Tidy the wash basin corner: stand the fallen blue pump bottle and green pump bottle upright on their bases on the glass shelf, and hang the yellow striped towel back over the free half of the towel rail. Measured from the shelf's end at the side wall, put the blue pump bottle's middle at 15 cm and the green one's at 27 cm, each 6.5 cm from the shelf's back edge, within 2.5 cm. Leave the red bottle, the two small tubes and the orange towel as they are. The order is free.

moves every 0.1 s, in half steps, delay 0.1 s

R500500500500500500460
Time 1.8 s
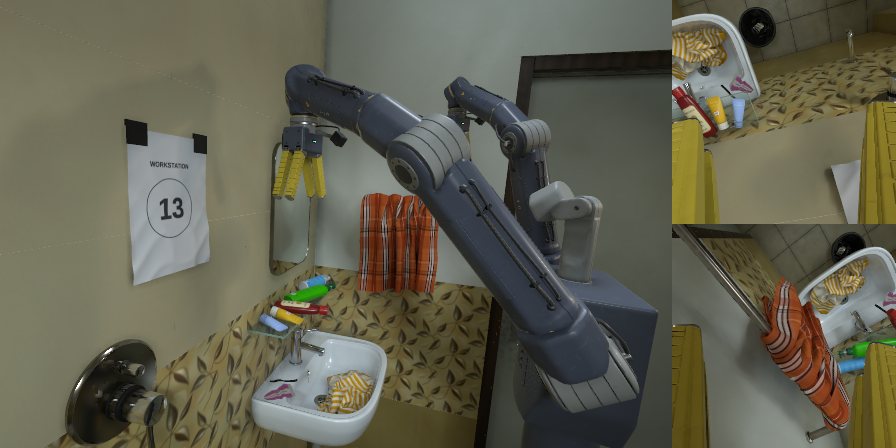C508 R606483558500600500415500447110e632471491 L482518440500600500458500409110e537495384

R484506500500494500460
R460514497502486500460
R431524496504478499460
R410532495504470499466
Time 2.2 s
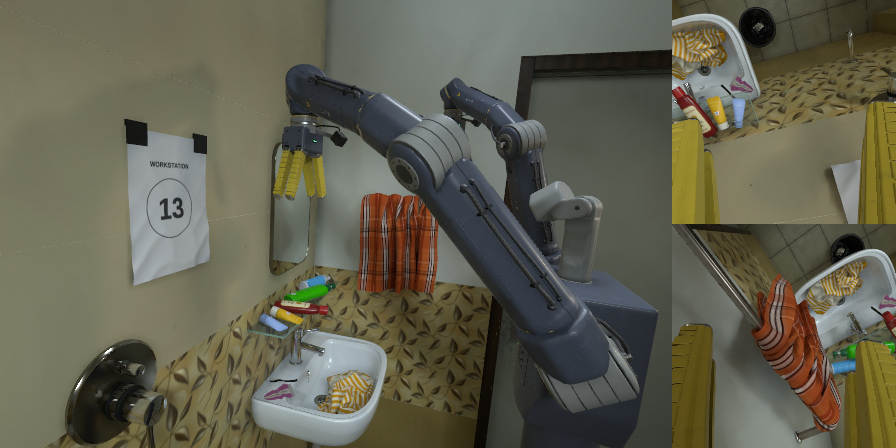C508 R598486558500600501421501439088e625473490 L482518440500600500458500409110e537495384

R398536496504464499500e435524493
R394536495506462499500e439524494
R394538495506464501500e439526496
R394540495506464501500
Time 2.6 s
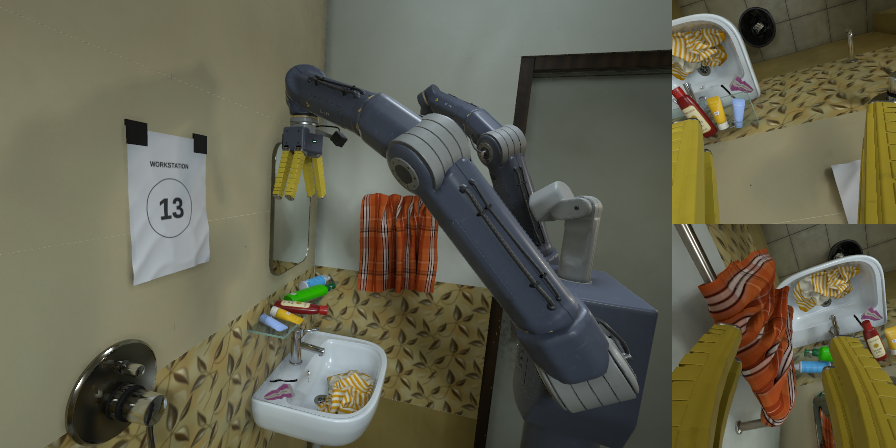C508 R576494556500600505440504420066e612478489 L482518440500600500458500409110e537495384

R396544497504464501500
R399548498504464501500e451528502
R401554500506464501500e463522507
R403558501506466501500e467520508
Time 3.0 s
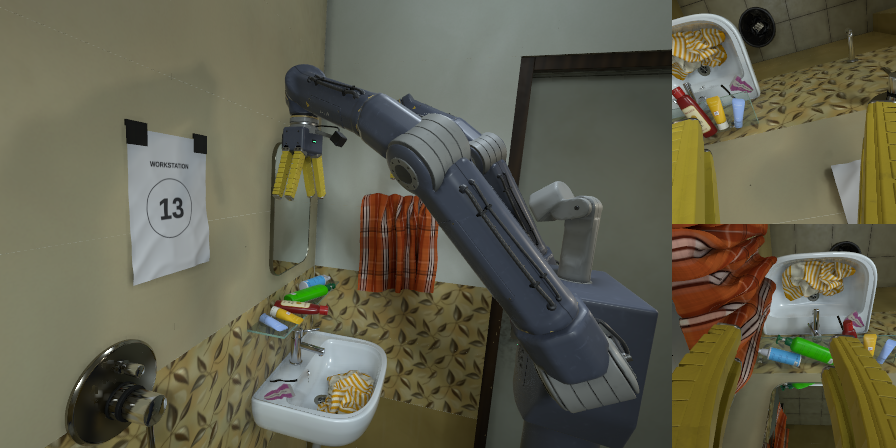C508 R554504556499600508463507407066e601484490 L482518440500600500458500409110e537495384

R405562501504466501500e468520512
R408566502504466501500e471520515
R413570505504468501500e468522514
R417574506504470501500e466524514
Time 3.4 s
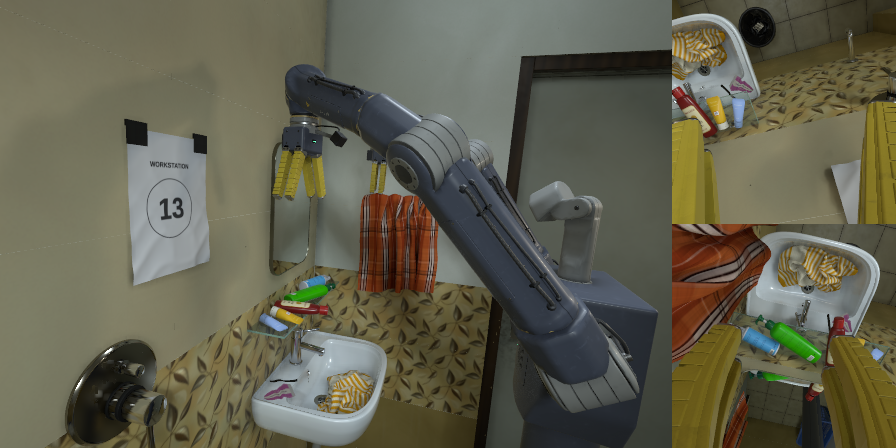C508 R535518556498599511486510401066e594489494 L482518440500600500458500409110e537495384

R419578507504470501500e466526512
R422580509505472503500e466528514
R426584510505472503500e464530513
R431588511504474501500
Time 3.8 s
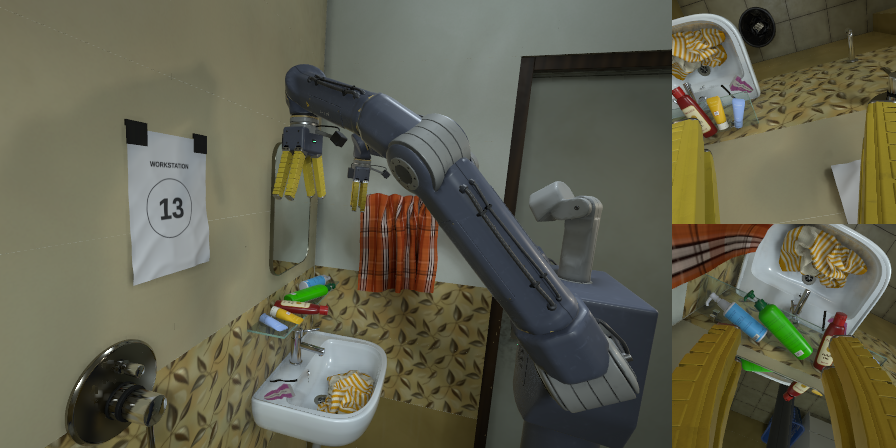C508 R518535558495599513508513401066e586496497 L482518440500600500458500409110e537495384

R434590510504474501500
R435590512504474501500
R438592515504474501500e447556503
R439594521504474501500e440570498
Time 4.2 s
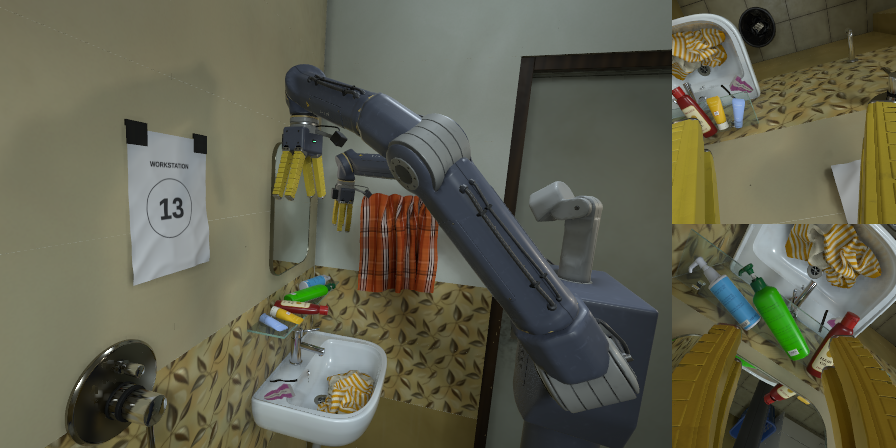C508 R504555560493599514526515405066e576506499 L482518440500600500458500409110e537495384

R445594528504472501500e443574504
R450592539506468501500e448576513
R459590551506464501500e457570527
R465588560506462501500e466568539
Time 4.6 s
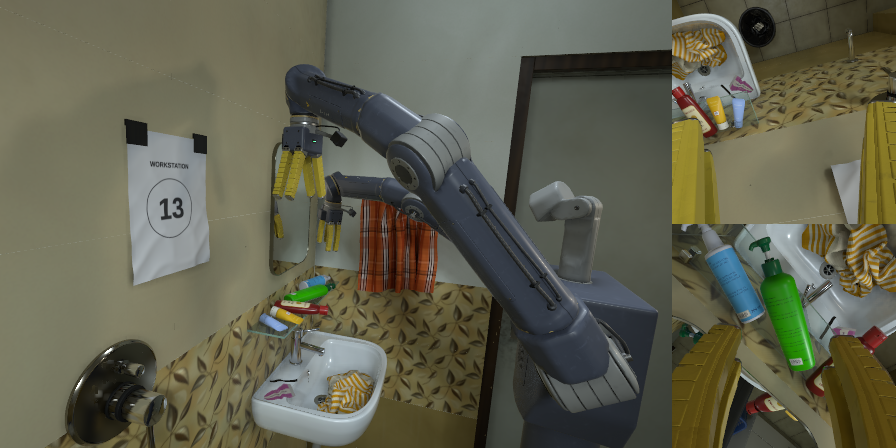C508 R493574568490598515548518414066e564522503 L482518440500600500458500409110e537495384

R476580572506462501500e477558551
R485572580506462501500e484556560
R492564584506462501500e491550564
R498558585506464501500e495548565
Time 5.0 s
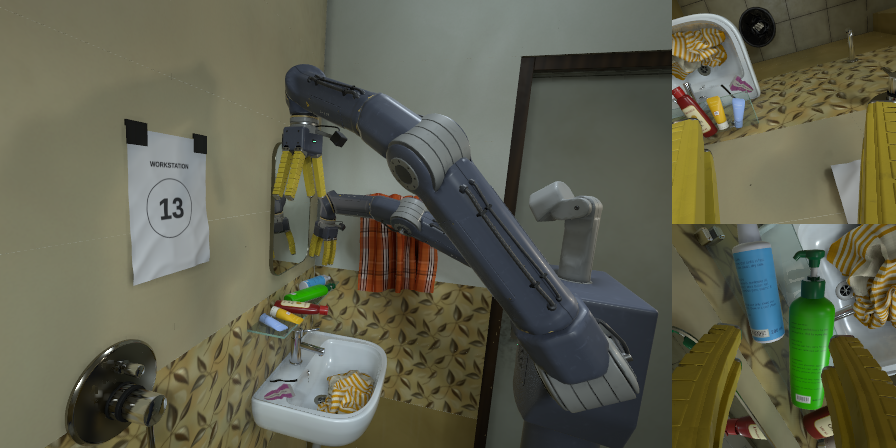C508 R489590583487598515569520431066e560535516 L482518440500600500458500409110e537495384

R504544575504470501500e502538557
R506532558504476501500e503528545
R505516536502486501500e502516526
R501506514
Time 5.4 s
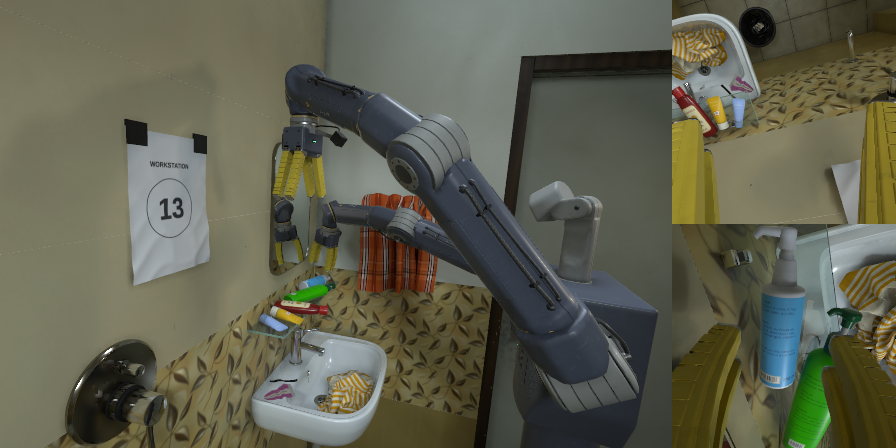C508 R490598595484598515580522445066e561542526 L482518440500600500458500409110e537495384

hold
R500500502
hold
hold
R499514502
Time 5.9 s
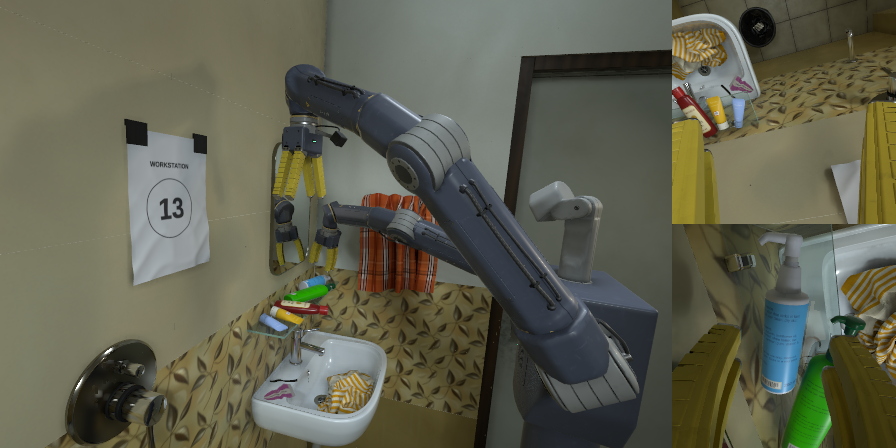C508 R490598596483597515580522445066e561542526 L482518440500600500458500409110e537495384

R498536507
R497556511
R495562514500498500500
R493560514
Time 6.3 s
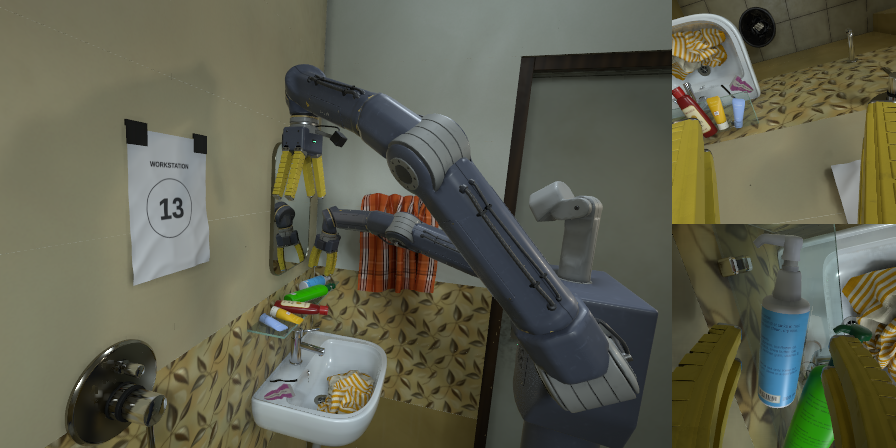C508 R489606597484597515581522445066e559548528 L482518440500600500458500409110e537495384

R492552510
R494542508
R495534505e494528499
R497526503
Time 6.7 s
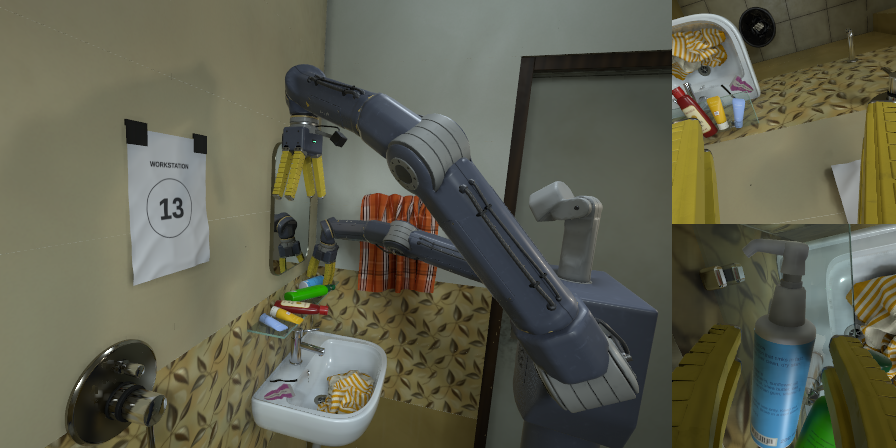C508 R488616600484598515581522446066e558555530 L482518440500600500458500409110e537495384

R496514499500500502460
R498500500500500502460
R500498500500500500460
hold
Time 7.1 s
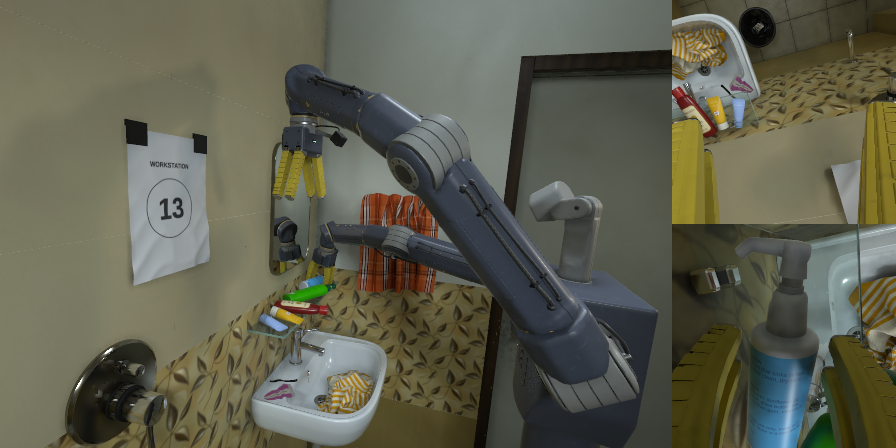C508 R487618600483597515581523446066e558556530 L482518440500600500458500409110e537495384

R500500500500500500460
R500498500500500500460
R500500500500500500460
R500500500500500500490
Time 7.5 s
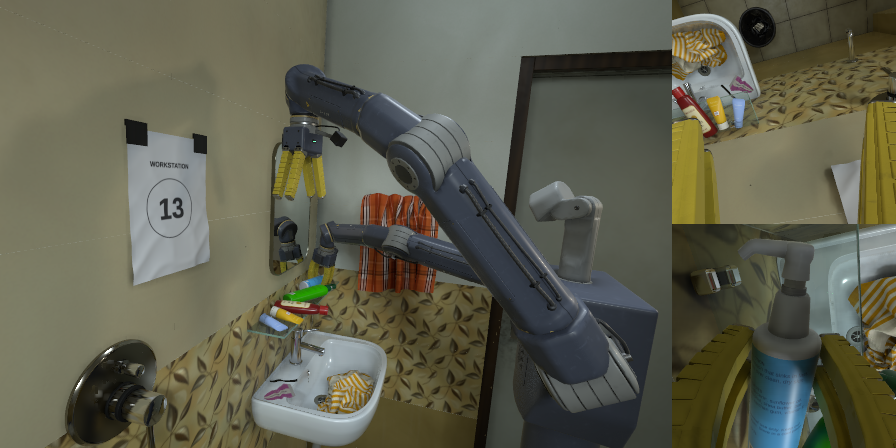C508 R487619600483597515581522446046e558556530 L482518440500600500458500409110e537495384

R500500500500500500490
R500500500500500500490e494510493
Re491520488
Re491524488
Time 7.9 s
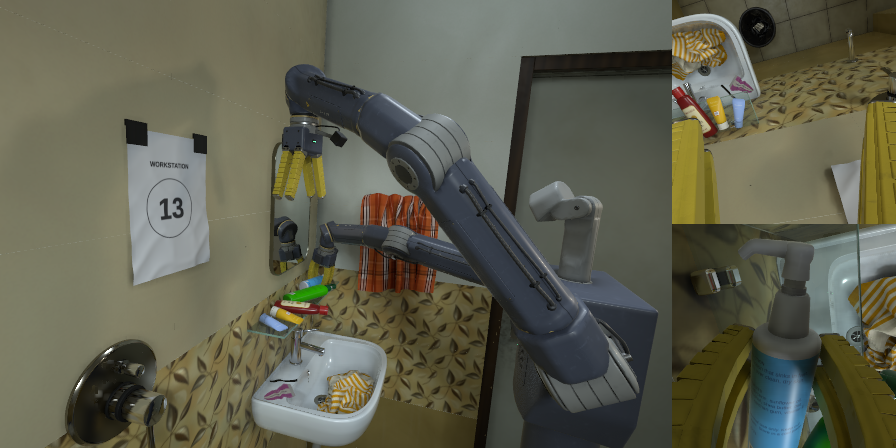C508 R487619600483597515581522446046e557557529 L482518440500600500458500409110e537495384

Re489532488
Re486544485
Re489536490
Re492534494
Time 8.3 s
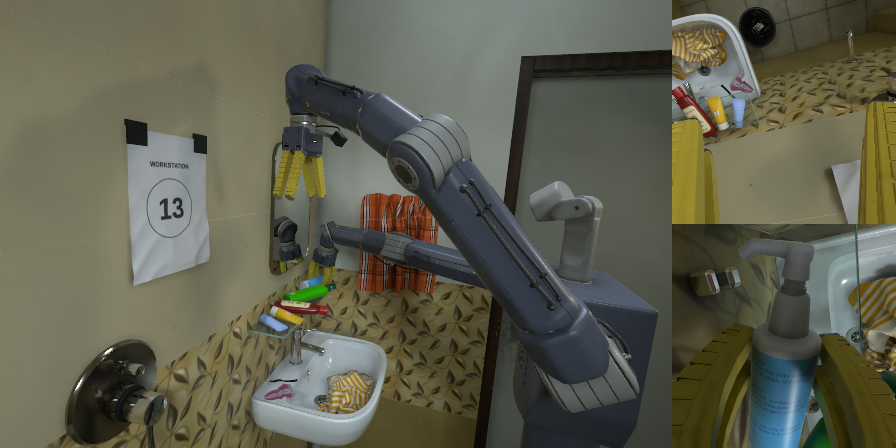C508 R487619600483597515581522446046e556563527 L482518440500600500458500409110e537495384

R500500500e495532495
Re495536497
R500502500500500500500e496534499
R500500502e499530502
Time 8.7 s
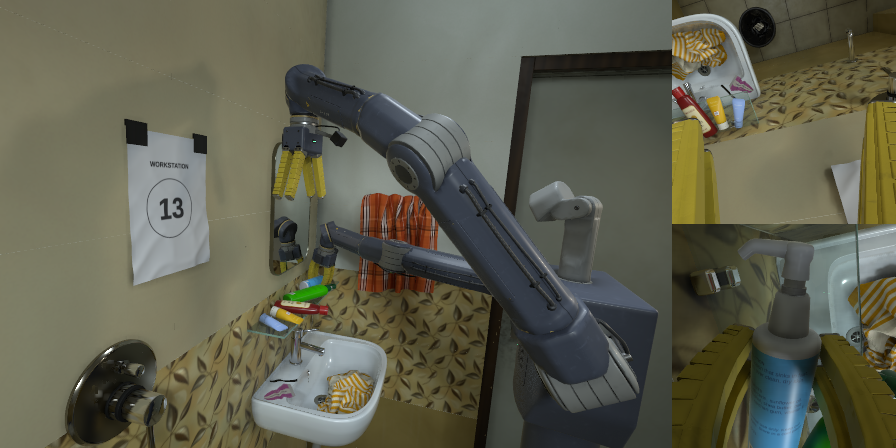C508 R487619600483597515581522446046e555570527 L482518440500600500458500409110e537495384

Re499530504
Re501528506
Re502528508
Re502528510
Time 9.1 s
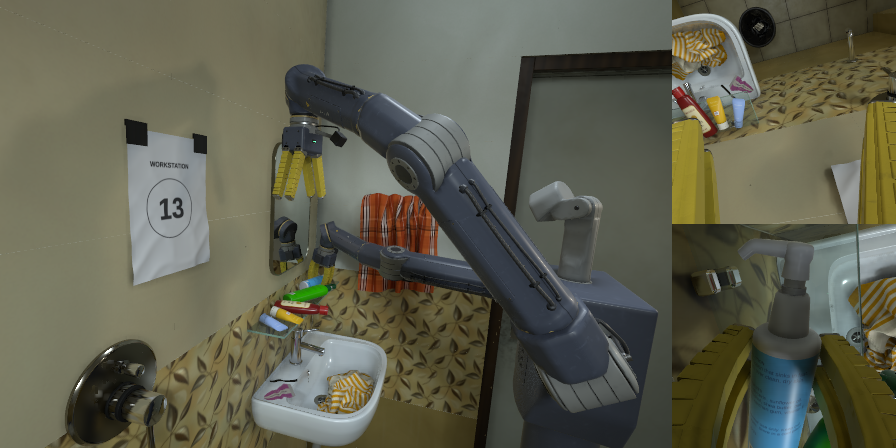C508 R487619600483597515581522446046e555576528 L482518440500600500458500409110e537495384

Re505528511
Re505528513
R500500500e505528513
Re506526515
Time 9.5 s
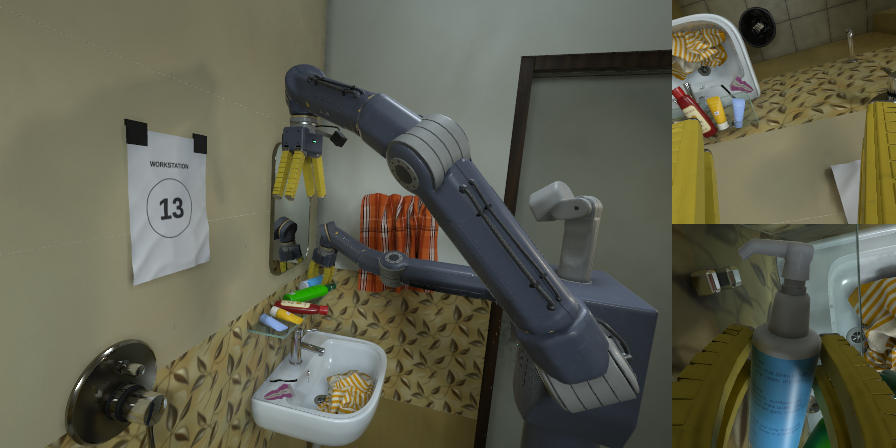C508 R487619600483597515581522446046e556582531 L482518440500600500458500409110e537495384

Re508524517
Re509522520
Re511522520
Re511520520
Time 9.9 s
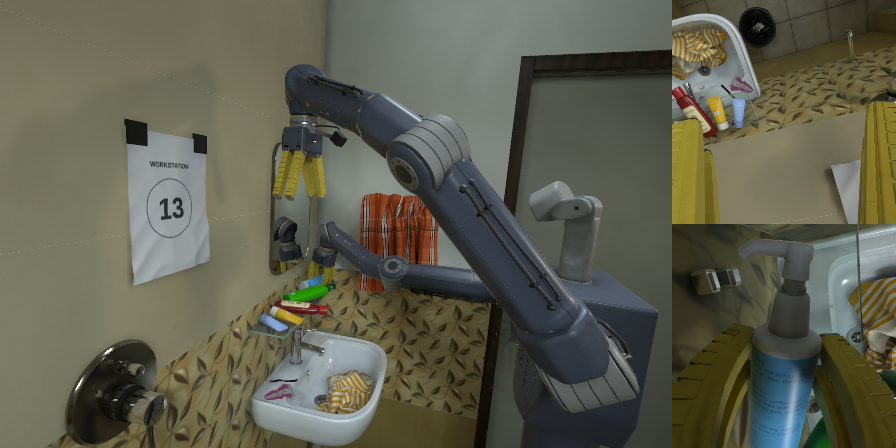C508 R487619600484597515581522446046e558587535 L482518440500600500458500409110e537495384

Re512518522
Re512516524
R502488500500500500500e511512518
R508466498504498501500
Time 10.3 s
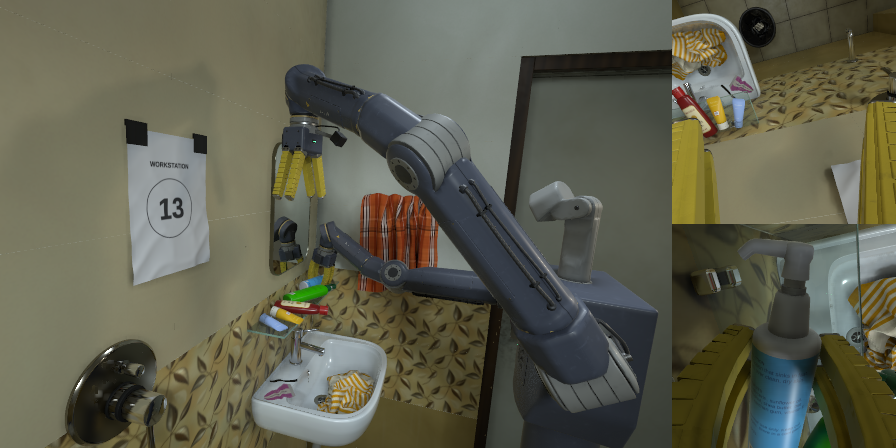C508 R487619600484597516581522446046e560590539 L482518440500600500458500409110e537495384

R512444497508494500500
R515430494512492499500
R516432496518490500500
R509446496527486500500
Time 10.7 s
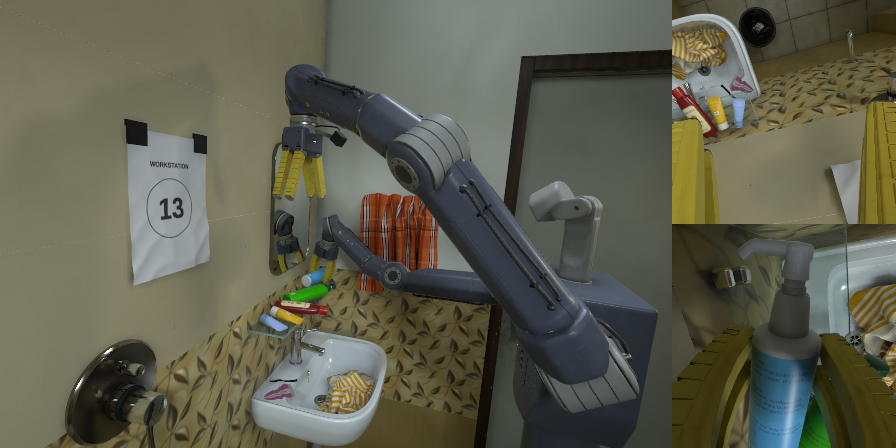C508 R490607599482596522583527451046e559591536 L482518440500600500458500409110e537495384

R505460497533484498500
R501468498534482498500
R501468498534482498500e499542480
R501470498534482498500
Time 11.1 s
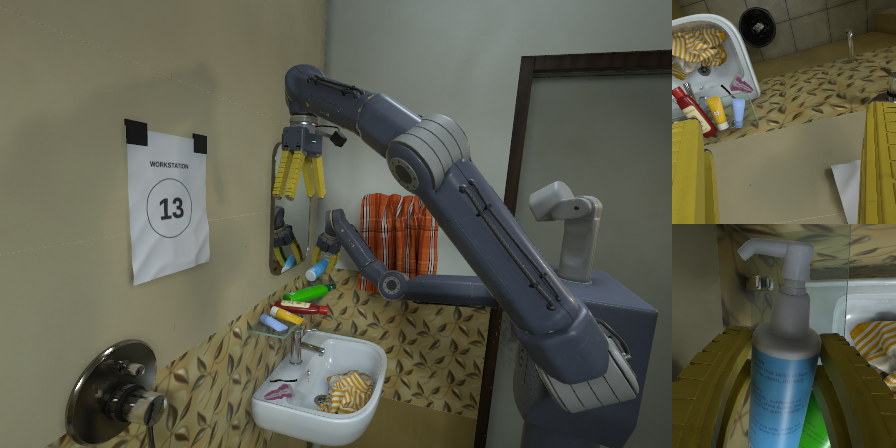C508 R491598598479588542588536469046e558599531 L482518440500600500458500409110e537495384

R501470498534482498500
R501470496535482500500
R501472498535482500500
R500478498533482500500
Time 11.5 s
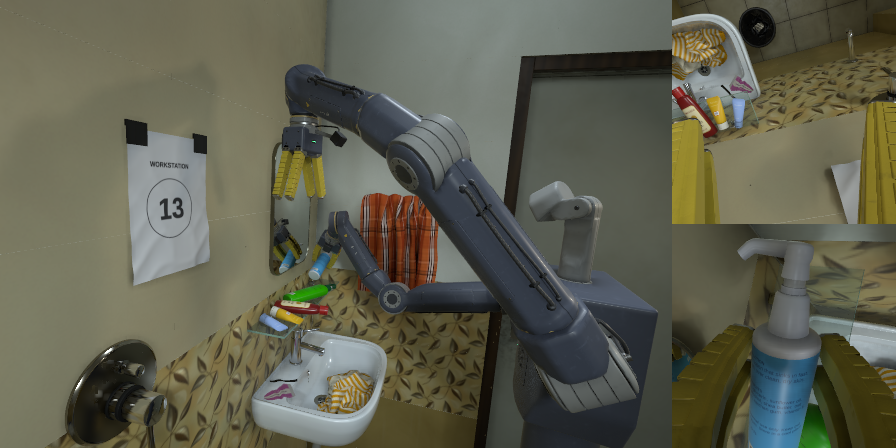C508 R491592598473575560591540491046e559609527 L482518440500600500458500409110e537495384

R497480497533482500500
R497482497535482500500
R497486497535482500500
R496490499535482500500
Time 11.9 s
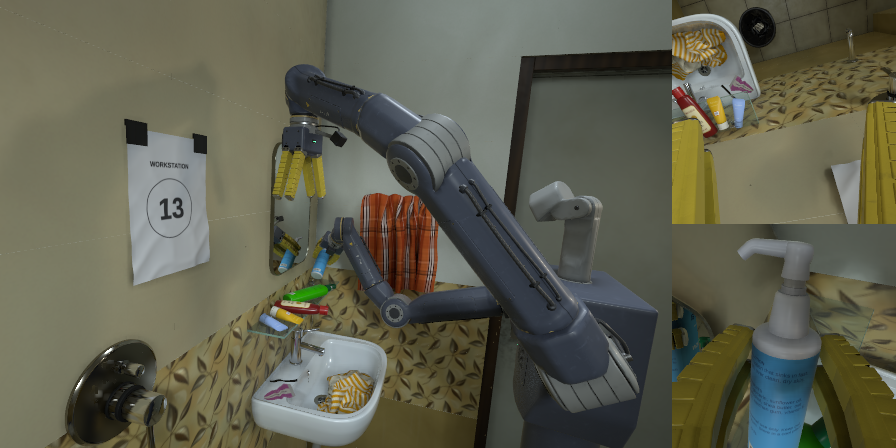C508 R491588597464559572591539514046e562619525 L482518440500600500458500409110e537495384

R496494499535482500500
R496496499535482500500e534556514
R493498498535480500500
R491502498535480500500
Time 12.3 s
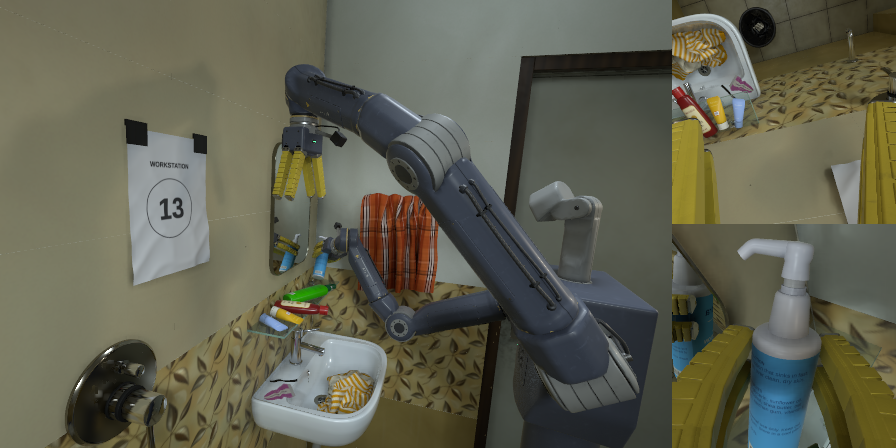C508 R490586597454540580588532535046e568631527 L482518440500600500458500409110e537495384

R491504498535480500500
R491504498535480500500
R494504499535482500500
R491506498535482500500
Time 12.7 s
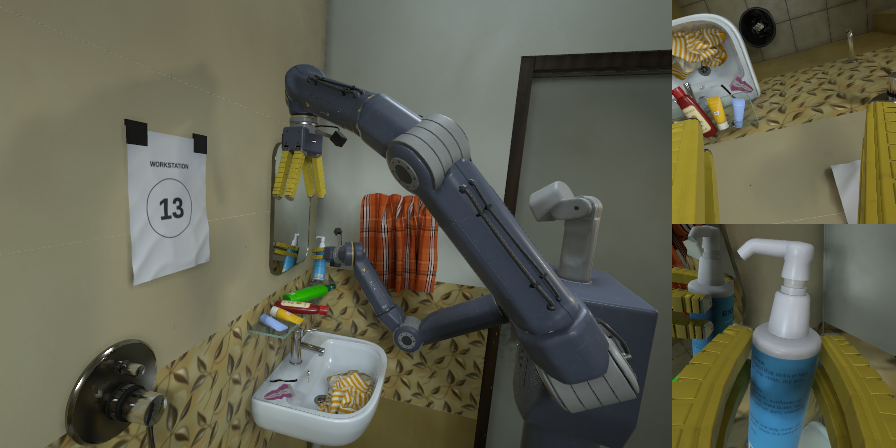C508 R488587596443520580582519554046e577641531 L482518440500600500458500409110e537495384

R491506498535480500500
R492508500533480500500
R494514499527484500500
R493526498518490500500
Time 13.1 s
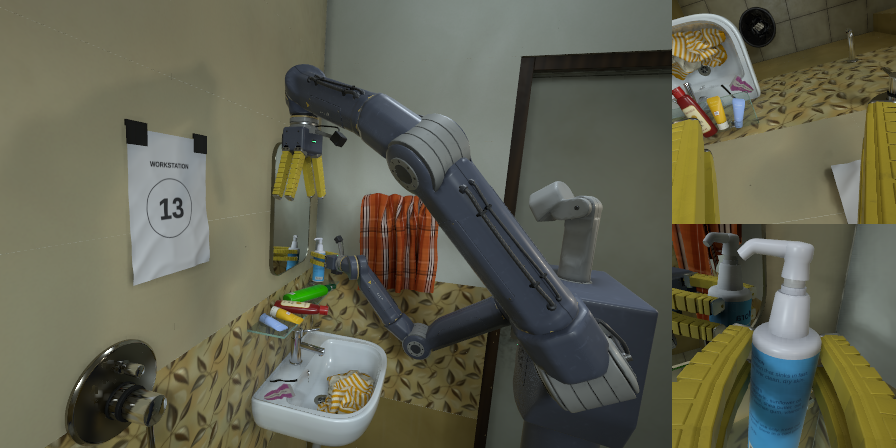C508 R486589596433501574574504567046e587649537 L482518440500600500458500409110e537495384

R496530499510494500500
R498518500
hold
hold
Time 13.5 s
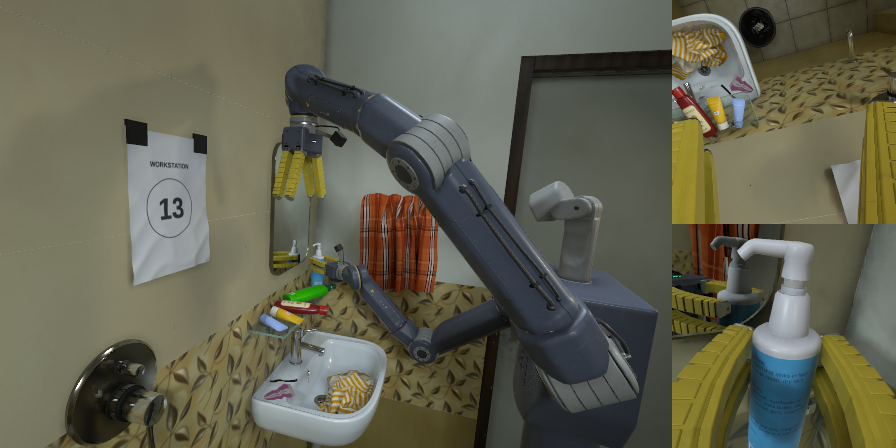C508 R485594596430496572572500570046e590652537 L482518440500600500458500409110e537495384

hold
hold
R500508500
R500516500
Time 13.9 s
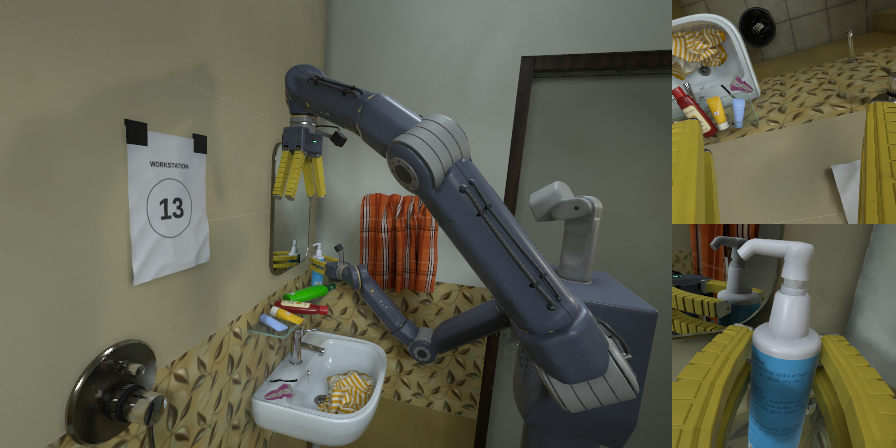C508 R485594596430496572572500570046e590652537 L482518440500600500458500409110e537495384

R500520500
R500518500500500500524
hold
hold
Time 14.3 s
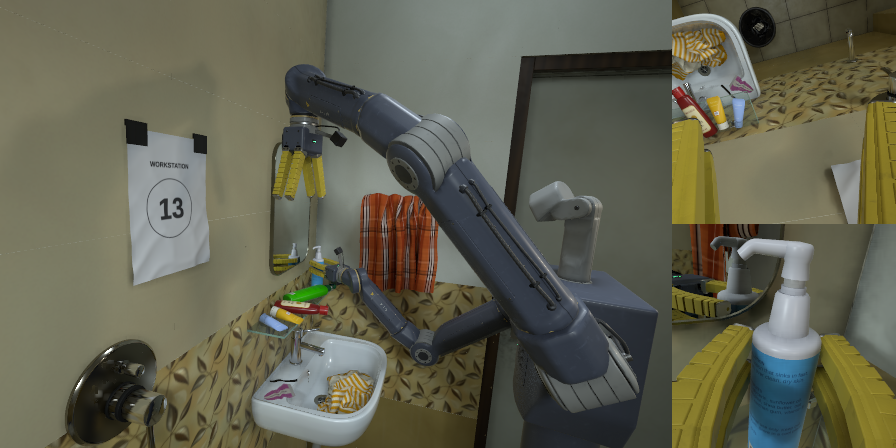C508 R485598596430496572572500570047e592654536 L482518440500600500458500409110e537495384

hold
hold
hold
hold
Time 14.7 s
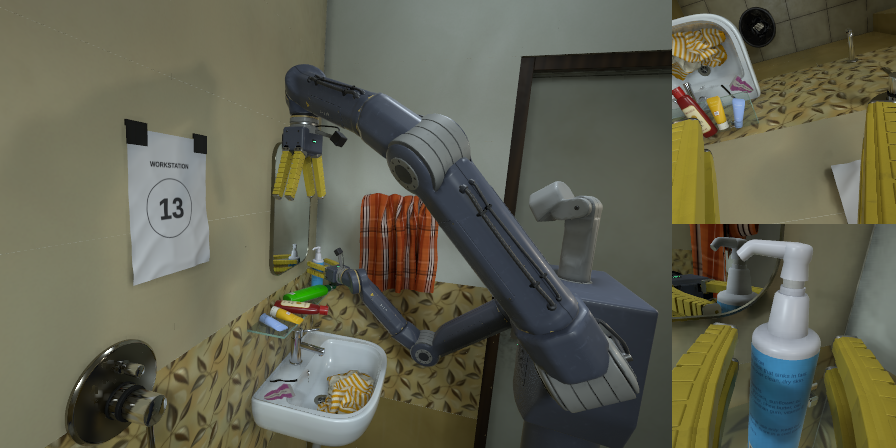C508 R485597596430496572572500570071e591654536 L482518440500600500458500409110e537495384

hold
R519498483
R538494462498502500511
R556490441496504501500
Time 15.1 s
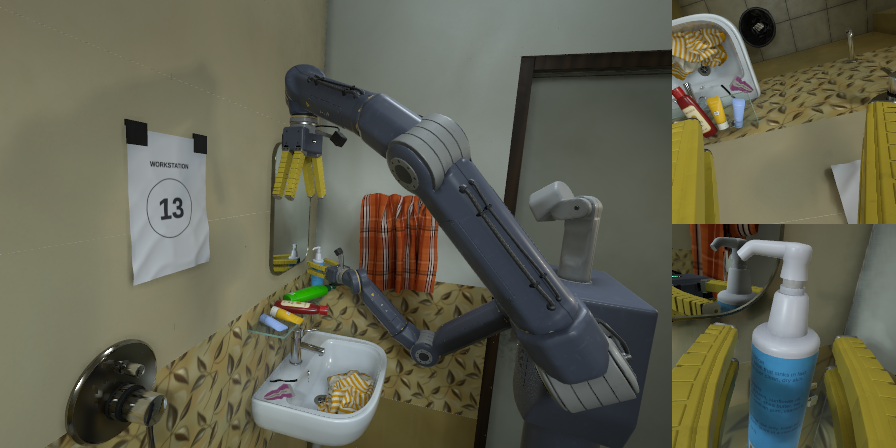C508 R488597593430497572572500570071e593656535 L482518440500600500458500409110e537495384

R560488434492506500500
R548492445482512500500
R528498462471518501500
R514500474467522502500
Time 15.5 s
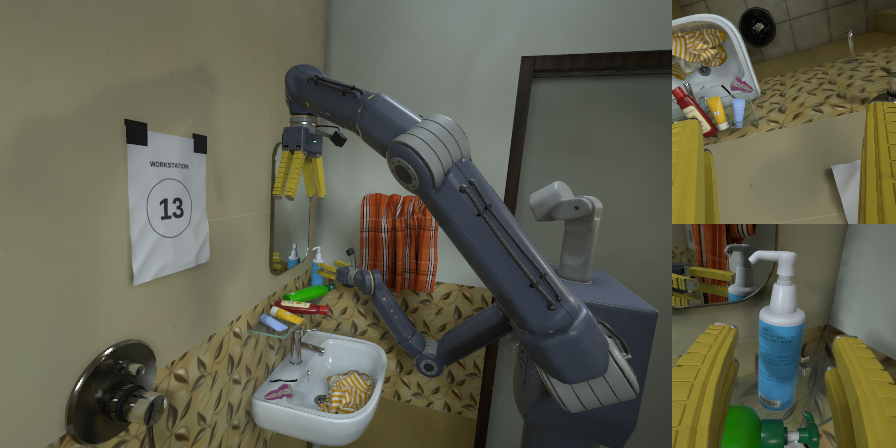C508 R498595581435503576576507565078e590659524 L482518440500600500458500409110e537495384

R509502479467522502500
R508504482467522502500
R506504484467524502500
R506504482467524500500
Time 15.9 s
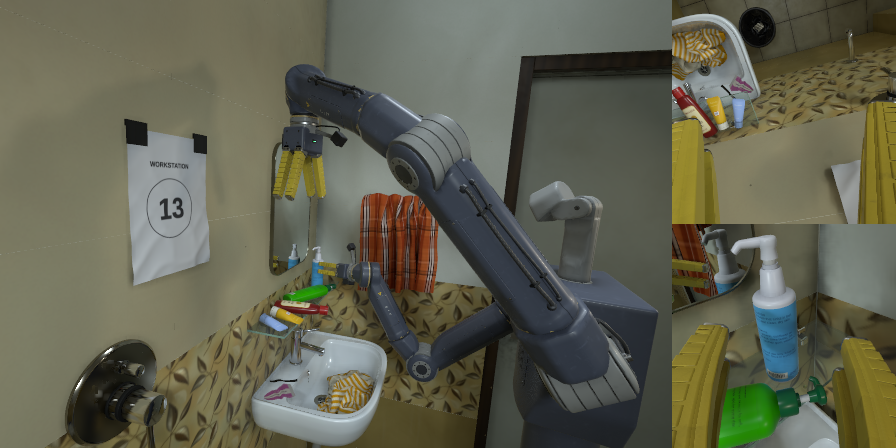C508 R501596577446521582584521550082e579653511 L482518440500600500458500409110e537495384

R505504480465522500500e452452464
R503504481466522502500e462454497
R502502485467522502500e466454512
R501504485467522500500e465450507
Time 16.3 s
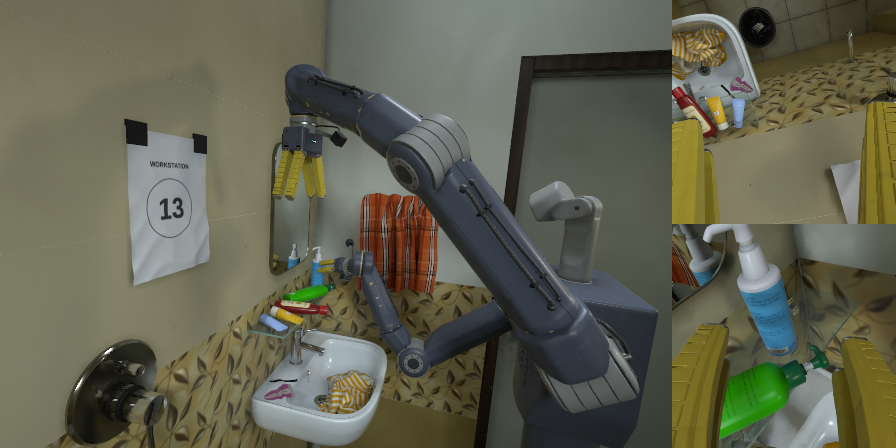C508 R502597574459540582590532529082e570643508 L482518440500600500458500409110e537495384

R496504484467520500500e466448504
R494504485467520502500e463444491
R493502487467522502500e461440475
R488502486467522500500e459436469
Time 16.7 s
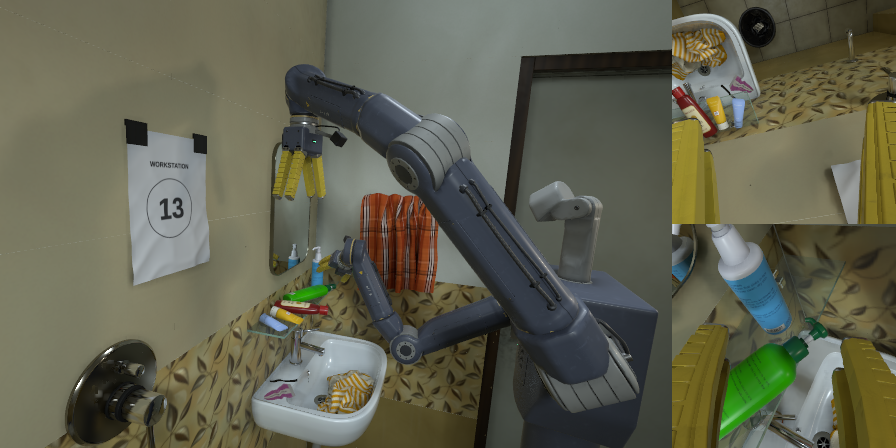C508 R501598571471558576592538507082e563632506 L482518440500600500458500409110e537495384

R486504487467520500500
R485504487467520502500
R483504488467520502500
R481504488467520502500
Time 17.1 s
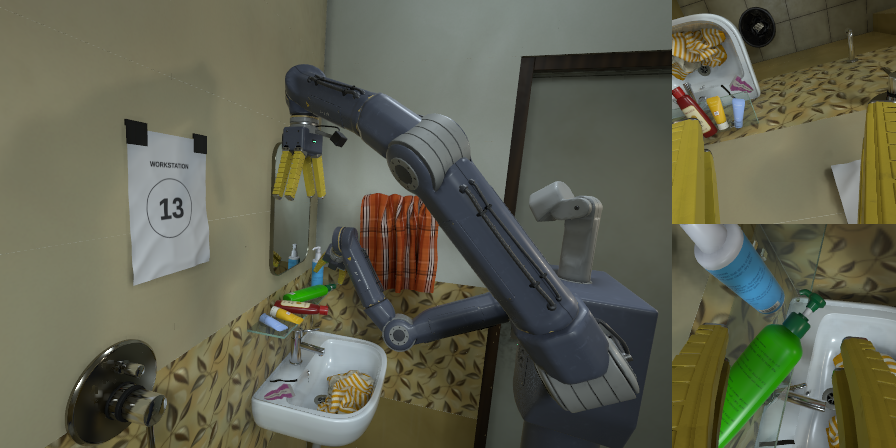C508 R498598568481575563591537483082e556619501 L482518440500600500458500409110e537495384

R479504491467520502500
R477504491469520501500
R475504492469520501500
R475504490467520502500
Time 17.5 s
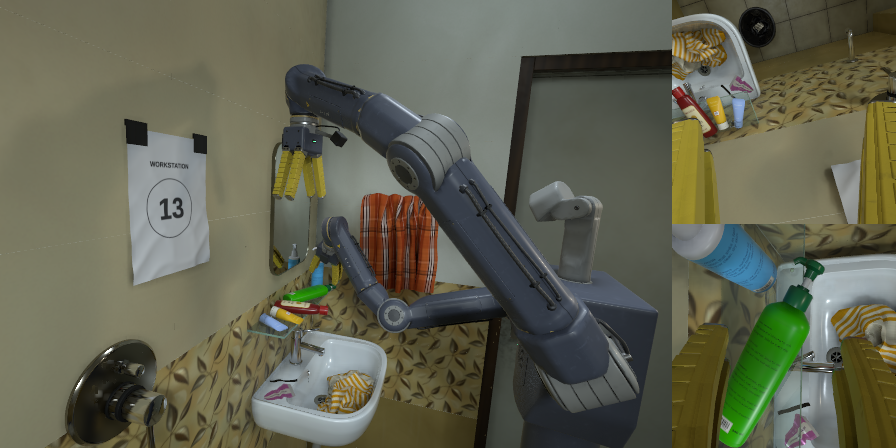C508 R493599566489588547587531462082e552604503 L482518440500600500458500409110e537495384

R475502490468520504500
R475502490468520504500
R475502492468520504500e496436528
R475502492470520503500e498436527
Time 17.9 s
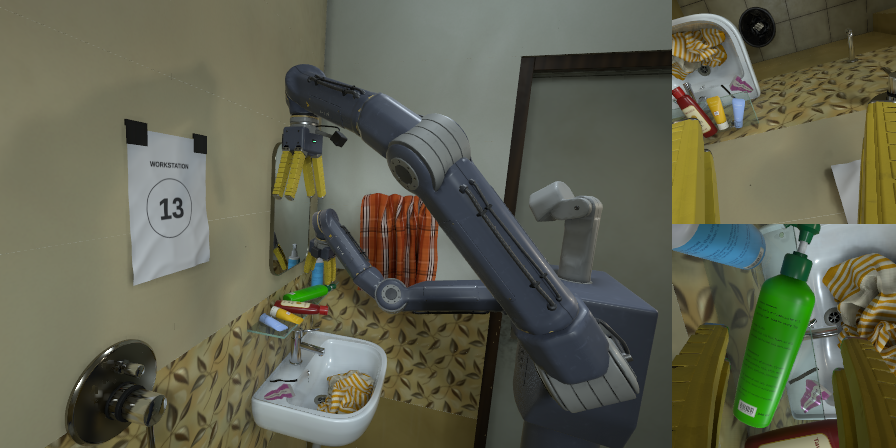C508 R488600564493596526579521442082e550590508 L482518440500600500458500409110e537495384

R477502491472518503500e501442531
R482502494478514501500e503456528
R487502497484510502500e503472522
R493500498
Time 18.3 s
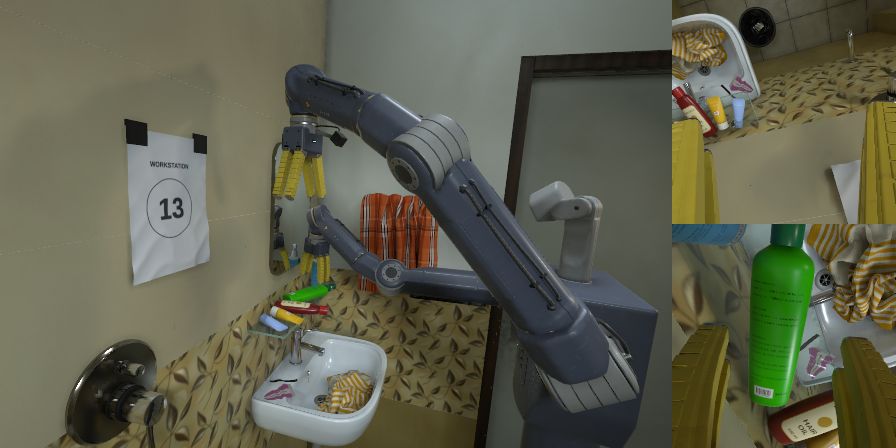C508 R484601562495600509571510430082e551580515 L482518440500600500458500409110e537495384

R498500499497502503500
hold
hold
R495524503500498500500
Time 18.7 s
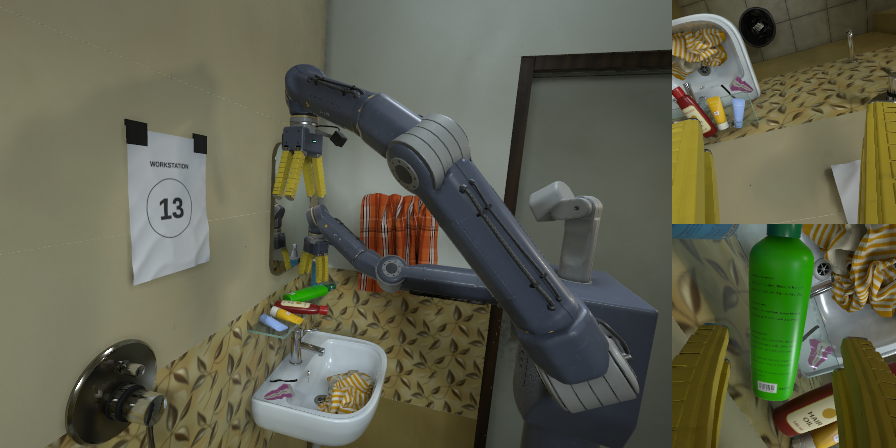C508 R483601562494600506570509429082e551580515 L482518440500600500458500409110e537495384

R489546507
R490560509
R492558508
R493552506
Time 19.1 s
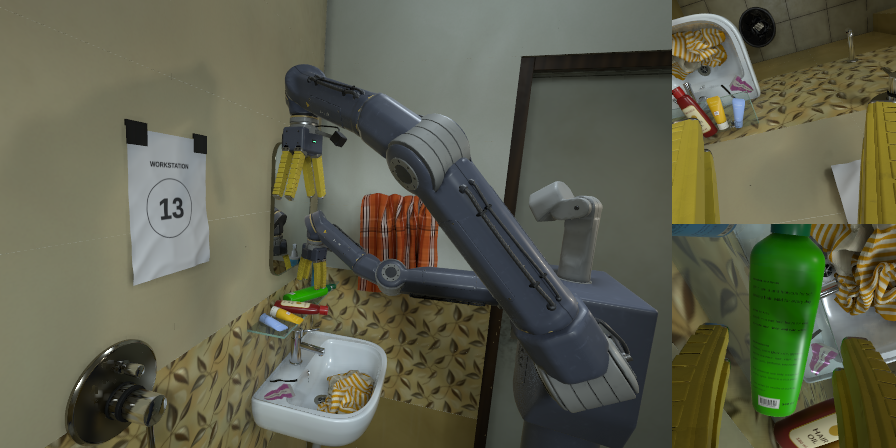C508 R481610563494600506570508429082e551586516 L482518440500600500458500409110e537495384

R495544503
R497536503
R498532500
R500520500
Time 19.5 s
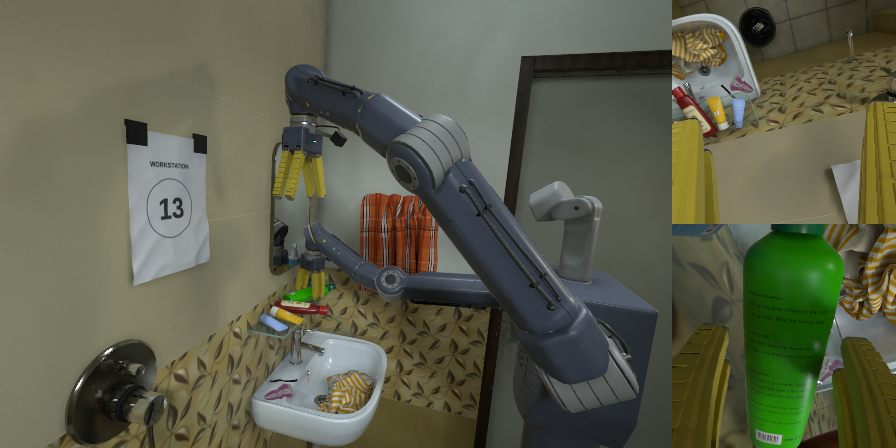C508 R480619564494600506570508429082e552591516 L482518440500600500458500409110e537495384

R500506500
hold
R500502502500500500460
R500502502502500500460
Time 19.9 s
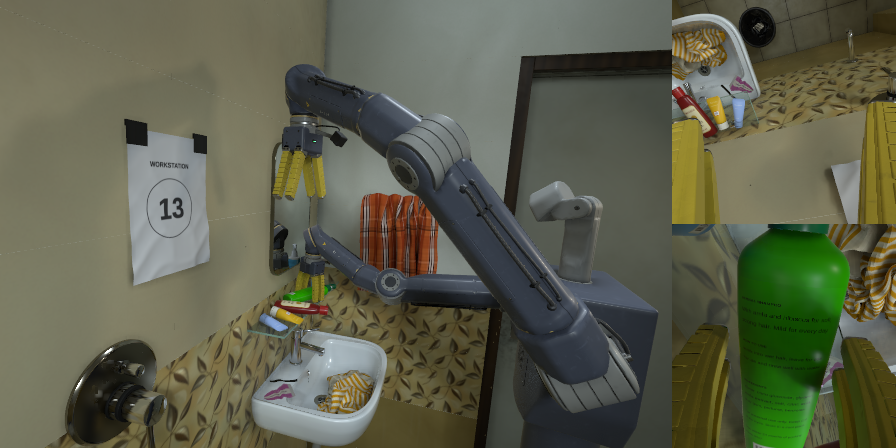C508 R480621564494600506570508429082e552591516 L482518440500600500458500409110e537495384

R500502500502500500460
hold
hold
R499504502500500502460
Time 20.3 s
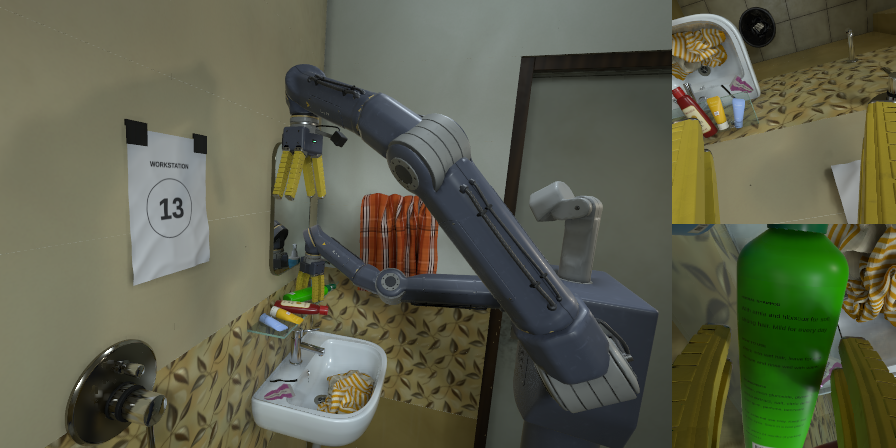C508 R481620564494600506570508429070e552591516 L482518440500600500458500409110e537495384

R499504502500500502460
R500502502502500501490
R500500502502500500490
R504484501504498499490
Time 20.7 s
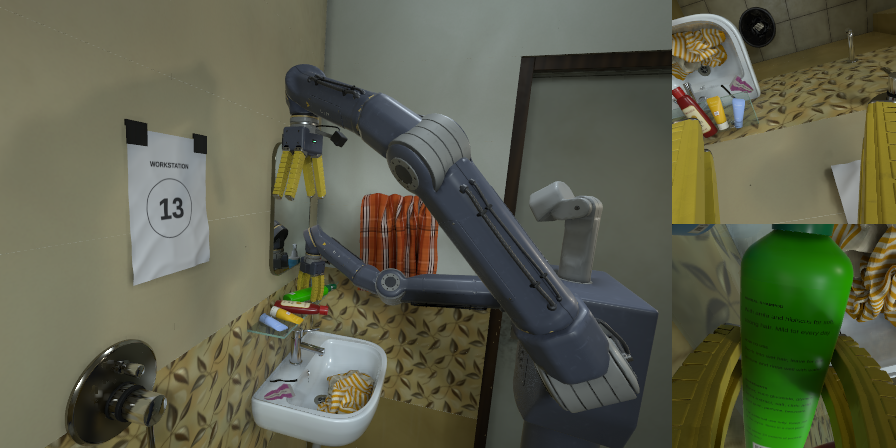C508 R481621564494600506571509430058e552592516 L482518440500600500458500409110e537495384

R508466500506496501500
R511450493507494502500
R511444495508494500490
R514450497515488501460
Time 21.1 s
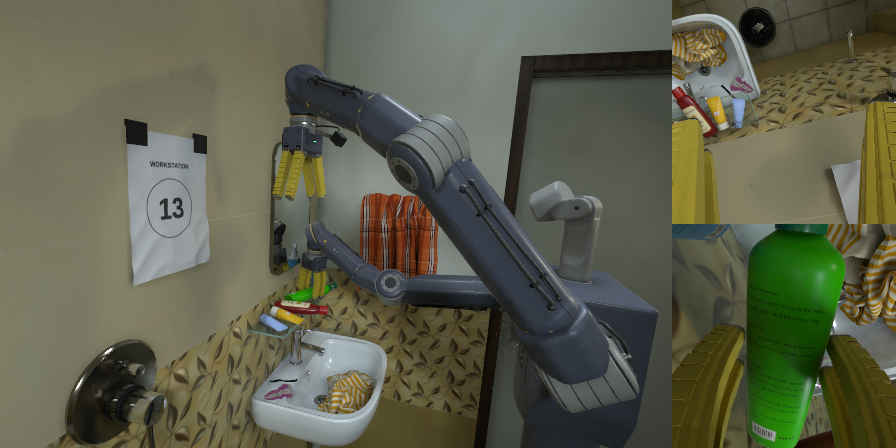C508 R482613563492599510573512432064e551590512 L482518440500600500458500409110e537495384

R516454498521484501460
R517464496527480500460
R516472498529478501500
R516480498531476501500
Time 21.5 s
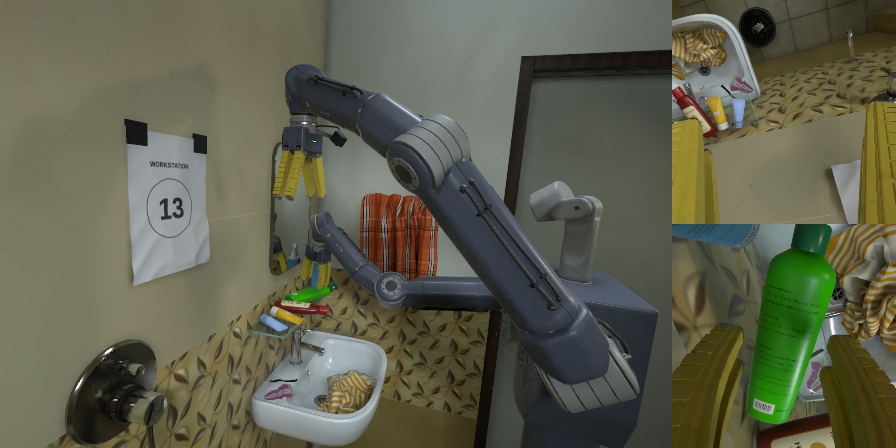C508 R486604563489596524580523445064e550594502 L482518440500600500458500409110e537495384

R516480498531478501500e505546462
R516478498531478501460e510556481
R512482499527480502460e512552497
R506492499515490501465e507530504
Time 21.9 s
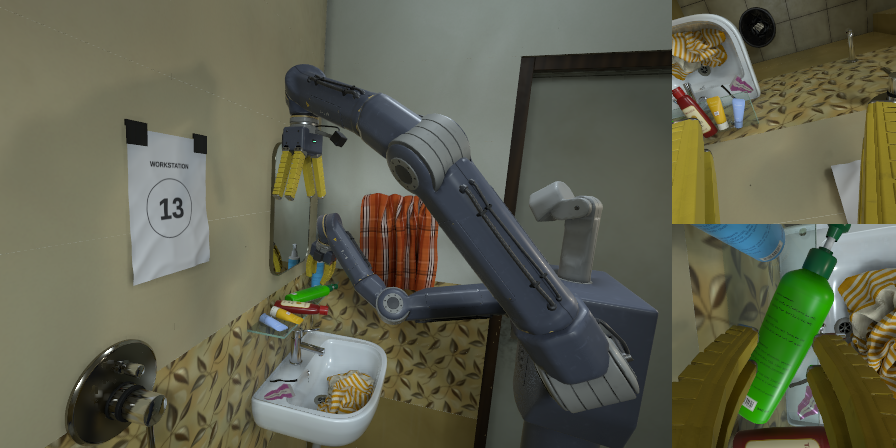C508 R489599563482589543587535465028e551605497 L482518440500600500458500409110e537495384

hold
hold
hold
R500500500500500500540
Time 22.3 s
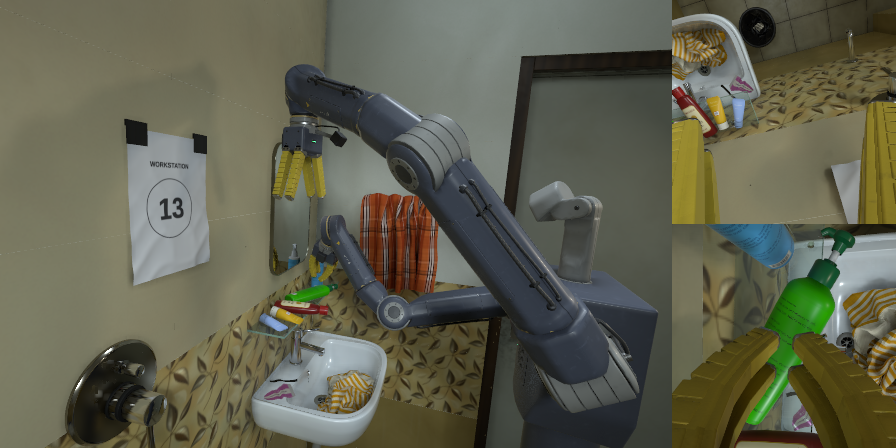C508 R489599562481587546588536469000e552606498 L482518440500600500458500409110e537495384

R498504500494504499540
R494508499487510497540
R490510500481516497540
R488512501476518496540
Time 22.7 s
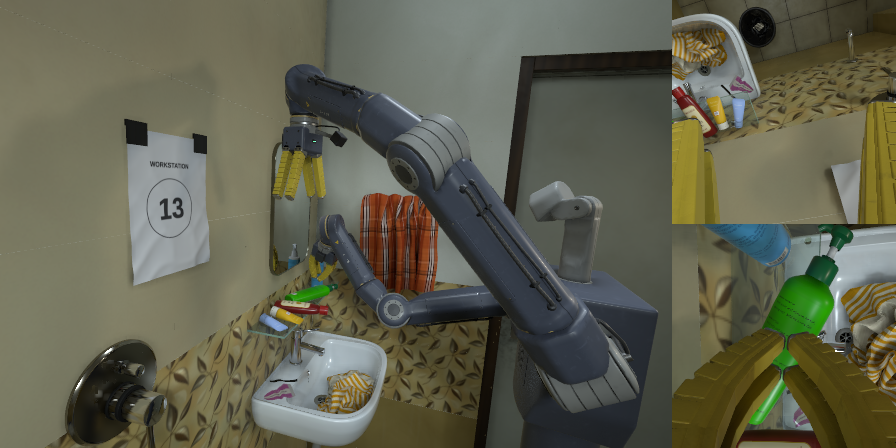C508 R489600562484590541587533463013e551602500 L482518440500600500458500409110e537495384

R488514501472520496540
R488516501472520496540
R488516501472520495537
R488514501472520495500
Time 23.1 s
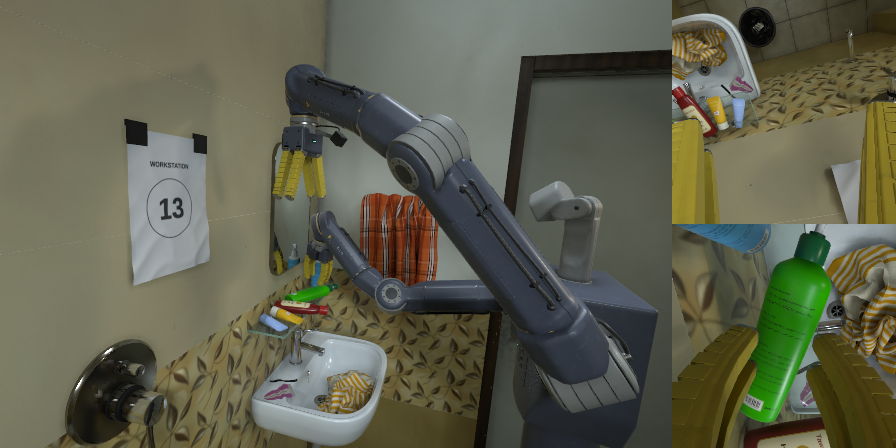C508 R486603563492597525581521445052e550592508 L482518440500600500458500409110e537495384

R488512501472520496500
R487512499475518498500e506454542
R490510500479514499500e506462532
R494506499485508499503
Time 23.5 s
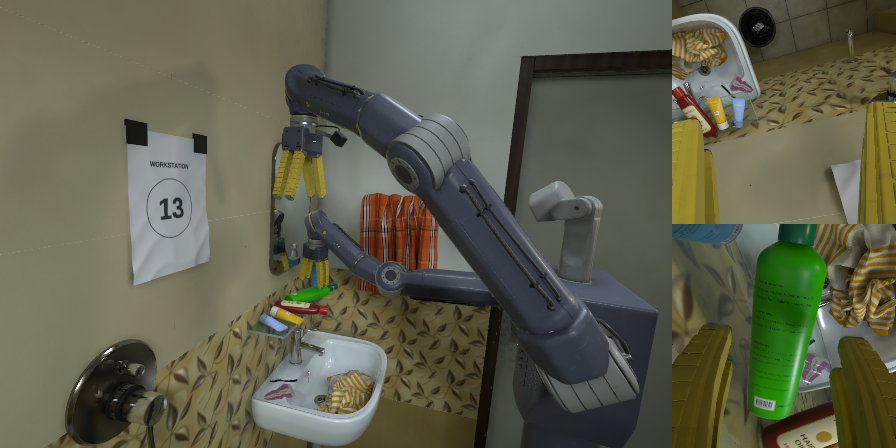C508 R483606562498600506573506431079e551581517 L482518440500600500458500409110e537495384

hold
R498504500498502500500
R496524501
R497544503
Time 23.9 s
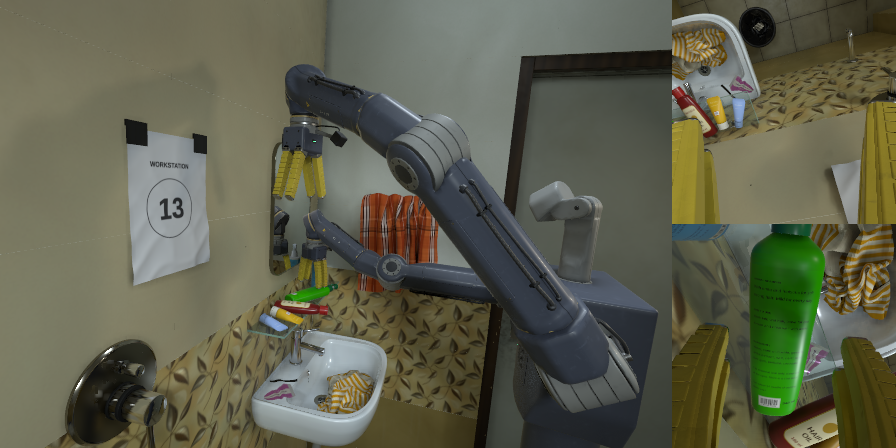C508 R483607562499600502570502429083e552581519 L482518440500600500458500409110e537495384

R497552503
R498550500
R499542502
R499534502
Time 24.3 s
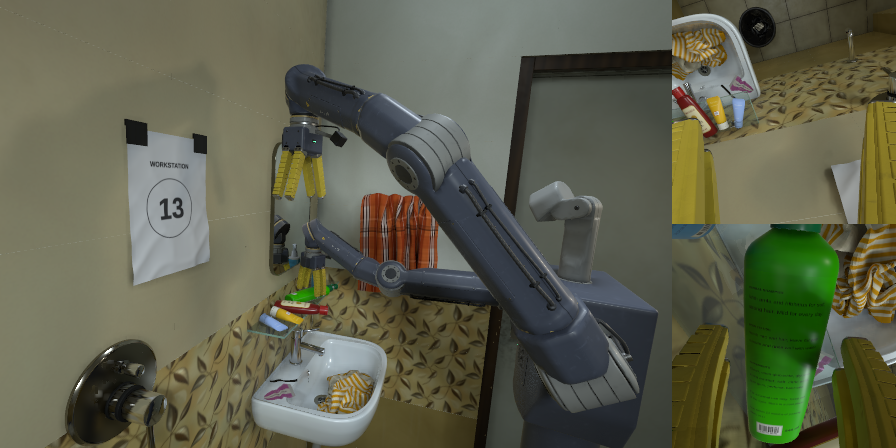C508 R482618563499600502570502429083e552588519 L482518440500600500458500409110e537495384

R500518502
hold
hold
R500500498500500500460
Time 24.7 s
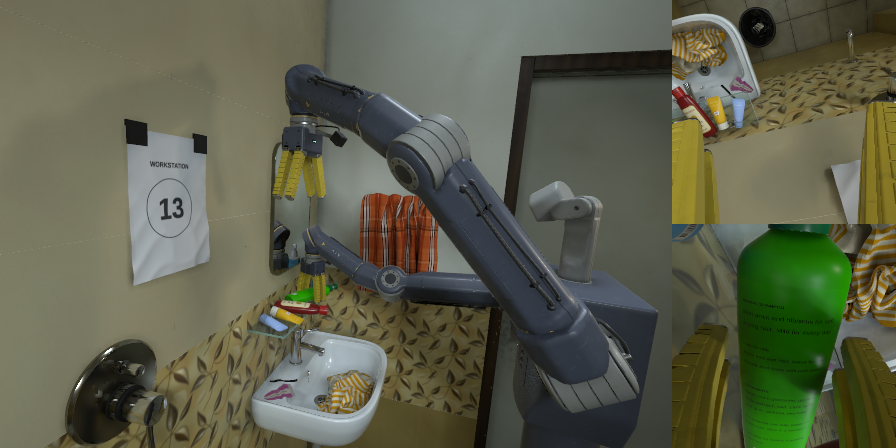C508 R482621563499600502570502429083e552590518 L482518440500600500458500409110e537495384

R500500498500500500460
R500500500500500500460
hold
R498500500500500502460
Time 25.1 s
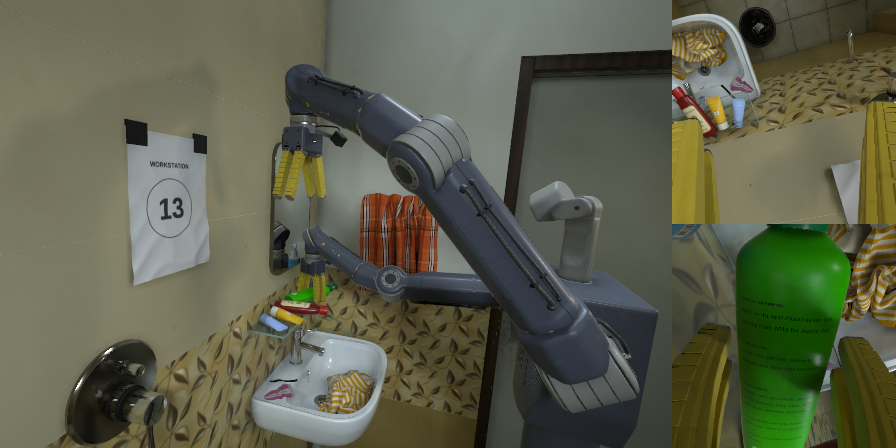C508 R482621563499600502571502429069e552589518 L482518440500600500458500409110e537495384

R498502500500500502460
R500502500500500500490
R500500502502500500490
R499500502502500500490
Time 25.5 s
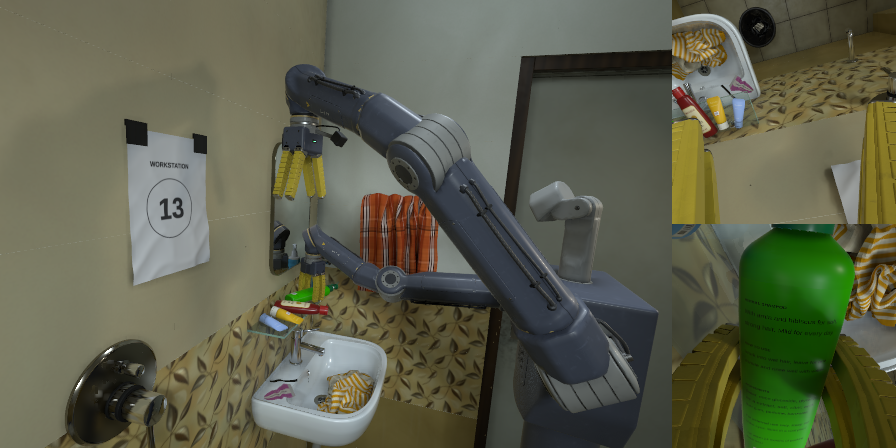C508 R482621563498600501571502429058e552590518 L482518440500600500458500409110e537495384

hold
hold
R500500500
hold
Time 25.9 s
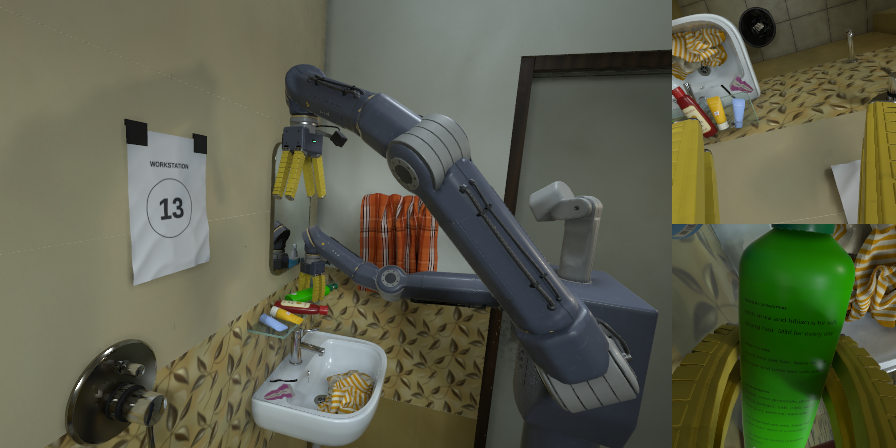C508 R482621563499600502571502429057e552589518 L482518440500600500458500409110e537495384

hold
hold
R504482499502498501500
R508462498506496501500
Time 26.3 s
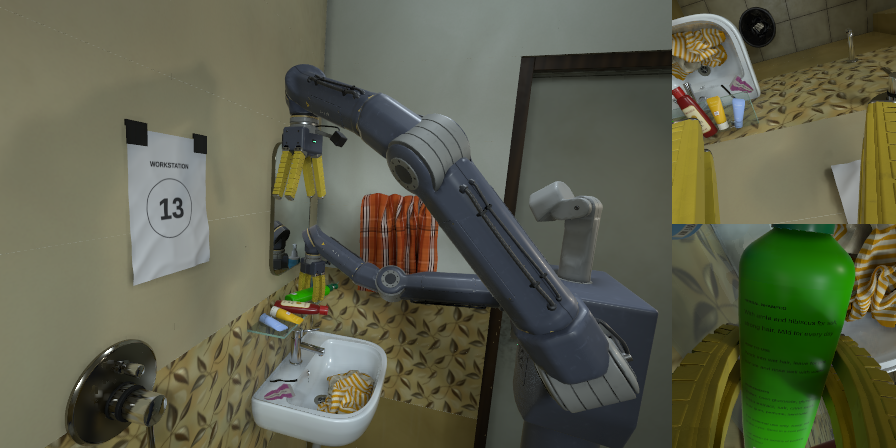C508 R482621563499600502571502429057e552590518 L482518440500600500458500409110e537495384

R512446497509494502500
R514442497511492502500
R512444499515488501500
R512448497521484501500
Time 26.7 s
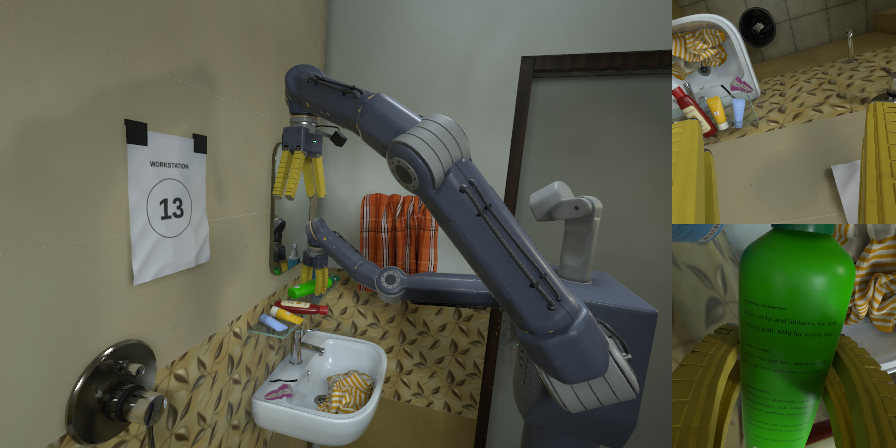C508 R485611563496600509574509434057e550588511 L482518440500600500458500409110e537495384

R510456500527480502500
R508464500529476501500
R506468501531476501500
R506468501532476503500
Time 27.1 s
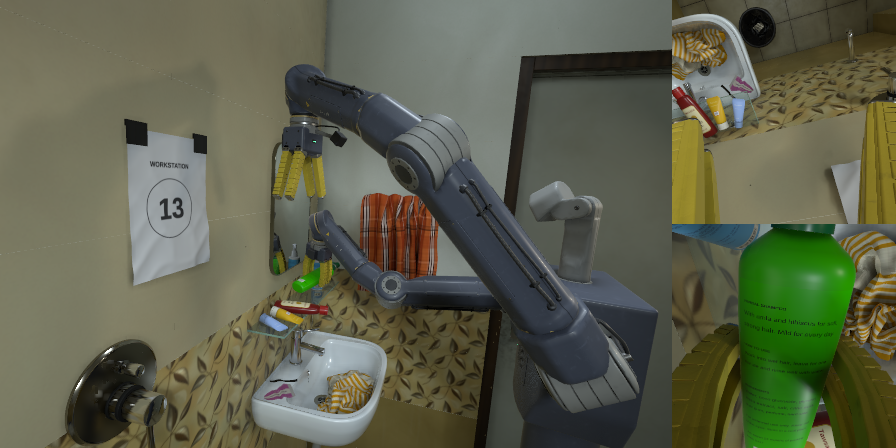C508 R487602563492596527583521449057e549592502 L482518440500600500458500409110e537495384

R506468499532476503500e503542470
R504468501530476503500e507546488
R505470503530476503500e512554505
R505472503530476503500e515558519
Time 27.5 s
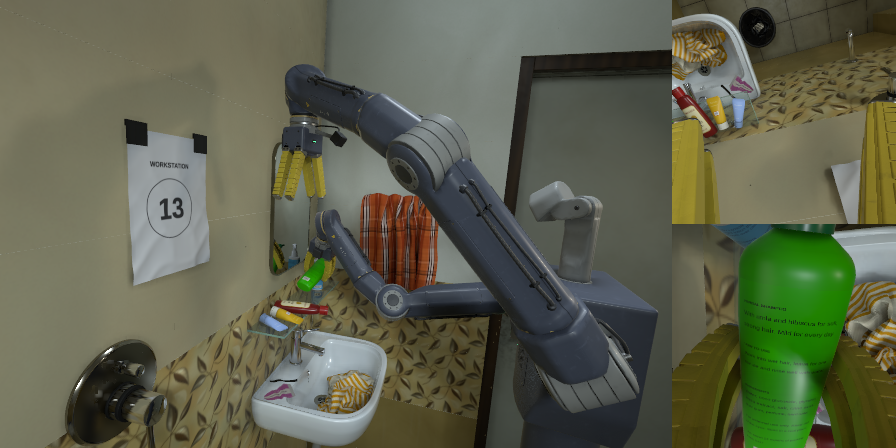C508 R488595563483587546590533471057e551602498 L482518440500600500458500409110e537495384

R502474501530476503500e516558525
R500476502530476503500e519556535
R499480502530476505500e520552532
R497484503528476505500
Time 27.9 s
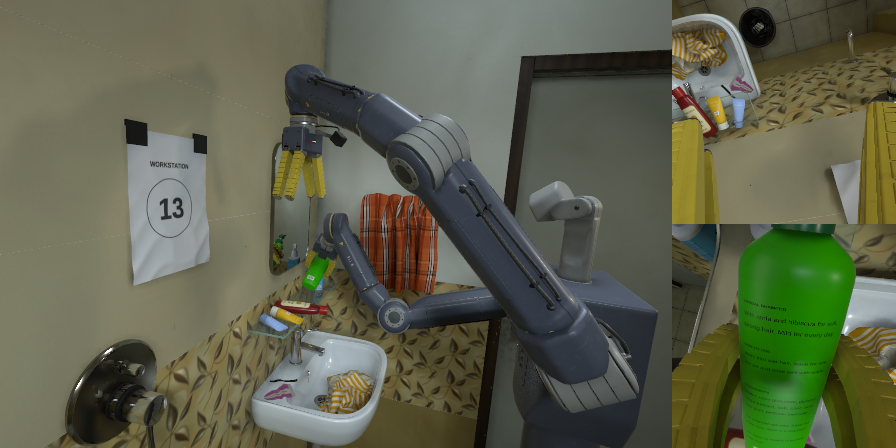C508 R488590563472575560592539496057e555614504 L482518440500600500458500409110e537495384

R497484503530476503500e523548527
R495484503530476503500e529548551
R493488506530476505500e531548552
R493492506530474505500e530548538
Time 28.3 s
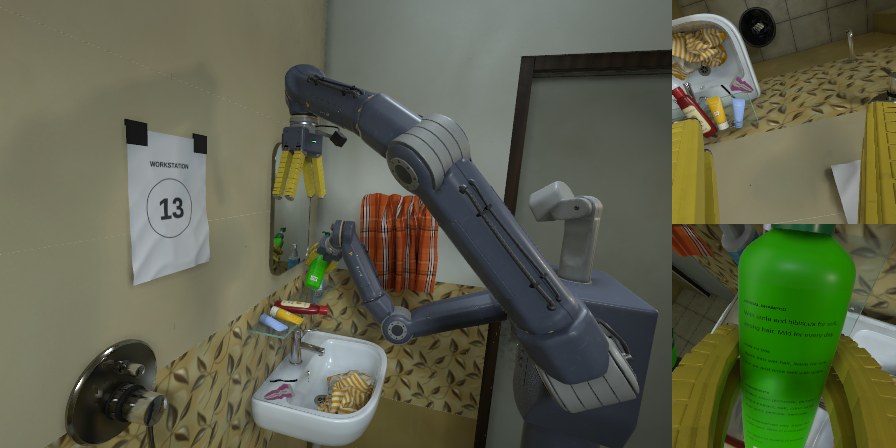C508 R487587564459559569590539520057e560624513 L482518440500600500458500409110e537495384

R490494502530474503500e530546530
R489496505530476503500
R487500505530476505500
R487502505530474505500
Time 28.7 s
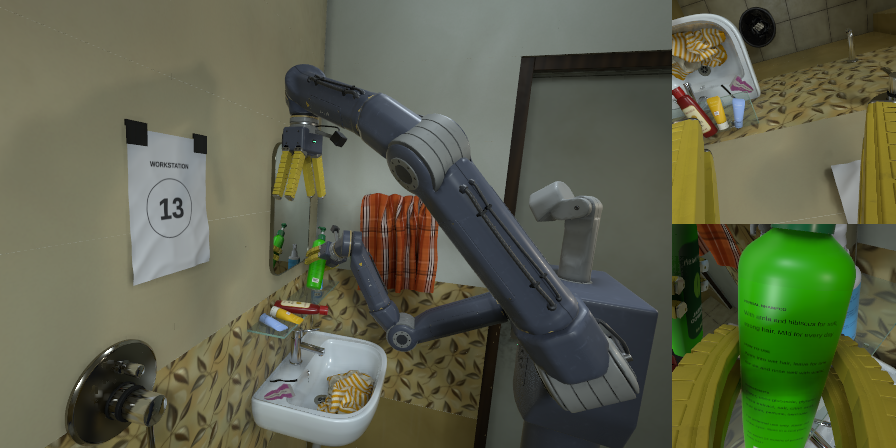C508 R485586565444543571583534544057e567634519 L482518440500600500458500409110e537495384

R485502506530474505500
R483502506530476505500
R484504504530476505500
R485504506530474505500
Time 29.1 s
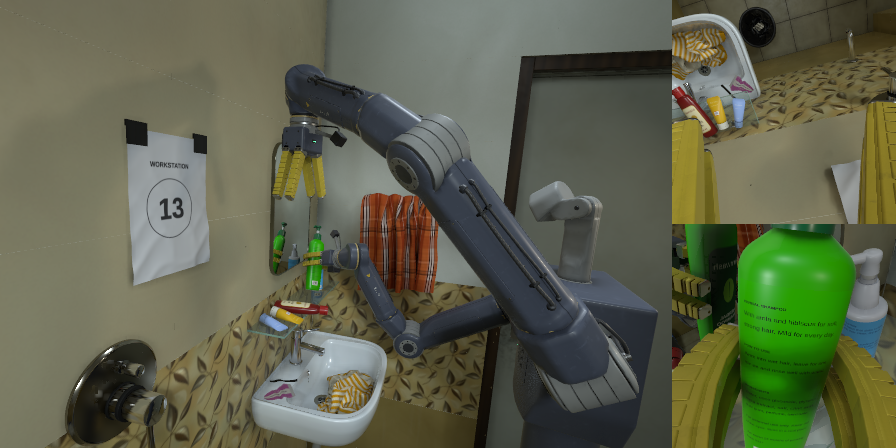C508 R481587565431525568572524565057e575642525 L482518440500600500458500409110e537495384

R485504508530474505500
R485504506530474503500
R484504504530476503500
R485508506528478504500
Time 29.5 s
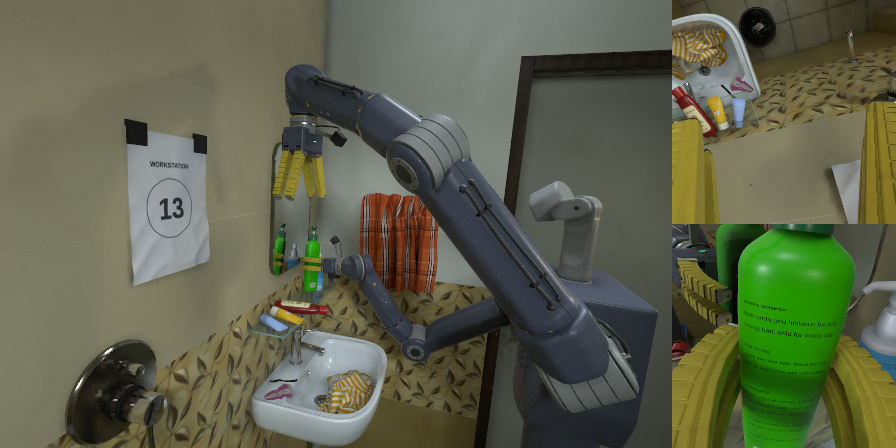C508 R478588566419510558558509581057e584648534 L482518440500600500458500409110e537495384

R485520508519484503500
R487530507511490502500
R491522504
hold
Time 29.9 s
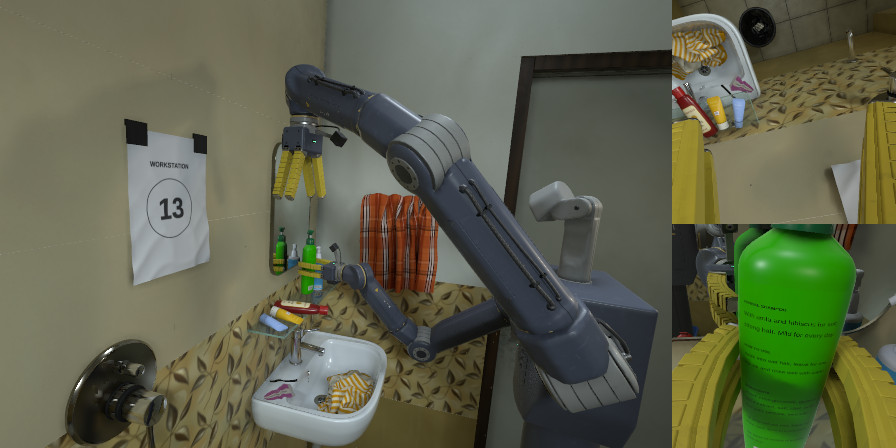C508 R475593567413502550550500587057e589651537 L482518440500600500458500409110e537495384

hold
hold
hold
R500508500
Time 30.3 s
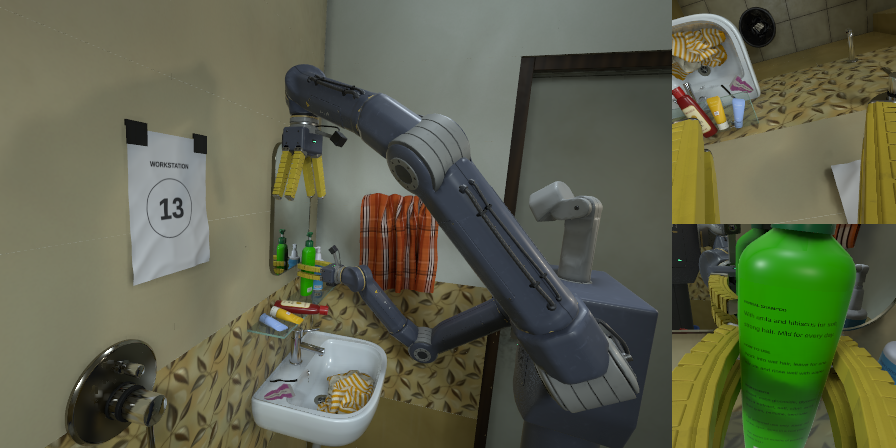C508 R475593567413502550550500587057e589651537 L482518440500600500458500409110e537495384

R500516500
R500520500
R500516500500500500523
R500510500
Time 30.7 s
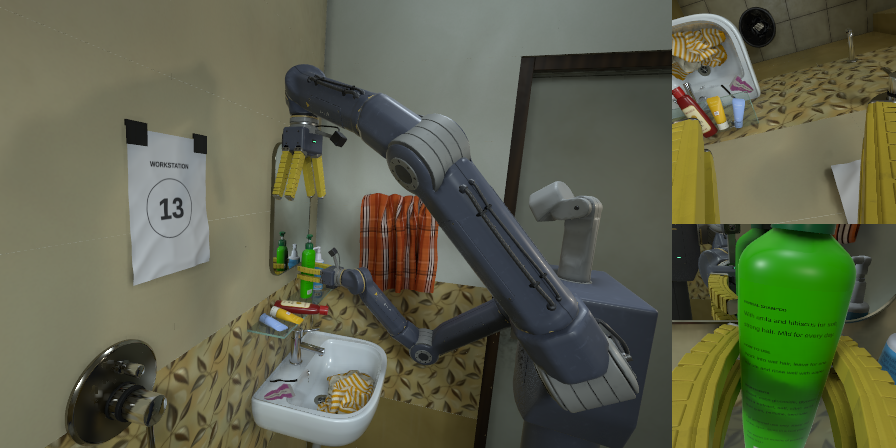C508 R475596567413502550550500587057e590653536 L482518440500600500458500409110e537495384

hold
hold
hold
hold
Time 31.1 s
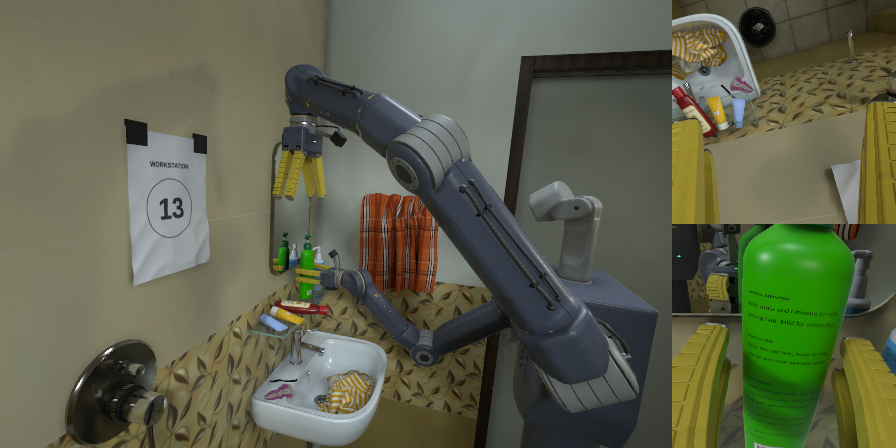C508 R475597567413502550550500587085e591653536 L482518440500600500458500409110e537495384

hold
hold
R524498488
R547498474
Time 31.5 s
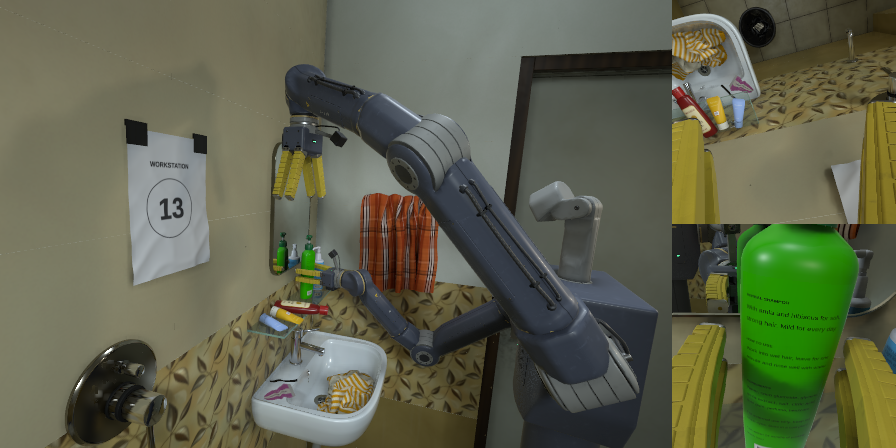C508 R475597567413502550550500587085e591654536 L482518440500600500458500409110e537495384

R572496458
R585496452498502500520
R592512457491504496500
R593532469484508492500
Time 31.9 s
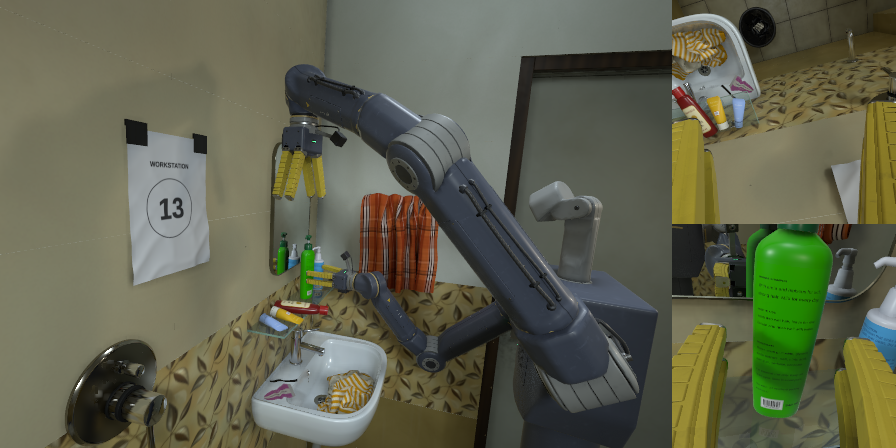C508 R491597559414503550550501586085e599662534 L482518440500600500458500409110e537495384

R584552483475512490500
R575564494470514487500
R567570496467514483500
R563572495467514483500
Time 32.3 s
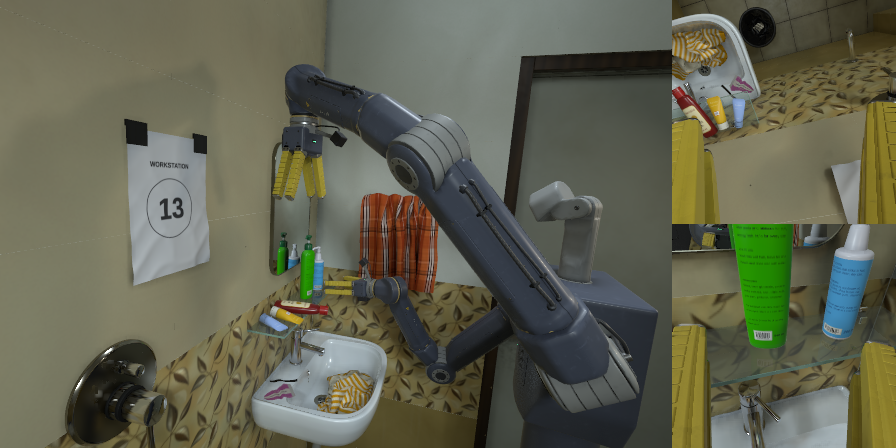C508 R508608555419519555557512581106e606668529 L482518440500600500458500409110e537495384

R555576489465516484500
R543580481465516484500
R529584474467516483500e506516464
R519588469467516483500
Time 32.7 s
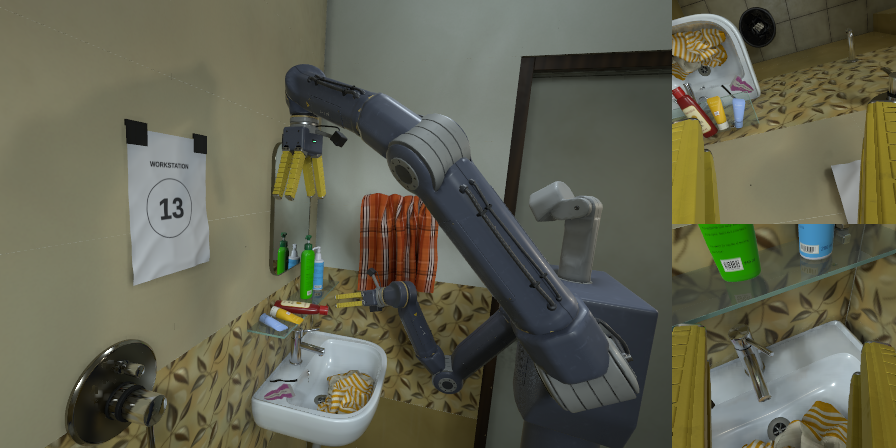C508 R519624552427541555567524571106e609673522 L482518440500600500458500409110e537495384

R509592461465514484500
R500594457467514483500
R493594454467514483500
R492596452467514483500e493508448
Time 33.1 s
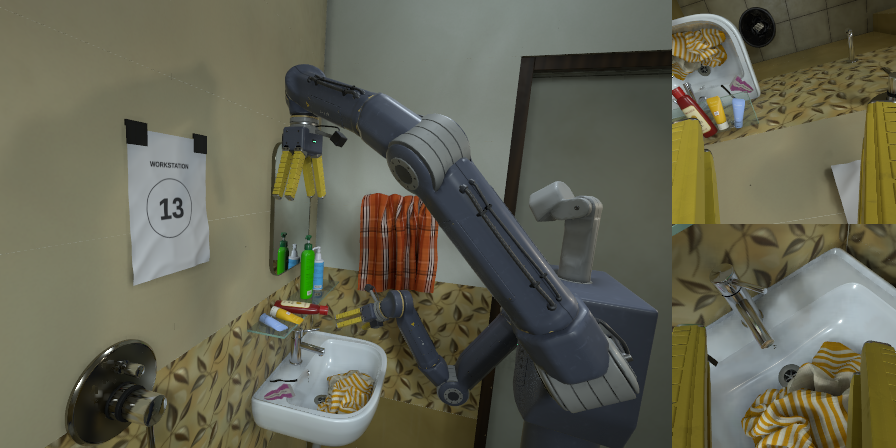C508 R520644544439561550577531556106e609676510 L482518440500600500458500409110e537495384

R492594452467514483500e496506451
R492594452467514483500e496506451
R492594450468514485500e496504451
R492594452468514485500e497504455
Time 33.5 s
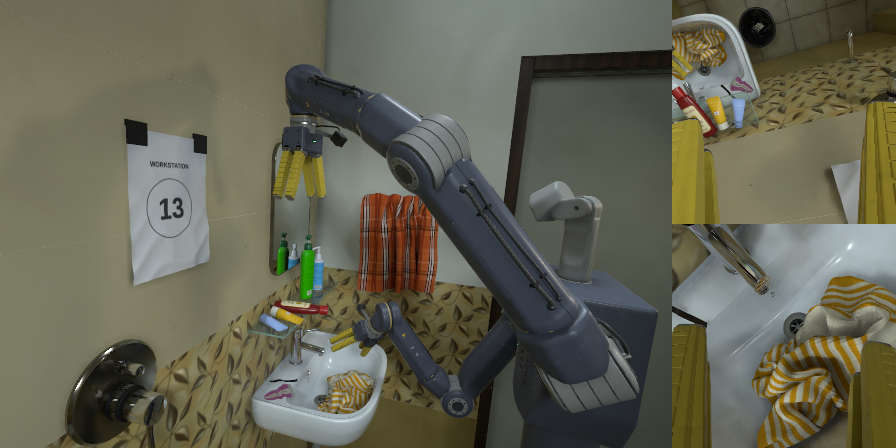C508 R519664534451578539585533540106e609677500 L482518440500600500458500409110e537495384

R493590454468514485500e496502458
R493584456470512487500e495500464
R495566464477510489500e500500490
R496546476484506494500e503502514
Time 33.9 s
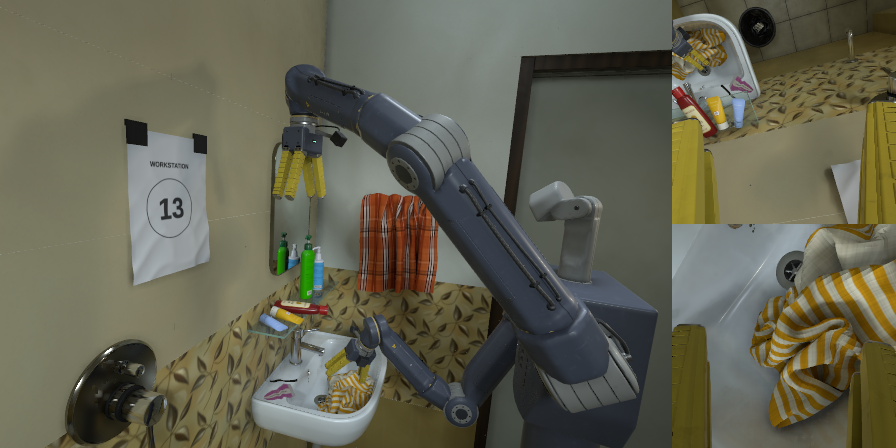C508 R517682524463590524592531524106e608678493 L482518440500600500458500409110e537495384

R497522488491504496500e502500518
hold
hold
hold
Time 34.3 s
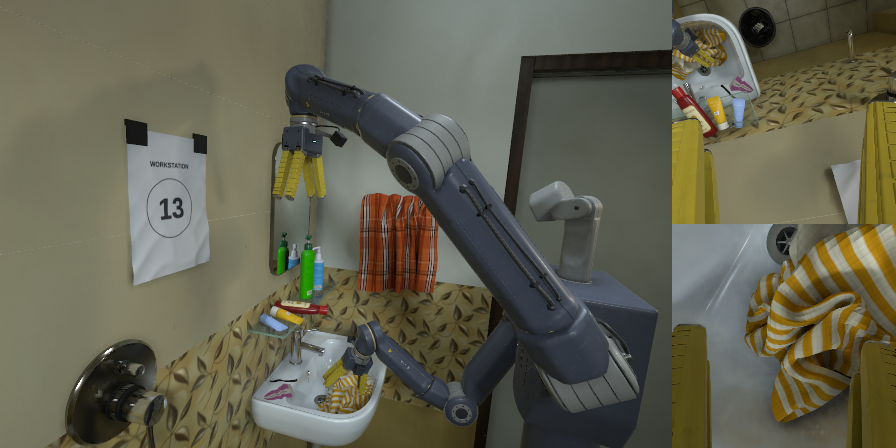C508 R517687522466592520593530520106e609678495 L482518440500600500458500409110e537495384

R495514497503504495500
R490528492503510489500
R486544485505516480500
R484556485507518478500e467482490
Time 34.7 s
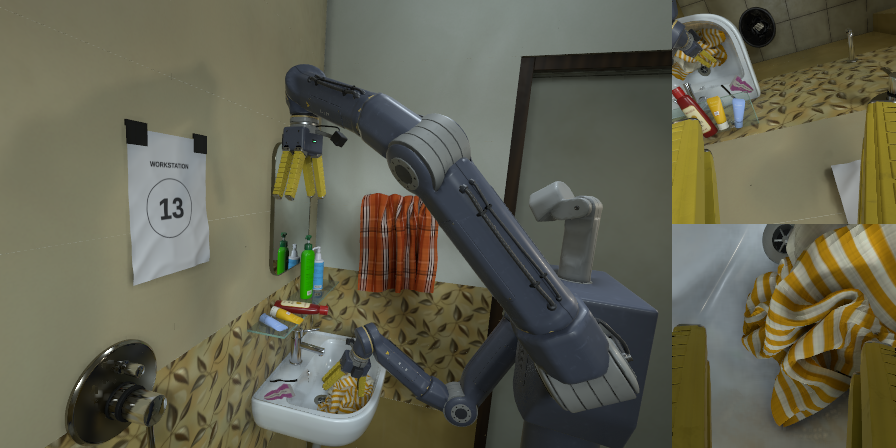C508 R515691521472593523596524516106e605676493 L482518440500600500458500409110e537495384

R482564492506514482500e478486512
R485568506503510489500e490494519
R489564515e498498509
R491558515
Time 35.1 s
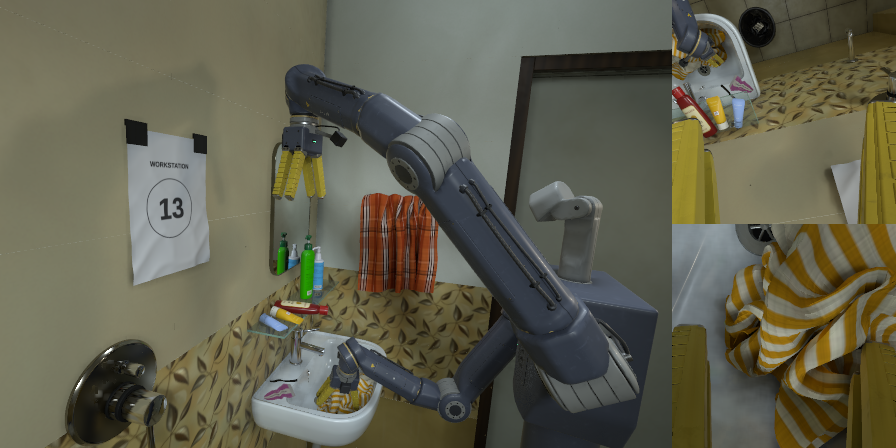C508 R512704520487595529599512507106e602674495 L482518440500600500458500409110e537495384

R493550514
R495540512
R498524507
R504516501500500502460
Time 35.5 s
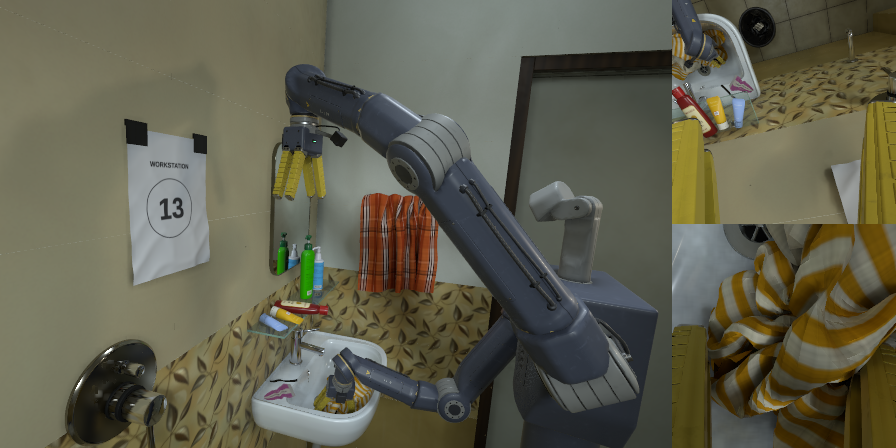C508 R510713523487595529599511507105e601674494 L482518440500600500458500409110e537495384

R506514501500500502460
R506514501501500504460
R506512501499500504460
R504510499499500504490
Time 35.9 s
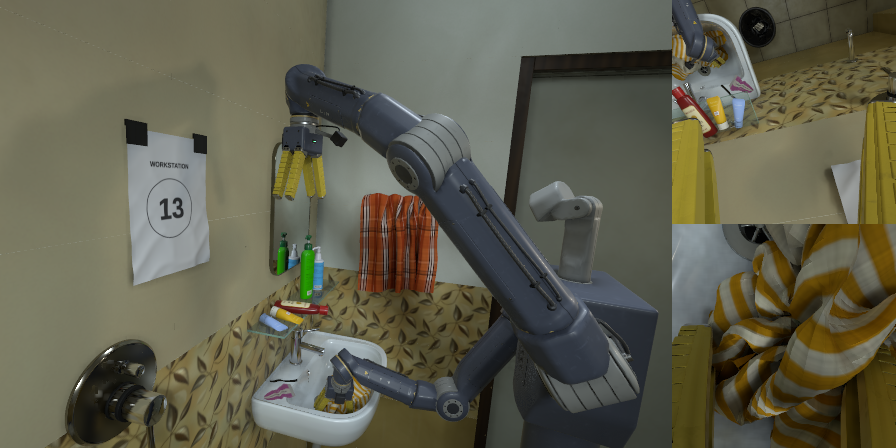C508 R510713523488595529599510507089e601674494 L482518440500600500458500409110e537495384

R502508500501500504490
R502506500501500504490
R502506500499500504490
R504506499499500502490
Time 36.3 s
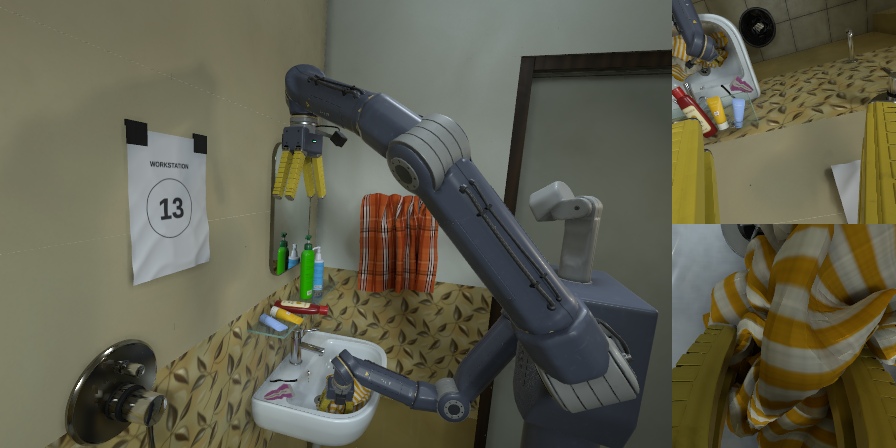C508 R510713523487595529599511507082e601674494 L482518440500600500458500409110e537495384

R506508499499500502490
R502508500500500502490
R502506500500500502490
R504506499500500502490
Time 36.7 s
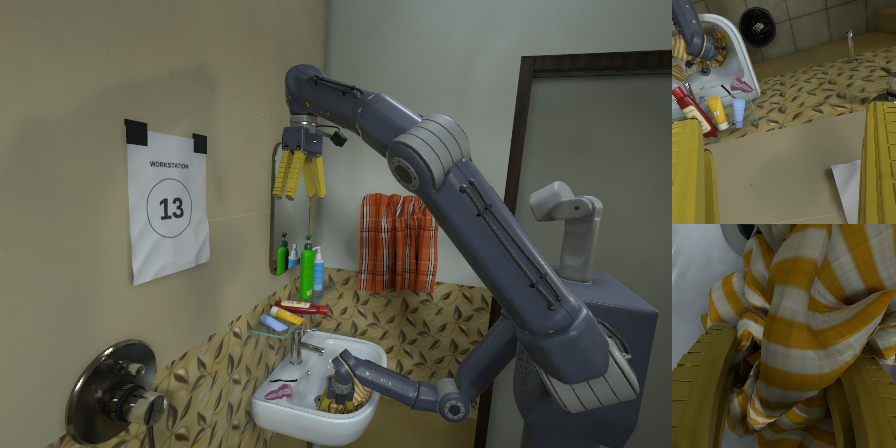C508 R510714523487595529599511507074e601674494 L482518440500600500458500409110e537495384

R504506501499500502490
R504506499499500502490
R502506500500500502490
R500504500500500502490
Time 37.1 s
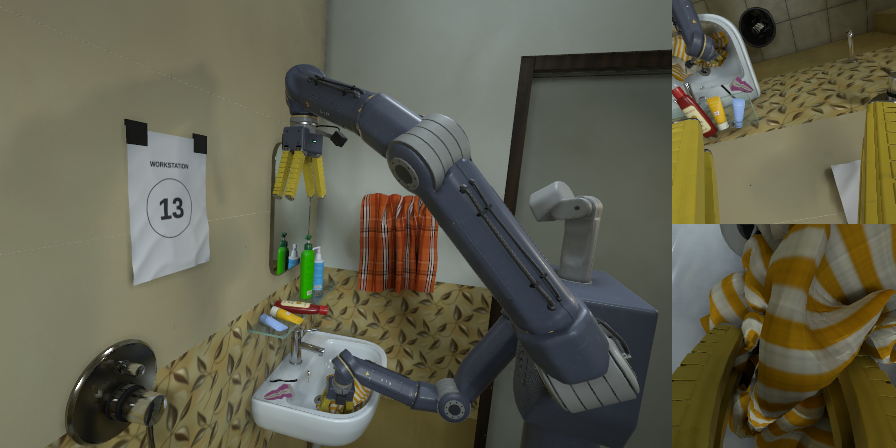C508 R511714523487595529599511507060e602674493 L482518440500600500458500409110e537495384

R502506500500500502490
R502506501499500502490
R502506501499500502490
hold
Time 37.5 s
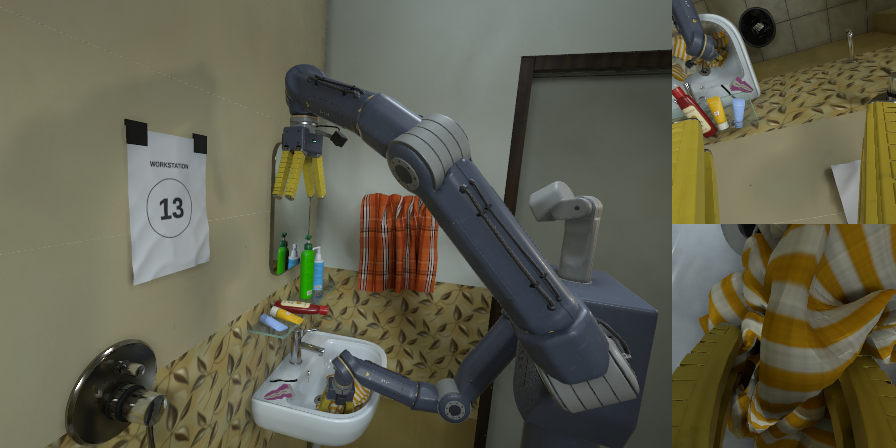C508 R510714523487595528599512507064e602674493 L482518440500600500458500409110e537495384

hold
R502504500500500502490
R502504500500500502490
R500504500500500502490
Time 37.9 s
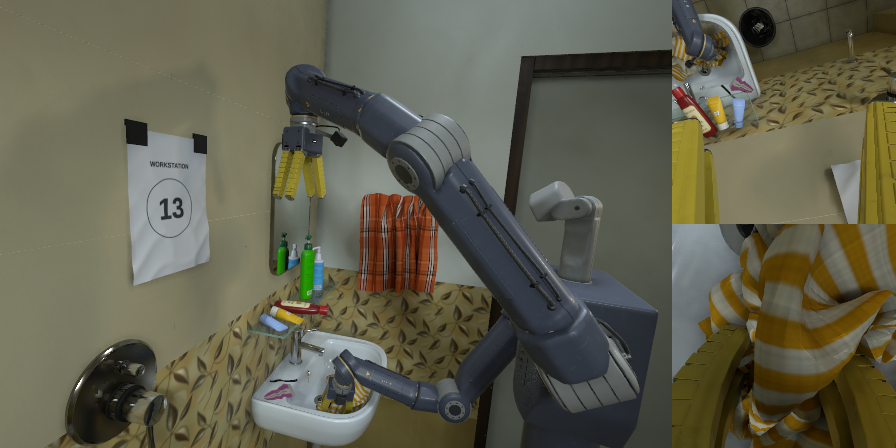C508 R511714523487595529599512507047e602674493 L482518440500600500458500409110e537495384

R500504500500500500490
R500502500500500500490
R500502500500500502490
R500502502500500502490
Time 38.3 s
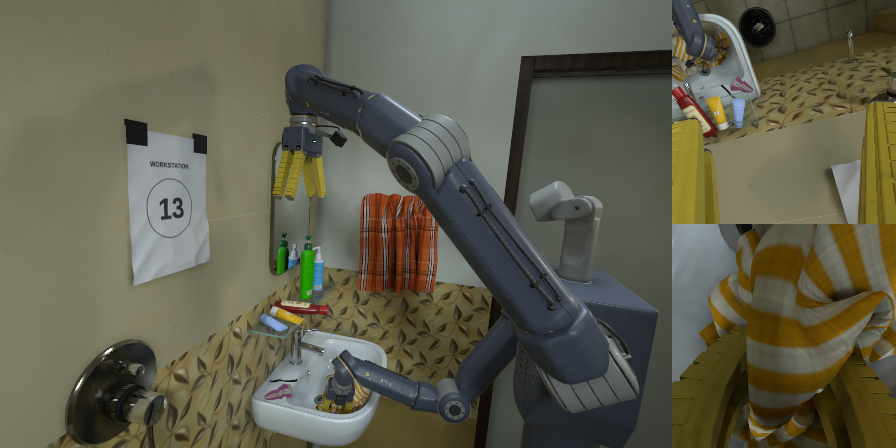C508 R511714523487595529599511507031e602674493 L482518440500600500458500409110e537495384

R500500502500500502490
R500500502500500500490
R500502500500500500490
R500500500500500500491
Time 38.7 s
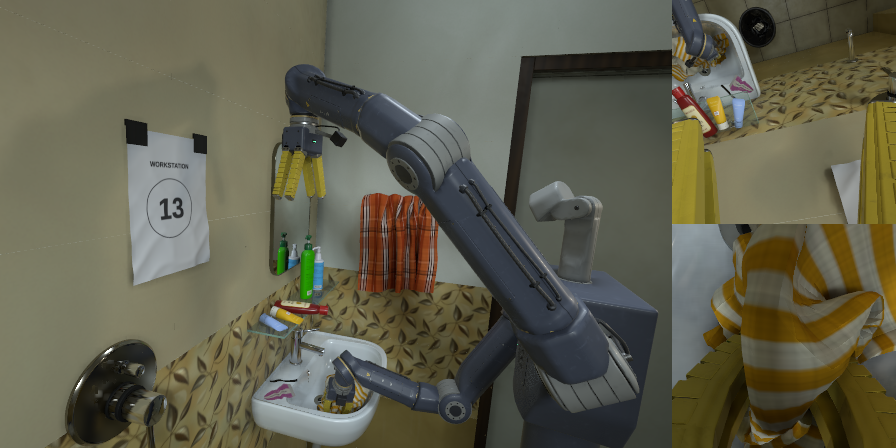C508 R511714523487595529599512507017e602674493 L482518440500600500458500409110e537495384

R500500500498500500492
R500500500500500502493
R500500500500500502495
R500500498500500500495
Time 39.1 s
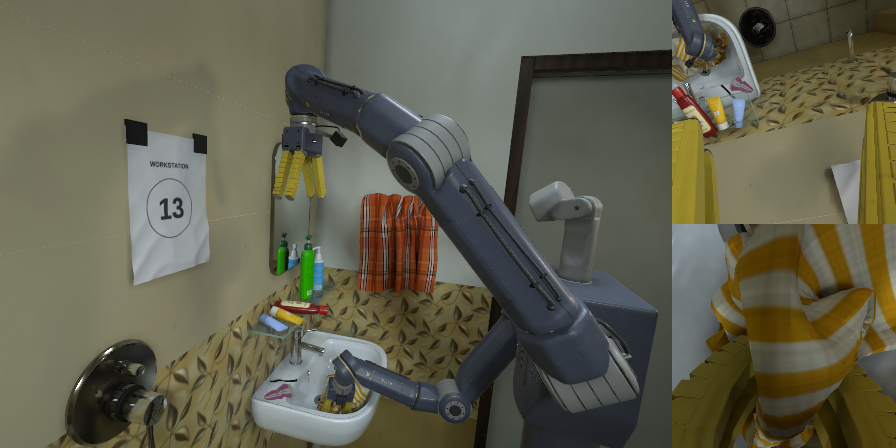C508 R511714523486595529599512507009e603675493 L482518440500600500458500409110e537495384

hold
hold
hold
hold
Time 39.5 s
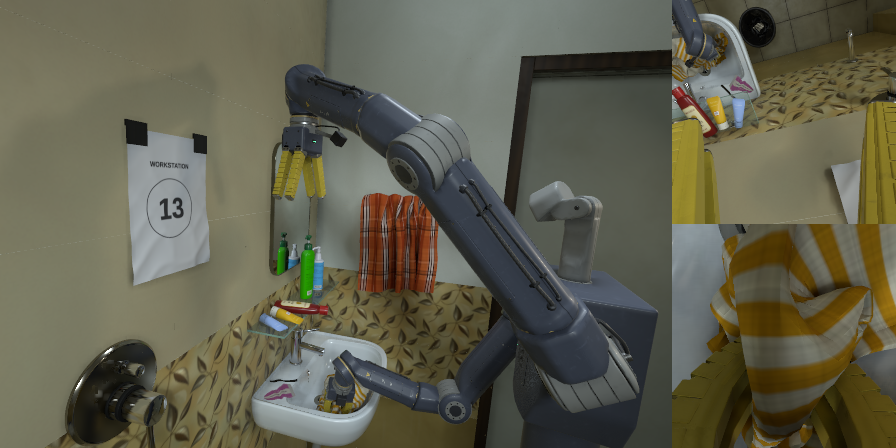C508 R511714523486595529599512507008e602674493 L482518440500600500458500409110e537495384

R502500524e501500522
R504498550
R507496570
R508496576
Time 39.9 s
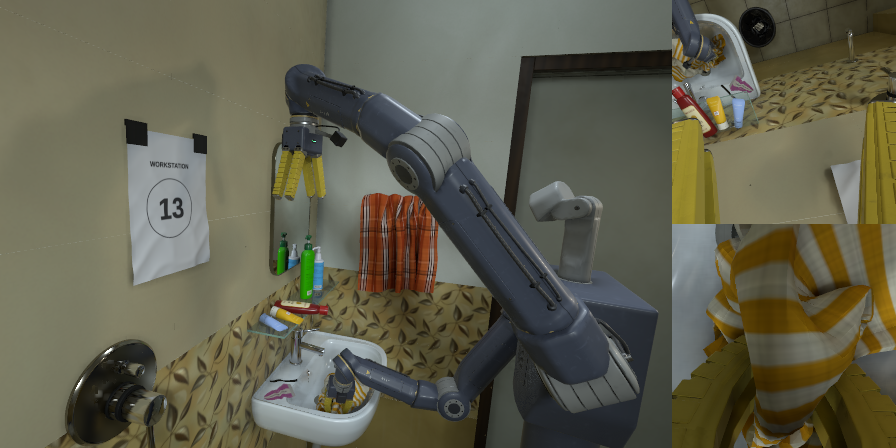C508 R511714530486595529599512507008e602674499 L482518440500600500458500409110e537495384

R510494582
R508494584e502494551
R508494582e502492551
R507496581e503492547
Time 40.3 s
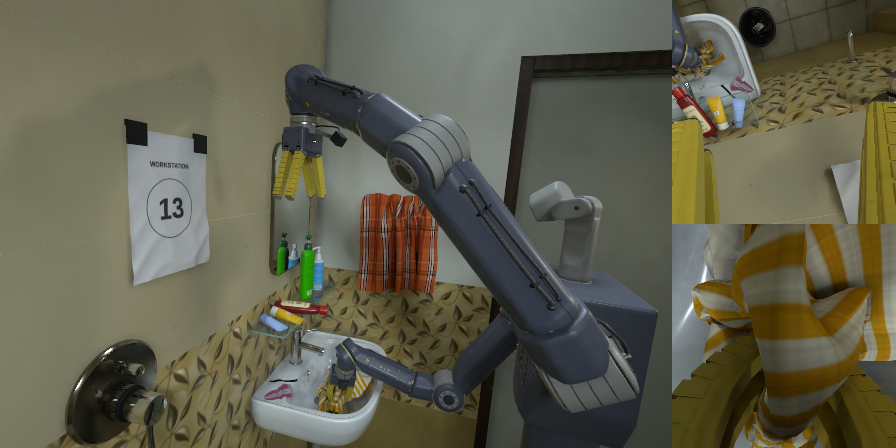C508 R513713547486595529599512507008e603673509 L482518440500600500458500409110e537495384

R508496582500500502500e502490543
R509494586e503490545
R514496589504502501500e503490545
R511494588e502488543
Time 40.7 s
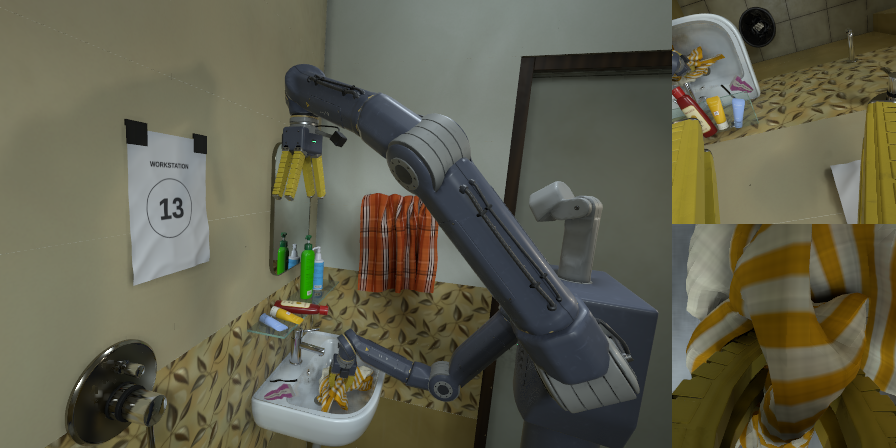C508 R514712563486595527599513508007e602670518 L482518440500600500458500409110e537495384

R511496580 L500500500
R511494569
R511494555506502501500
hold
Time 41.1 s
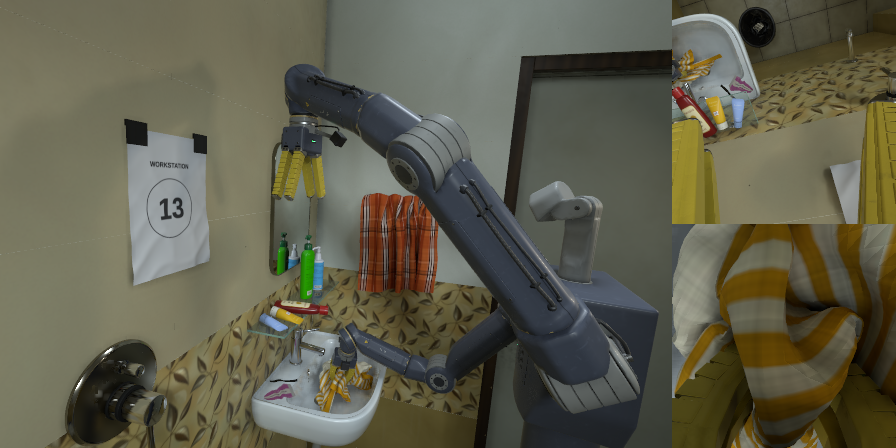C508 R515712573485595527599513507007e602668522 L482518440500600500458500409110e537495384

hold
hold
L500500502
R505496521
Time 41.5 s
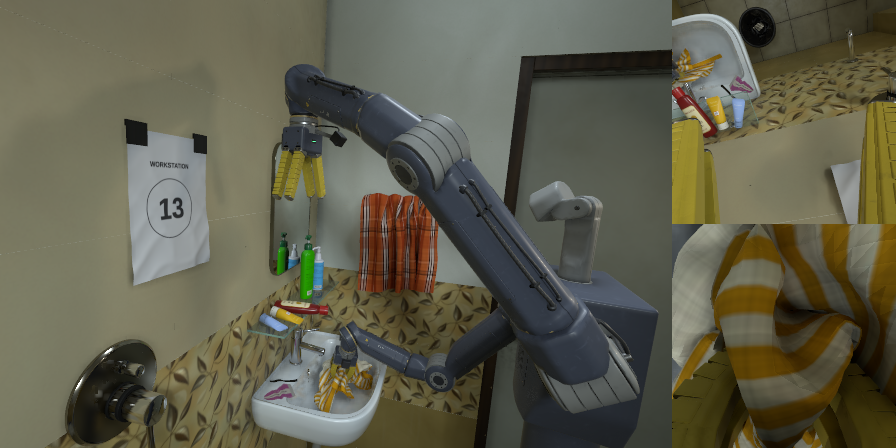C508 R515712574485595528599513507007e602668522 L482518440500600500458500409110e537495384

hold
R508498523
hold
hold
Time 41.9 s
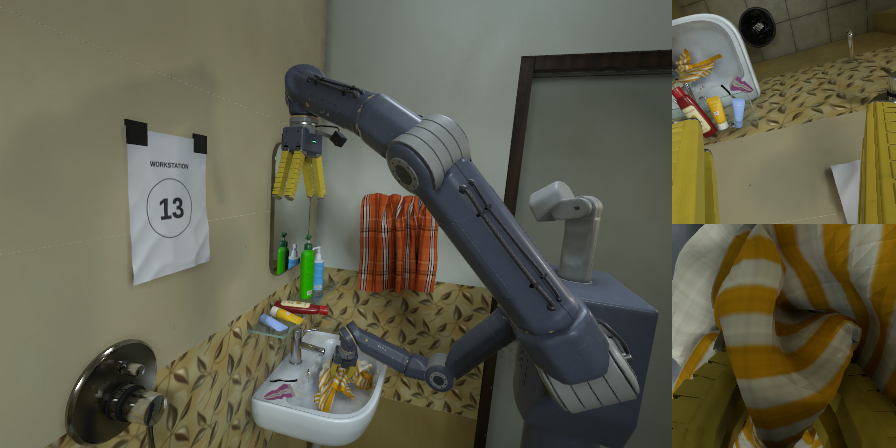C508 R515712574485595528599513508007e602668522 L482518440500600500458500409110e537495384

hold
hold
hold
hold
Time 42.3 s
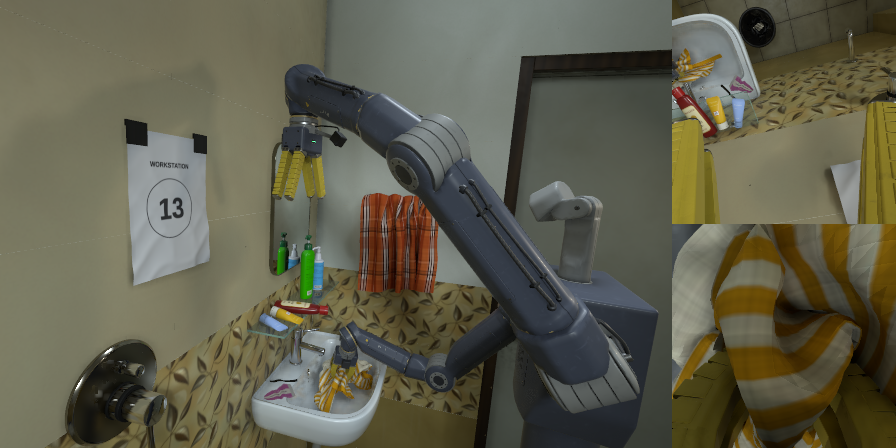C508 R515712574485595528599514508007e602668522 L482518440500600500458500409110e537495384

hold
hold
hold
hold
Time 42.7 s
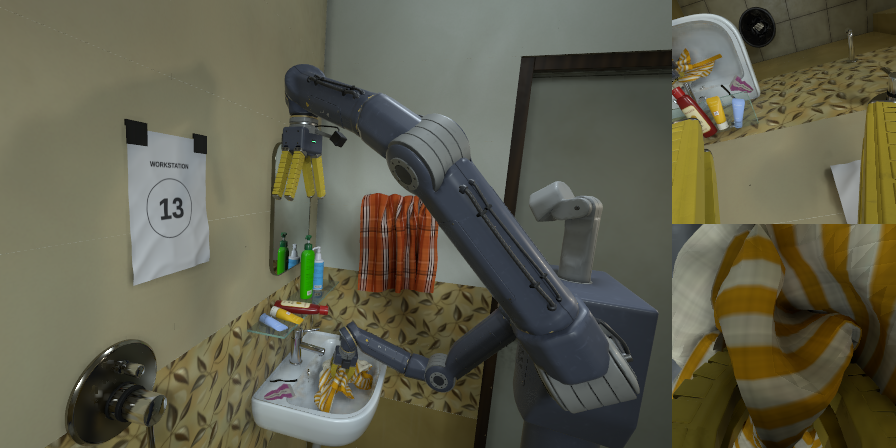C508 R515712574485595528599514508007e602668522 L482518440500600500458500409110e537495384

hold
hold
hold
hold
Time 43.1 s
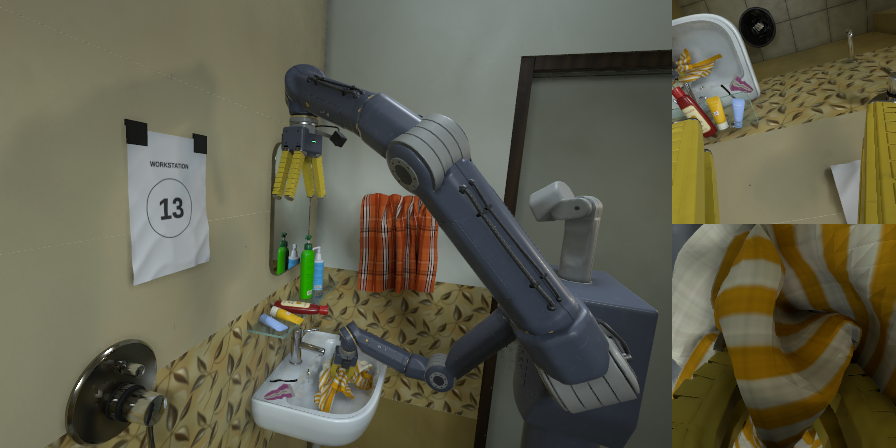C508 R515712574485595528599514508007e602668522 L482518440500600500458500409110e537495384

hold
hold
hold
hold
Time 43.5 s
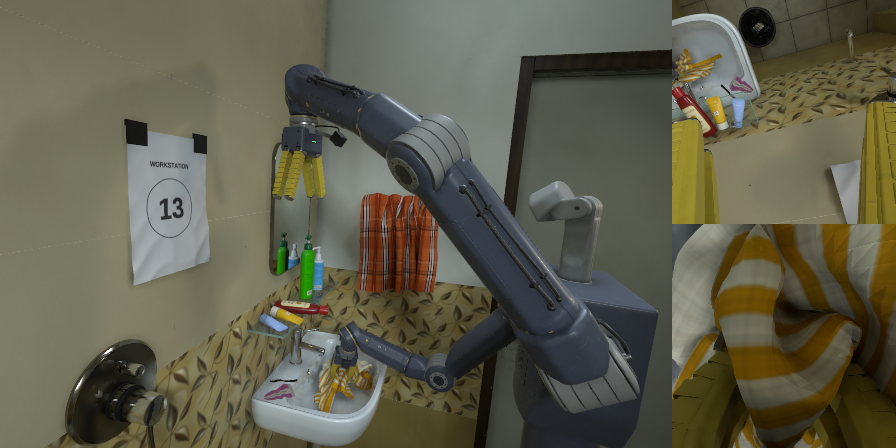C508 R515712574485595528599514508007e602668522 L482518440500600500458500409110e537495384

hold
hold
hold
hold
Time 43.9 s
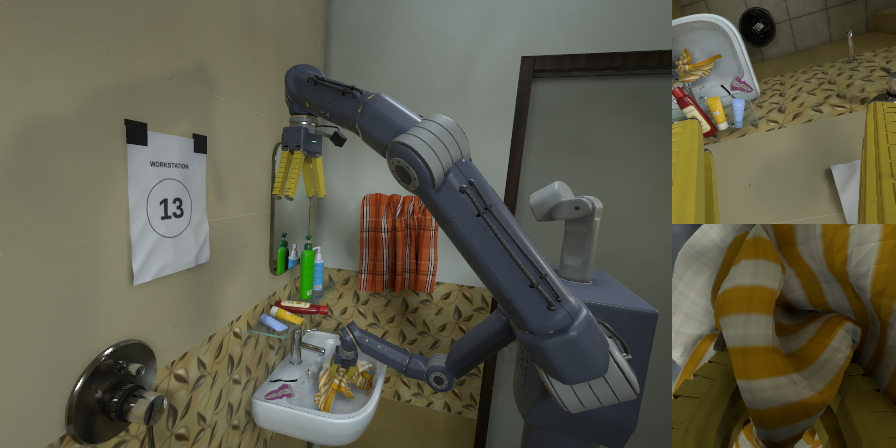C508 R515712574485595528599514508007e602668522 L482518440500600500458500409110e537495384

hold
hold
hold
hold
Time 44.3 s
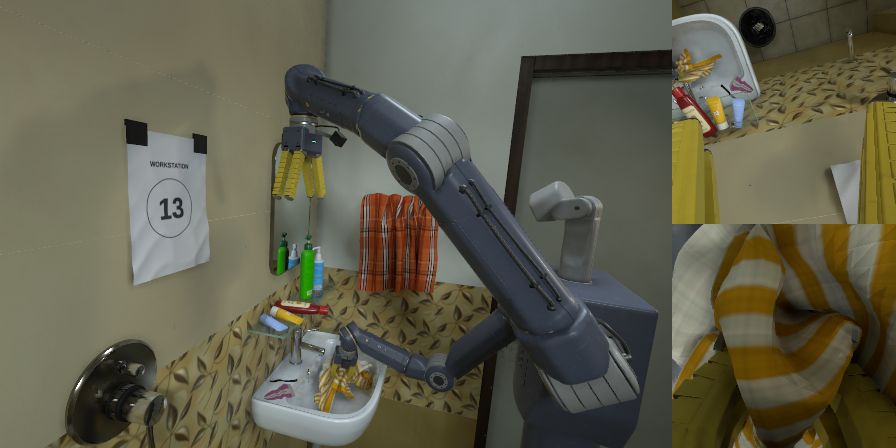C508 R515712574485595528599514508007e602668522 L482518440500600500458500409110e537495384

hold
hold
hold
hold
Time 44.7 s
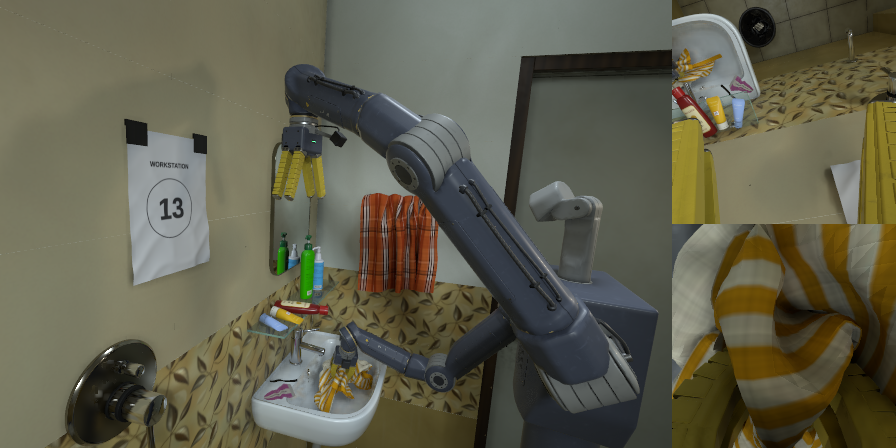C508 R515712574485595528599514508007e602668522 L482518440500600500458500409110e537495384

hold
R506488540504502501500
R504480559
R503472571507502502500
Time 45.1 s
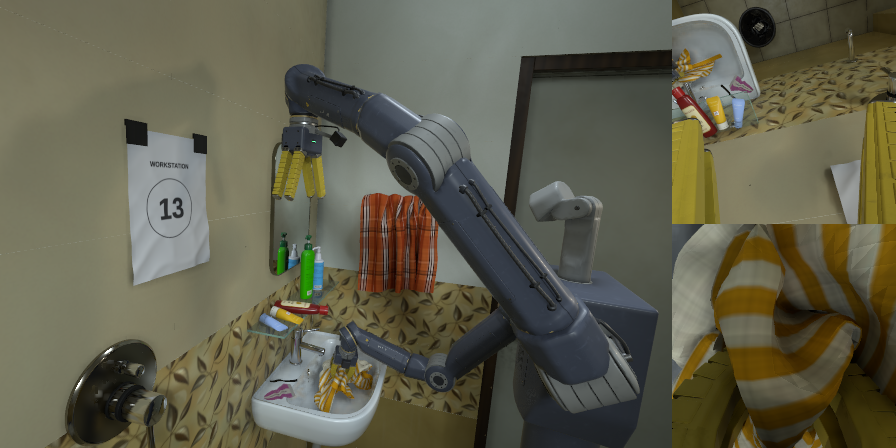C508 R515711576484595528599514508006e601667524 L482518440500600500458500409110e537495384

R503466571
R500458558
R497452556504502501490e493476539
R495452540502502501500e494478534
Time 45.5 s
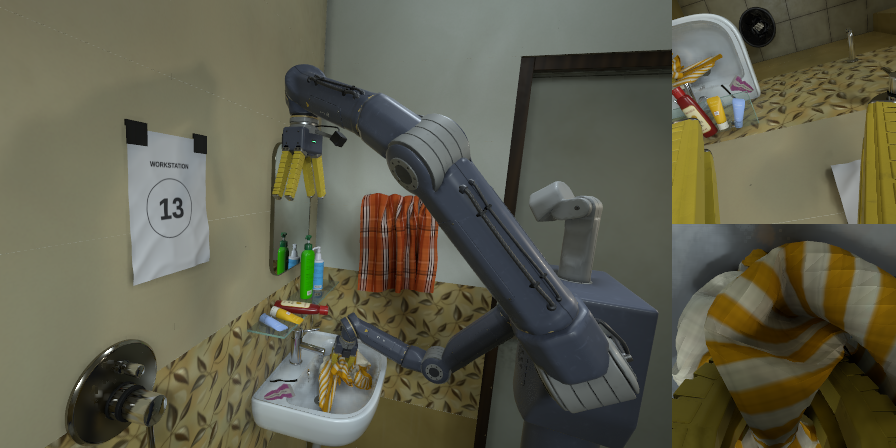C508 R515704588484594530599515507004e600663531 L482518440500600500458500409110e537495384

R494448536504502501500e493480531
R494444534 L500500502
R496442536505502503500
R499444539 L500500502
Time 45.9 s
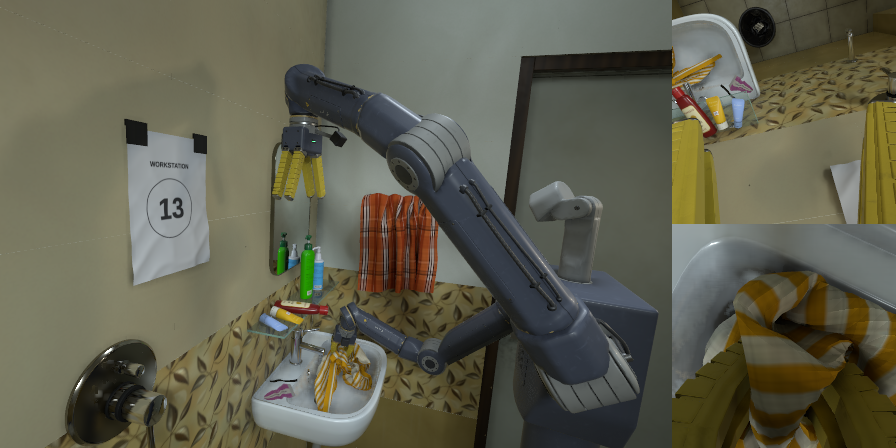C508 R513694592483594530598516507003e597659536 L482518440500600500458500409110e537495384

R502450541
R501462537506502501500
hold
hold
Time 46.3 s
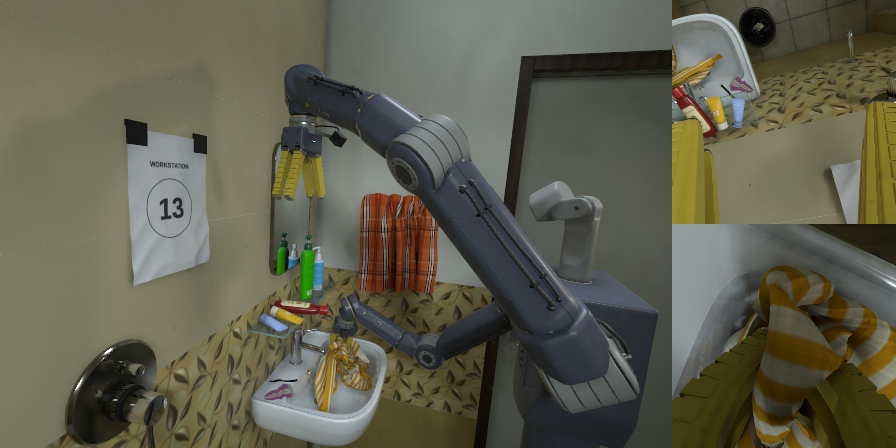C508 R512688594482594530598516508002e596657538 L482518440500600500458500409110e537495384

R506486523
hold
hold
L508520508500508502460
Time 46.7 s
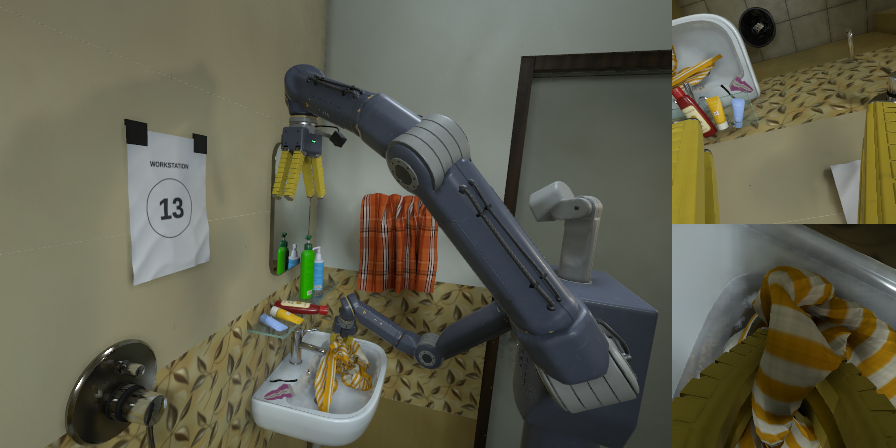C508 R512688594482594530598516508002e596657538 L482518440500600500458500409110e537495384

L514544515503518503500
L521568519506528507500
L524580523506534509500
L529586526506538509500
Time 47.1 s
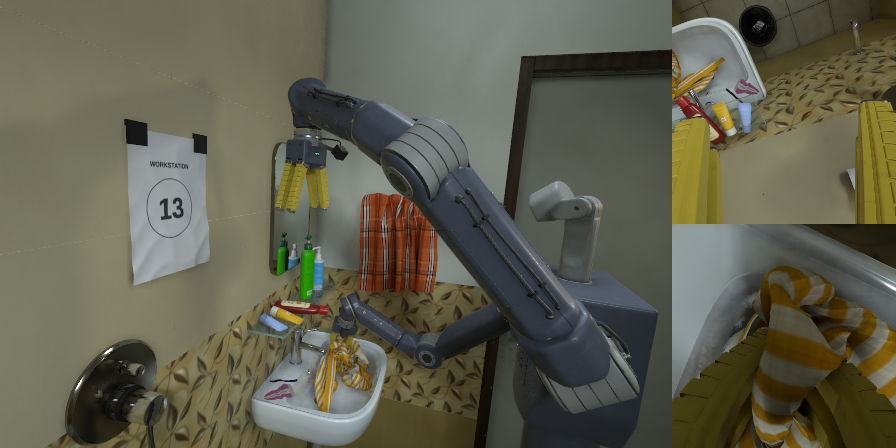C508 R512688594482594530598516508002e596657538 L485529443496600502445500417091e531500373

L528588528508538506500
L527590526508538506500
L529590526508538508500
L529590526508538508500
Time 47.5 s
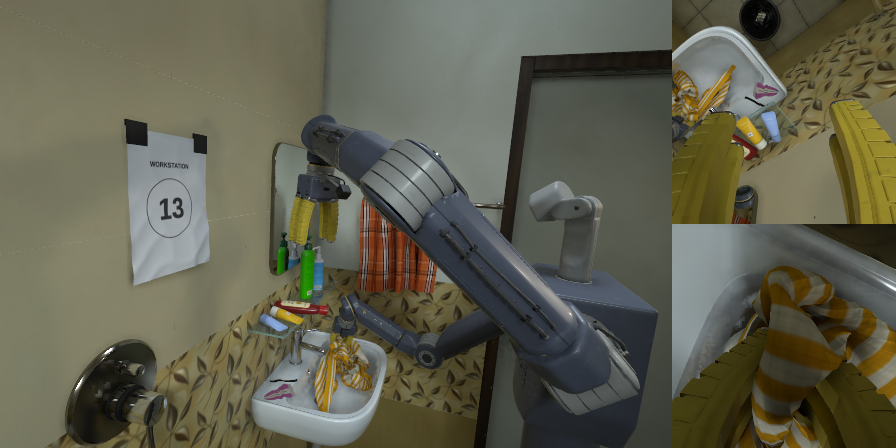C508 R512688594482594530598516508002e596657538 L491548448492599508424499435071e523511364

L527590526506540509500
L526592529506540507500
L528594532508538506500
L527598535508538506500
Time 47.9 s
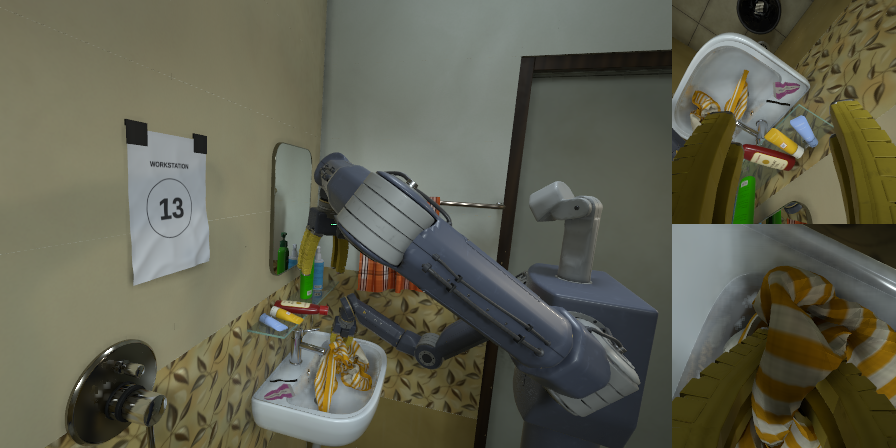C508 R512688594482594530598516508002e596657538 L497567454489598516409496459071e516522360

L526600537506538509500
L523604542506536509500e470554512
L521604544506534507500e469554518
L520604547505532505500e469558526
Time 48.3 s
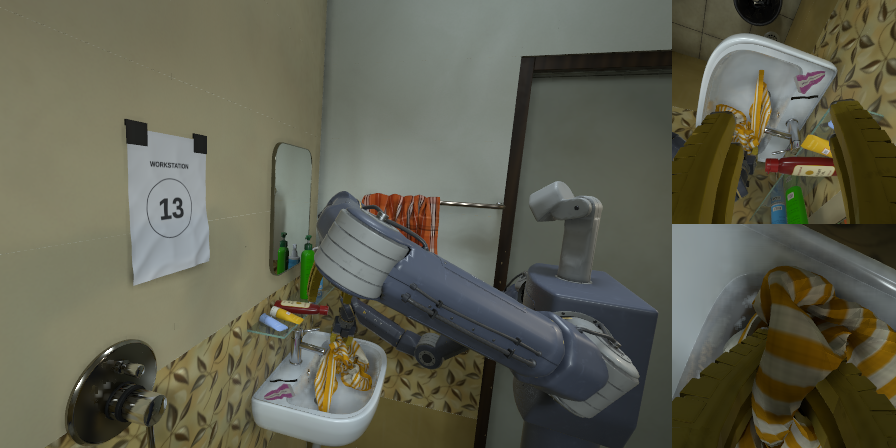C508 R512688594482594530598516508002e596657538 L502588462488597523402491485071e509534363

L517602551506528507500e471558534
L515602554506526507500e473558540
L513600554505524505500
L510600557505522505500
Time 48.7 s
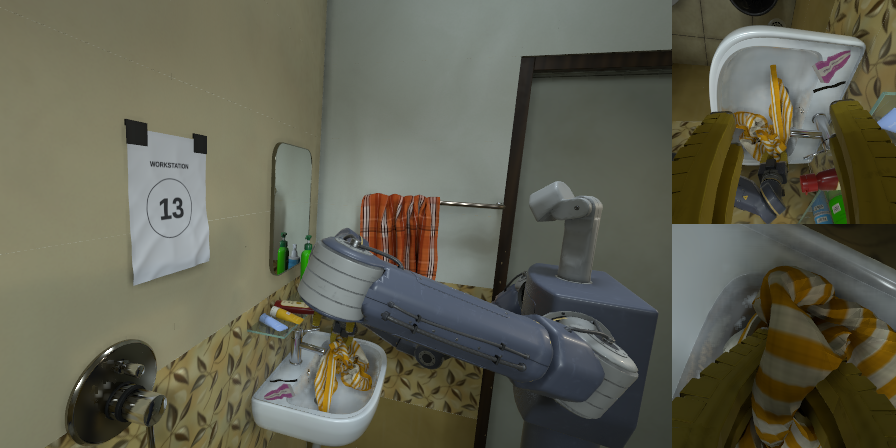C508 R512688594482594530598516508002e596657538 L505610473489595529401487505071e504546372

L508600560505520505500
L505598561503518505500
L503598563503516503500e489560563
L502596565503514503500e491560566
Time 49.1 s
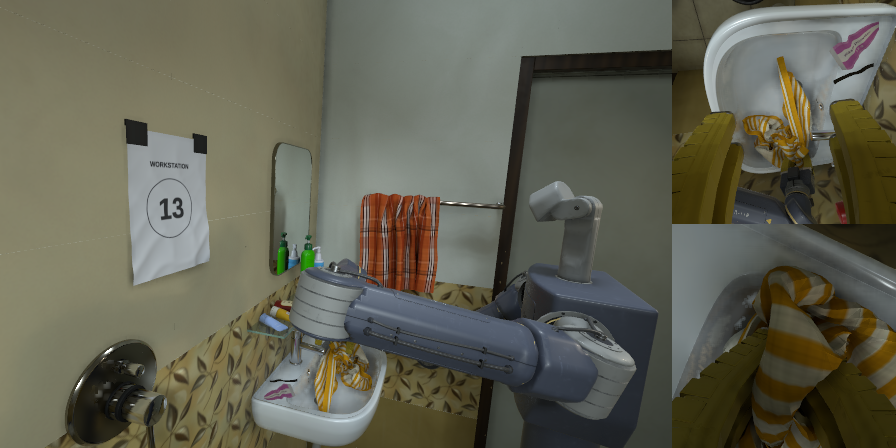C508 R512688594482594530598516508002e596657538 L507631485491594533403484519071e500559384

L500596568503512503500e496564567
L496594569503510503500e498566568
L496592569503508503500
L496592569501508506500
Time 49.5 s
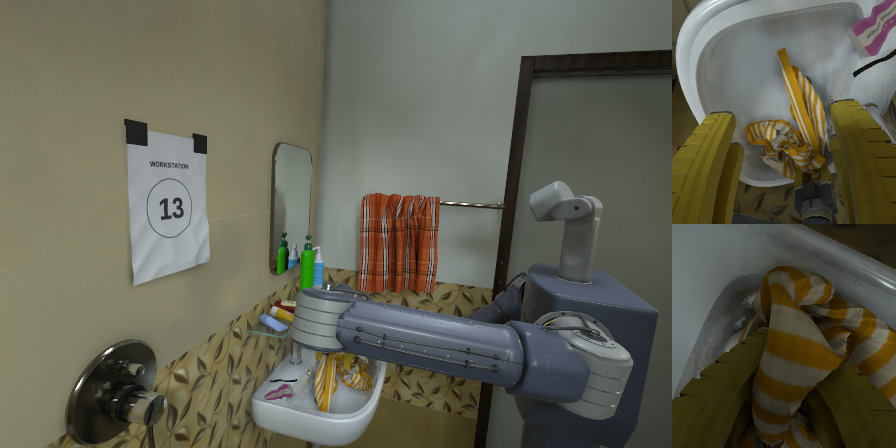C508 R512688594482594530598516508002e596657538 L507651499493593535405482527071e500573399

L494594569501508504500
L494594569503508503500
L494594569503508503500e523570569
L496592569503508505500e528566571
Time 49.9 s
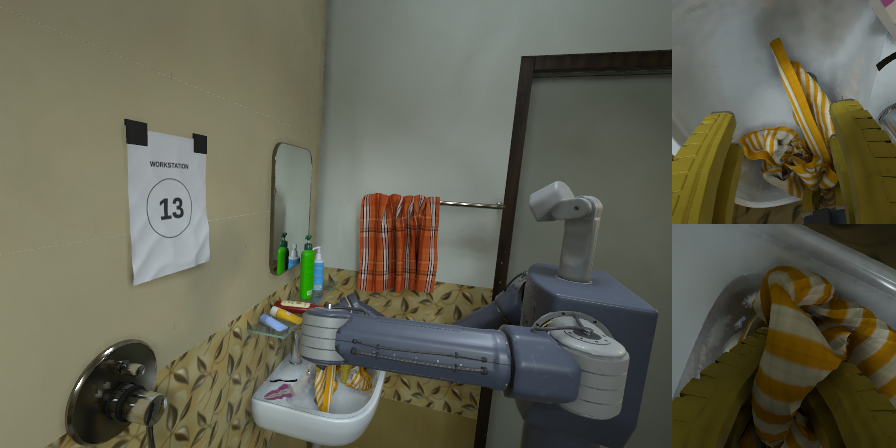C508 R512688594482594530598516508002e596657538 L507671514494593536408481533071e503588413

L496590569503508505500
L495588563501506504500
L493586557501506504500
L493578547
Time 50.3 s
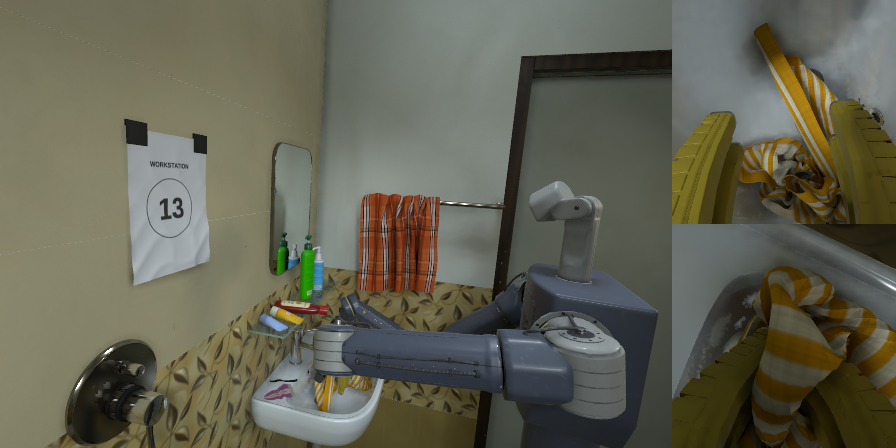C508 R512688594482594530598516508002e596657538 L506689528495593538410479539071e511603427

L493570537
L493562529
L494558526
L493550522
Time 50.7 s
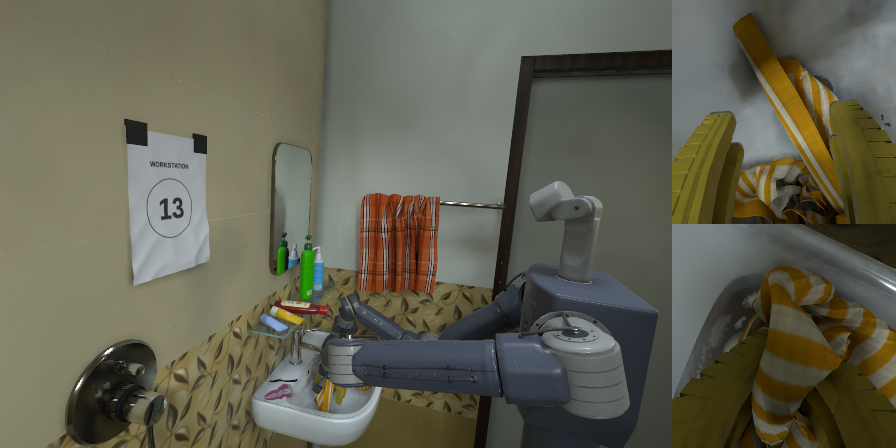C508 R512688594482594530598516508002e596657538 L505704535494592538411478540071e519615436

L494542518
L496526509
hold
hold
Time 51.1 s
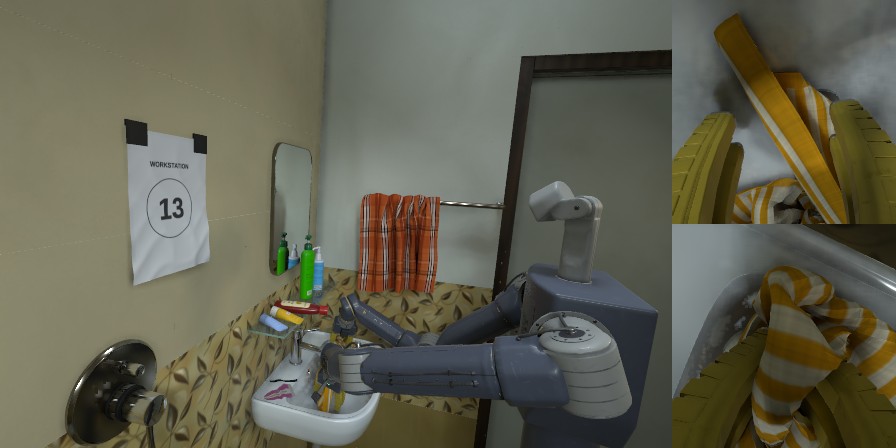C508 R512688594482594530598516508002e596657538 L505711538494592538411478540071e523620439

L498498500500500500460
L498500500500500500460
L498500500500500500460
hold
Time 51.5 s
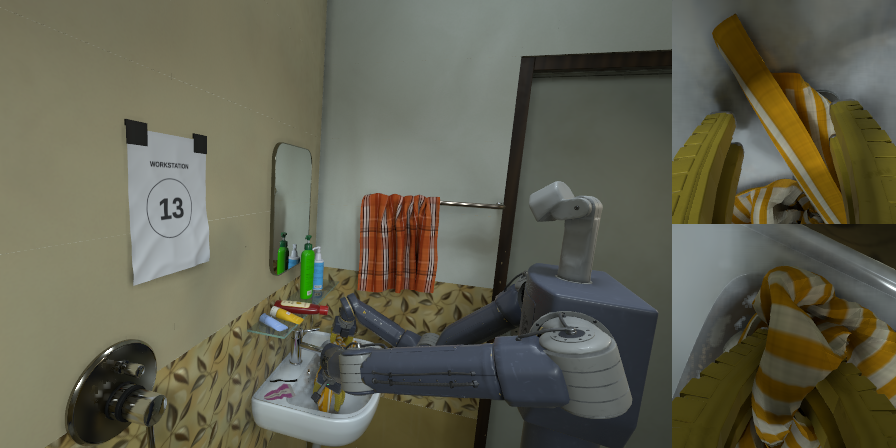C508 R512688594482594530598516508002e596657538 L505711538494592538411478539067e523619439

L500500500500500500460
L500500500500500500460
L502500501500500500463
hold
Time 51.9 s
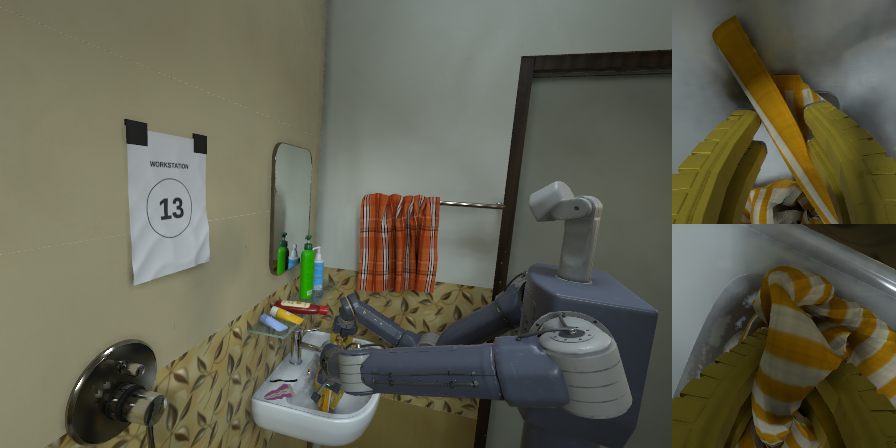C508 R512688594482594530598516508002e596657538 L504711538494592538411478539032e523620439

hold
L500500500
hold
hold
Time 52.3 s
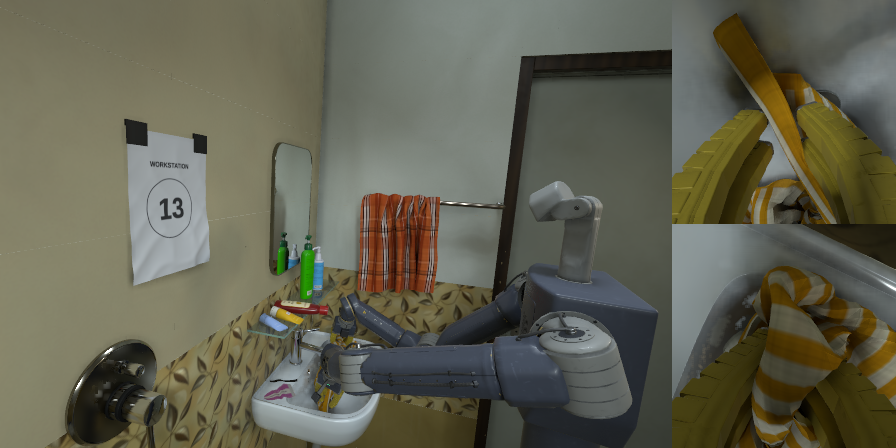C508 R512688594482594530598516508002e596657538 L505711538494592538411478539011e523620439

hold
hold
hold
hold
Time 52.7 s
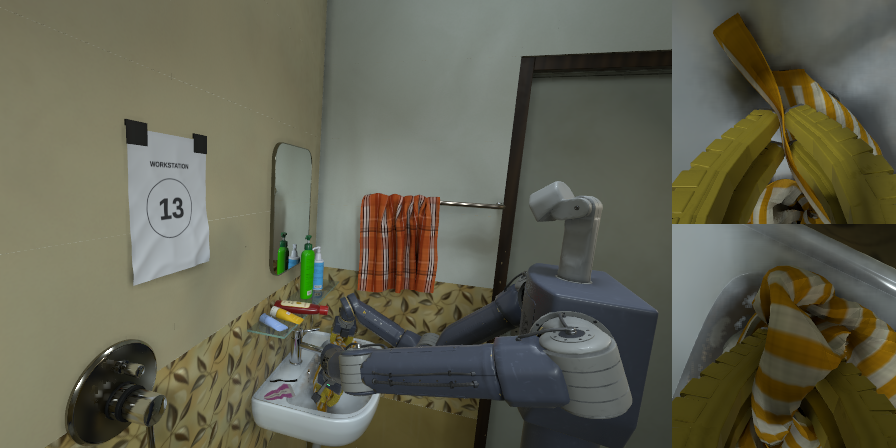C508 R512688594482594530598516508002e596657538 L505711538494592538410478539001e523620439

hold
R504480526509502502500 L499498504500512510500
R504472526511504502500 L500500508502524518500
R506462525513504501500 L499500515505528521500
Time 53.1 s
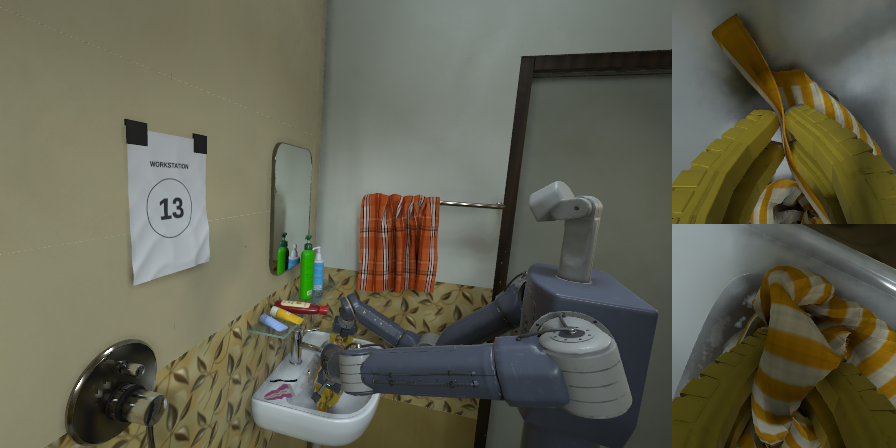C508 R512687595482593532598517508002e597657538 L505712538492592539413474543001e523619439

R504460516511502502500 L501496520506528523500
R504454516511502502500e504494517 L503494528506530523500
R504450516511504502500e503490520 L505494538506530523500
R504446517511504502500e501488520 L505494546508532525500
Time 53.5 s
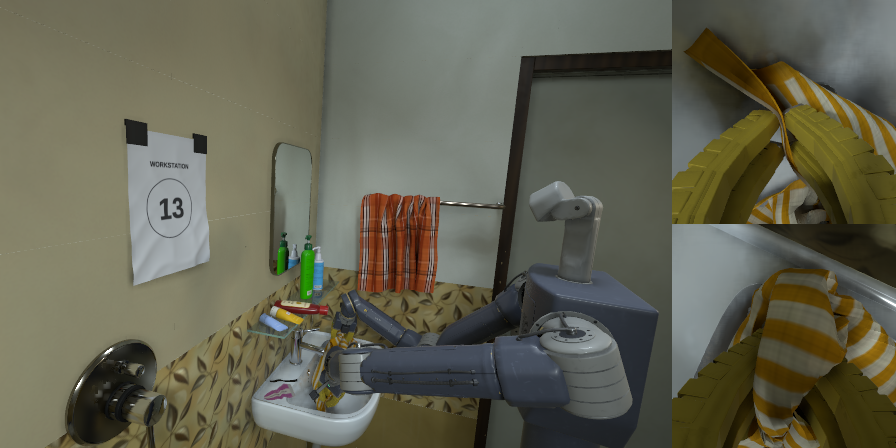C508 R512681594481591536598517508002e597657540 L504712540486589543427462556002e524619440

R502446518511502502500 L507500544506532525500
R501450514511502502500 L505506536504528524500
R501456504511502502500 L503510528503526522500
R501458504509502502500 L503510530503526522500
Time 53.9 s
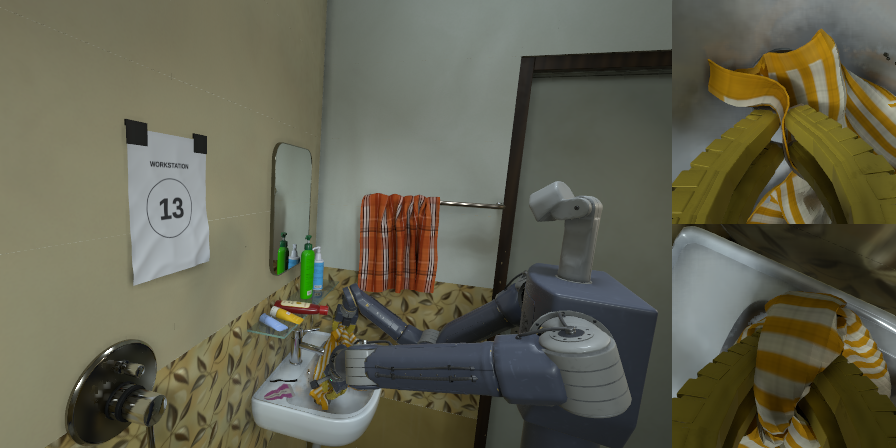C508 R513672596481589542598518507002e597655542 L506711550482584551448448567001e528620446

R501460506509502502500 L503510530503526522500e525508525
R501464506508502500500 L506512532503526522500
R501468504508502500500 L503512530504526524500
R499472504509502502500 L505514528503526522500
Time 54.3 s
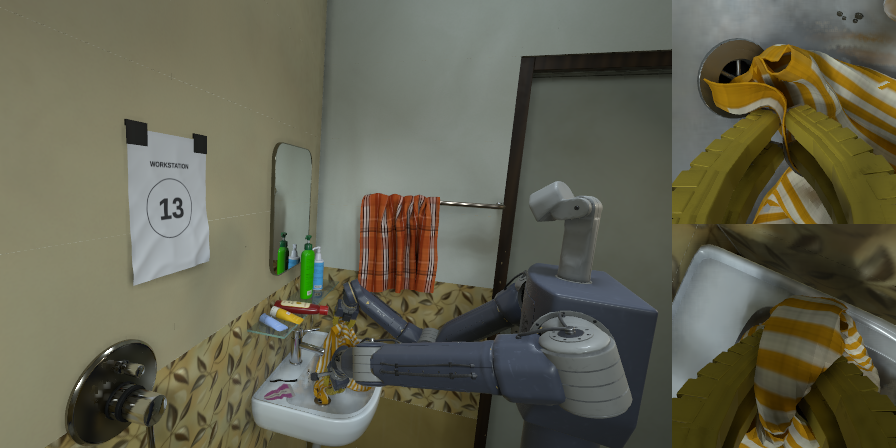C508 R513666596481586547598517507002e597654543 L506711558479579557469439573001e534622451

R499472504509502502500 L504512526503524520500
R501472504509502502500 L504512524501514512500
R499474502507502502500 L505514519
R499480504505502503500e502494510 L504514509
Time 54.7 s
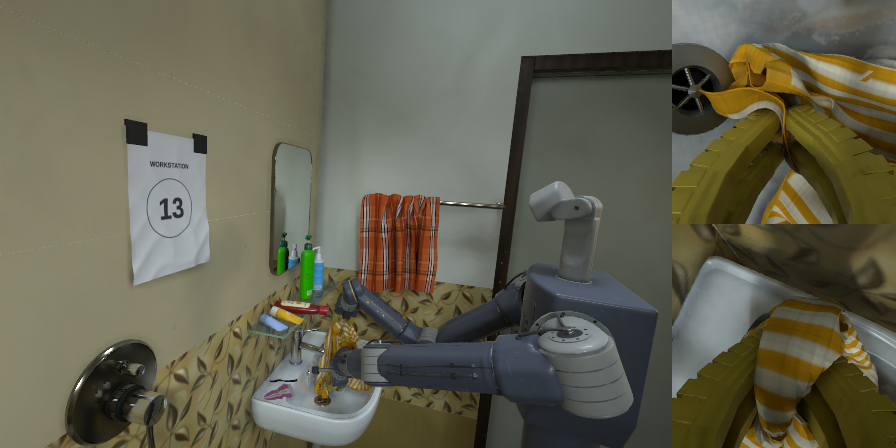C508 R513662596481584551598518507002e597654543 L507711565479575562486435574001e540625456

hold
hold
L501512494
hold
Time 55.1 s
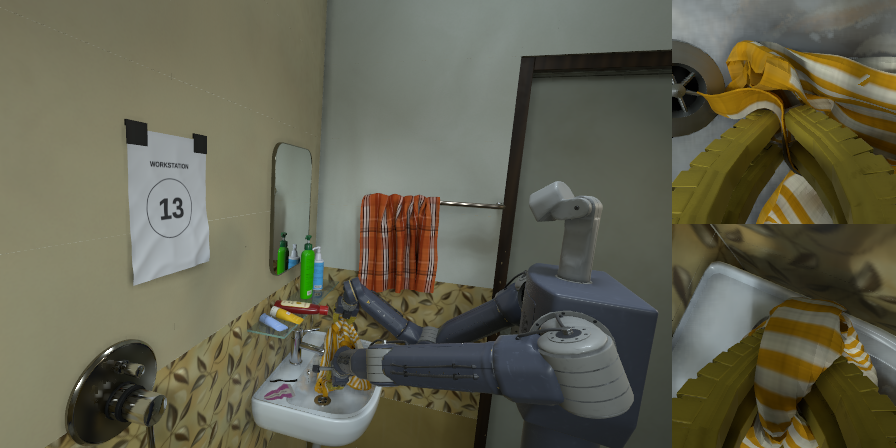C508 R513662596481583552598518507002e598654544 L507711566479575562486434574001e541625456

hold
hold
hold
L509496477496502501540e465486476
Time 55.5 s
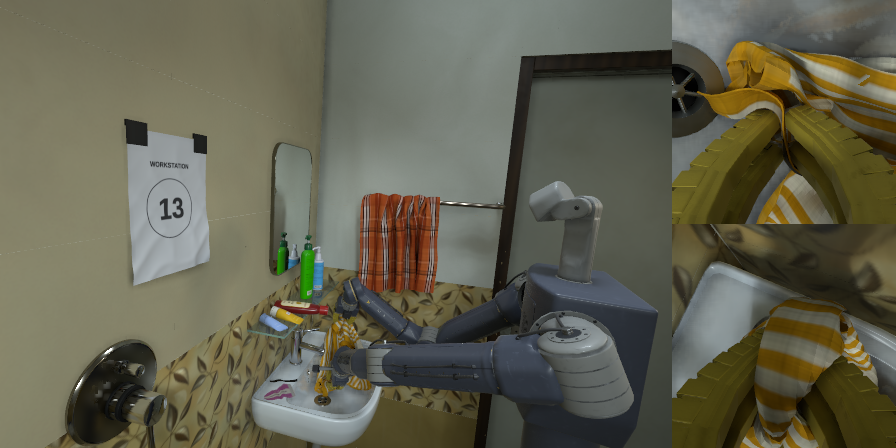C508 R513662596481583552598518507002e598654544 L507711566479575562486434574001e541625456

L517476461496502501540e430468449
L520460446496500501540
L527454442498500500540
R500492502 L529450433498502499540
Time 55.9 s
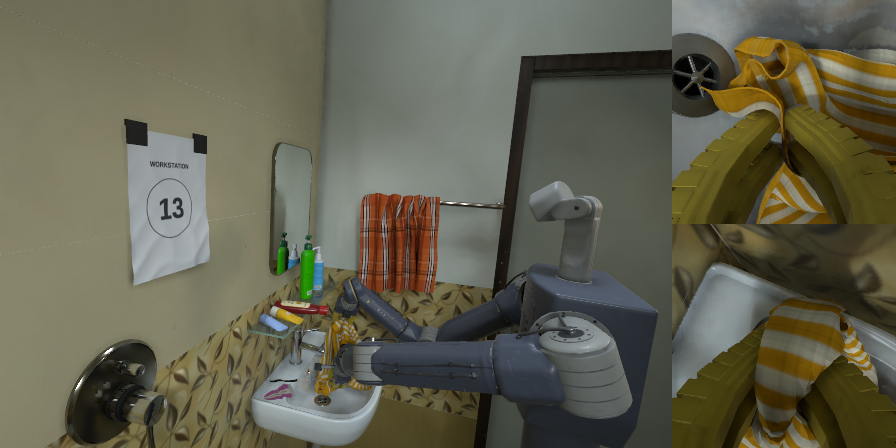C508 R513661597480583552598519507002e597653545 L511704558478576561486435575008e526617444

R501496494502500500500 L527444427495502497532
R507490480507504504500 L528440419e438440433
R516482463512508514500 L528442413493502498500
R523474443517510520500 L524442406493502496500
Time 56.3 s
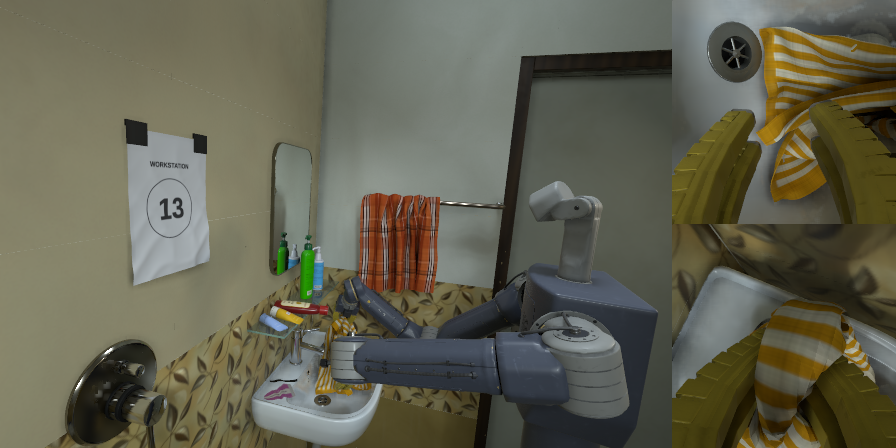C508 R514659594479581556598521506002e600656543 L516692543479577560487437576046e513606430

R527466432522512523500 L522442406492502494500e454436429
R528458423525514525500 L518440407493502496500e461434431
R530448423525516525500 L516440405493502496500e464434430
R531436424525516525500 L510440405493502496500e469436425
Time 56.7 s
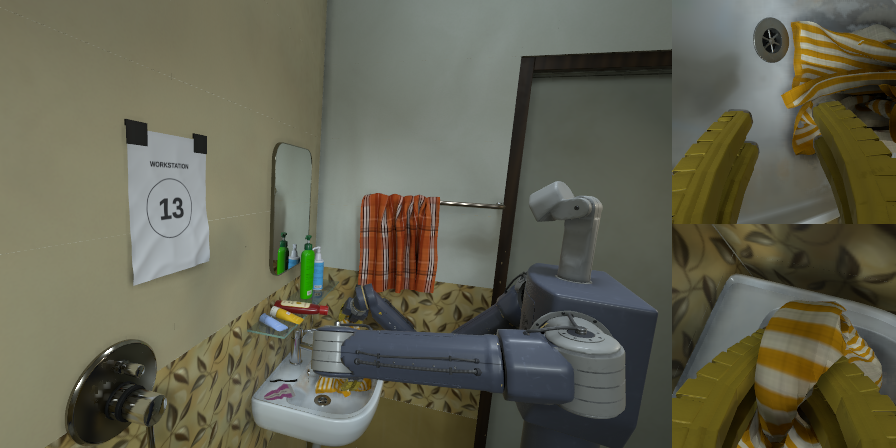C508 R520651580471566569593538502002e606665534 L520679523481580557486440579046e504593414

R529426427525516525500 L506438406e473436422
R529414433522516523500 L504438406495500497500e479436421
R526408440522514521500 L502438407495500495500e484436417
R522400447521514519500 L500440409495502495500e488436418
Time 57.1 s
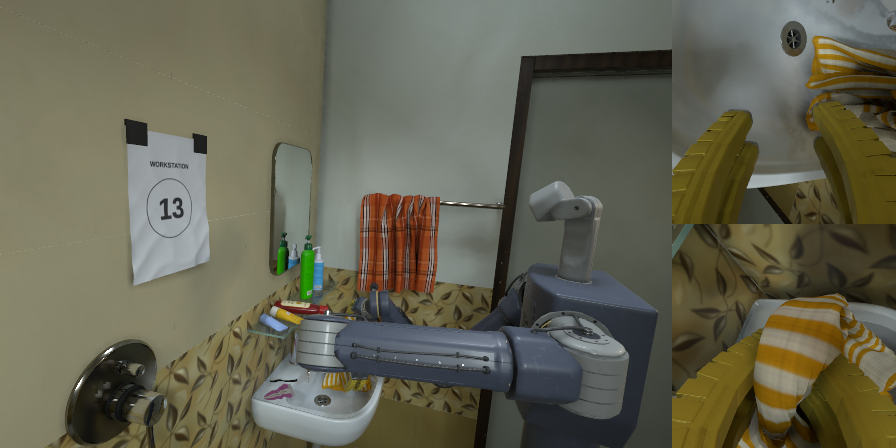C508 R527634565469548582584554501002e603669523 L521666504483582555486443581046e499580397

R521398452519514518500 L500444416495502497500e494440423
R518392456520516514500 L500456432
R516392463521518511500 L501470452496500499500
R511388470522520507500 L502486475
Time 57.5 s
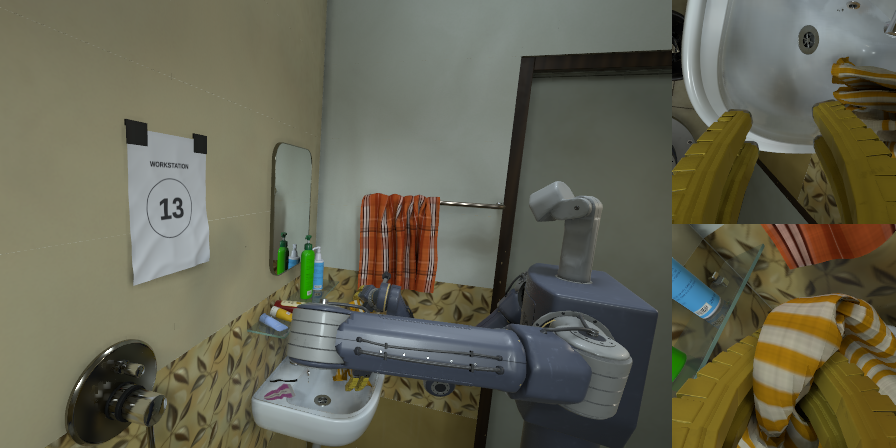C508 R531613555472533590577563501002e592665510 L521655488484583553486444582046e498571384

R511386477524520504500 L502494491498500499500
R508384484525522502500 L500500498
R506384490525524500500
R504382493524526498500
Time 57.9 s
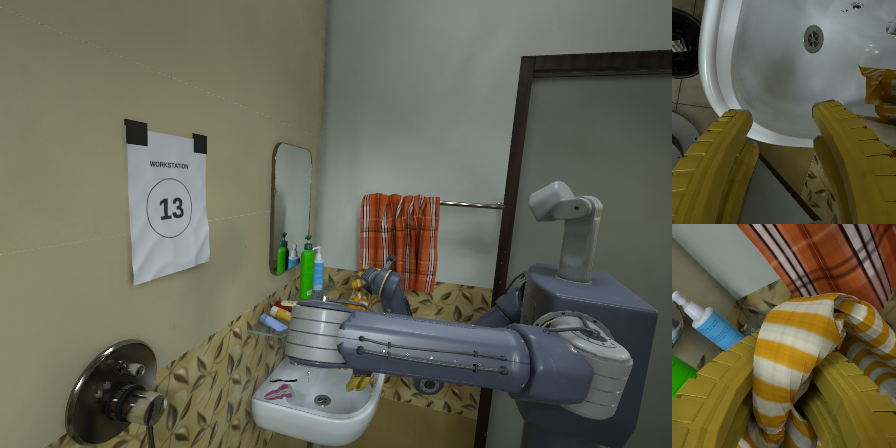C508 R533589551485517598576566500002e578654503 L521654486484584552485446583046e498570383

R504382493526526496500
R502382493526526496500
R503386495526524496500
R503386495526524496500e460430530
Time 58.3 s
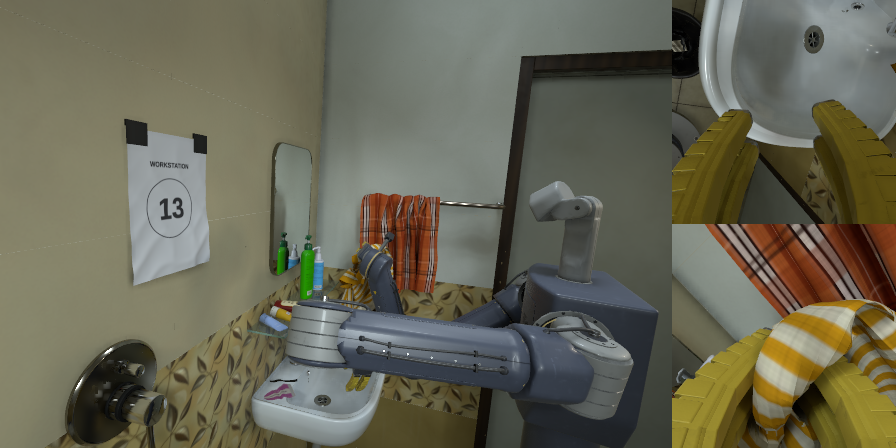C508 R534564550505500600577564497002e567640503 L521654486485584552485446583046e498570383

R503386495524524496500e463428536
R503386495524524496500
R503384495526524496500
R503386495526524496500
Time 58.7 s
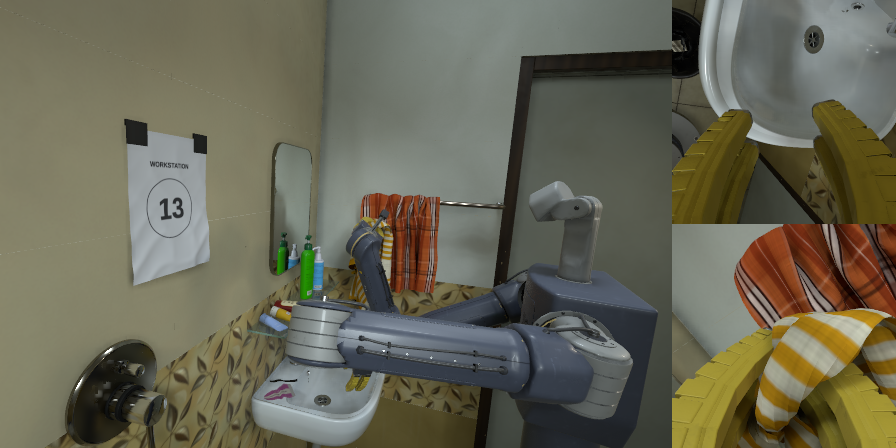C508 R535540548522482596578563493002e559623510 L521654486485584552485446583046e498570383

R503386495524524496500
R504390493524522496500
R505396495522520497500
R501418498518516498500
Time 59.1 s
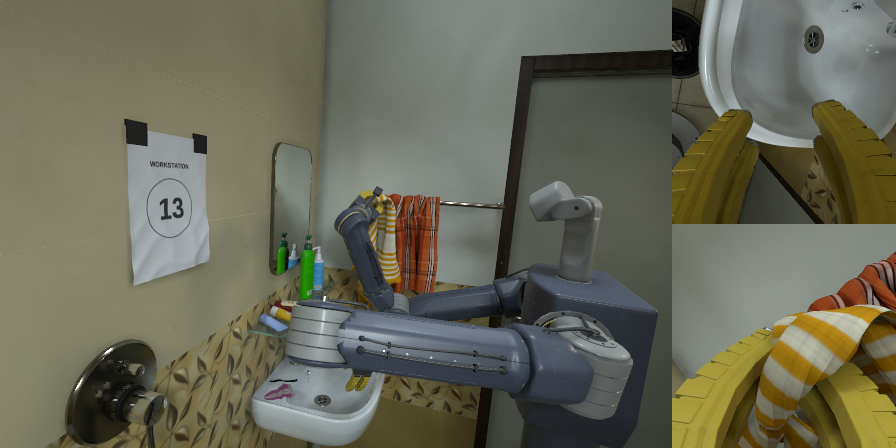C508 R536516547538466586578562490002e555607517 L521654486484584552485446583046e498570383

R501442498514512497500
R501470498508506498500
hold
hold
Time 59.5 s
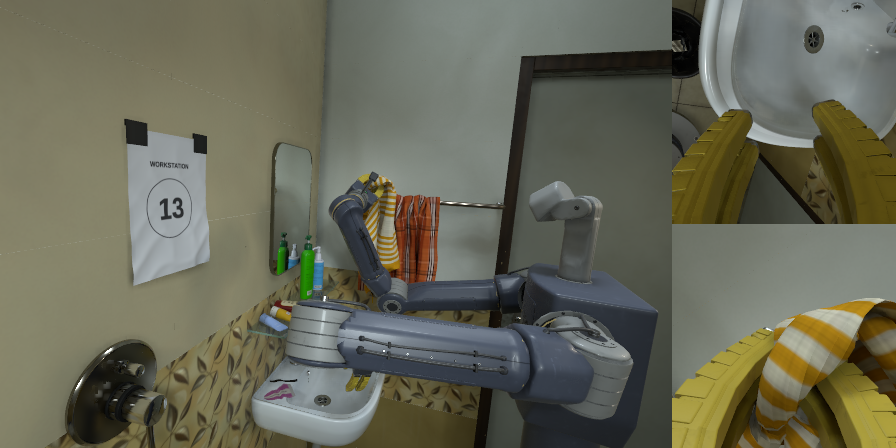C508 R536505547544460580577562488002e554600519 L521654486485584552485446583046e498570383

hold
hold
hold
hold
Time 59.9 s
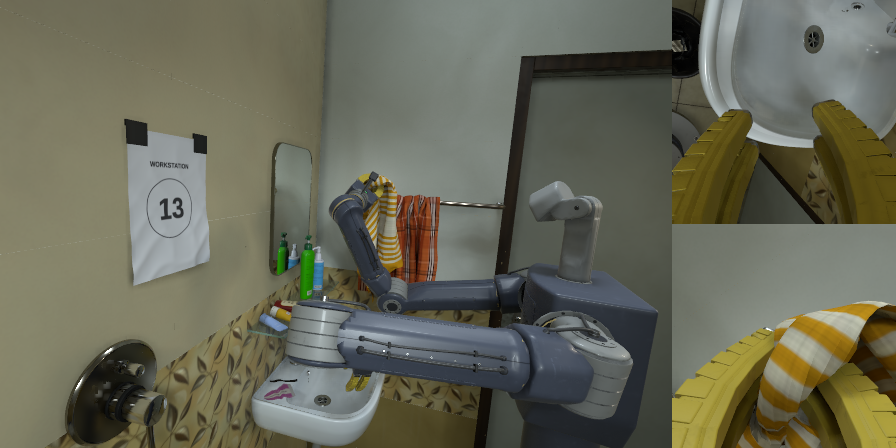C508 R536506547544460580578562489002e554601520 L521654486485584552485446583046e498570383

hold
hold
hold
hold
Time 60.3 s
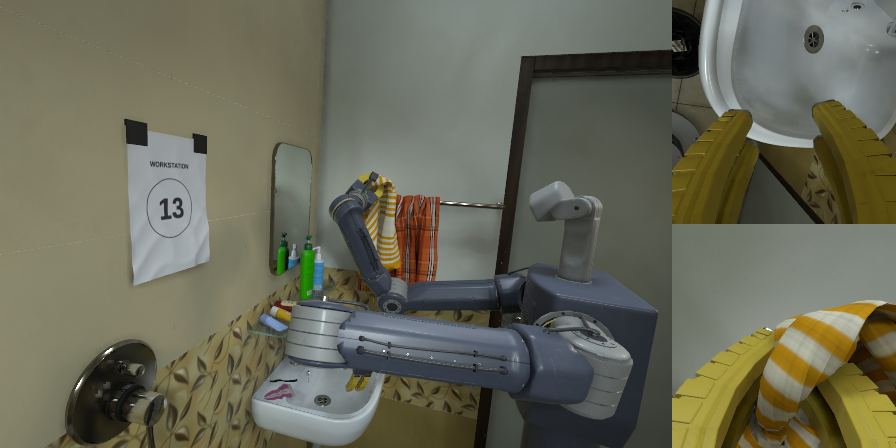C508 R536506547544459580578562489002e554601520 L521654486485584552485446583046e498570383

hold
hold
hold
hold
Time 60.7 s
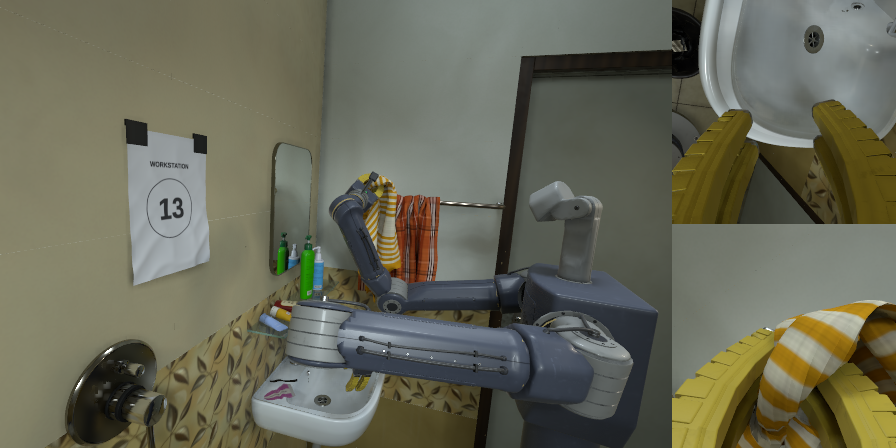C508 R536506547544460580578562489002e554601520 L521654486485584552485446583046e498570383

hold
hold
hold
hold
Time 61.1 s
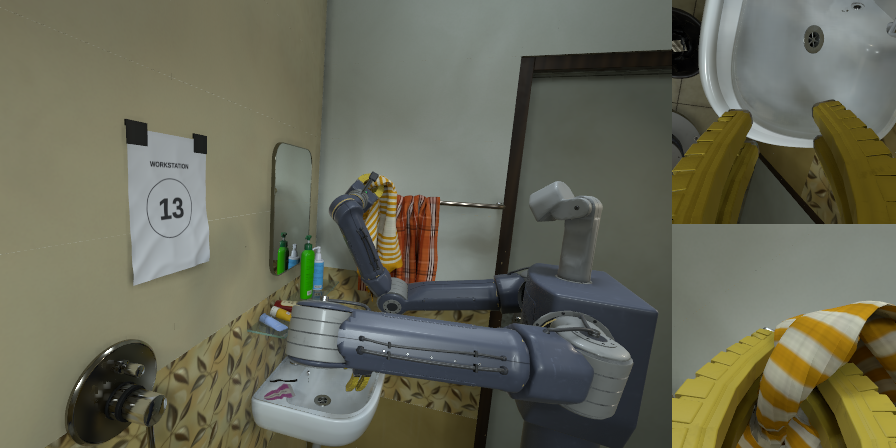C508 R536506547544460580578562489002e554601520 L521654486485584552485446583046e498570383

hold
hold
hold
hold
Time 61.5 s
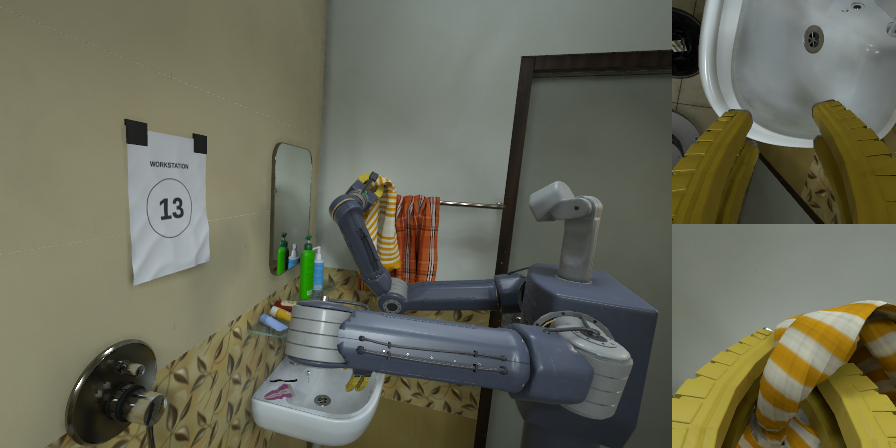C508 R536506547544460580578562489002e554601520 L521654486485584552485446583046e498570383

hold
hold
hold
hold
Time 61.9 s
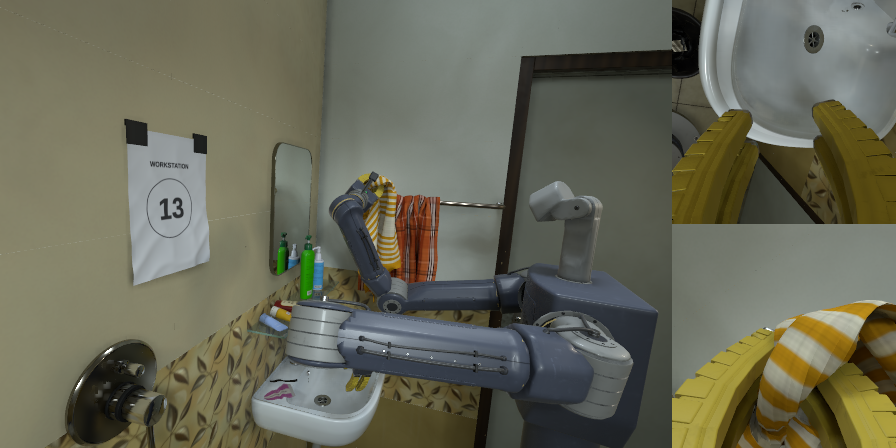C508 R536506547544460580578562489002e554601520 L521654486485584552485446583046e498570383

hold
hold
hold
hold
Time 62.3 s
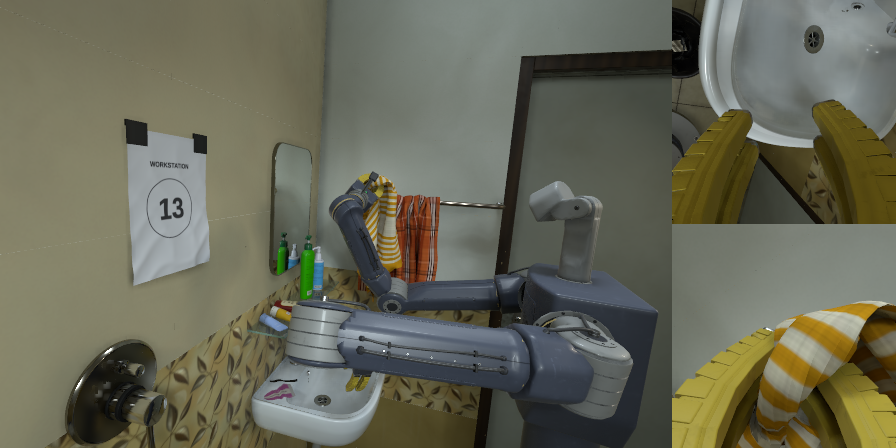C508 R536506547544460580578562489002e554601520 L521654486485584552485446583046e498570383

hold
R512478499500500498500
R527452500e497466511
R541426498498500499500e495446512
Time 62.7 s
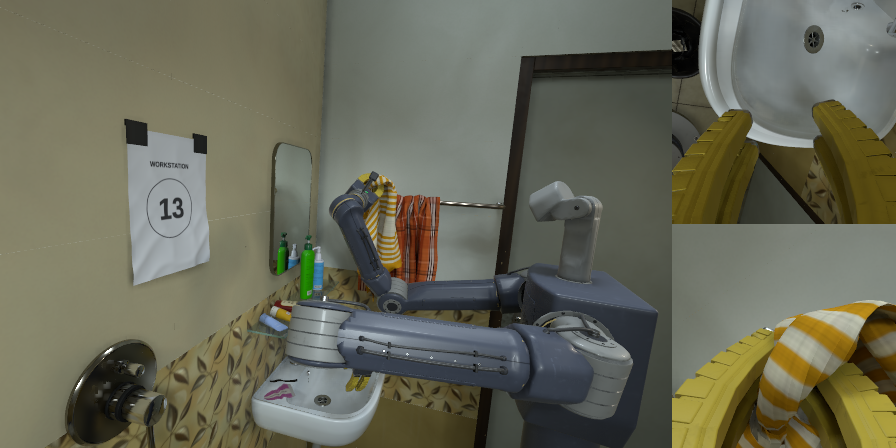C508 R538503547544459580578561489002e554598520 L521654486485584552485446583046e498570383

R547412499497498497500
R553404497497498497500
R555402499497498497500
R555402499497500497500
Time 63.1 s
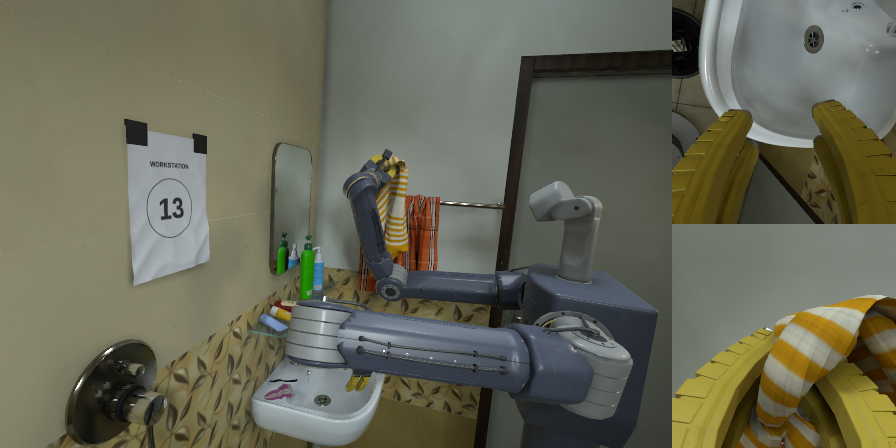C508 R548484546543461582579560488002e553583521 L521654486485584552485446583046e498570383

R555402497497500497500
R553402497497498495500
R553402497e509412502
R553402497499498496500e513410503
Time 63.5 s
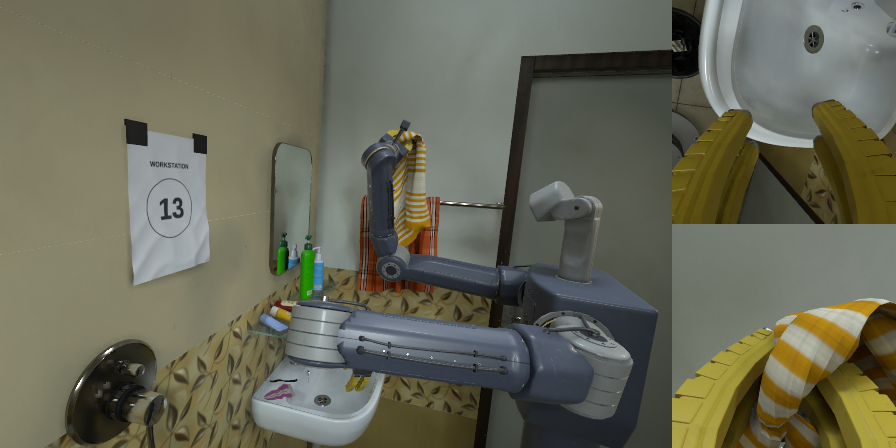C508 R559463546541462583581557486002e553564520 L521654486485584552485446583046e498570383

R555402499497498497500e518408498
R555404497497498495500
R553404497
R553402499499498496500
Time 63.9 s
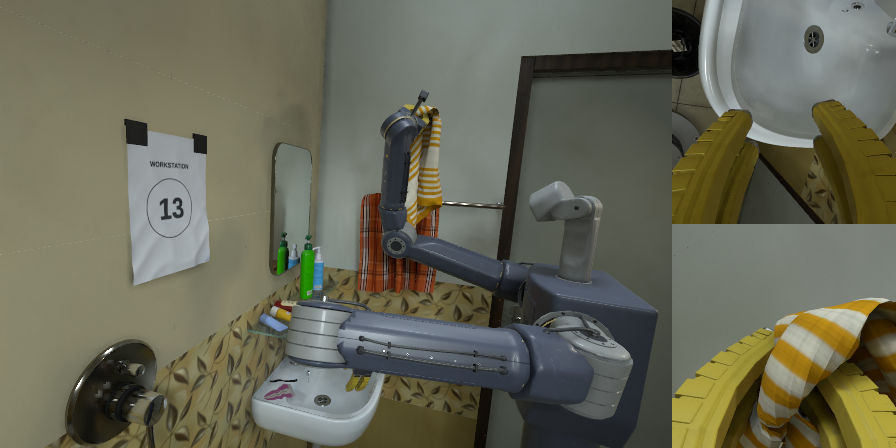C508 R571442546540464584582555485002e557544518 L521654486485584552485446583046e498570383

R555402499497498495500
R555402497497498495500
R553402497
R557404505497498497500e555406491
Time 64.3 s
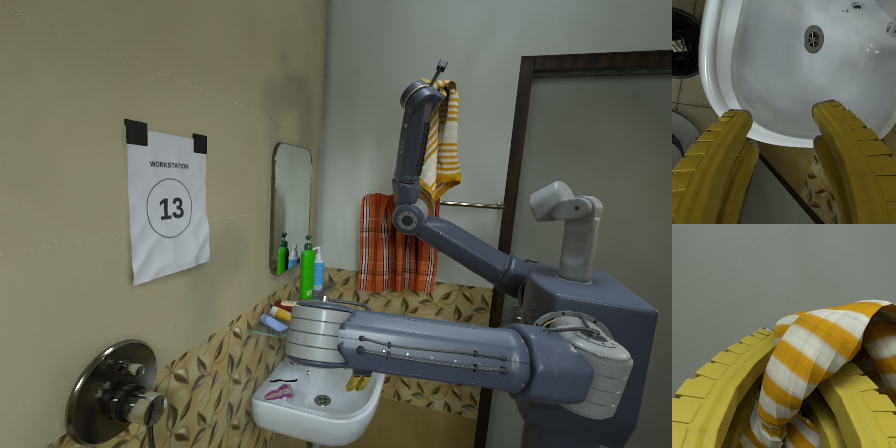C508 R582422545538465586583553484002e566524514 L521654486485584552485446583046e498570383

R562408509495498495500e562408491
R569420522492498494500e563416495
R575436539490500494500
R580458557486500493500
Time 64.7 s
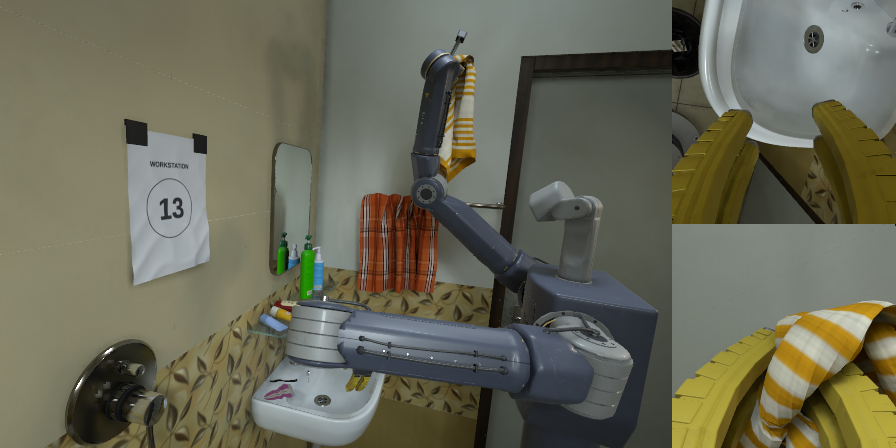C508 R596403549537469587585550482002e580505513 L521654486485584552485446583046e498570383

R581474569482500494500
R580488573482502494500
R577496578482502494500
R567498580483502496500
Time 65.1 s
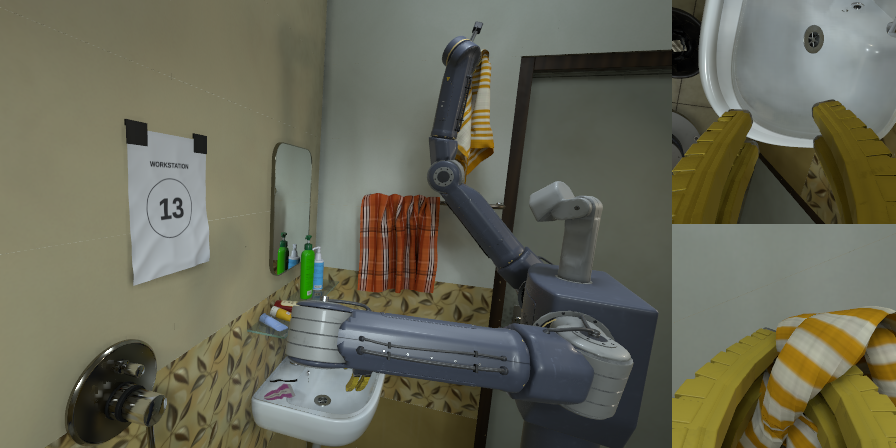C508 R613399563538479590586544474002e591496518 L521654486485584552485446583046e498570383

R557500574483502498500
R544506570485502498500
R532516564489502497500e526496537
R519546543491502496500
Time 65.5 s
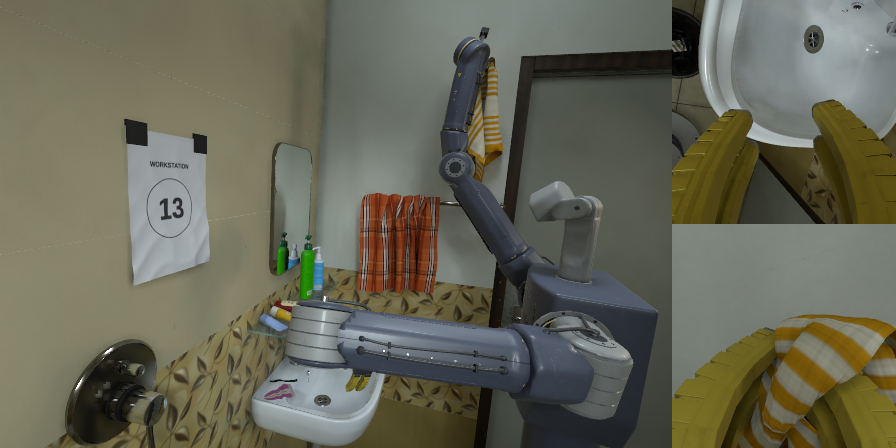C508 R624399579539490592586539468002e599492524 L521654486485584552485446583046e498570383

R510578522491502498500
R497596505493502498500
R498602499493504498500
R500604498492506500500
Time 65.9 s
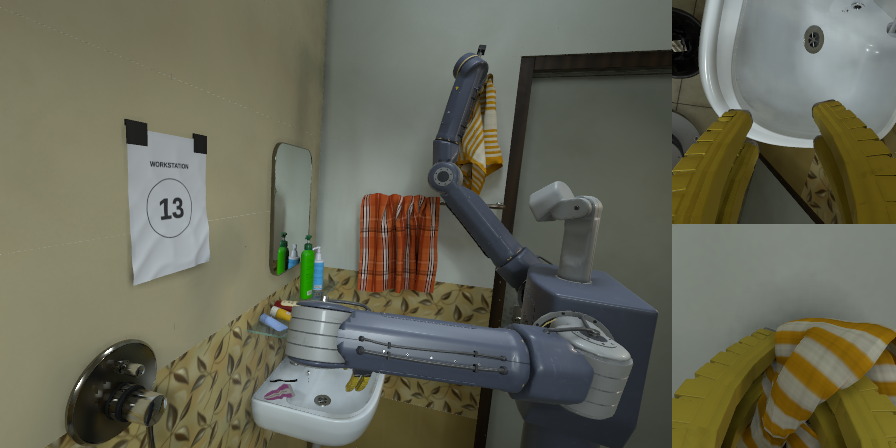C508 R626416584539493592587535465002e585507530 L521654486485584552485446583046e498570383

R500602498492506500500
R500602498492504500500e449574512
R500602498492504500500e453572511
R500602498490504500500e456572507
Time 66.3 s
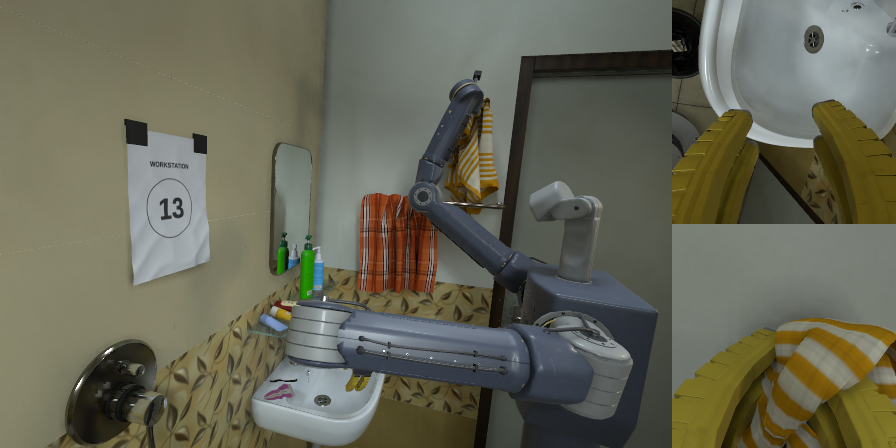C508 R626437583541497591586533462002e574523533 L521654486485584552485446583046e498570383

R497602497490504500500
R499600494492506500500
R497598488493508498500
R494594475495510497500
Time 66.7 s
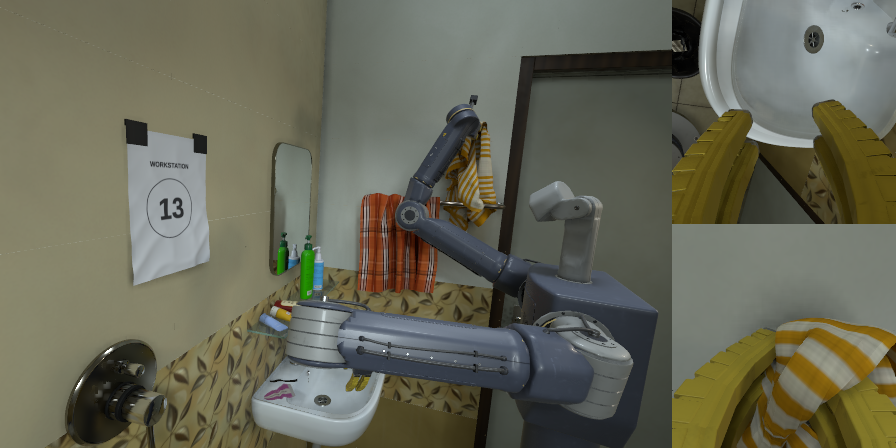C508 R626459582544501590586530458002e565540534 L521654486485584552485446583046e498570383

R491586457499514496500
R489574439501518494500
R484562426504522493500
R481548414506524492500
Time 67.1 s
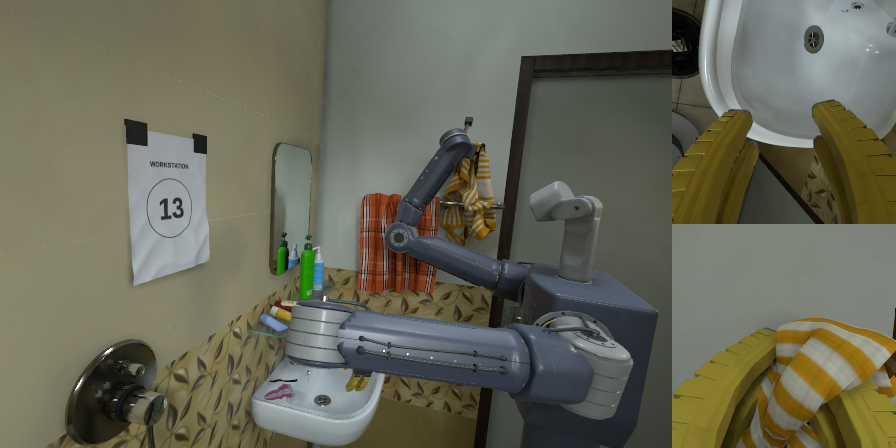C508 R624476572552498585582527450002e558558530 L521654486485584552485446583046e498570383

R481542412508526492500
R482540410508526492500e486572487
R482544412506526492500e491572488
R484550417505524495500
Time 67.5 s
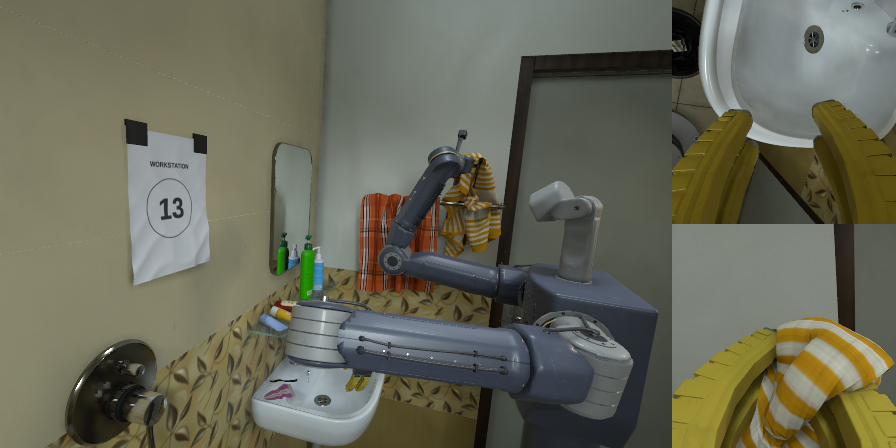C508 R620486554566489575574526438002e554575526 L521654486485584552485446583046e498570383

R486558425504522499500
R488566435500520502500
R491574445496518507500
R493580454494516510500
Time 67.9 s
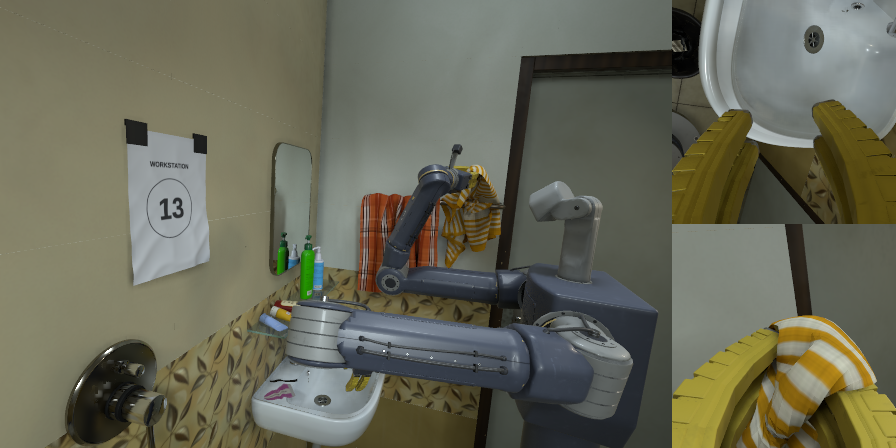C508 R617499539575487564565527429002e553590521 L521654486485584552485446583046e498570383

R495584464493514512500
R498586476491514515500e504560476
R501586485489512515500e507556478
R503586497489510515500e510556483
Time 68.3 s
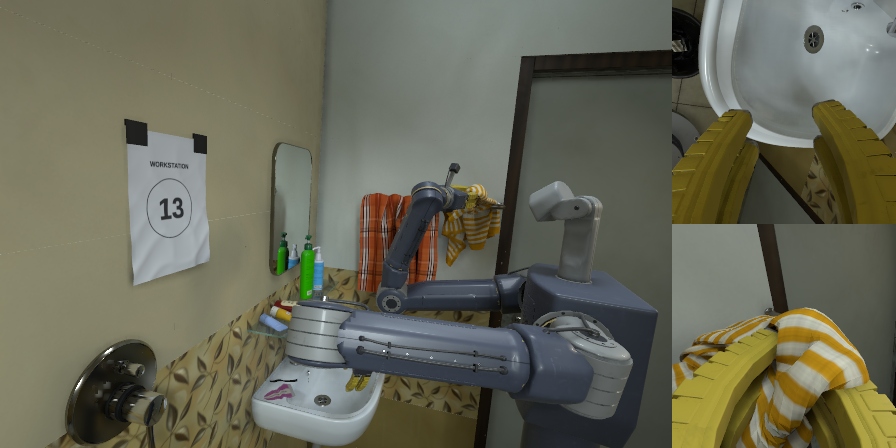C508 R617517532582497557556528422002e554604515 L521654486485584552485446583046e498570383

R508584506490510517500
R510580516491510515500
R510576524491510515500
R512572532491510513500
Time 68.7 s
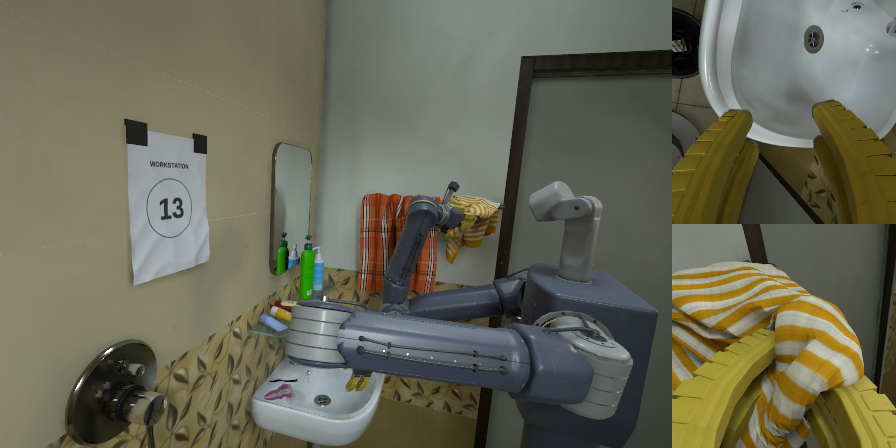C508 R618535534585508552548528417002e557616514 L521654486485584552485446583046e498570383

R513566536493508512500
R512554534494506510500
R509542527494504510500
R505522513
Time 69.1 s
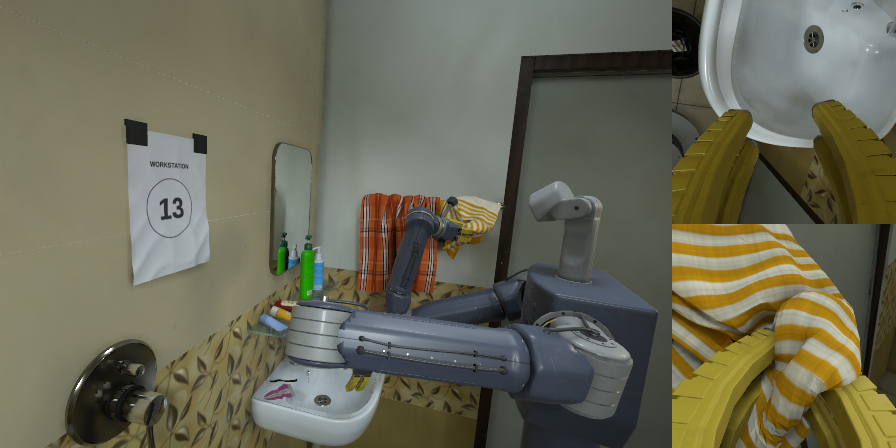C508 R621548541587517546541528413002e561624517 L521654486485584552485446583046e498570383

R501508504
R500500500
hold
hold
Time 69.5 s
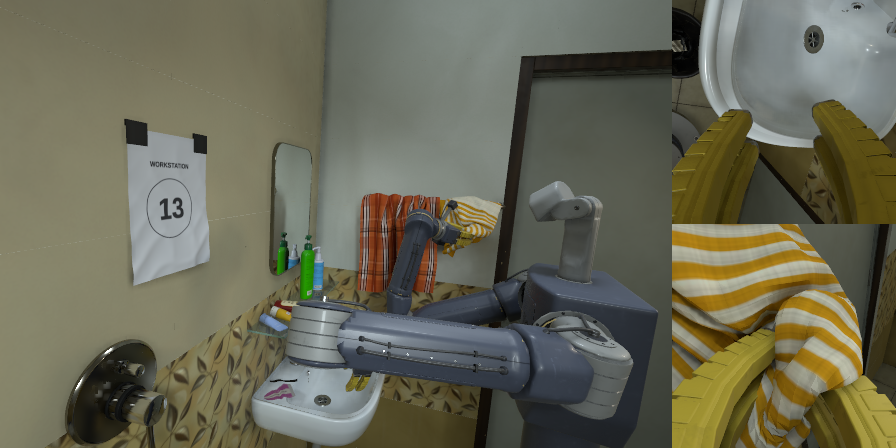C508 R621550542587519546540527412002e561624516 L521654486485584552485446583046e498570383

R500500500
hold
hold
hold
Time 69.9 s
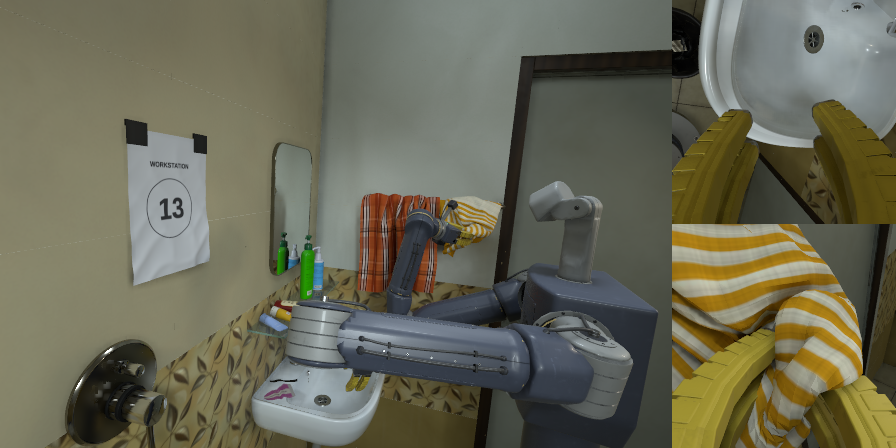C508 R621550542587519546540527413002e561624516 L521654486485584552485446583046e498570383

hold
hold
hold
hold
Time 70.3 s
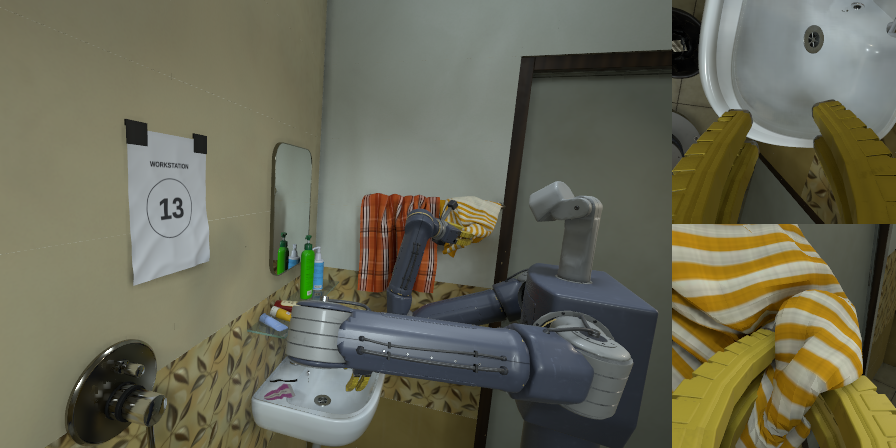C508 R621550542587519546540527413002e561624516 L521654486485584552485446583046e498570383

hold
hold
hold
hold
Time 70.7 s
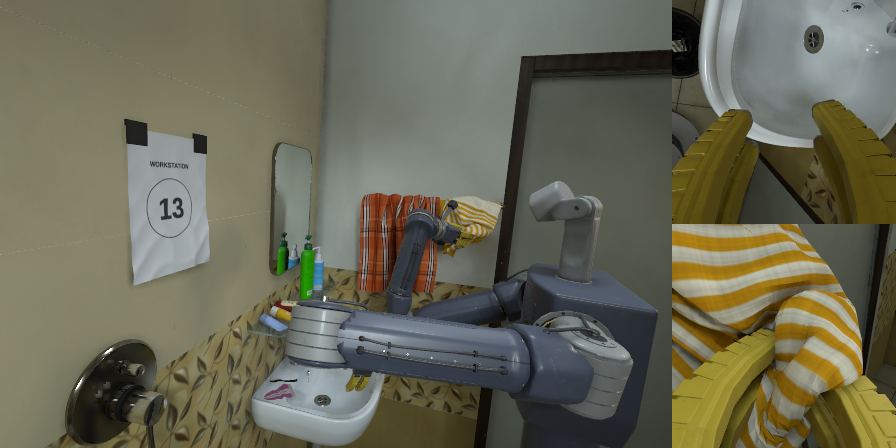C508 R621550542587519546540527413002e561624516 L521654486485584552485446583046e498570383

hold
hold
R496480484501498498500
R490456469503494495500
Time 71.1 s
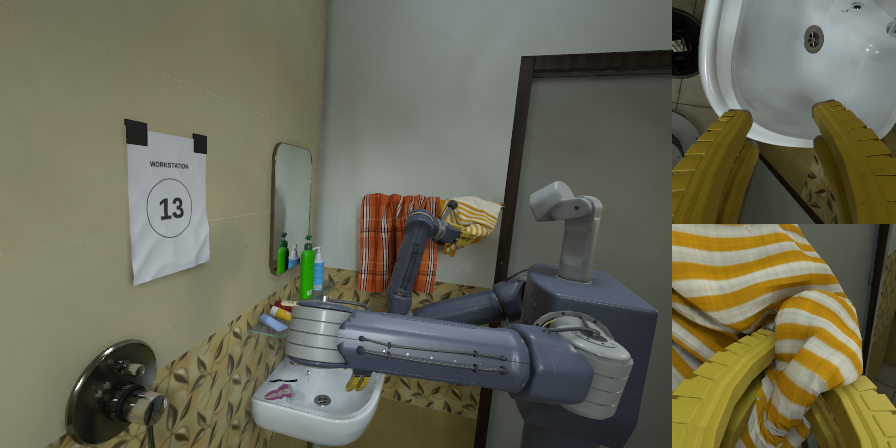C508 R621549542587519546540527413002e561623516 L521654486485584552485446583046e498570383

R485430454506490492500e472446480
R484414452508486490500e470432479
R489402462507486488500
R493394473507486488500e477408508
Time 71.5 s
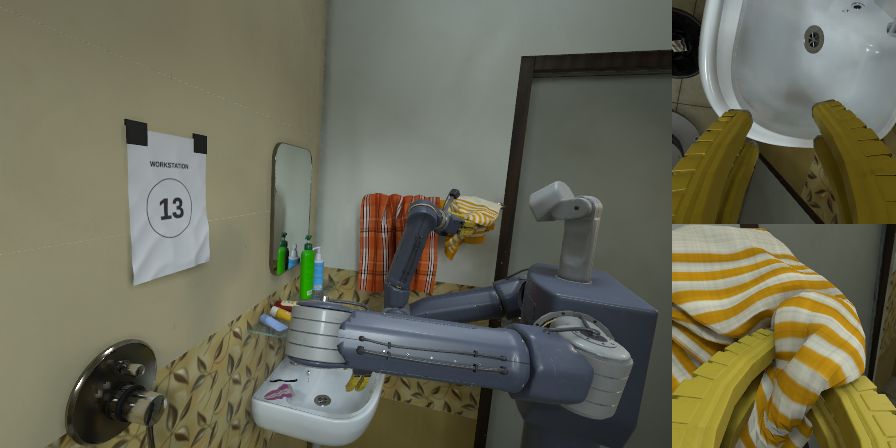C508 R618534533584512554549529418002e554609511 L521654486485584552485446583046e498570383

R499390494507486488500e487400538
R503388514507486488500e492400543
R509392529508488490500
R511398538508488490500
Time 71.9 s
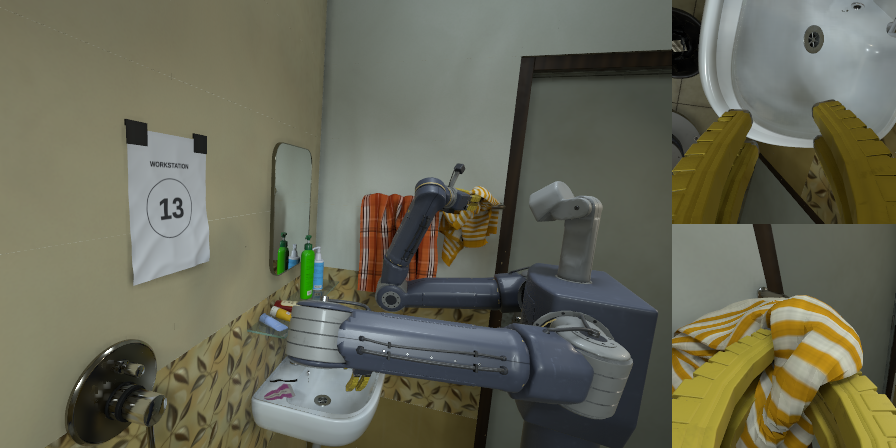C508 R618511533578503562559528424002e552588518 L521654486485584552485446583046e498570383

R516414556508490490500
R519432569506490490500
R522454581504492493500
R522472581505494495500e528486573
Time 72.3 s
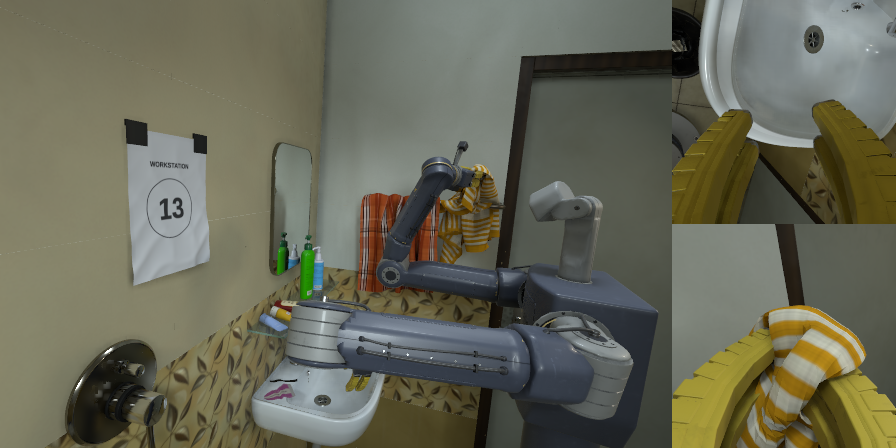C508 R622494545574497567565528430002e555576528 L521654486485584552485446583046e498570383

R519502568503494495500e526514566
R513532546e518538541
R502552510500500500500
R493558481497502505500
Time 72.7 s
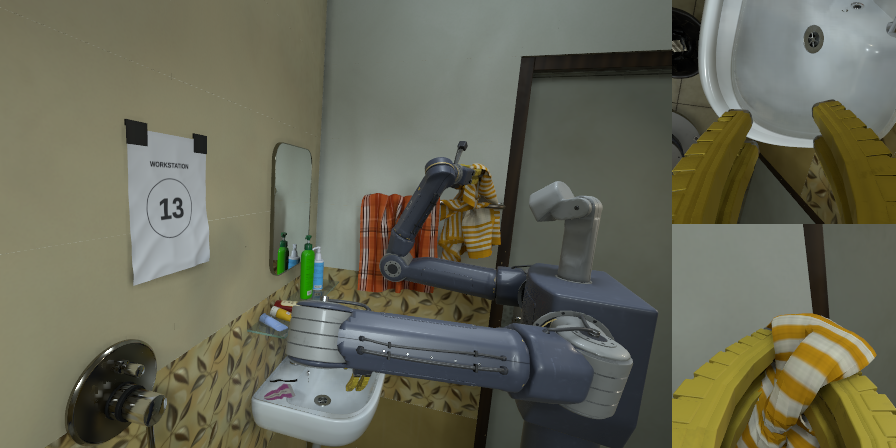C508 R625496556572494569568528432002e559581537 L521654486485584552485446583046e498570383

R487558456492504508500
R485556446490506511500
R486562450491508513500
R489570464489508513500
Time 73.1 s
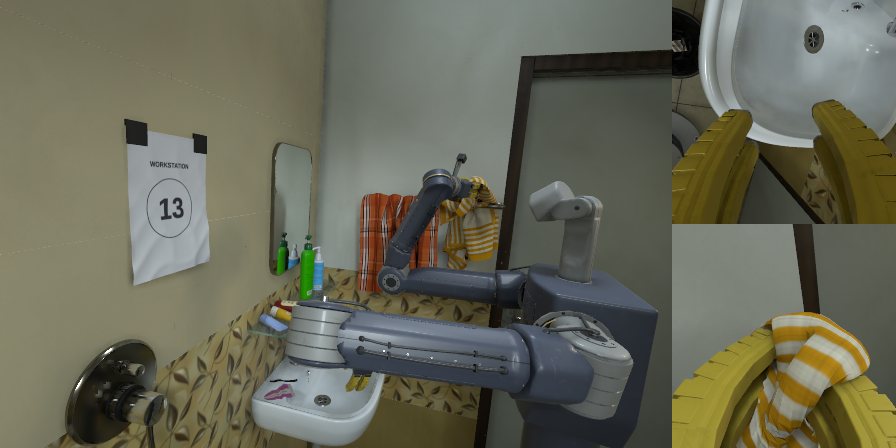C508 R622508547574501567564528429002e554590525 L521654486485584552485446583046e498570383

R495578479489508513500
R498580490489508513500
R501578506489508513500e508552490
R504572517490508511500
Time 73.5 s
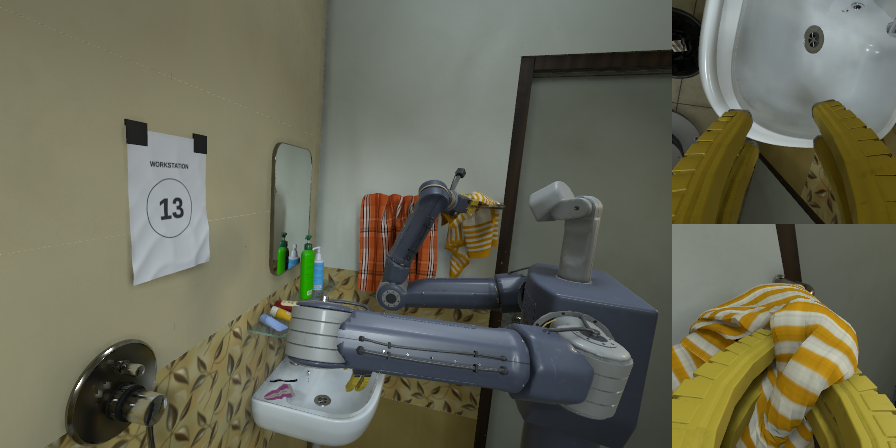C508 R621525544577513563558528423002e554601519 L521654486485584552485446583046e498570383

R509566529490506511500
R510560533492504510500
R510550533494504508500
R507538529493502506500
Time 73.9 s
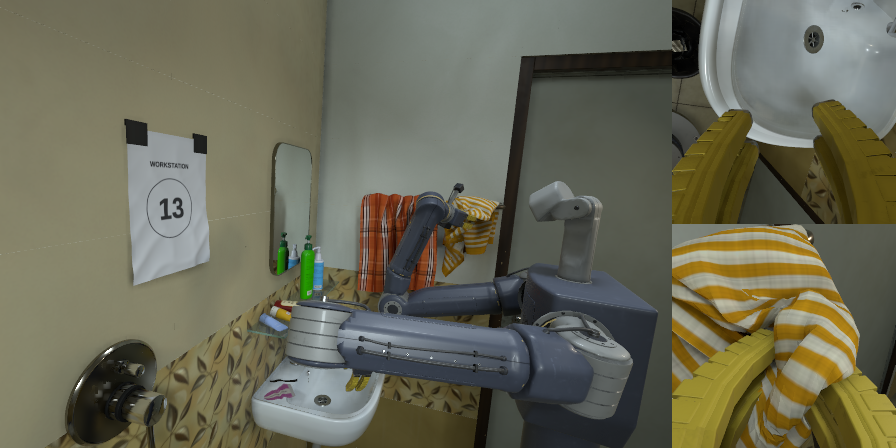C508 R623539549578521558553528420002e558611522 L521654486485584552485446583046e498570383

R504522517
R501508504499500502500
hold
hold
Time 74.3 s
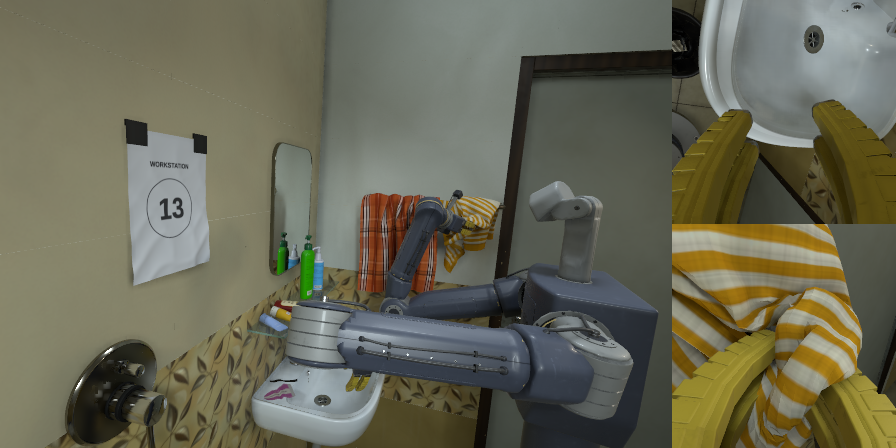C508 R624543552578524557551527418002e558612523 L521654486485584552485446583046e498570383

hold
hold
hold
hold
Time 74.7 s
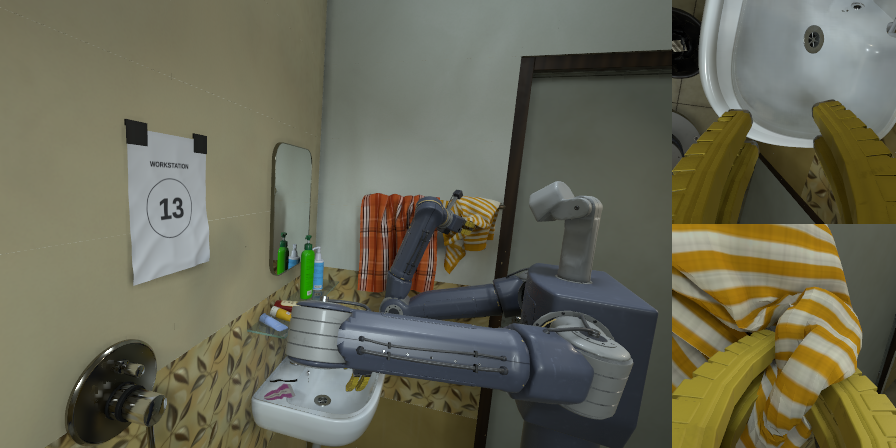C508 R624543552578524557551527418002e558612523 L521654486485584552485446583046e498570383

hold
hold
hold
hold
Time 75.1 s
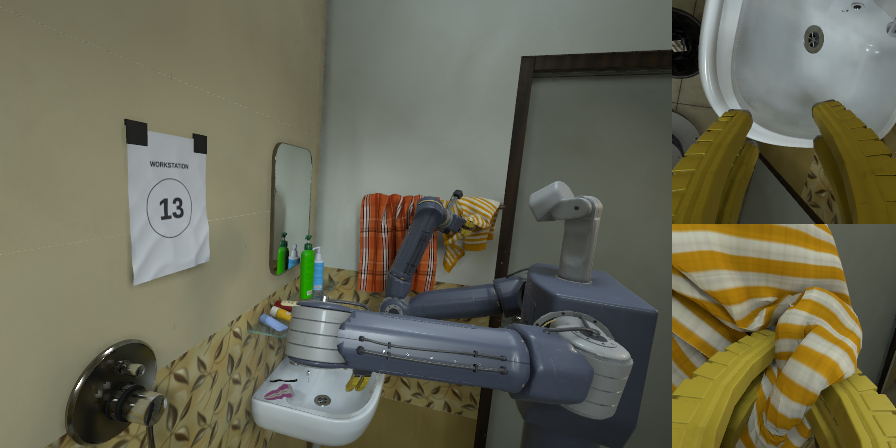C508 R624543552578524557551527418002e558612523 L521654486485584552485446583046e498570383

hold
hold
hold
hold
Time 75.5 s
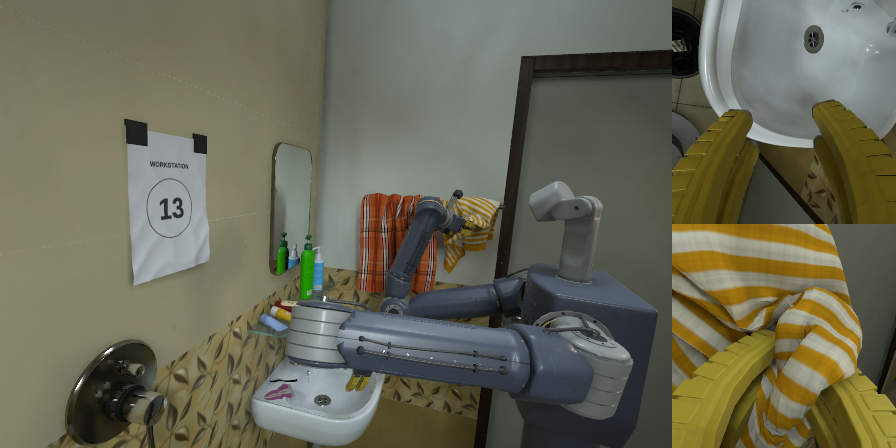C508 R624543552578524557551527418002e558612523 L521654486485584552485446583046e498570383

hold
hold
hold
hold
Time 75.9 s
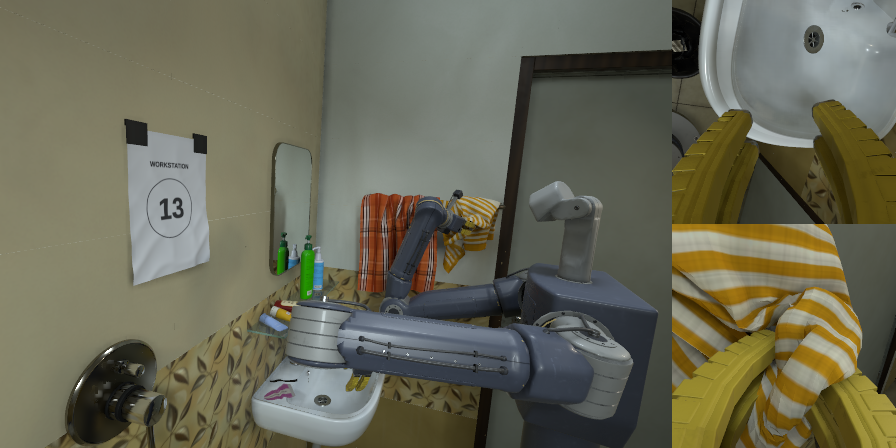C508 R624543552578524557551527418002e558612523 L521654486485584552485446583046e498570383

hold
hold
hold
hold
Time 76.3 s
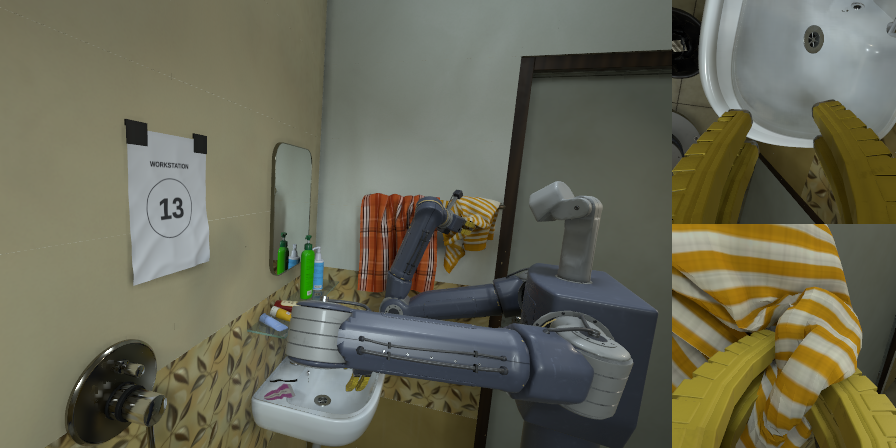C508 R624543552578524557551527418002e558612523 L521654486485584552485446583046e498570383

hold
hold
R500500500500500500540
R500500500500500500540
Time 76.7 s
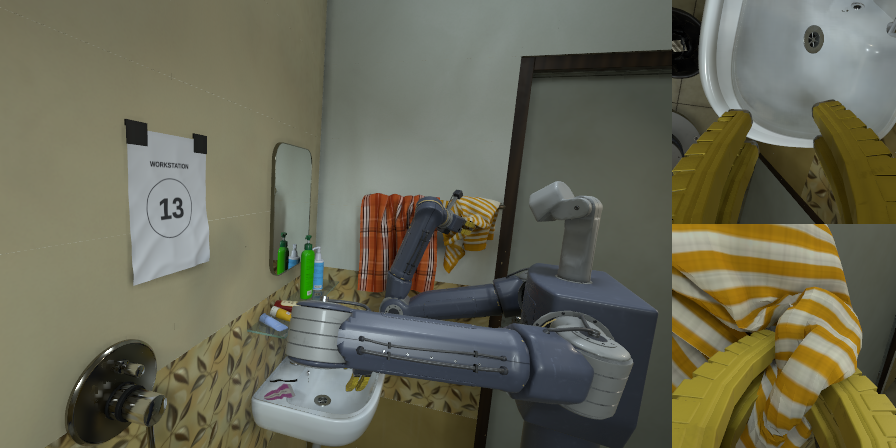C508 R624543552578524557551527418002e558612523 L521654486485584552485446583046e498570383

R500500500500500500540
R500500500500500500540
R500500500500500500540
R500500500500500500540
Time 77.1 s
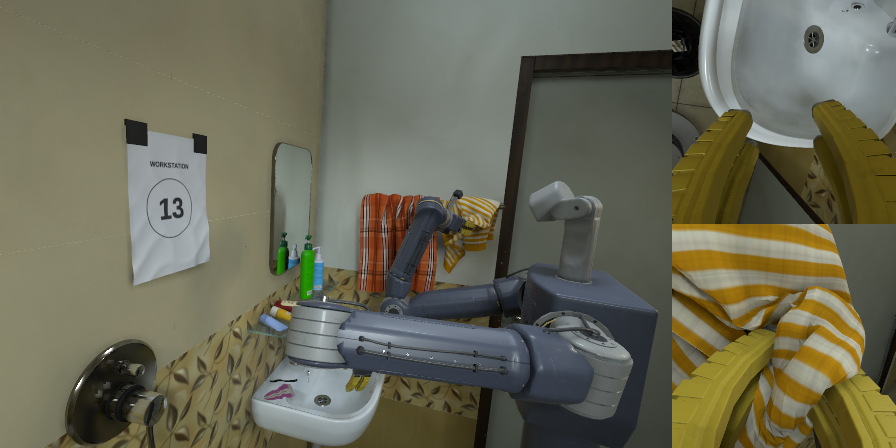C508 R624542552578524557551527419018e558612523 L521654486485584552485446583046e498570383

R500500500500500500540
R500500500500500500540
R500500500500500500538
hold
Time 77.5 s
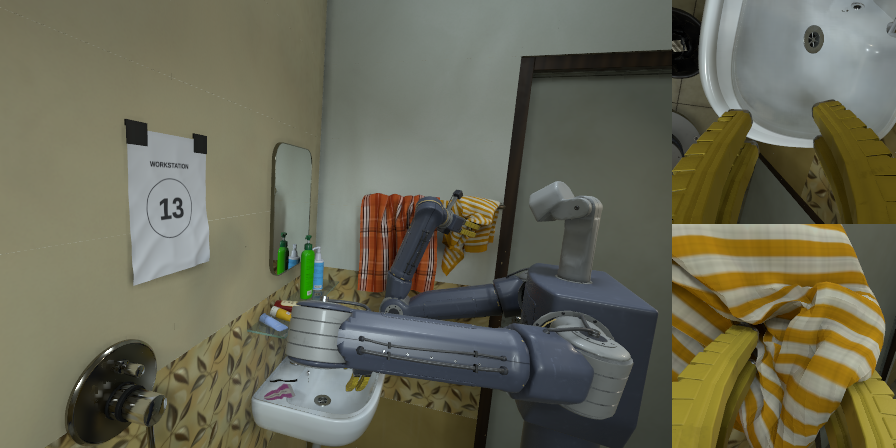C508 R624542552578524557551527419048e558612523 L521654486485584552485446583046e498570383

hold
hold
hold
hold
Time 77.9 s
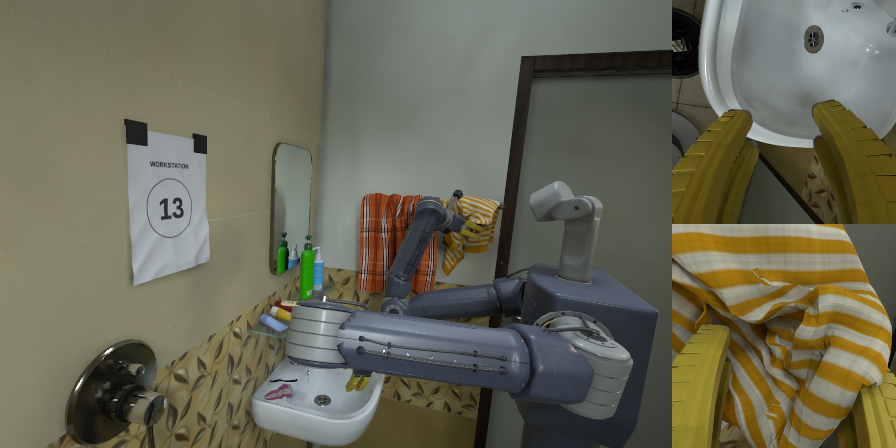C508 R624542552578524557551527419081e558612523 L521654486485584552485446583046e498570383

R493500496497500503500
R478498485491498506500
R462496472488496509500
R452496464486496512500e475462440
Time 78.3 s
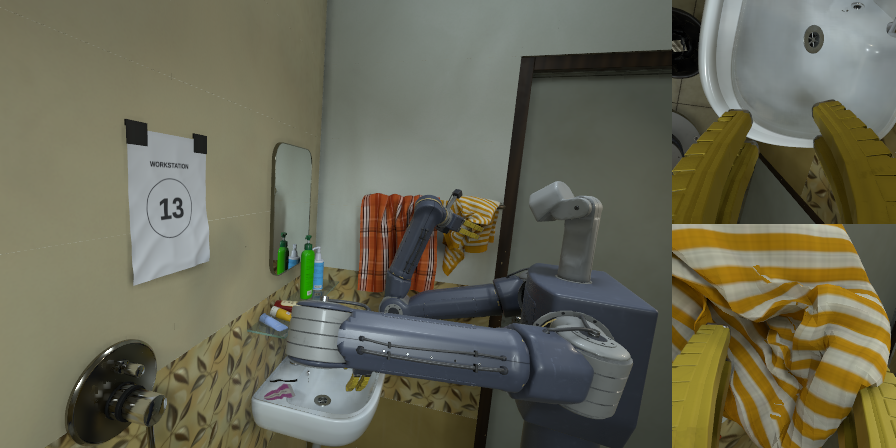C508 R621542550577529557551525418081e555609515 L521654486485584552485446583046e498570383

R445494460485496514500e480460453
R440492455484496512500e483460455
R432488449484496512500e483460449
R425486446486496512500e485460448
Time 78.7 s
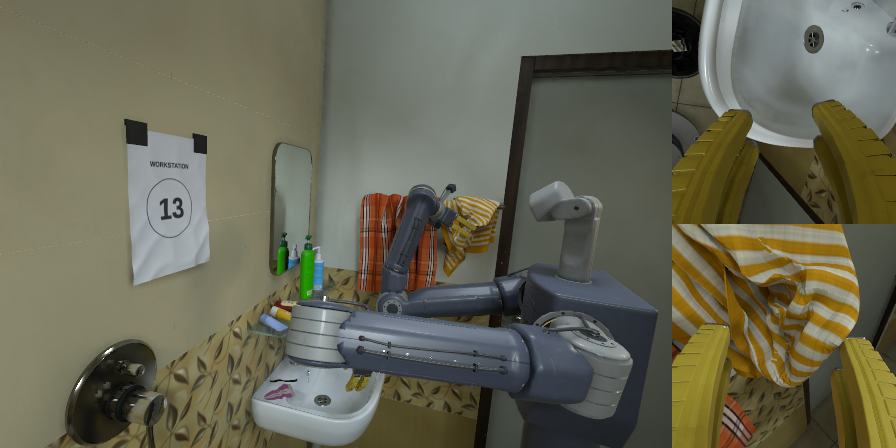C508 R609541541573541555552521417081e551601505 L521654486485584552485446583046e498570383

R430484451490498511500e488464451
R445488460492498508500e491470453
R465492474
R483496488
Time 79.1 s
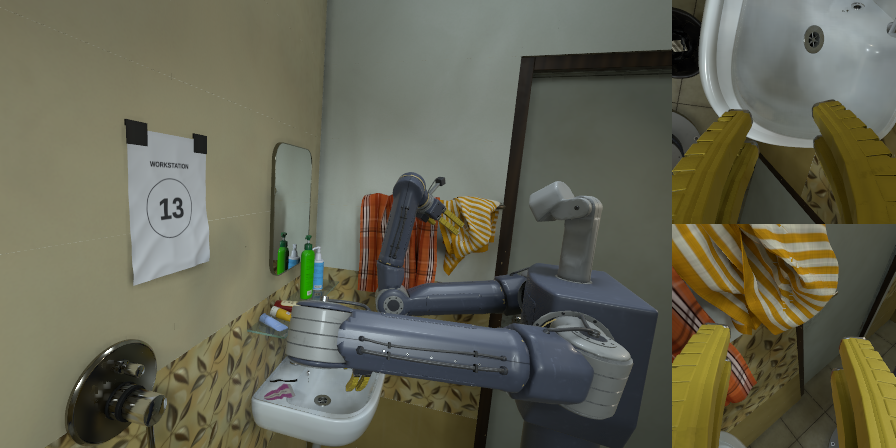C508 R595538532569549554552518416081e549595495 L521654486485584552485446583046e498570383

hold
hold
hold
hold
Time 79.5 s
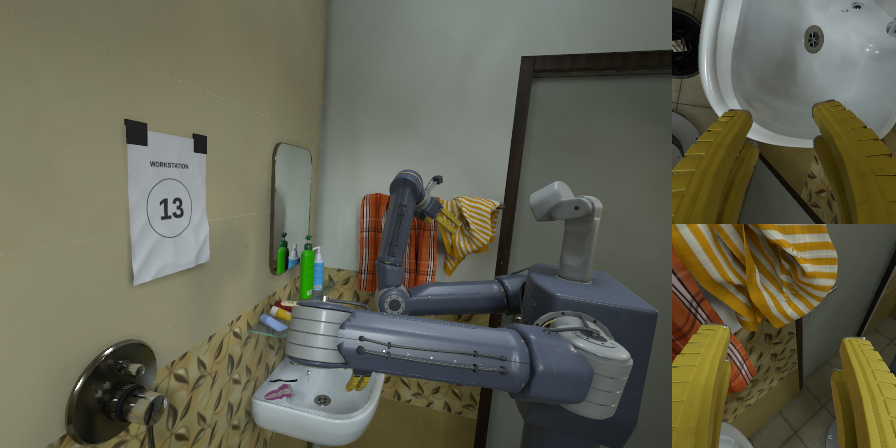C508 R594538531569549553552518416081e549594494 L521654486485584552485446583046e498570383

hold
hold
hold
hold
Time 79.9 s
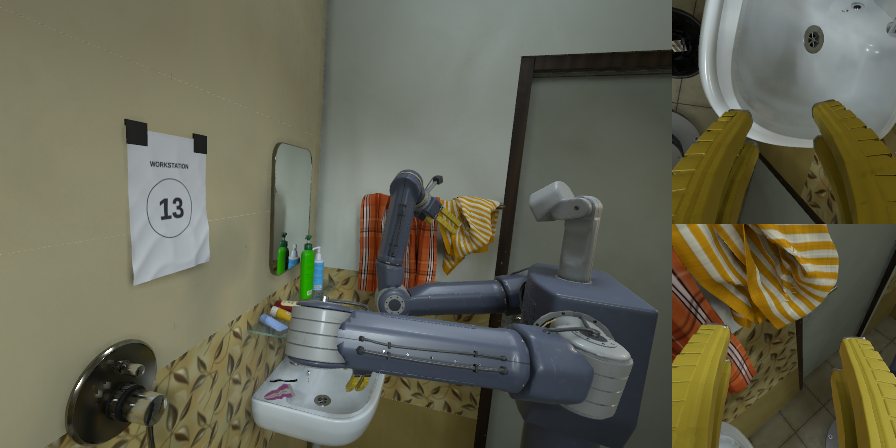C508 R594538531568550553552518417081e549594494 L521654486485584552485446583046e498570383

hold
hold
hold
hold
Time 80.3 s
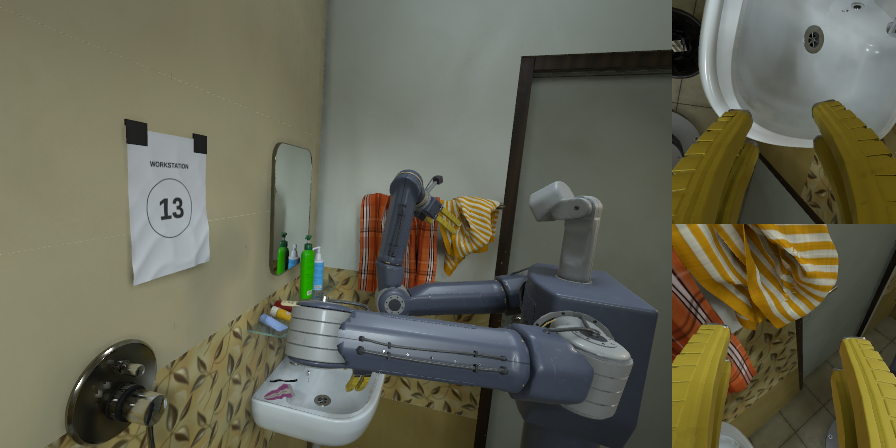C508 R594538531568550553552518417081e549594494 L521654486485584552485446583046e498570383

hold
hold
hold
hold
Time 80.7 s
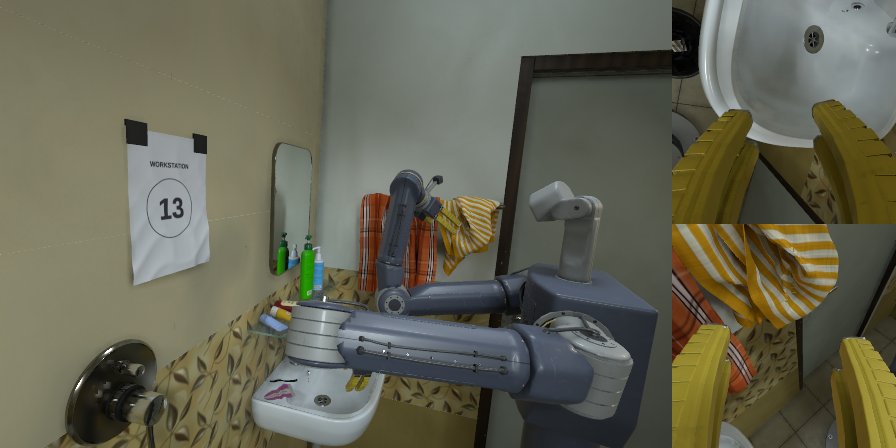C508 R594538531568550553552518417081e549594494 L521654486485584552485446583046e498570383

hold
hold
hold
hold
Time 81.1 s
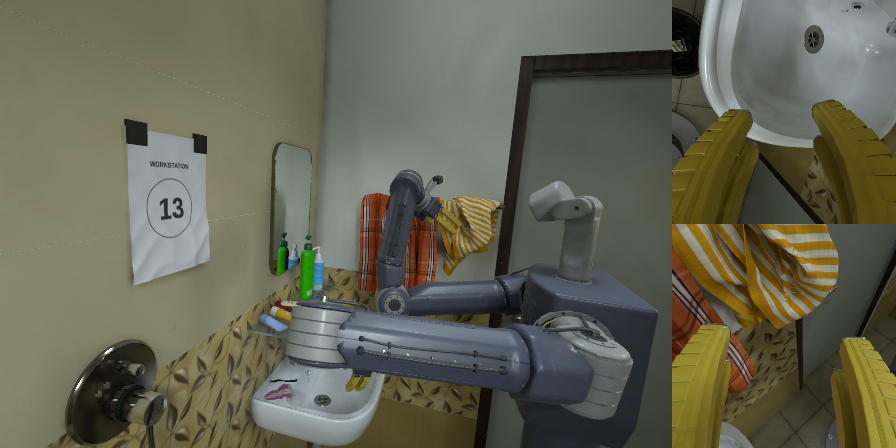C508 R594538531568550553552518417081e549594494 L521654486485584552485446583046e498570383

hold
hold
hold
hold
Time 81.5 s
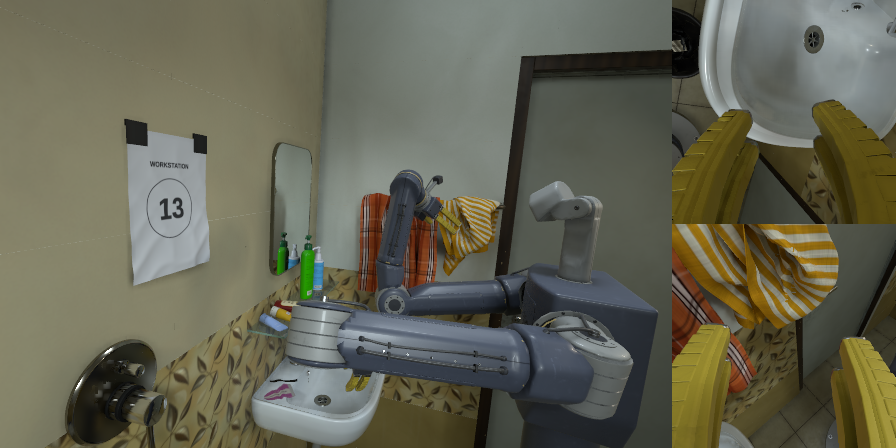C508 R594538531568550553552518416081e549594494 L521654486485584552485446583046e498570383

hold
hold
hold
hold
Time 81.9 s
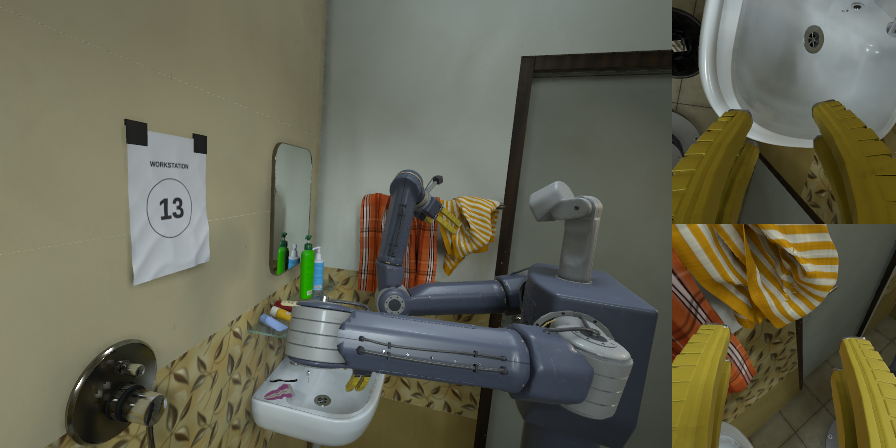C508 R594538531568550553552518416081e549594494 L521654486485584552485446583046e498570383

hold
hold
hold
hold
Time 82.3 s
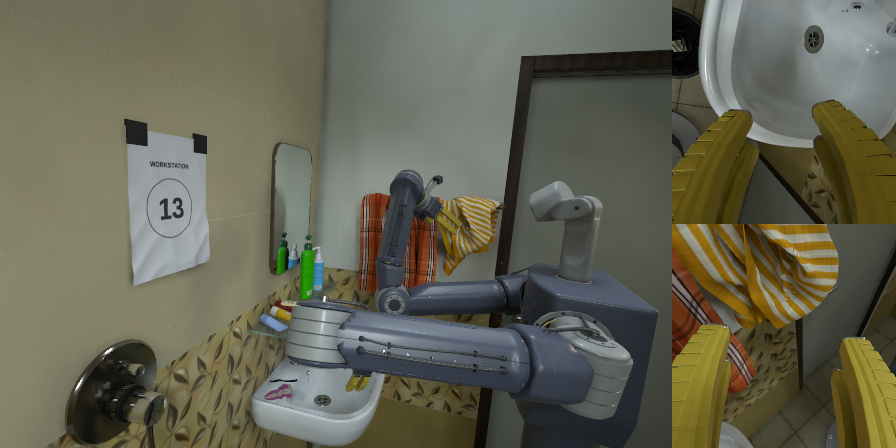C508 R594538531568550553552518416081e549594494 L521654486485584552485446583046e498570383

done
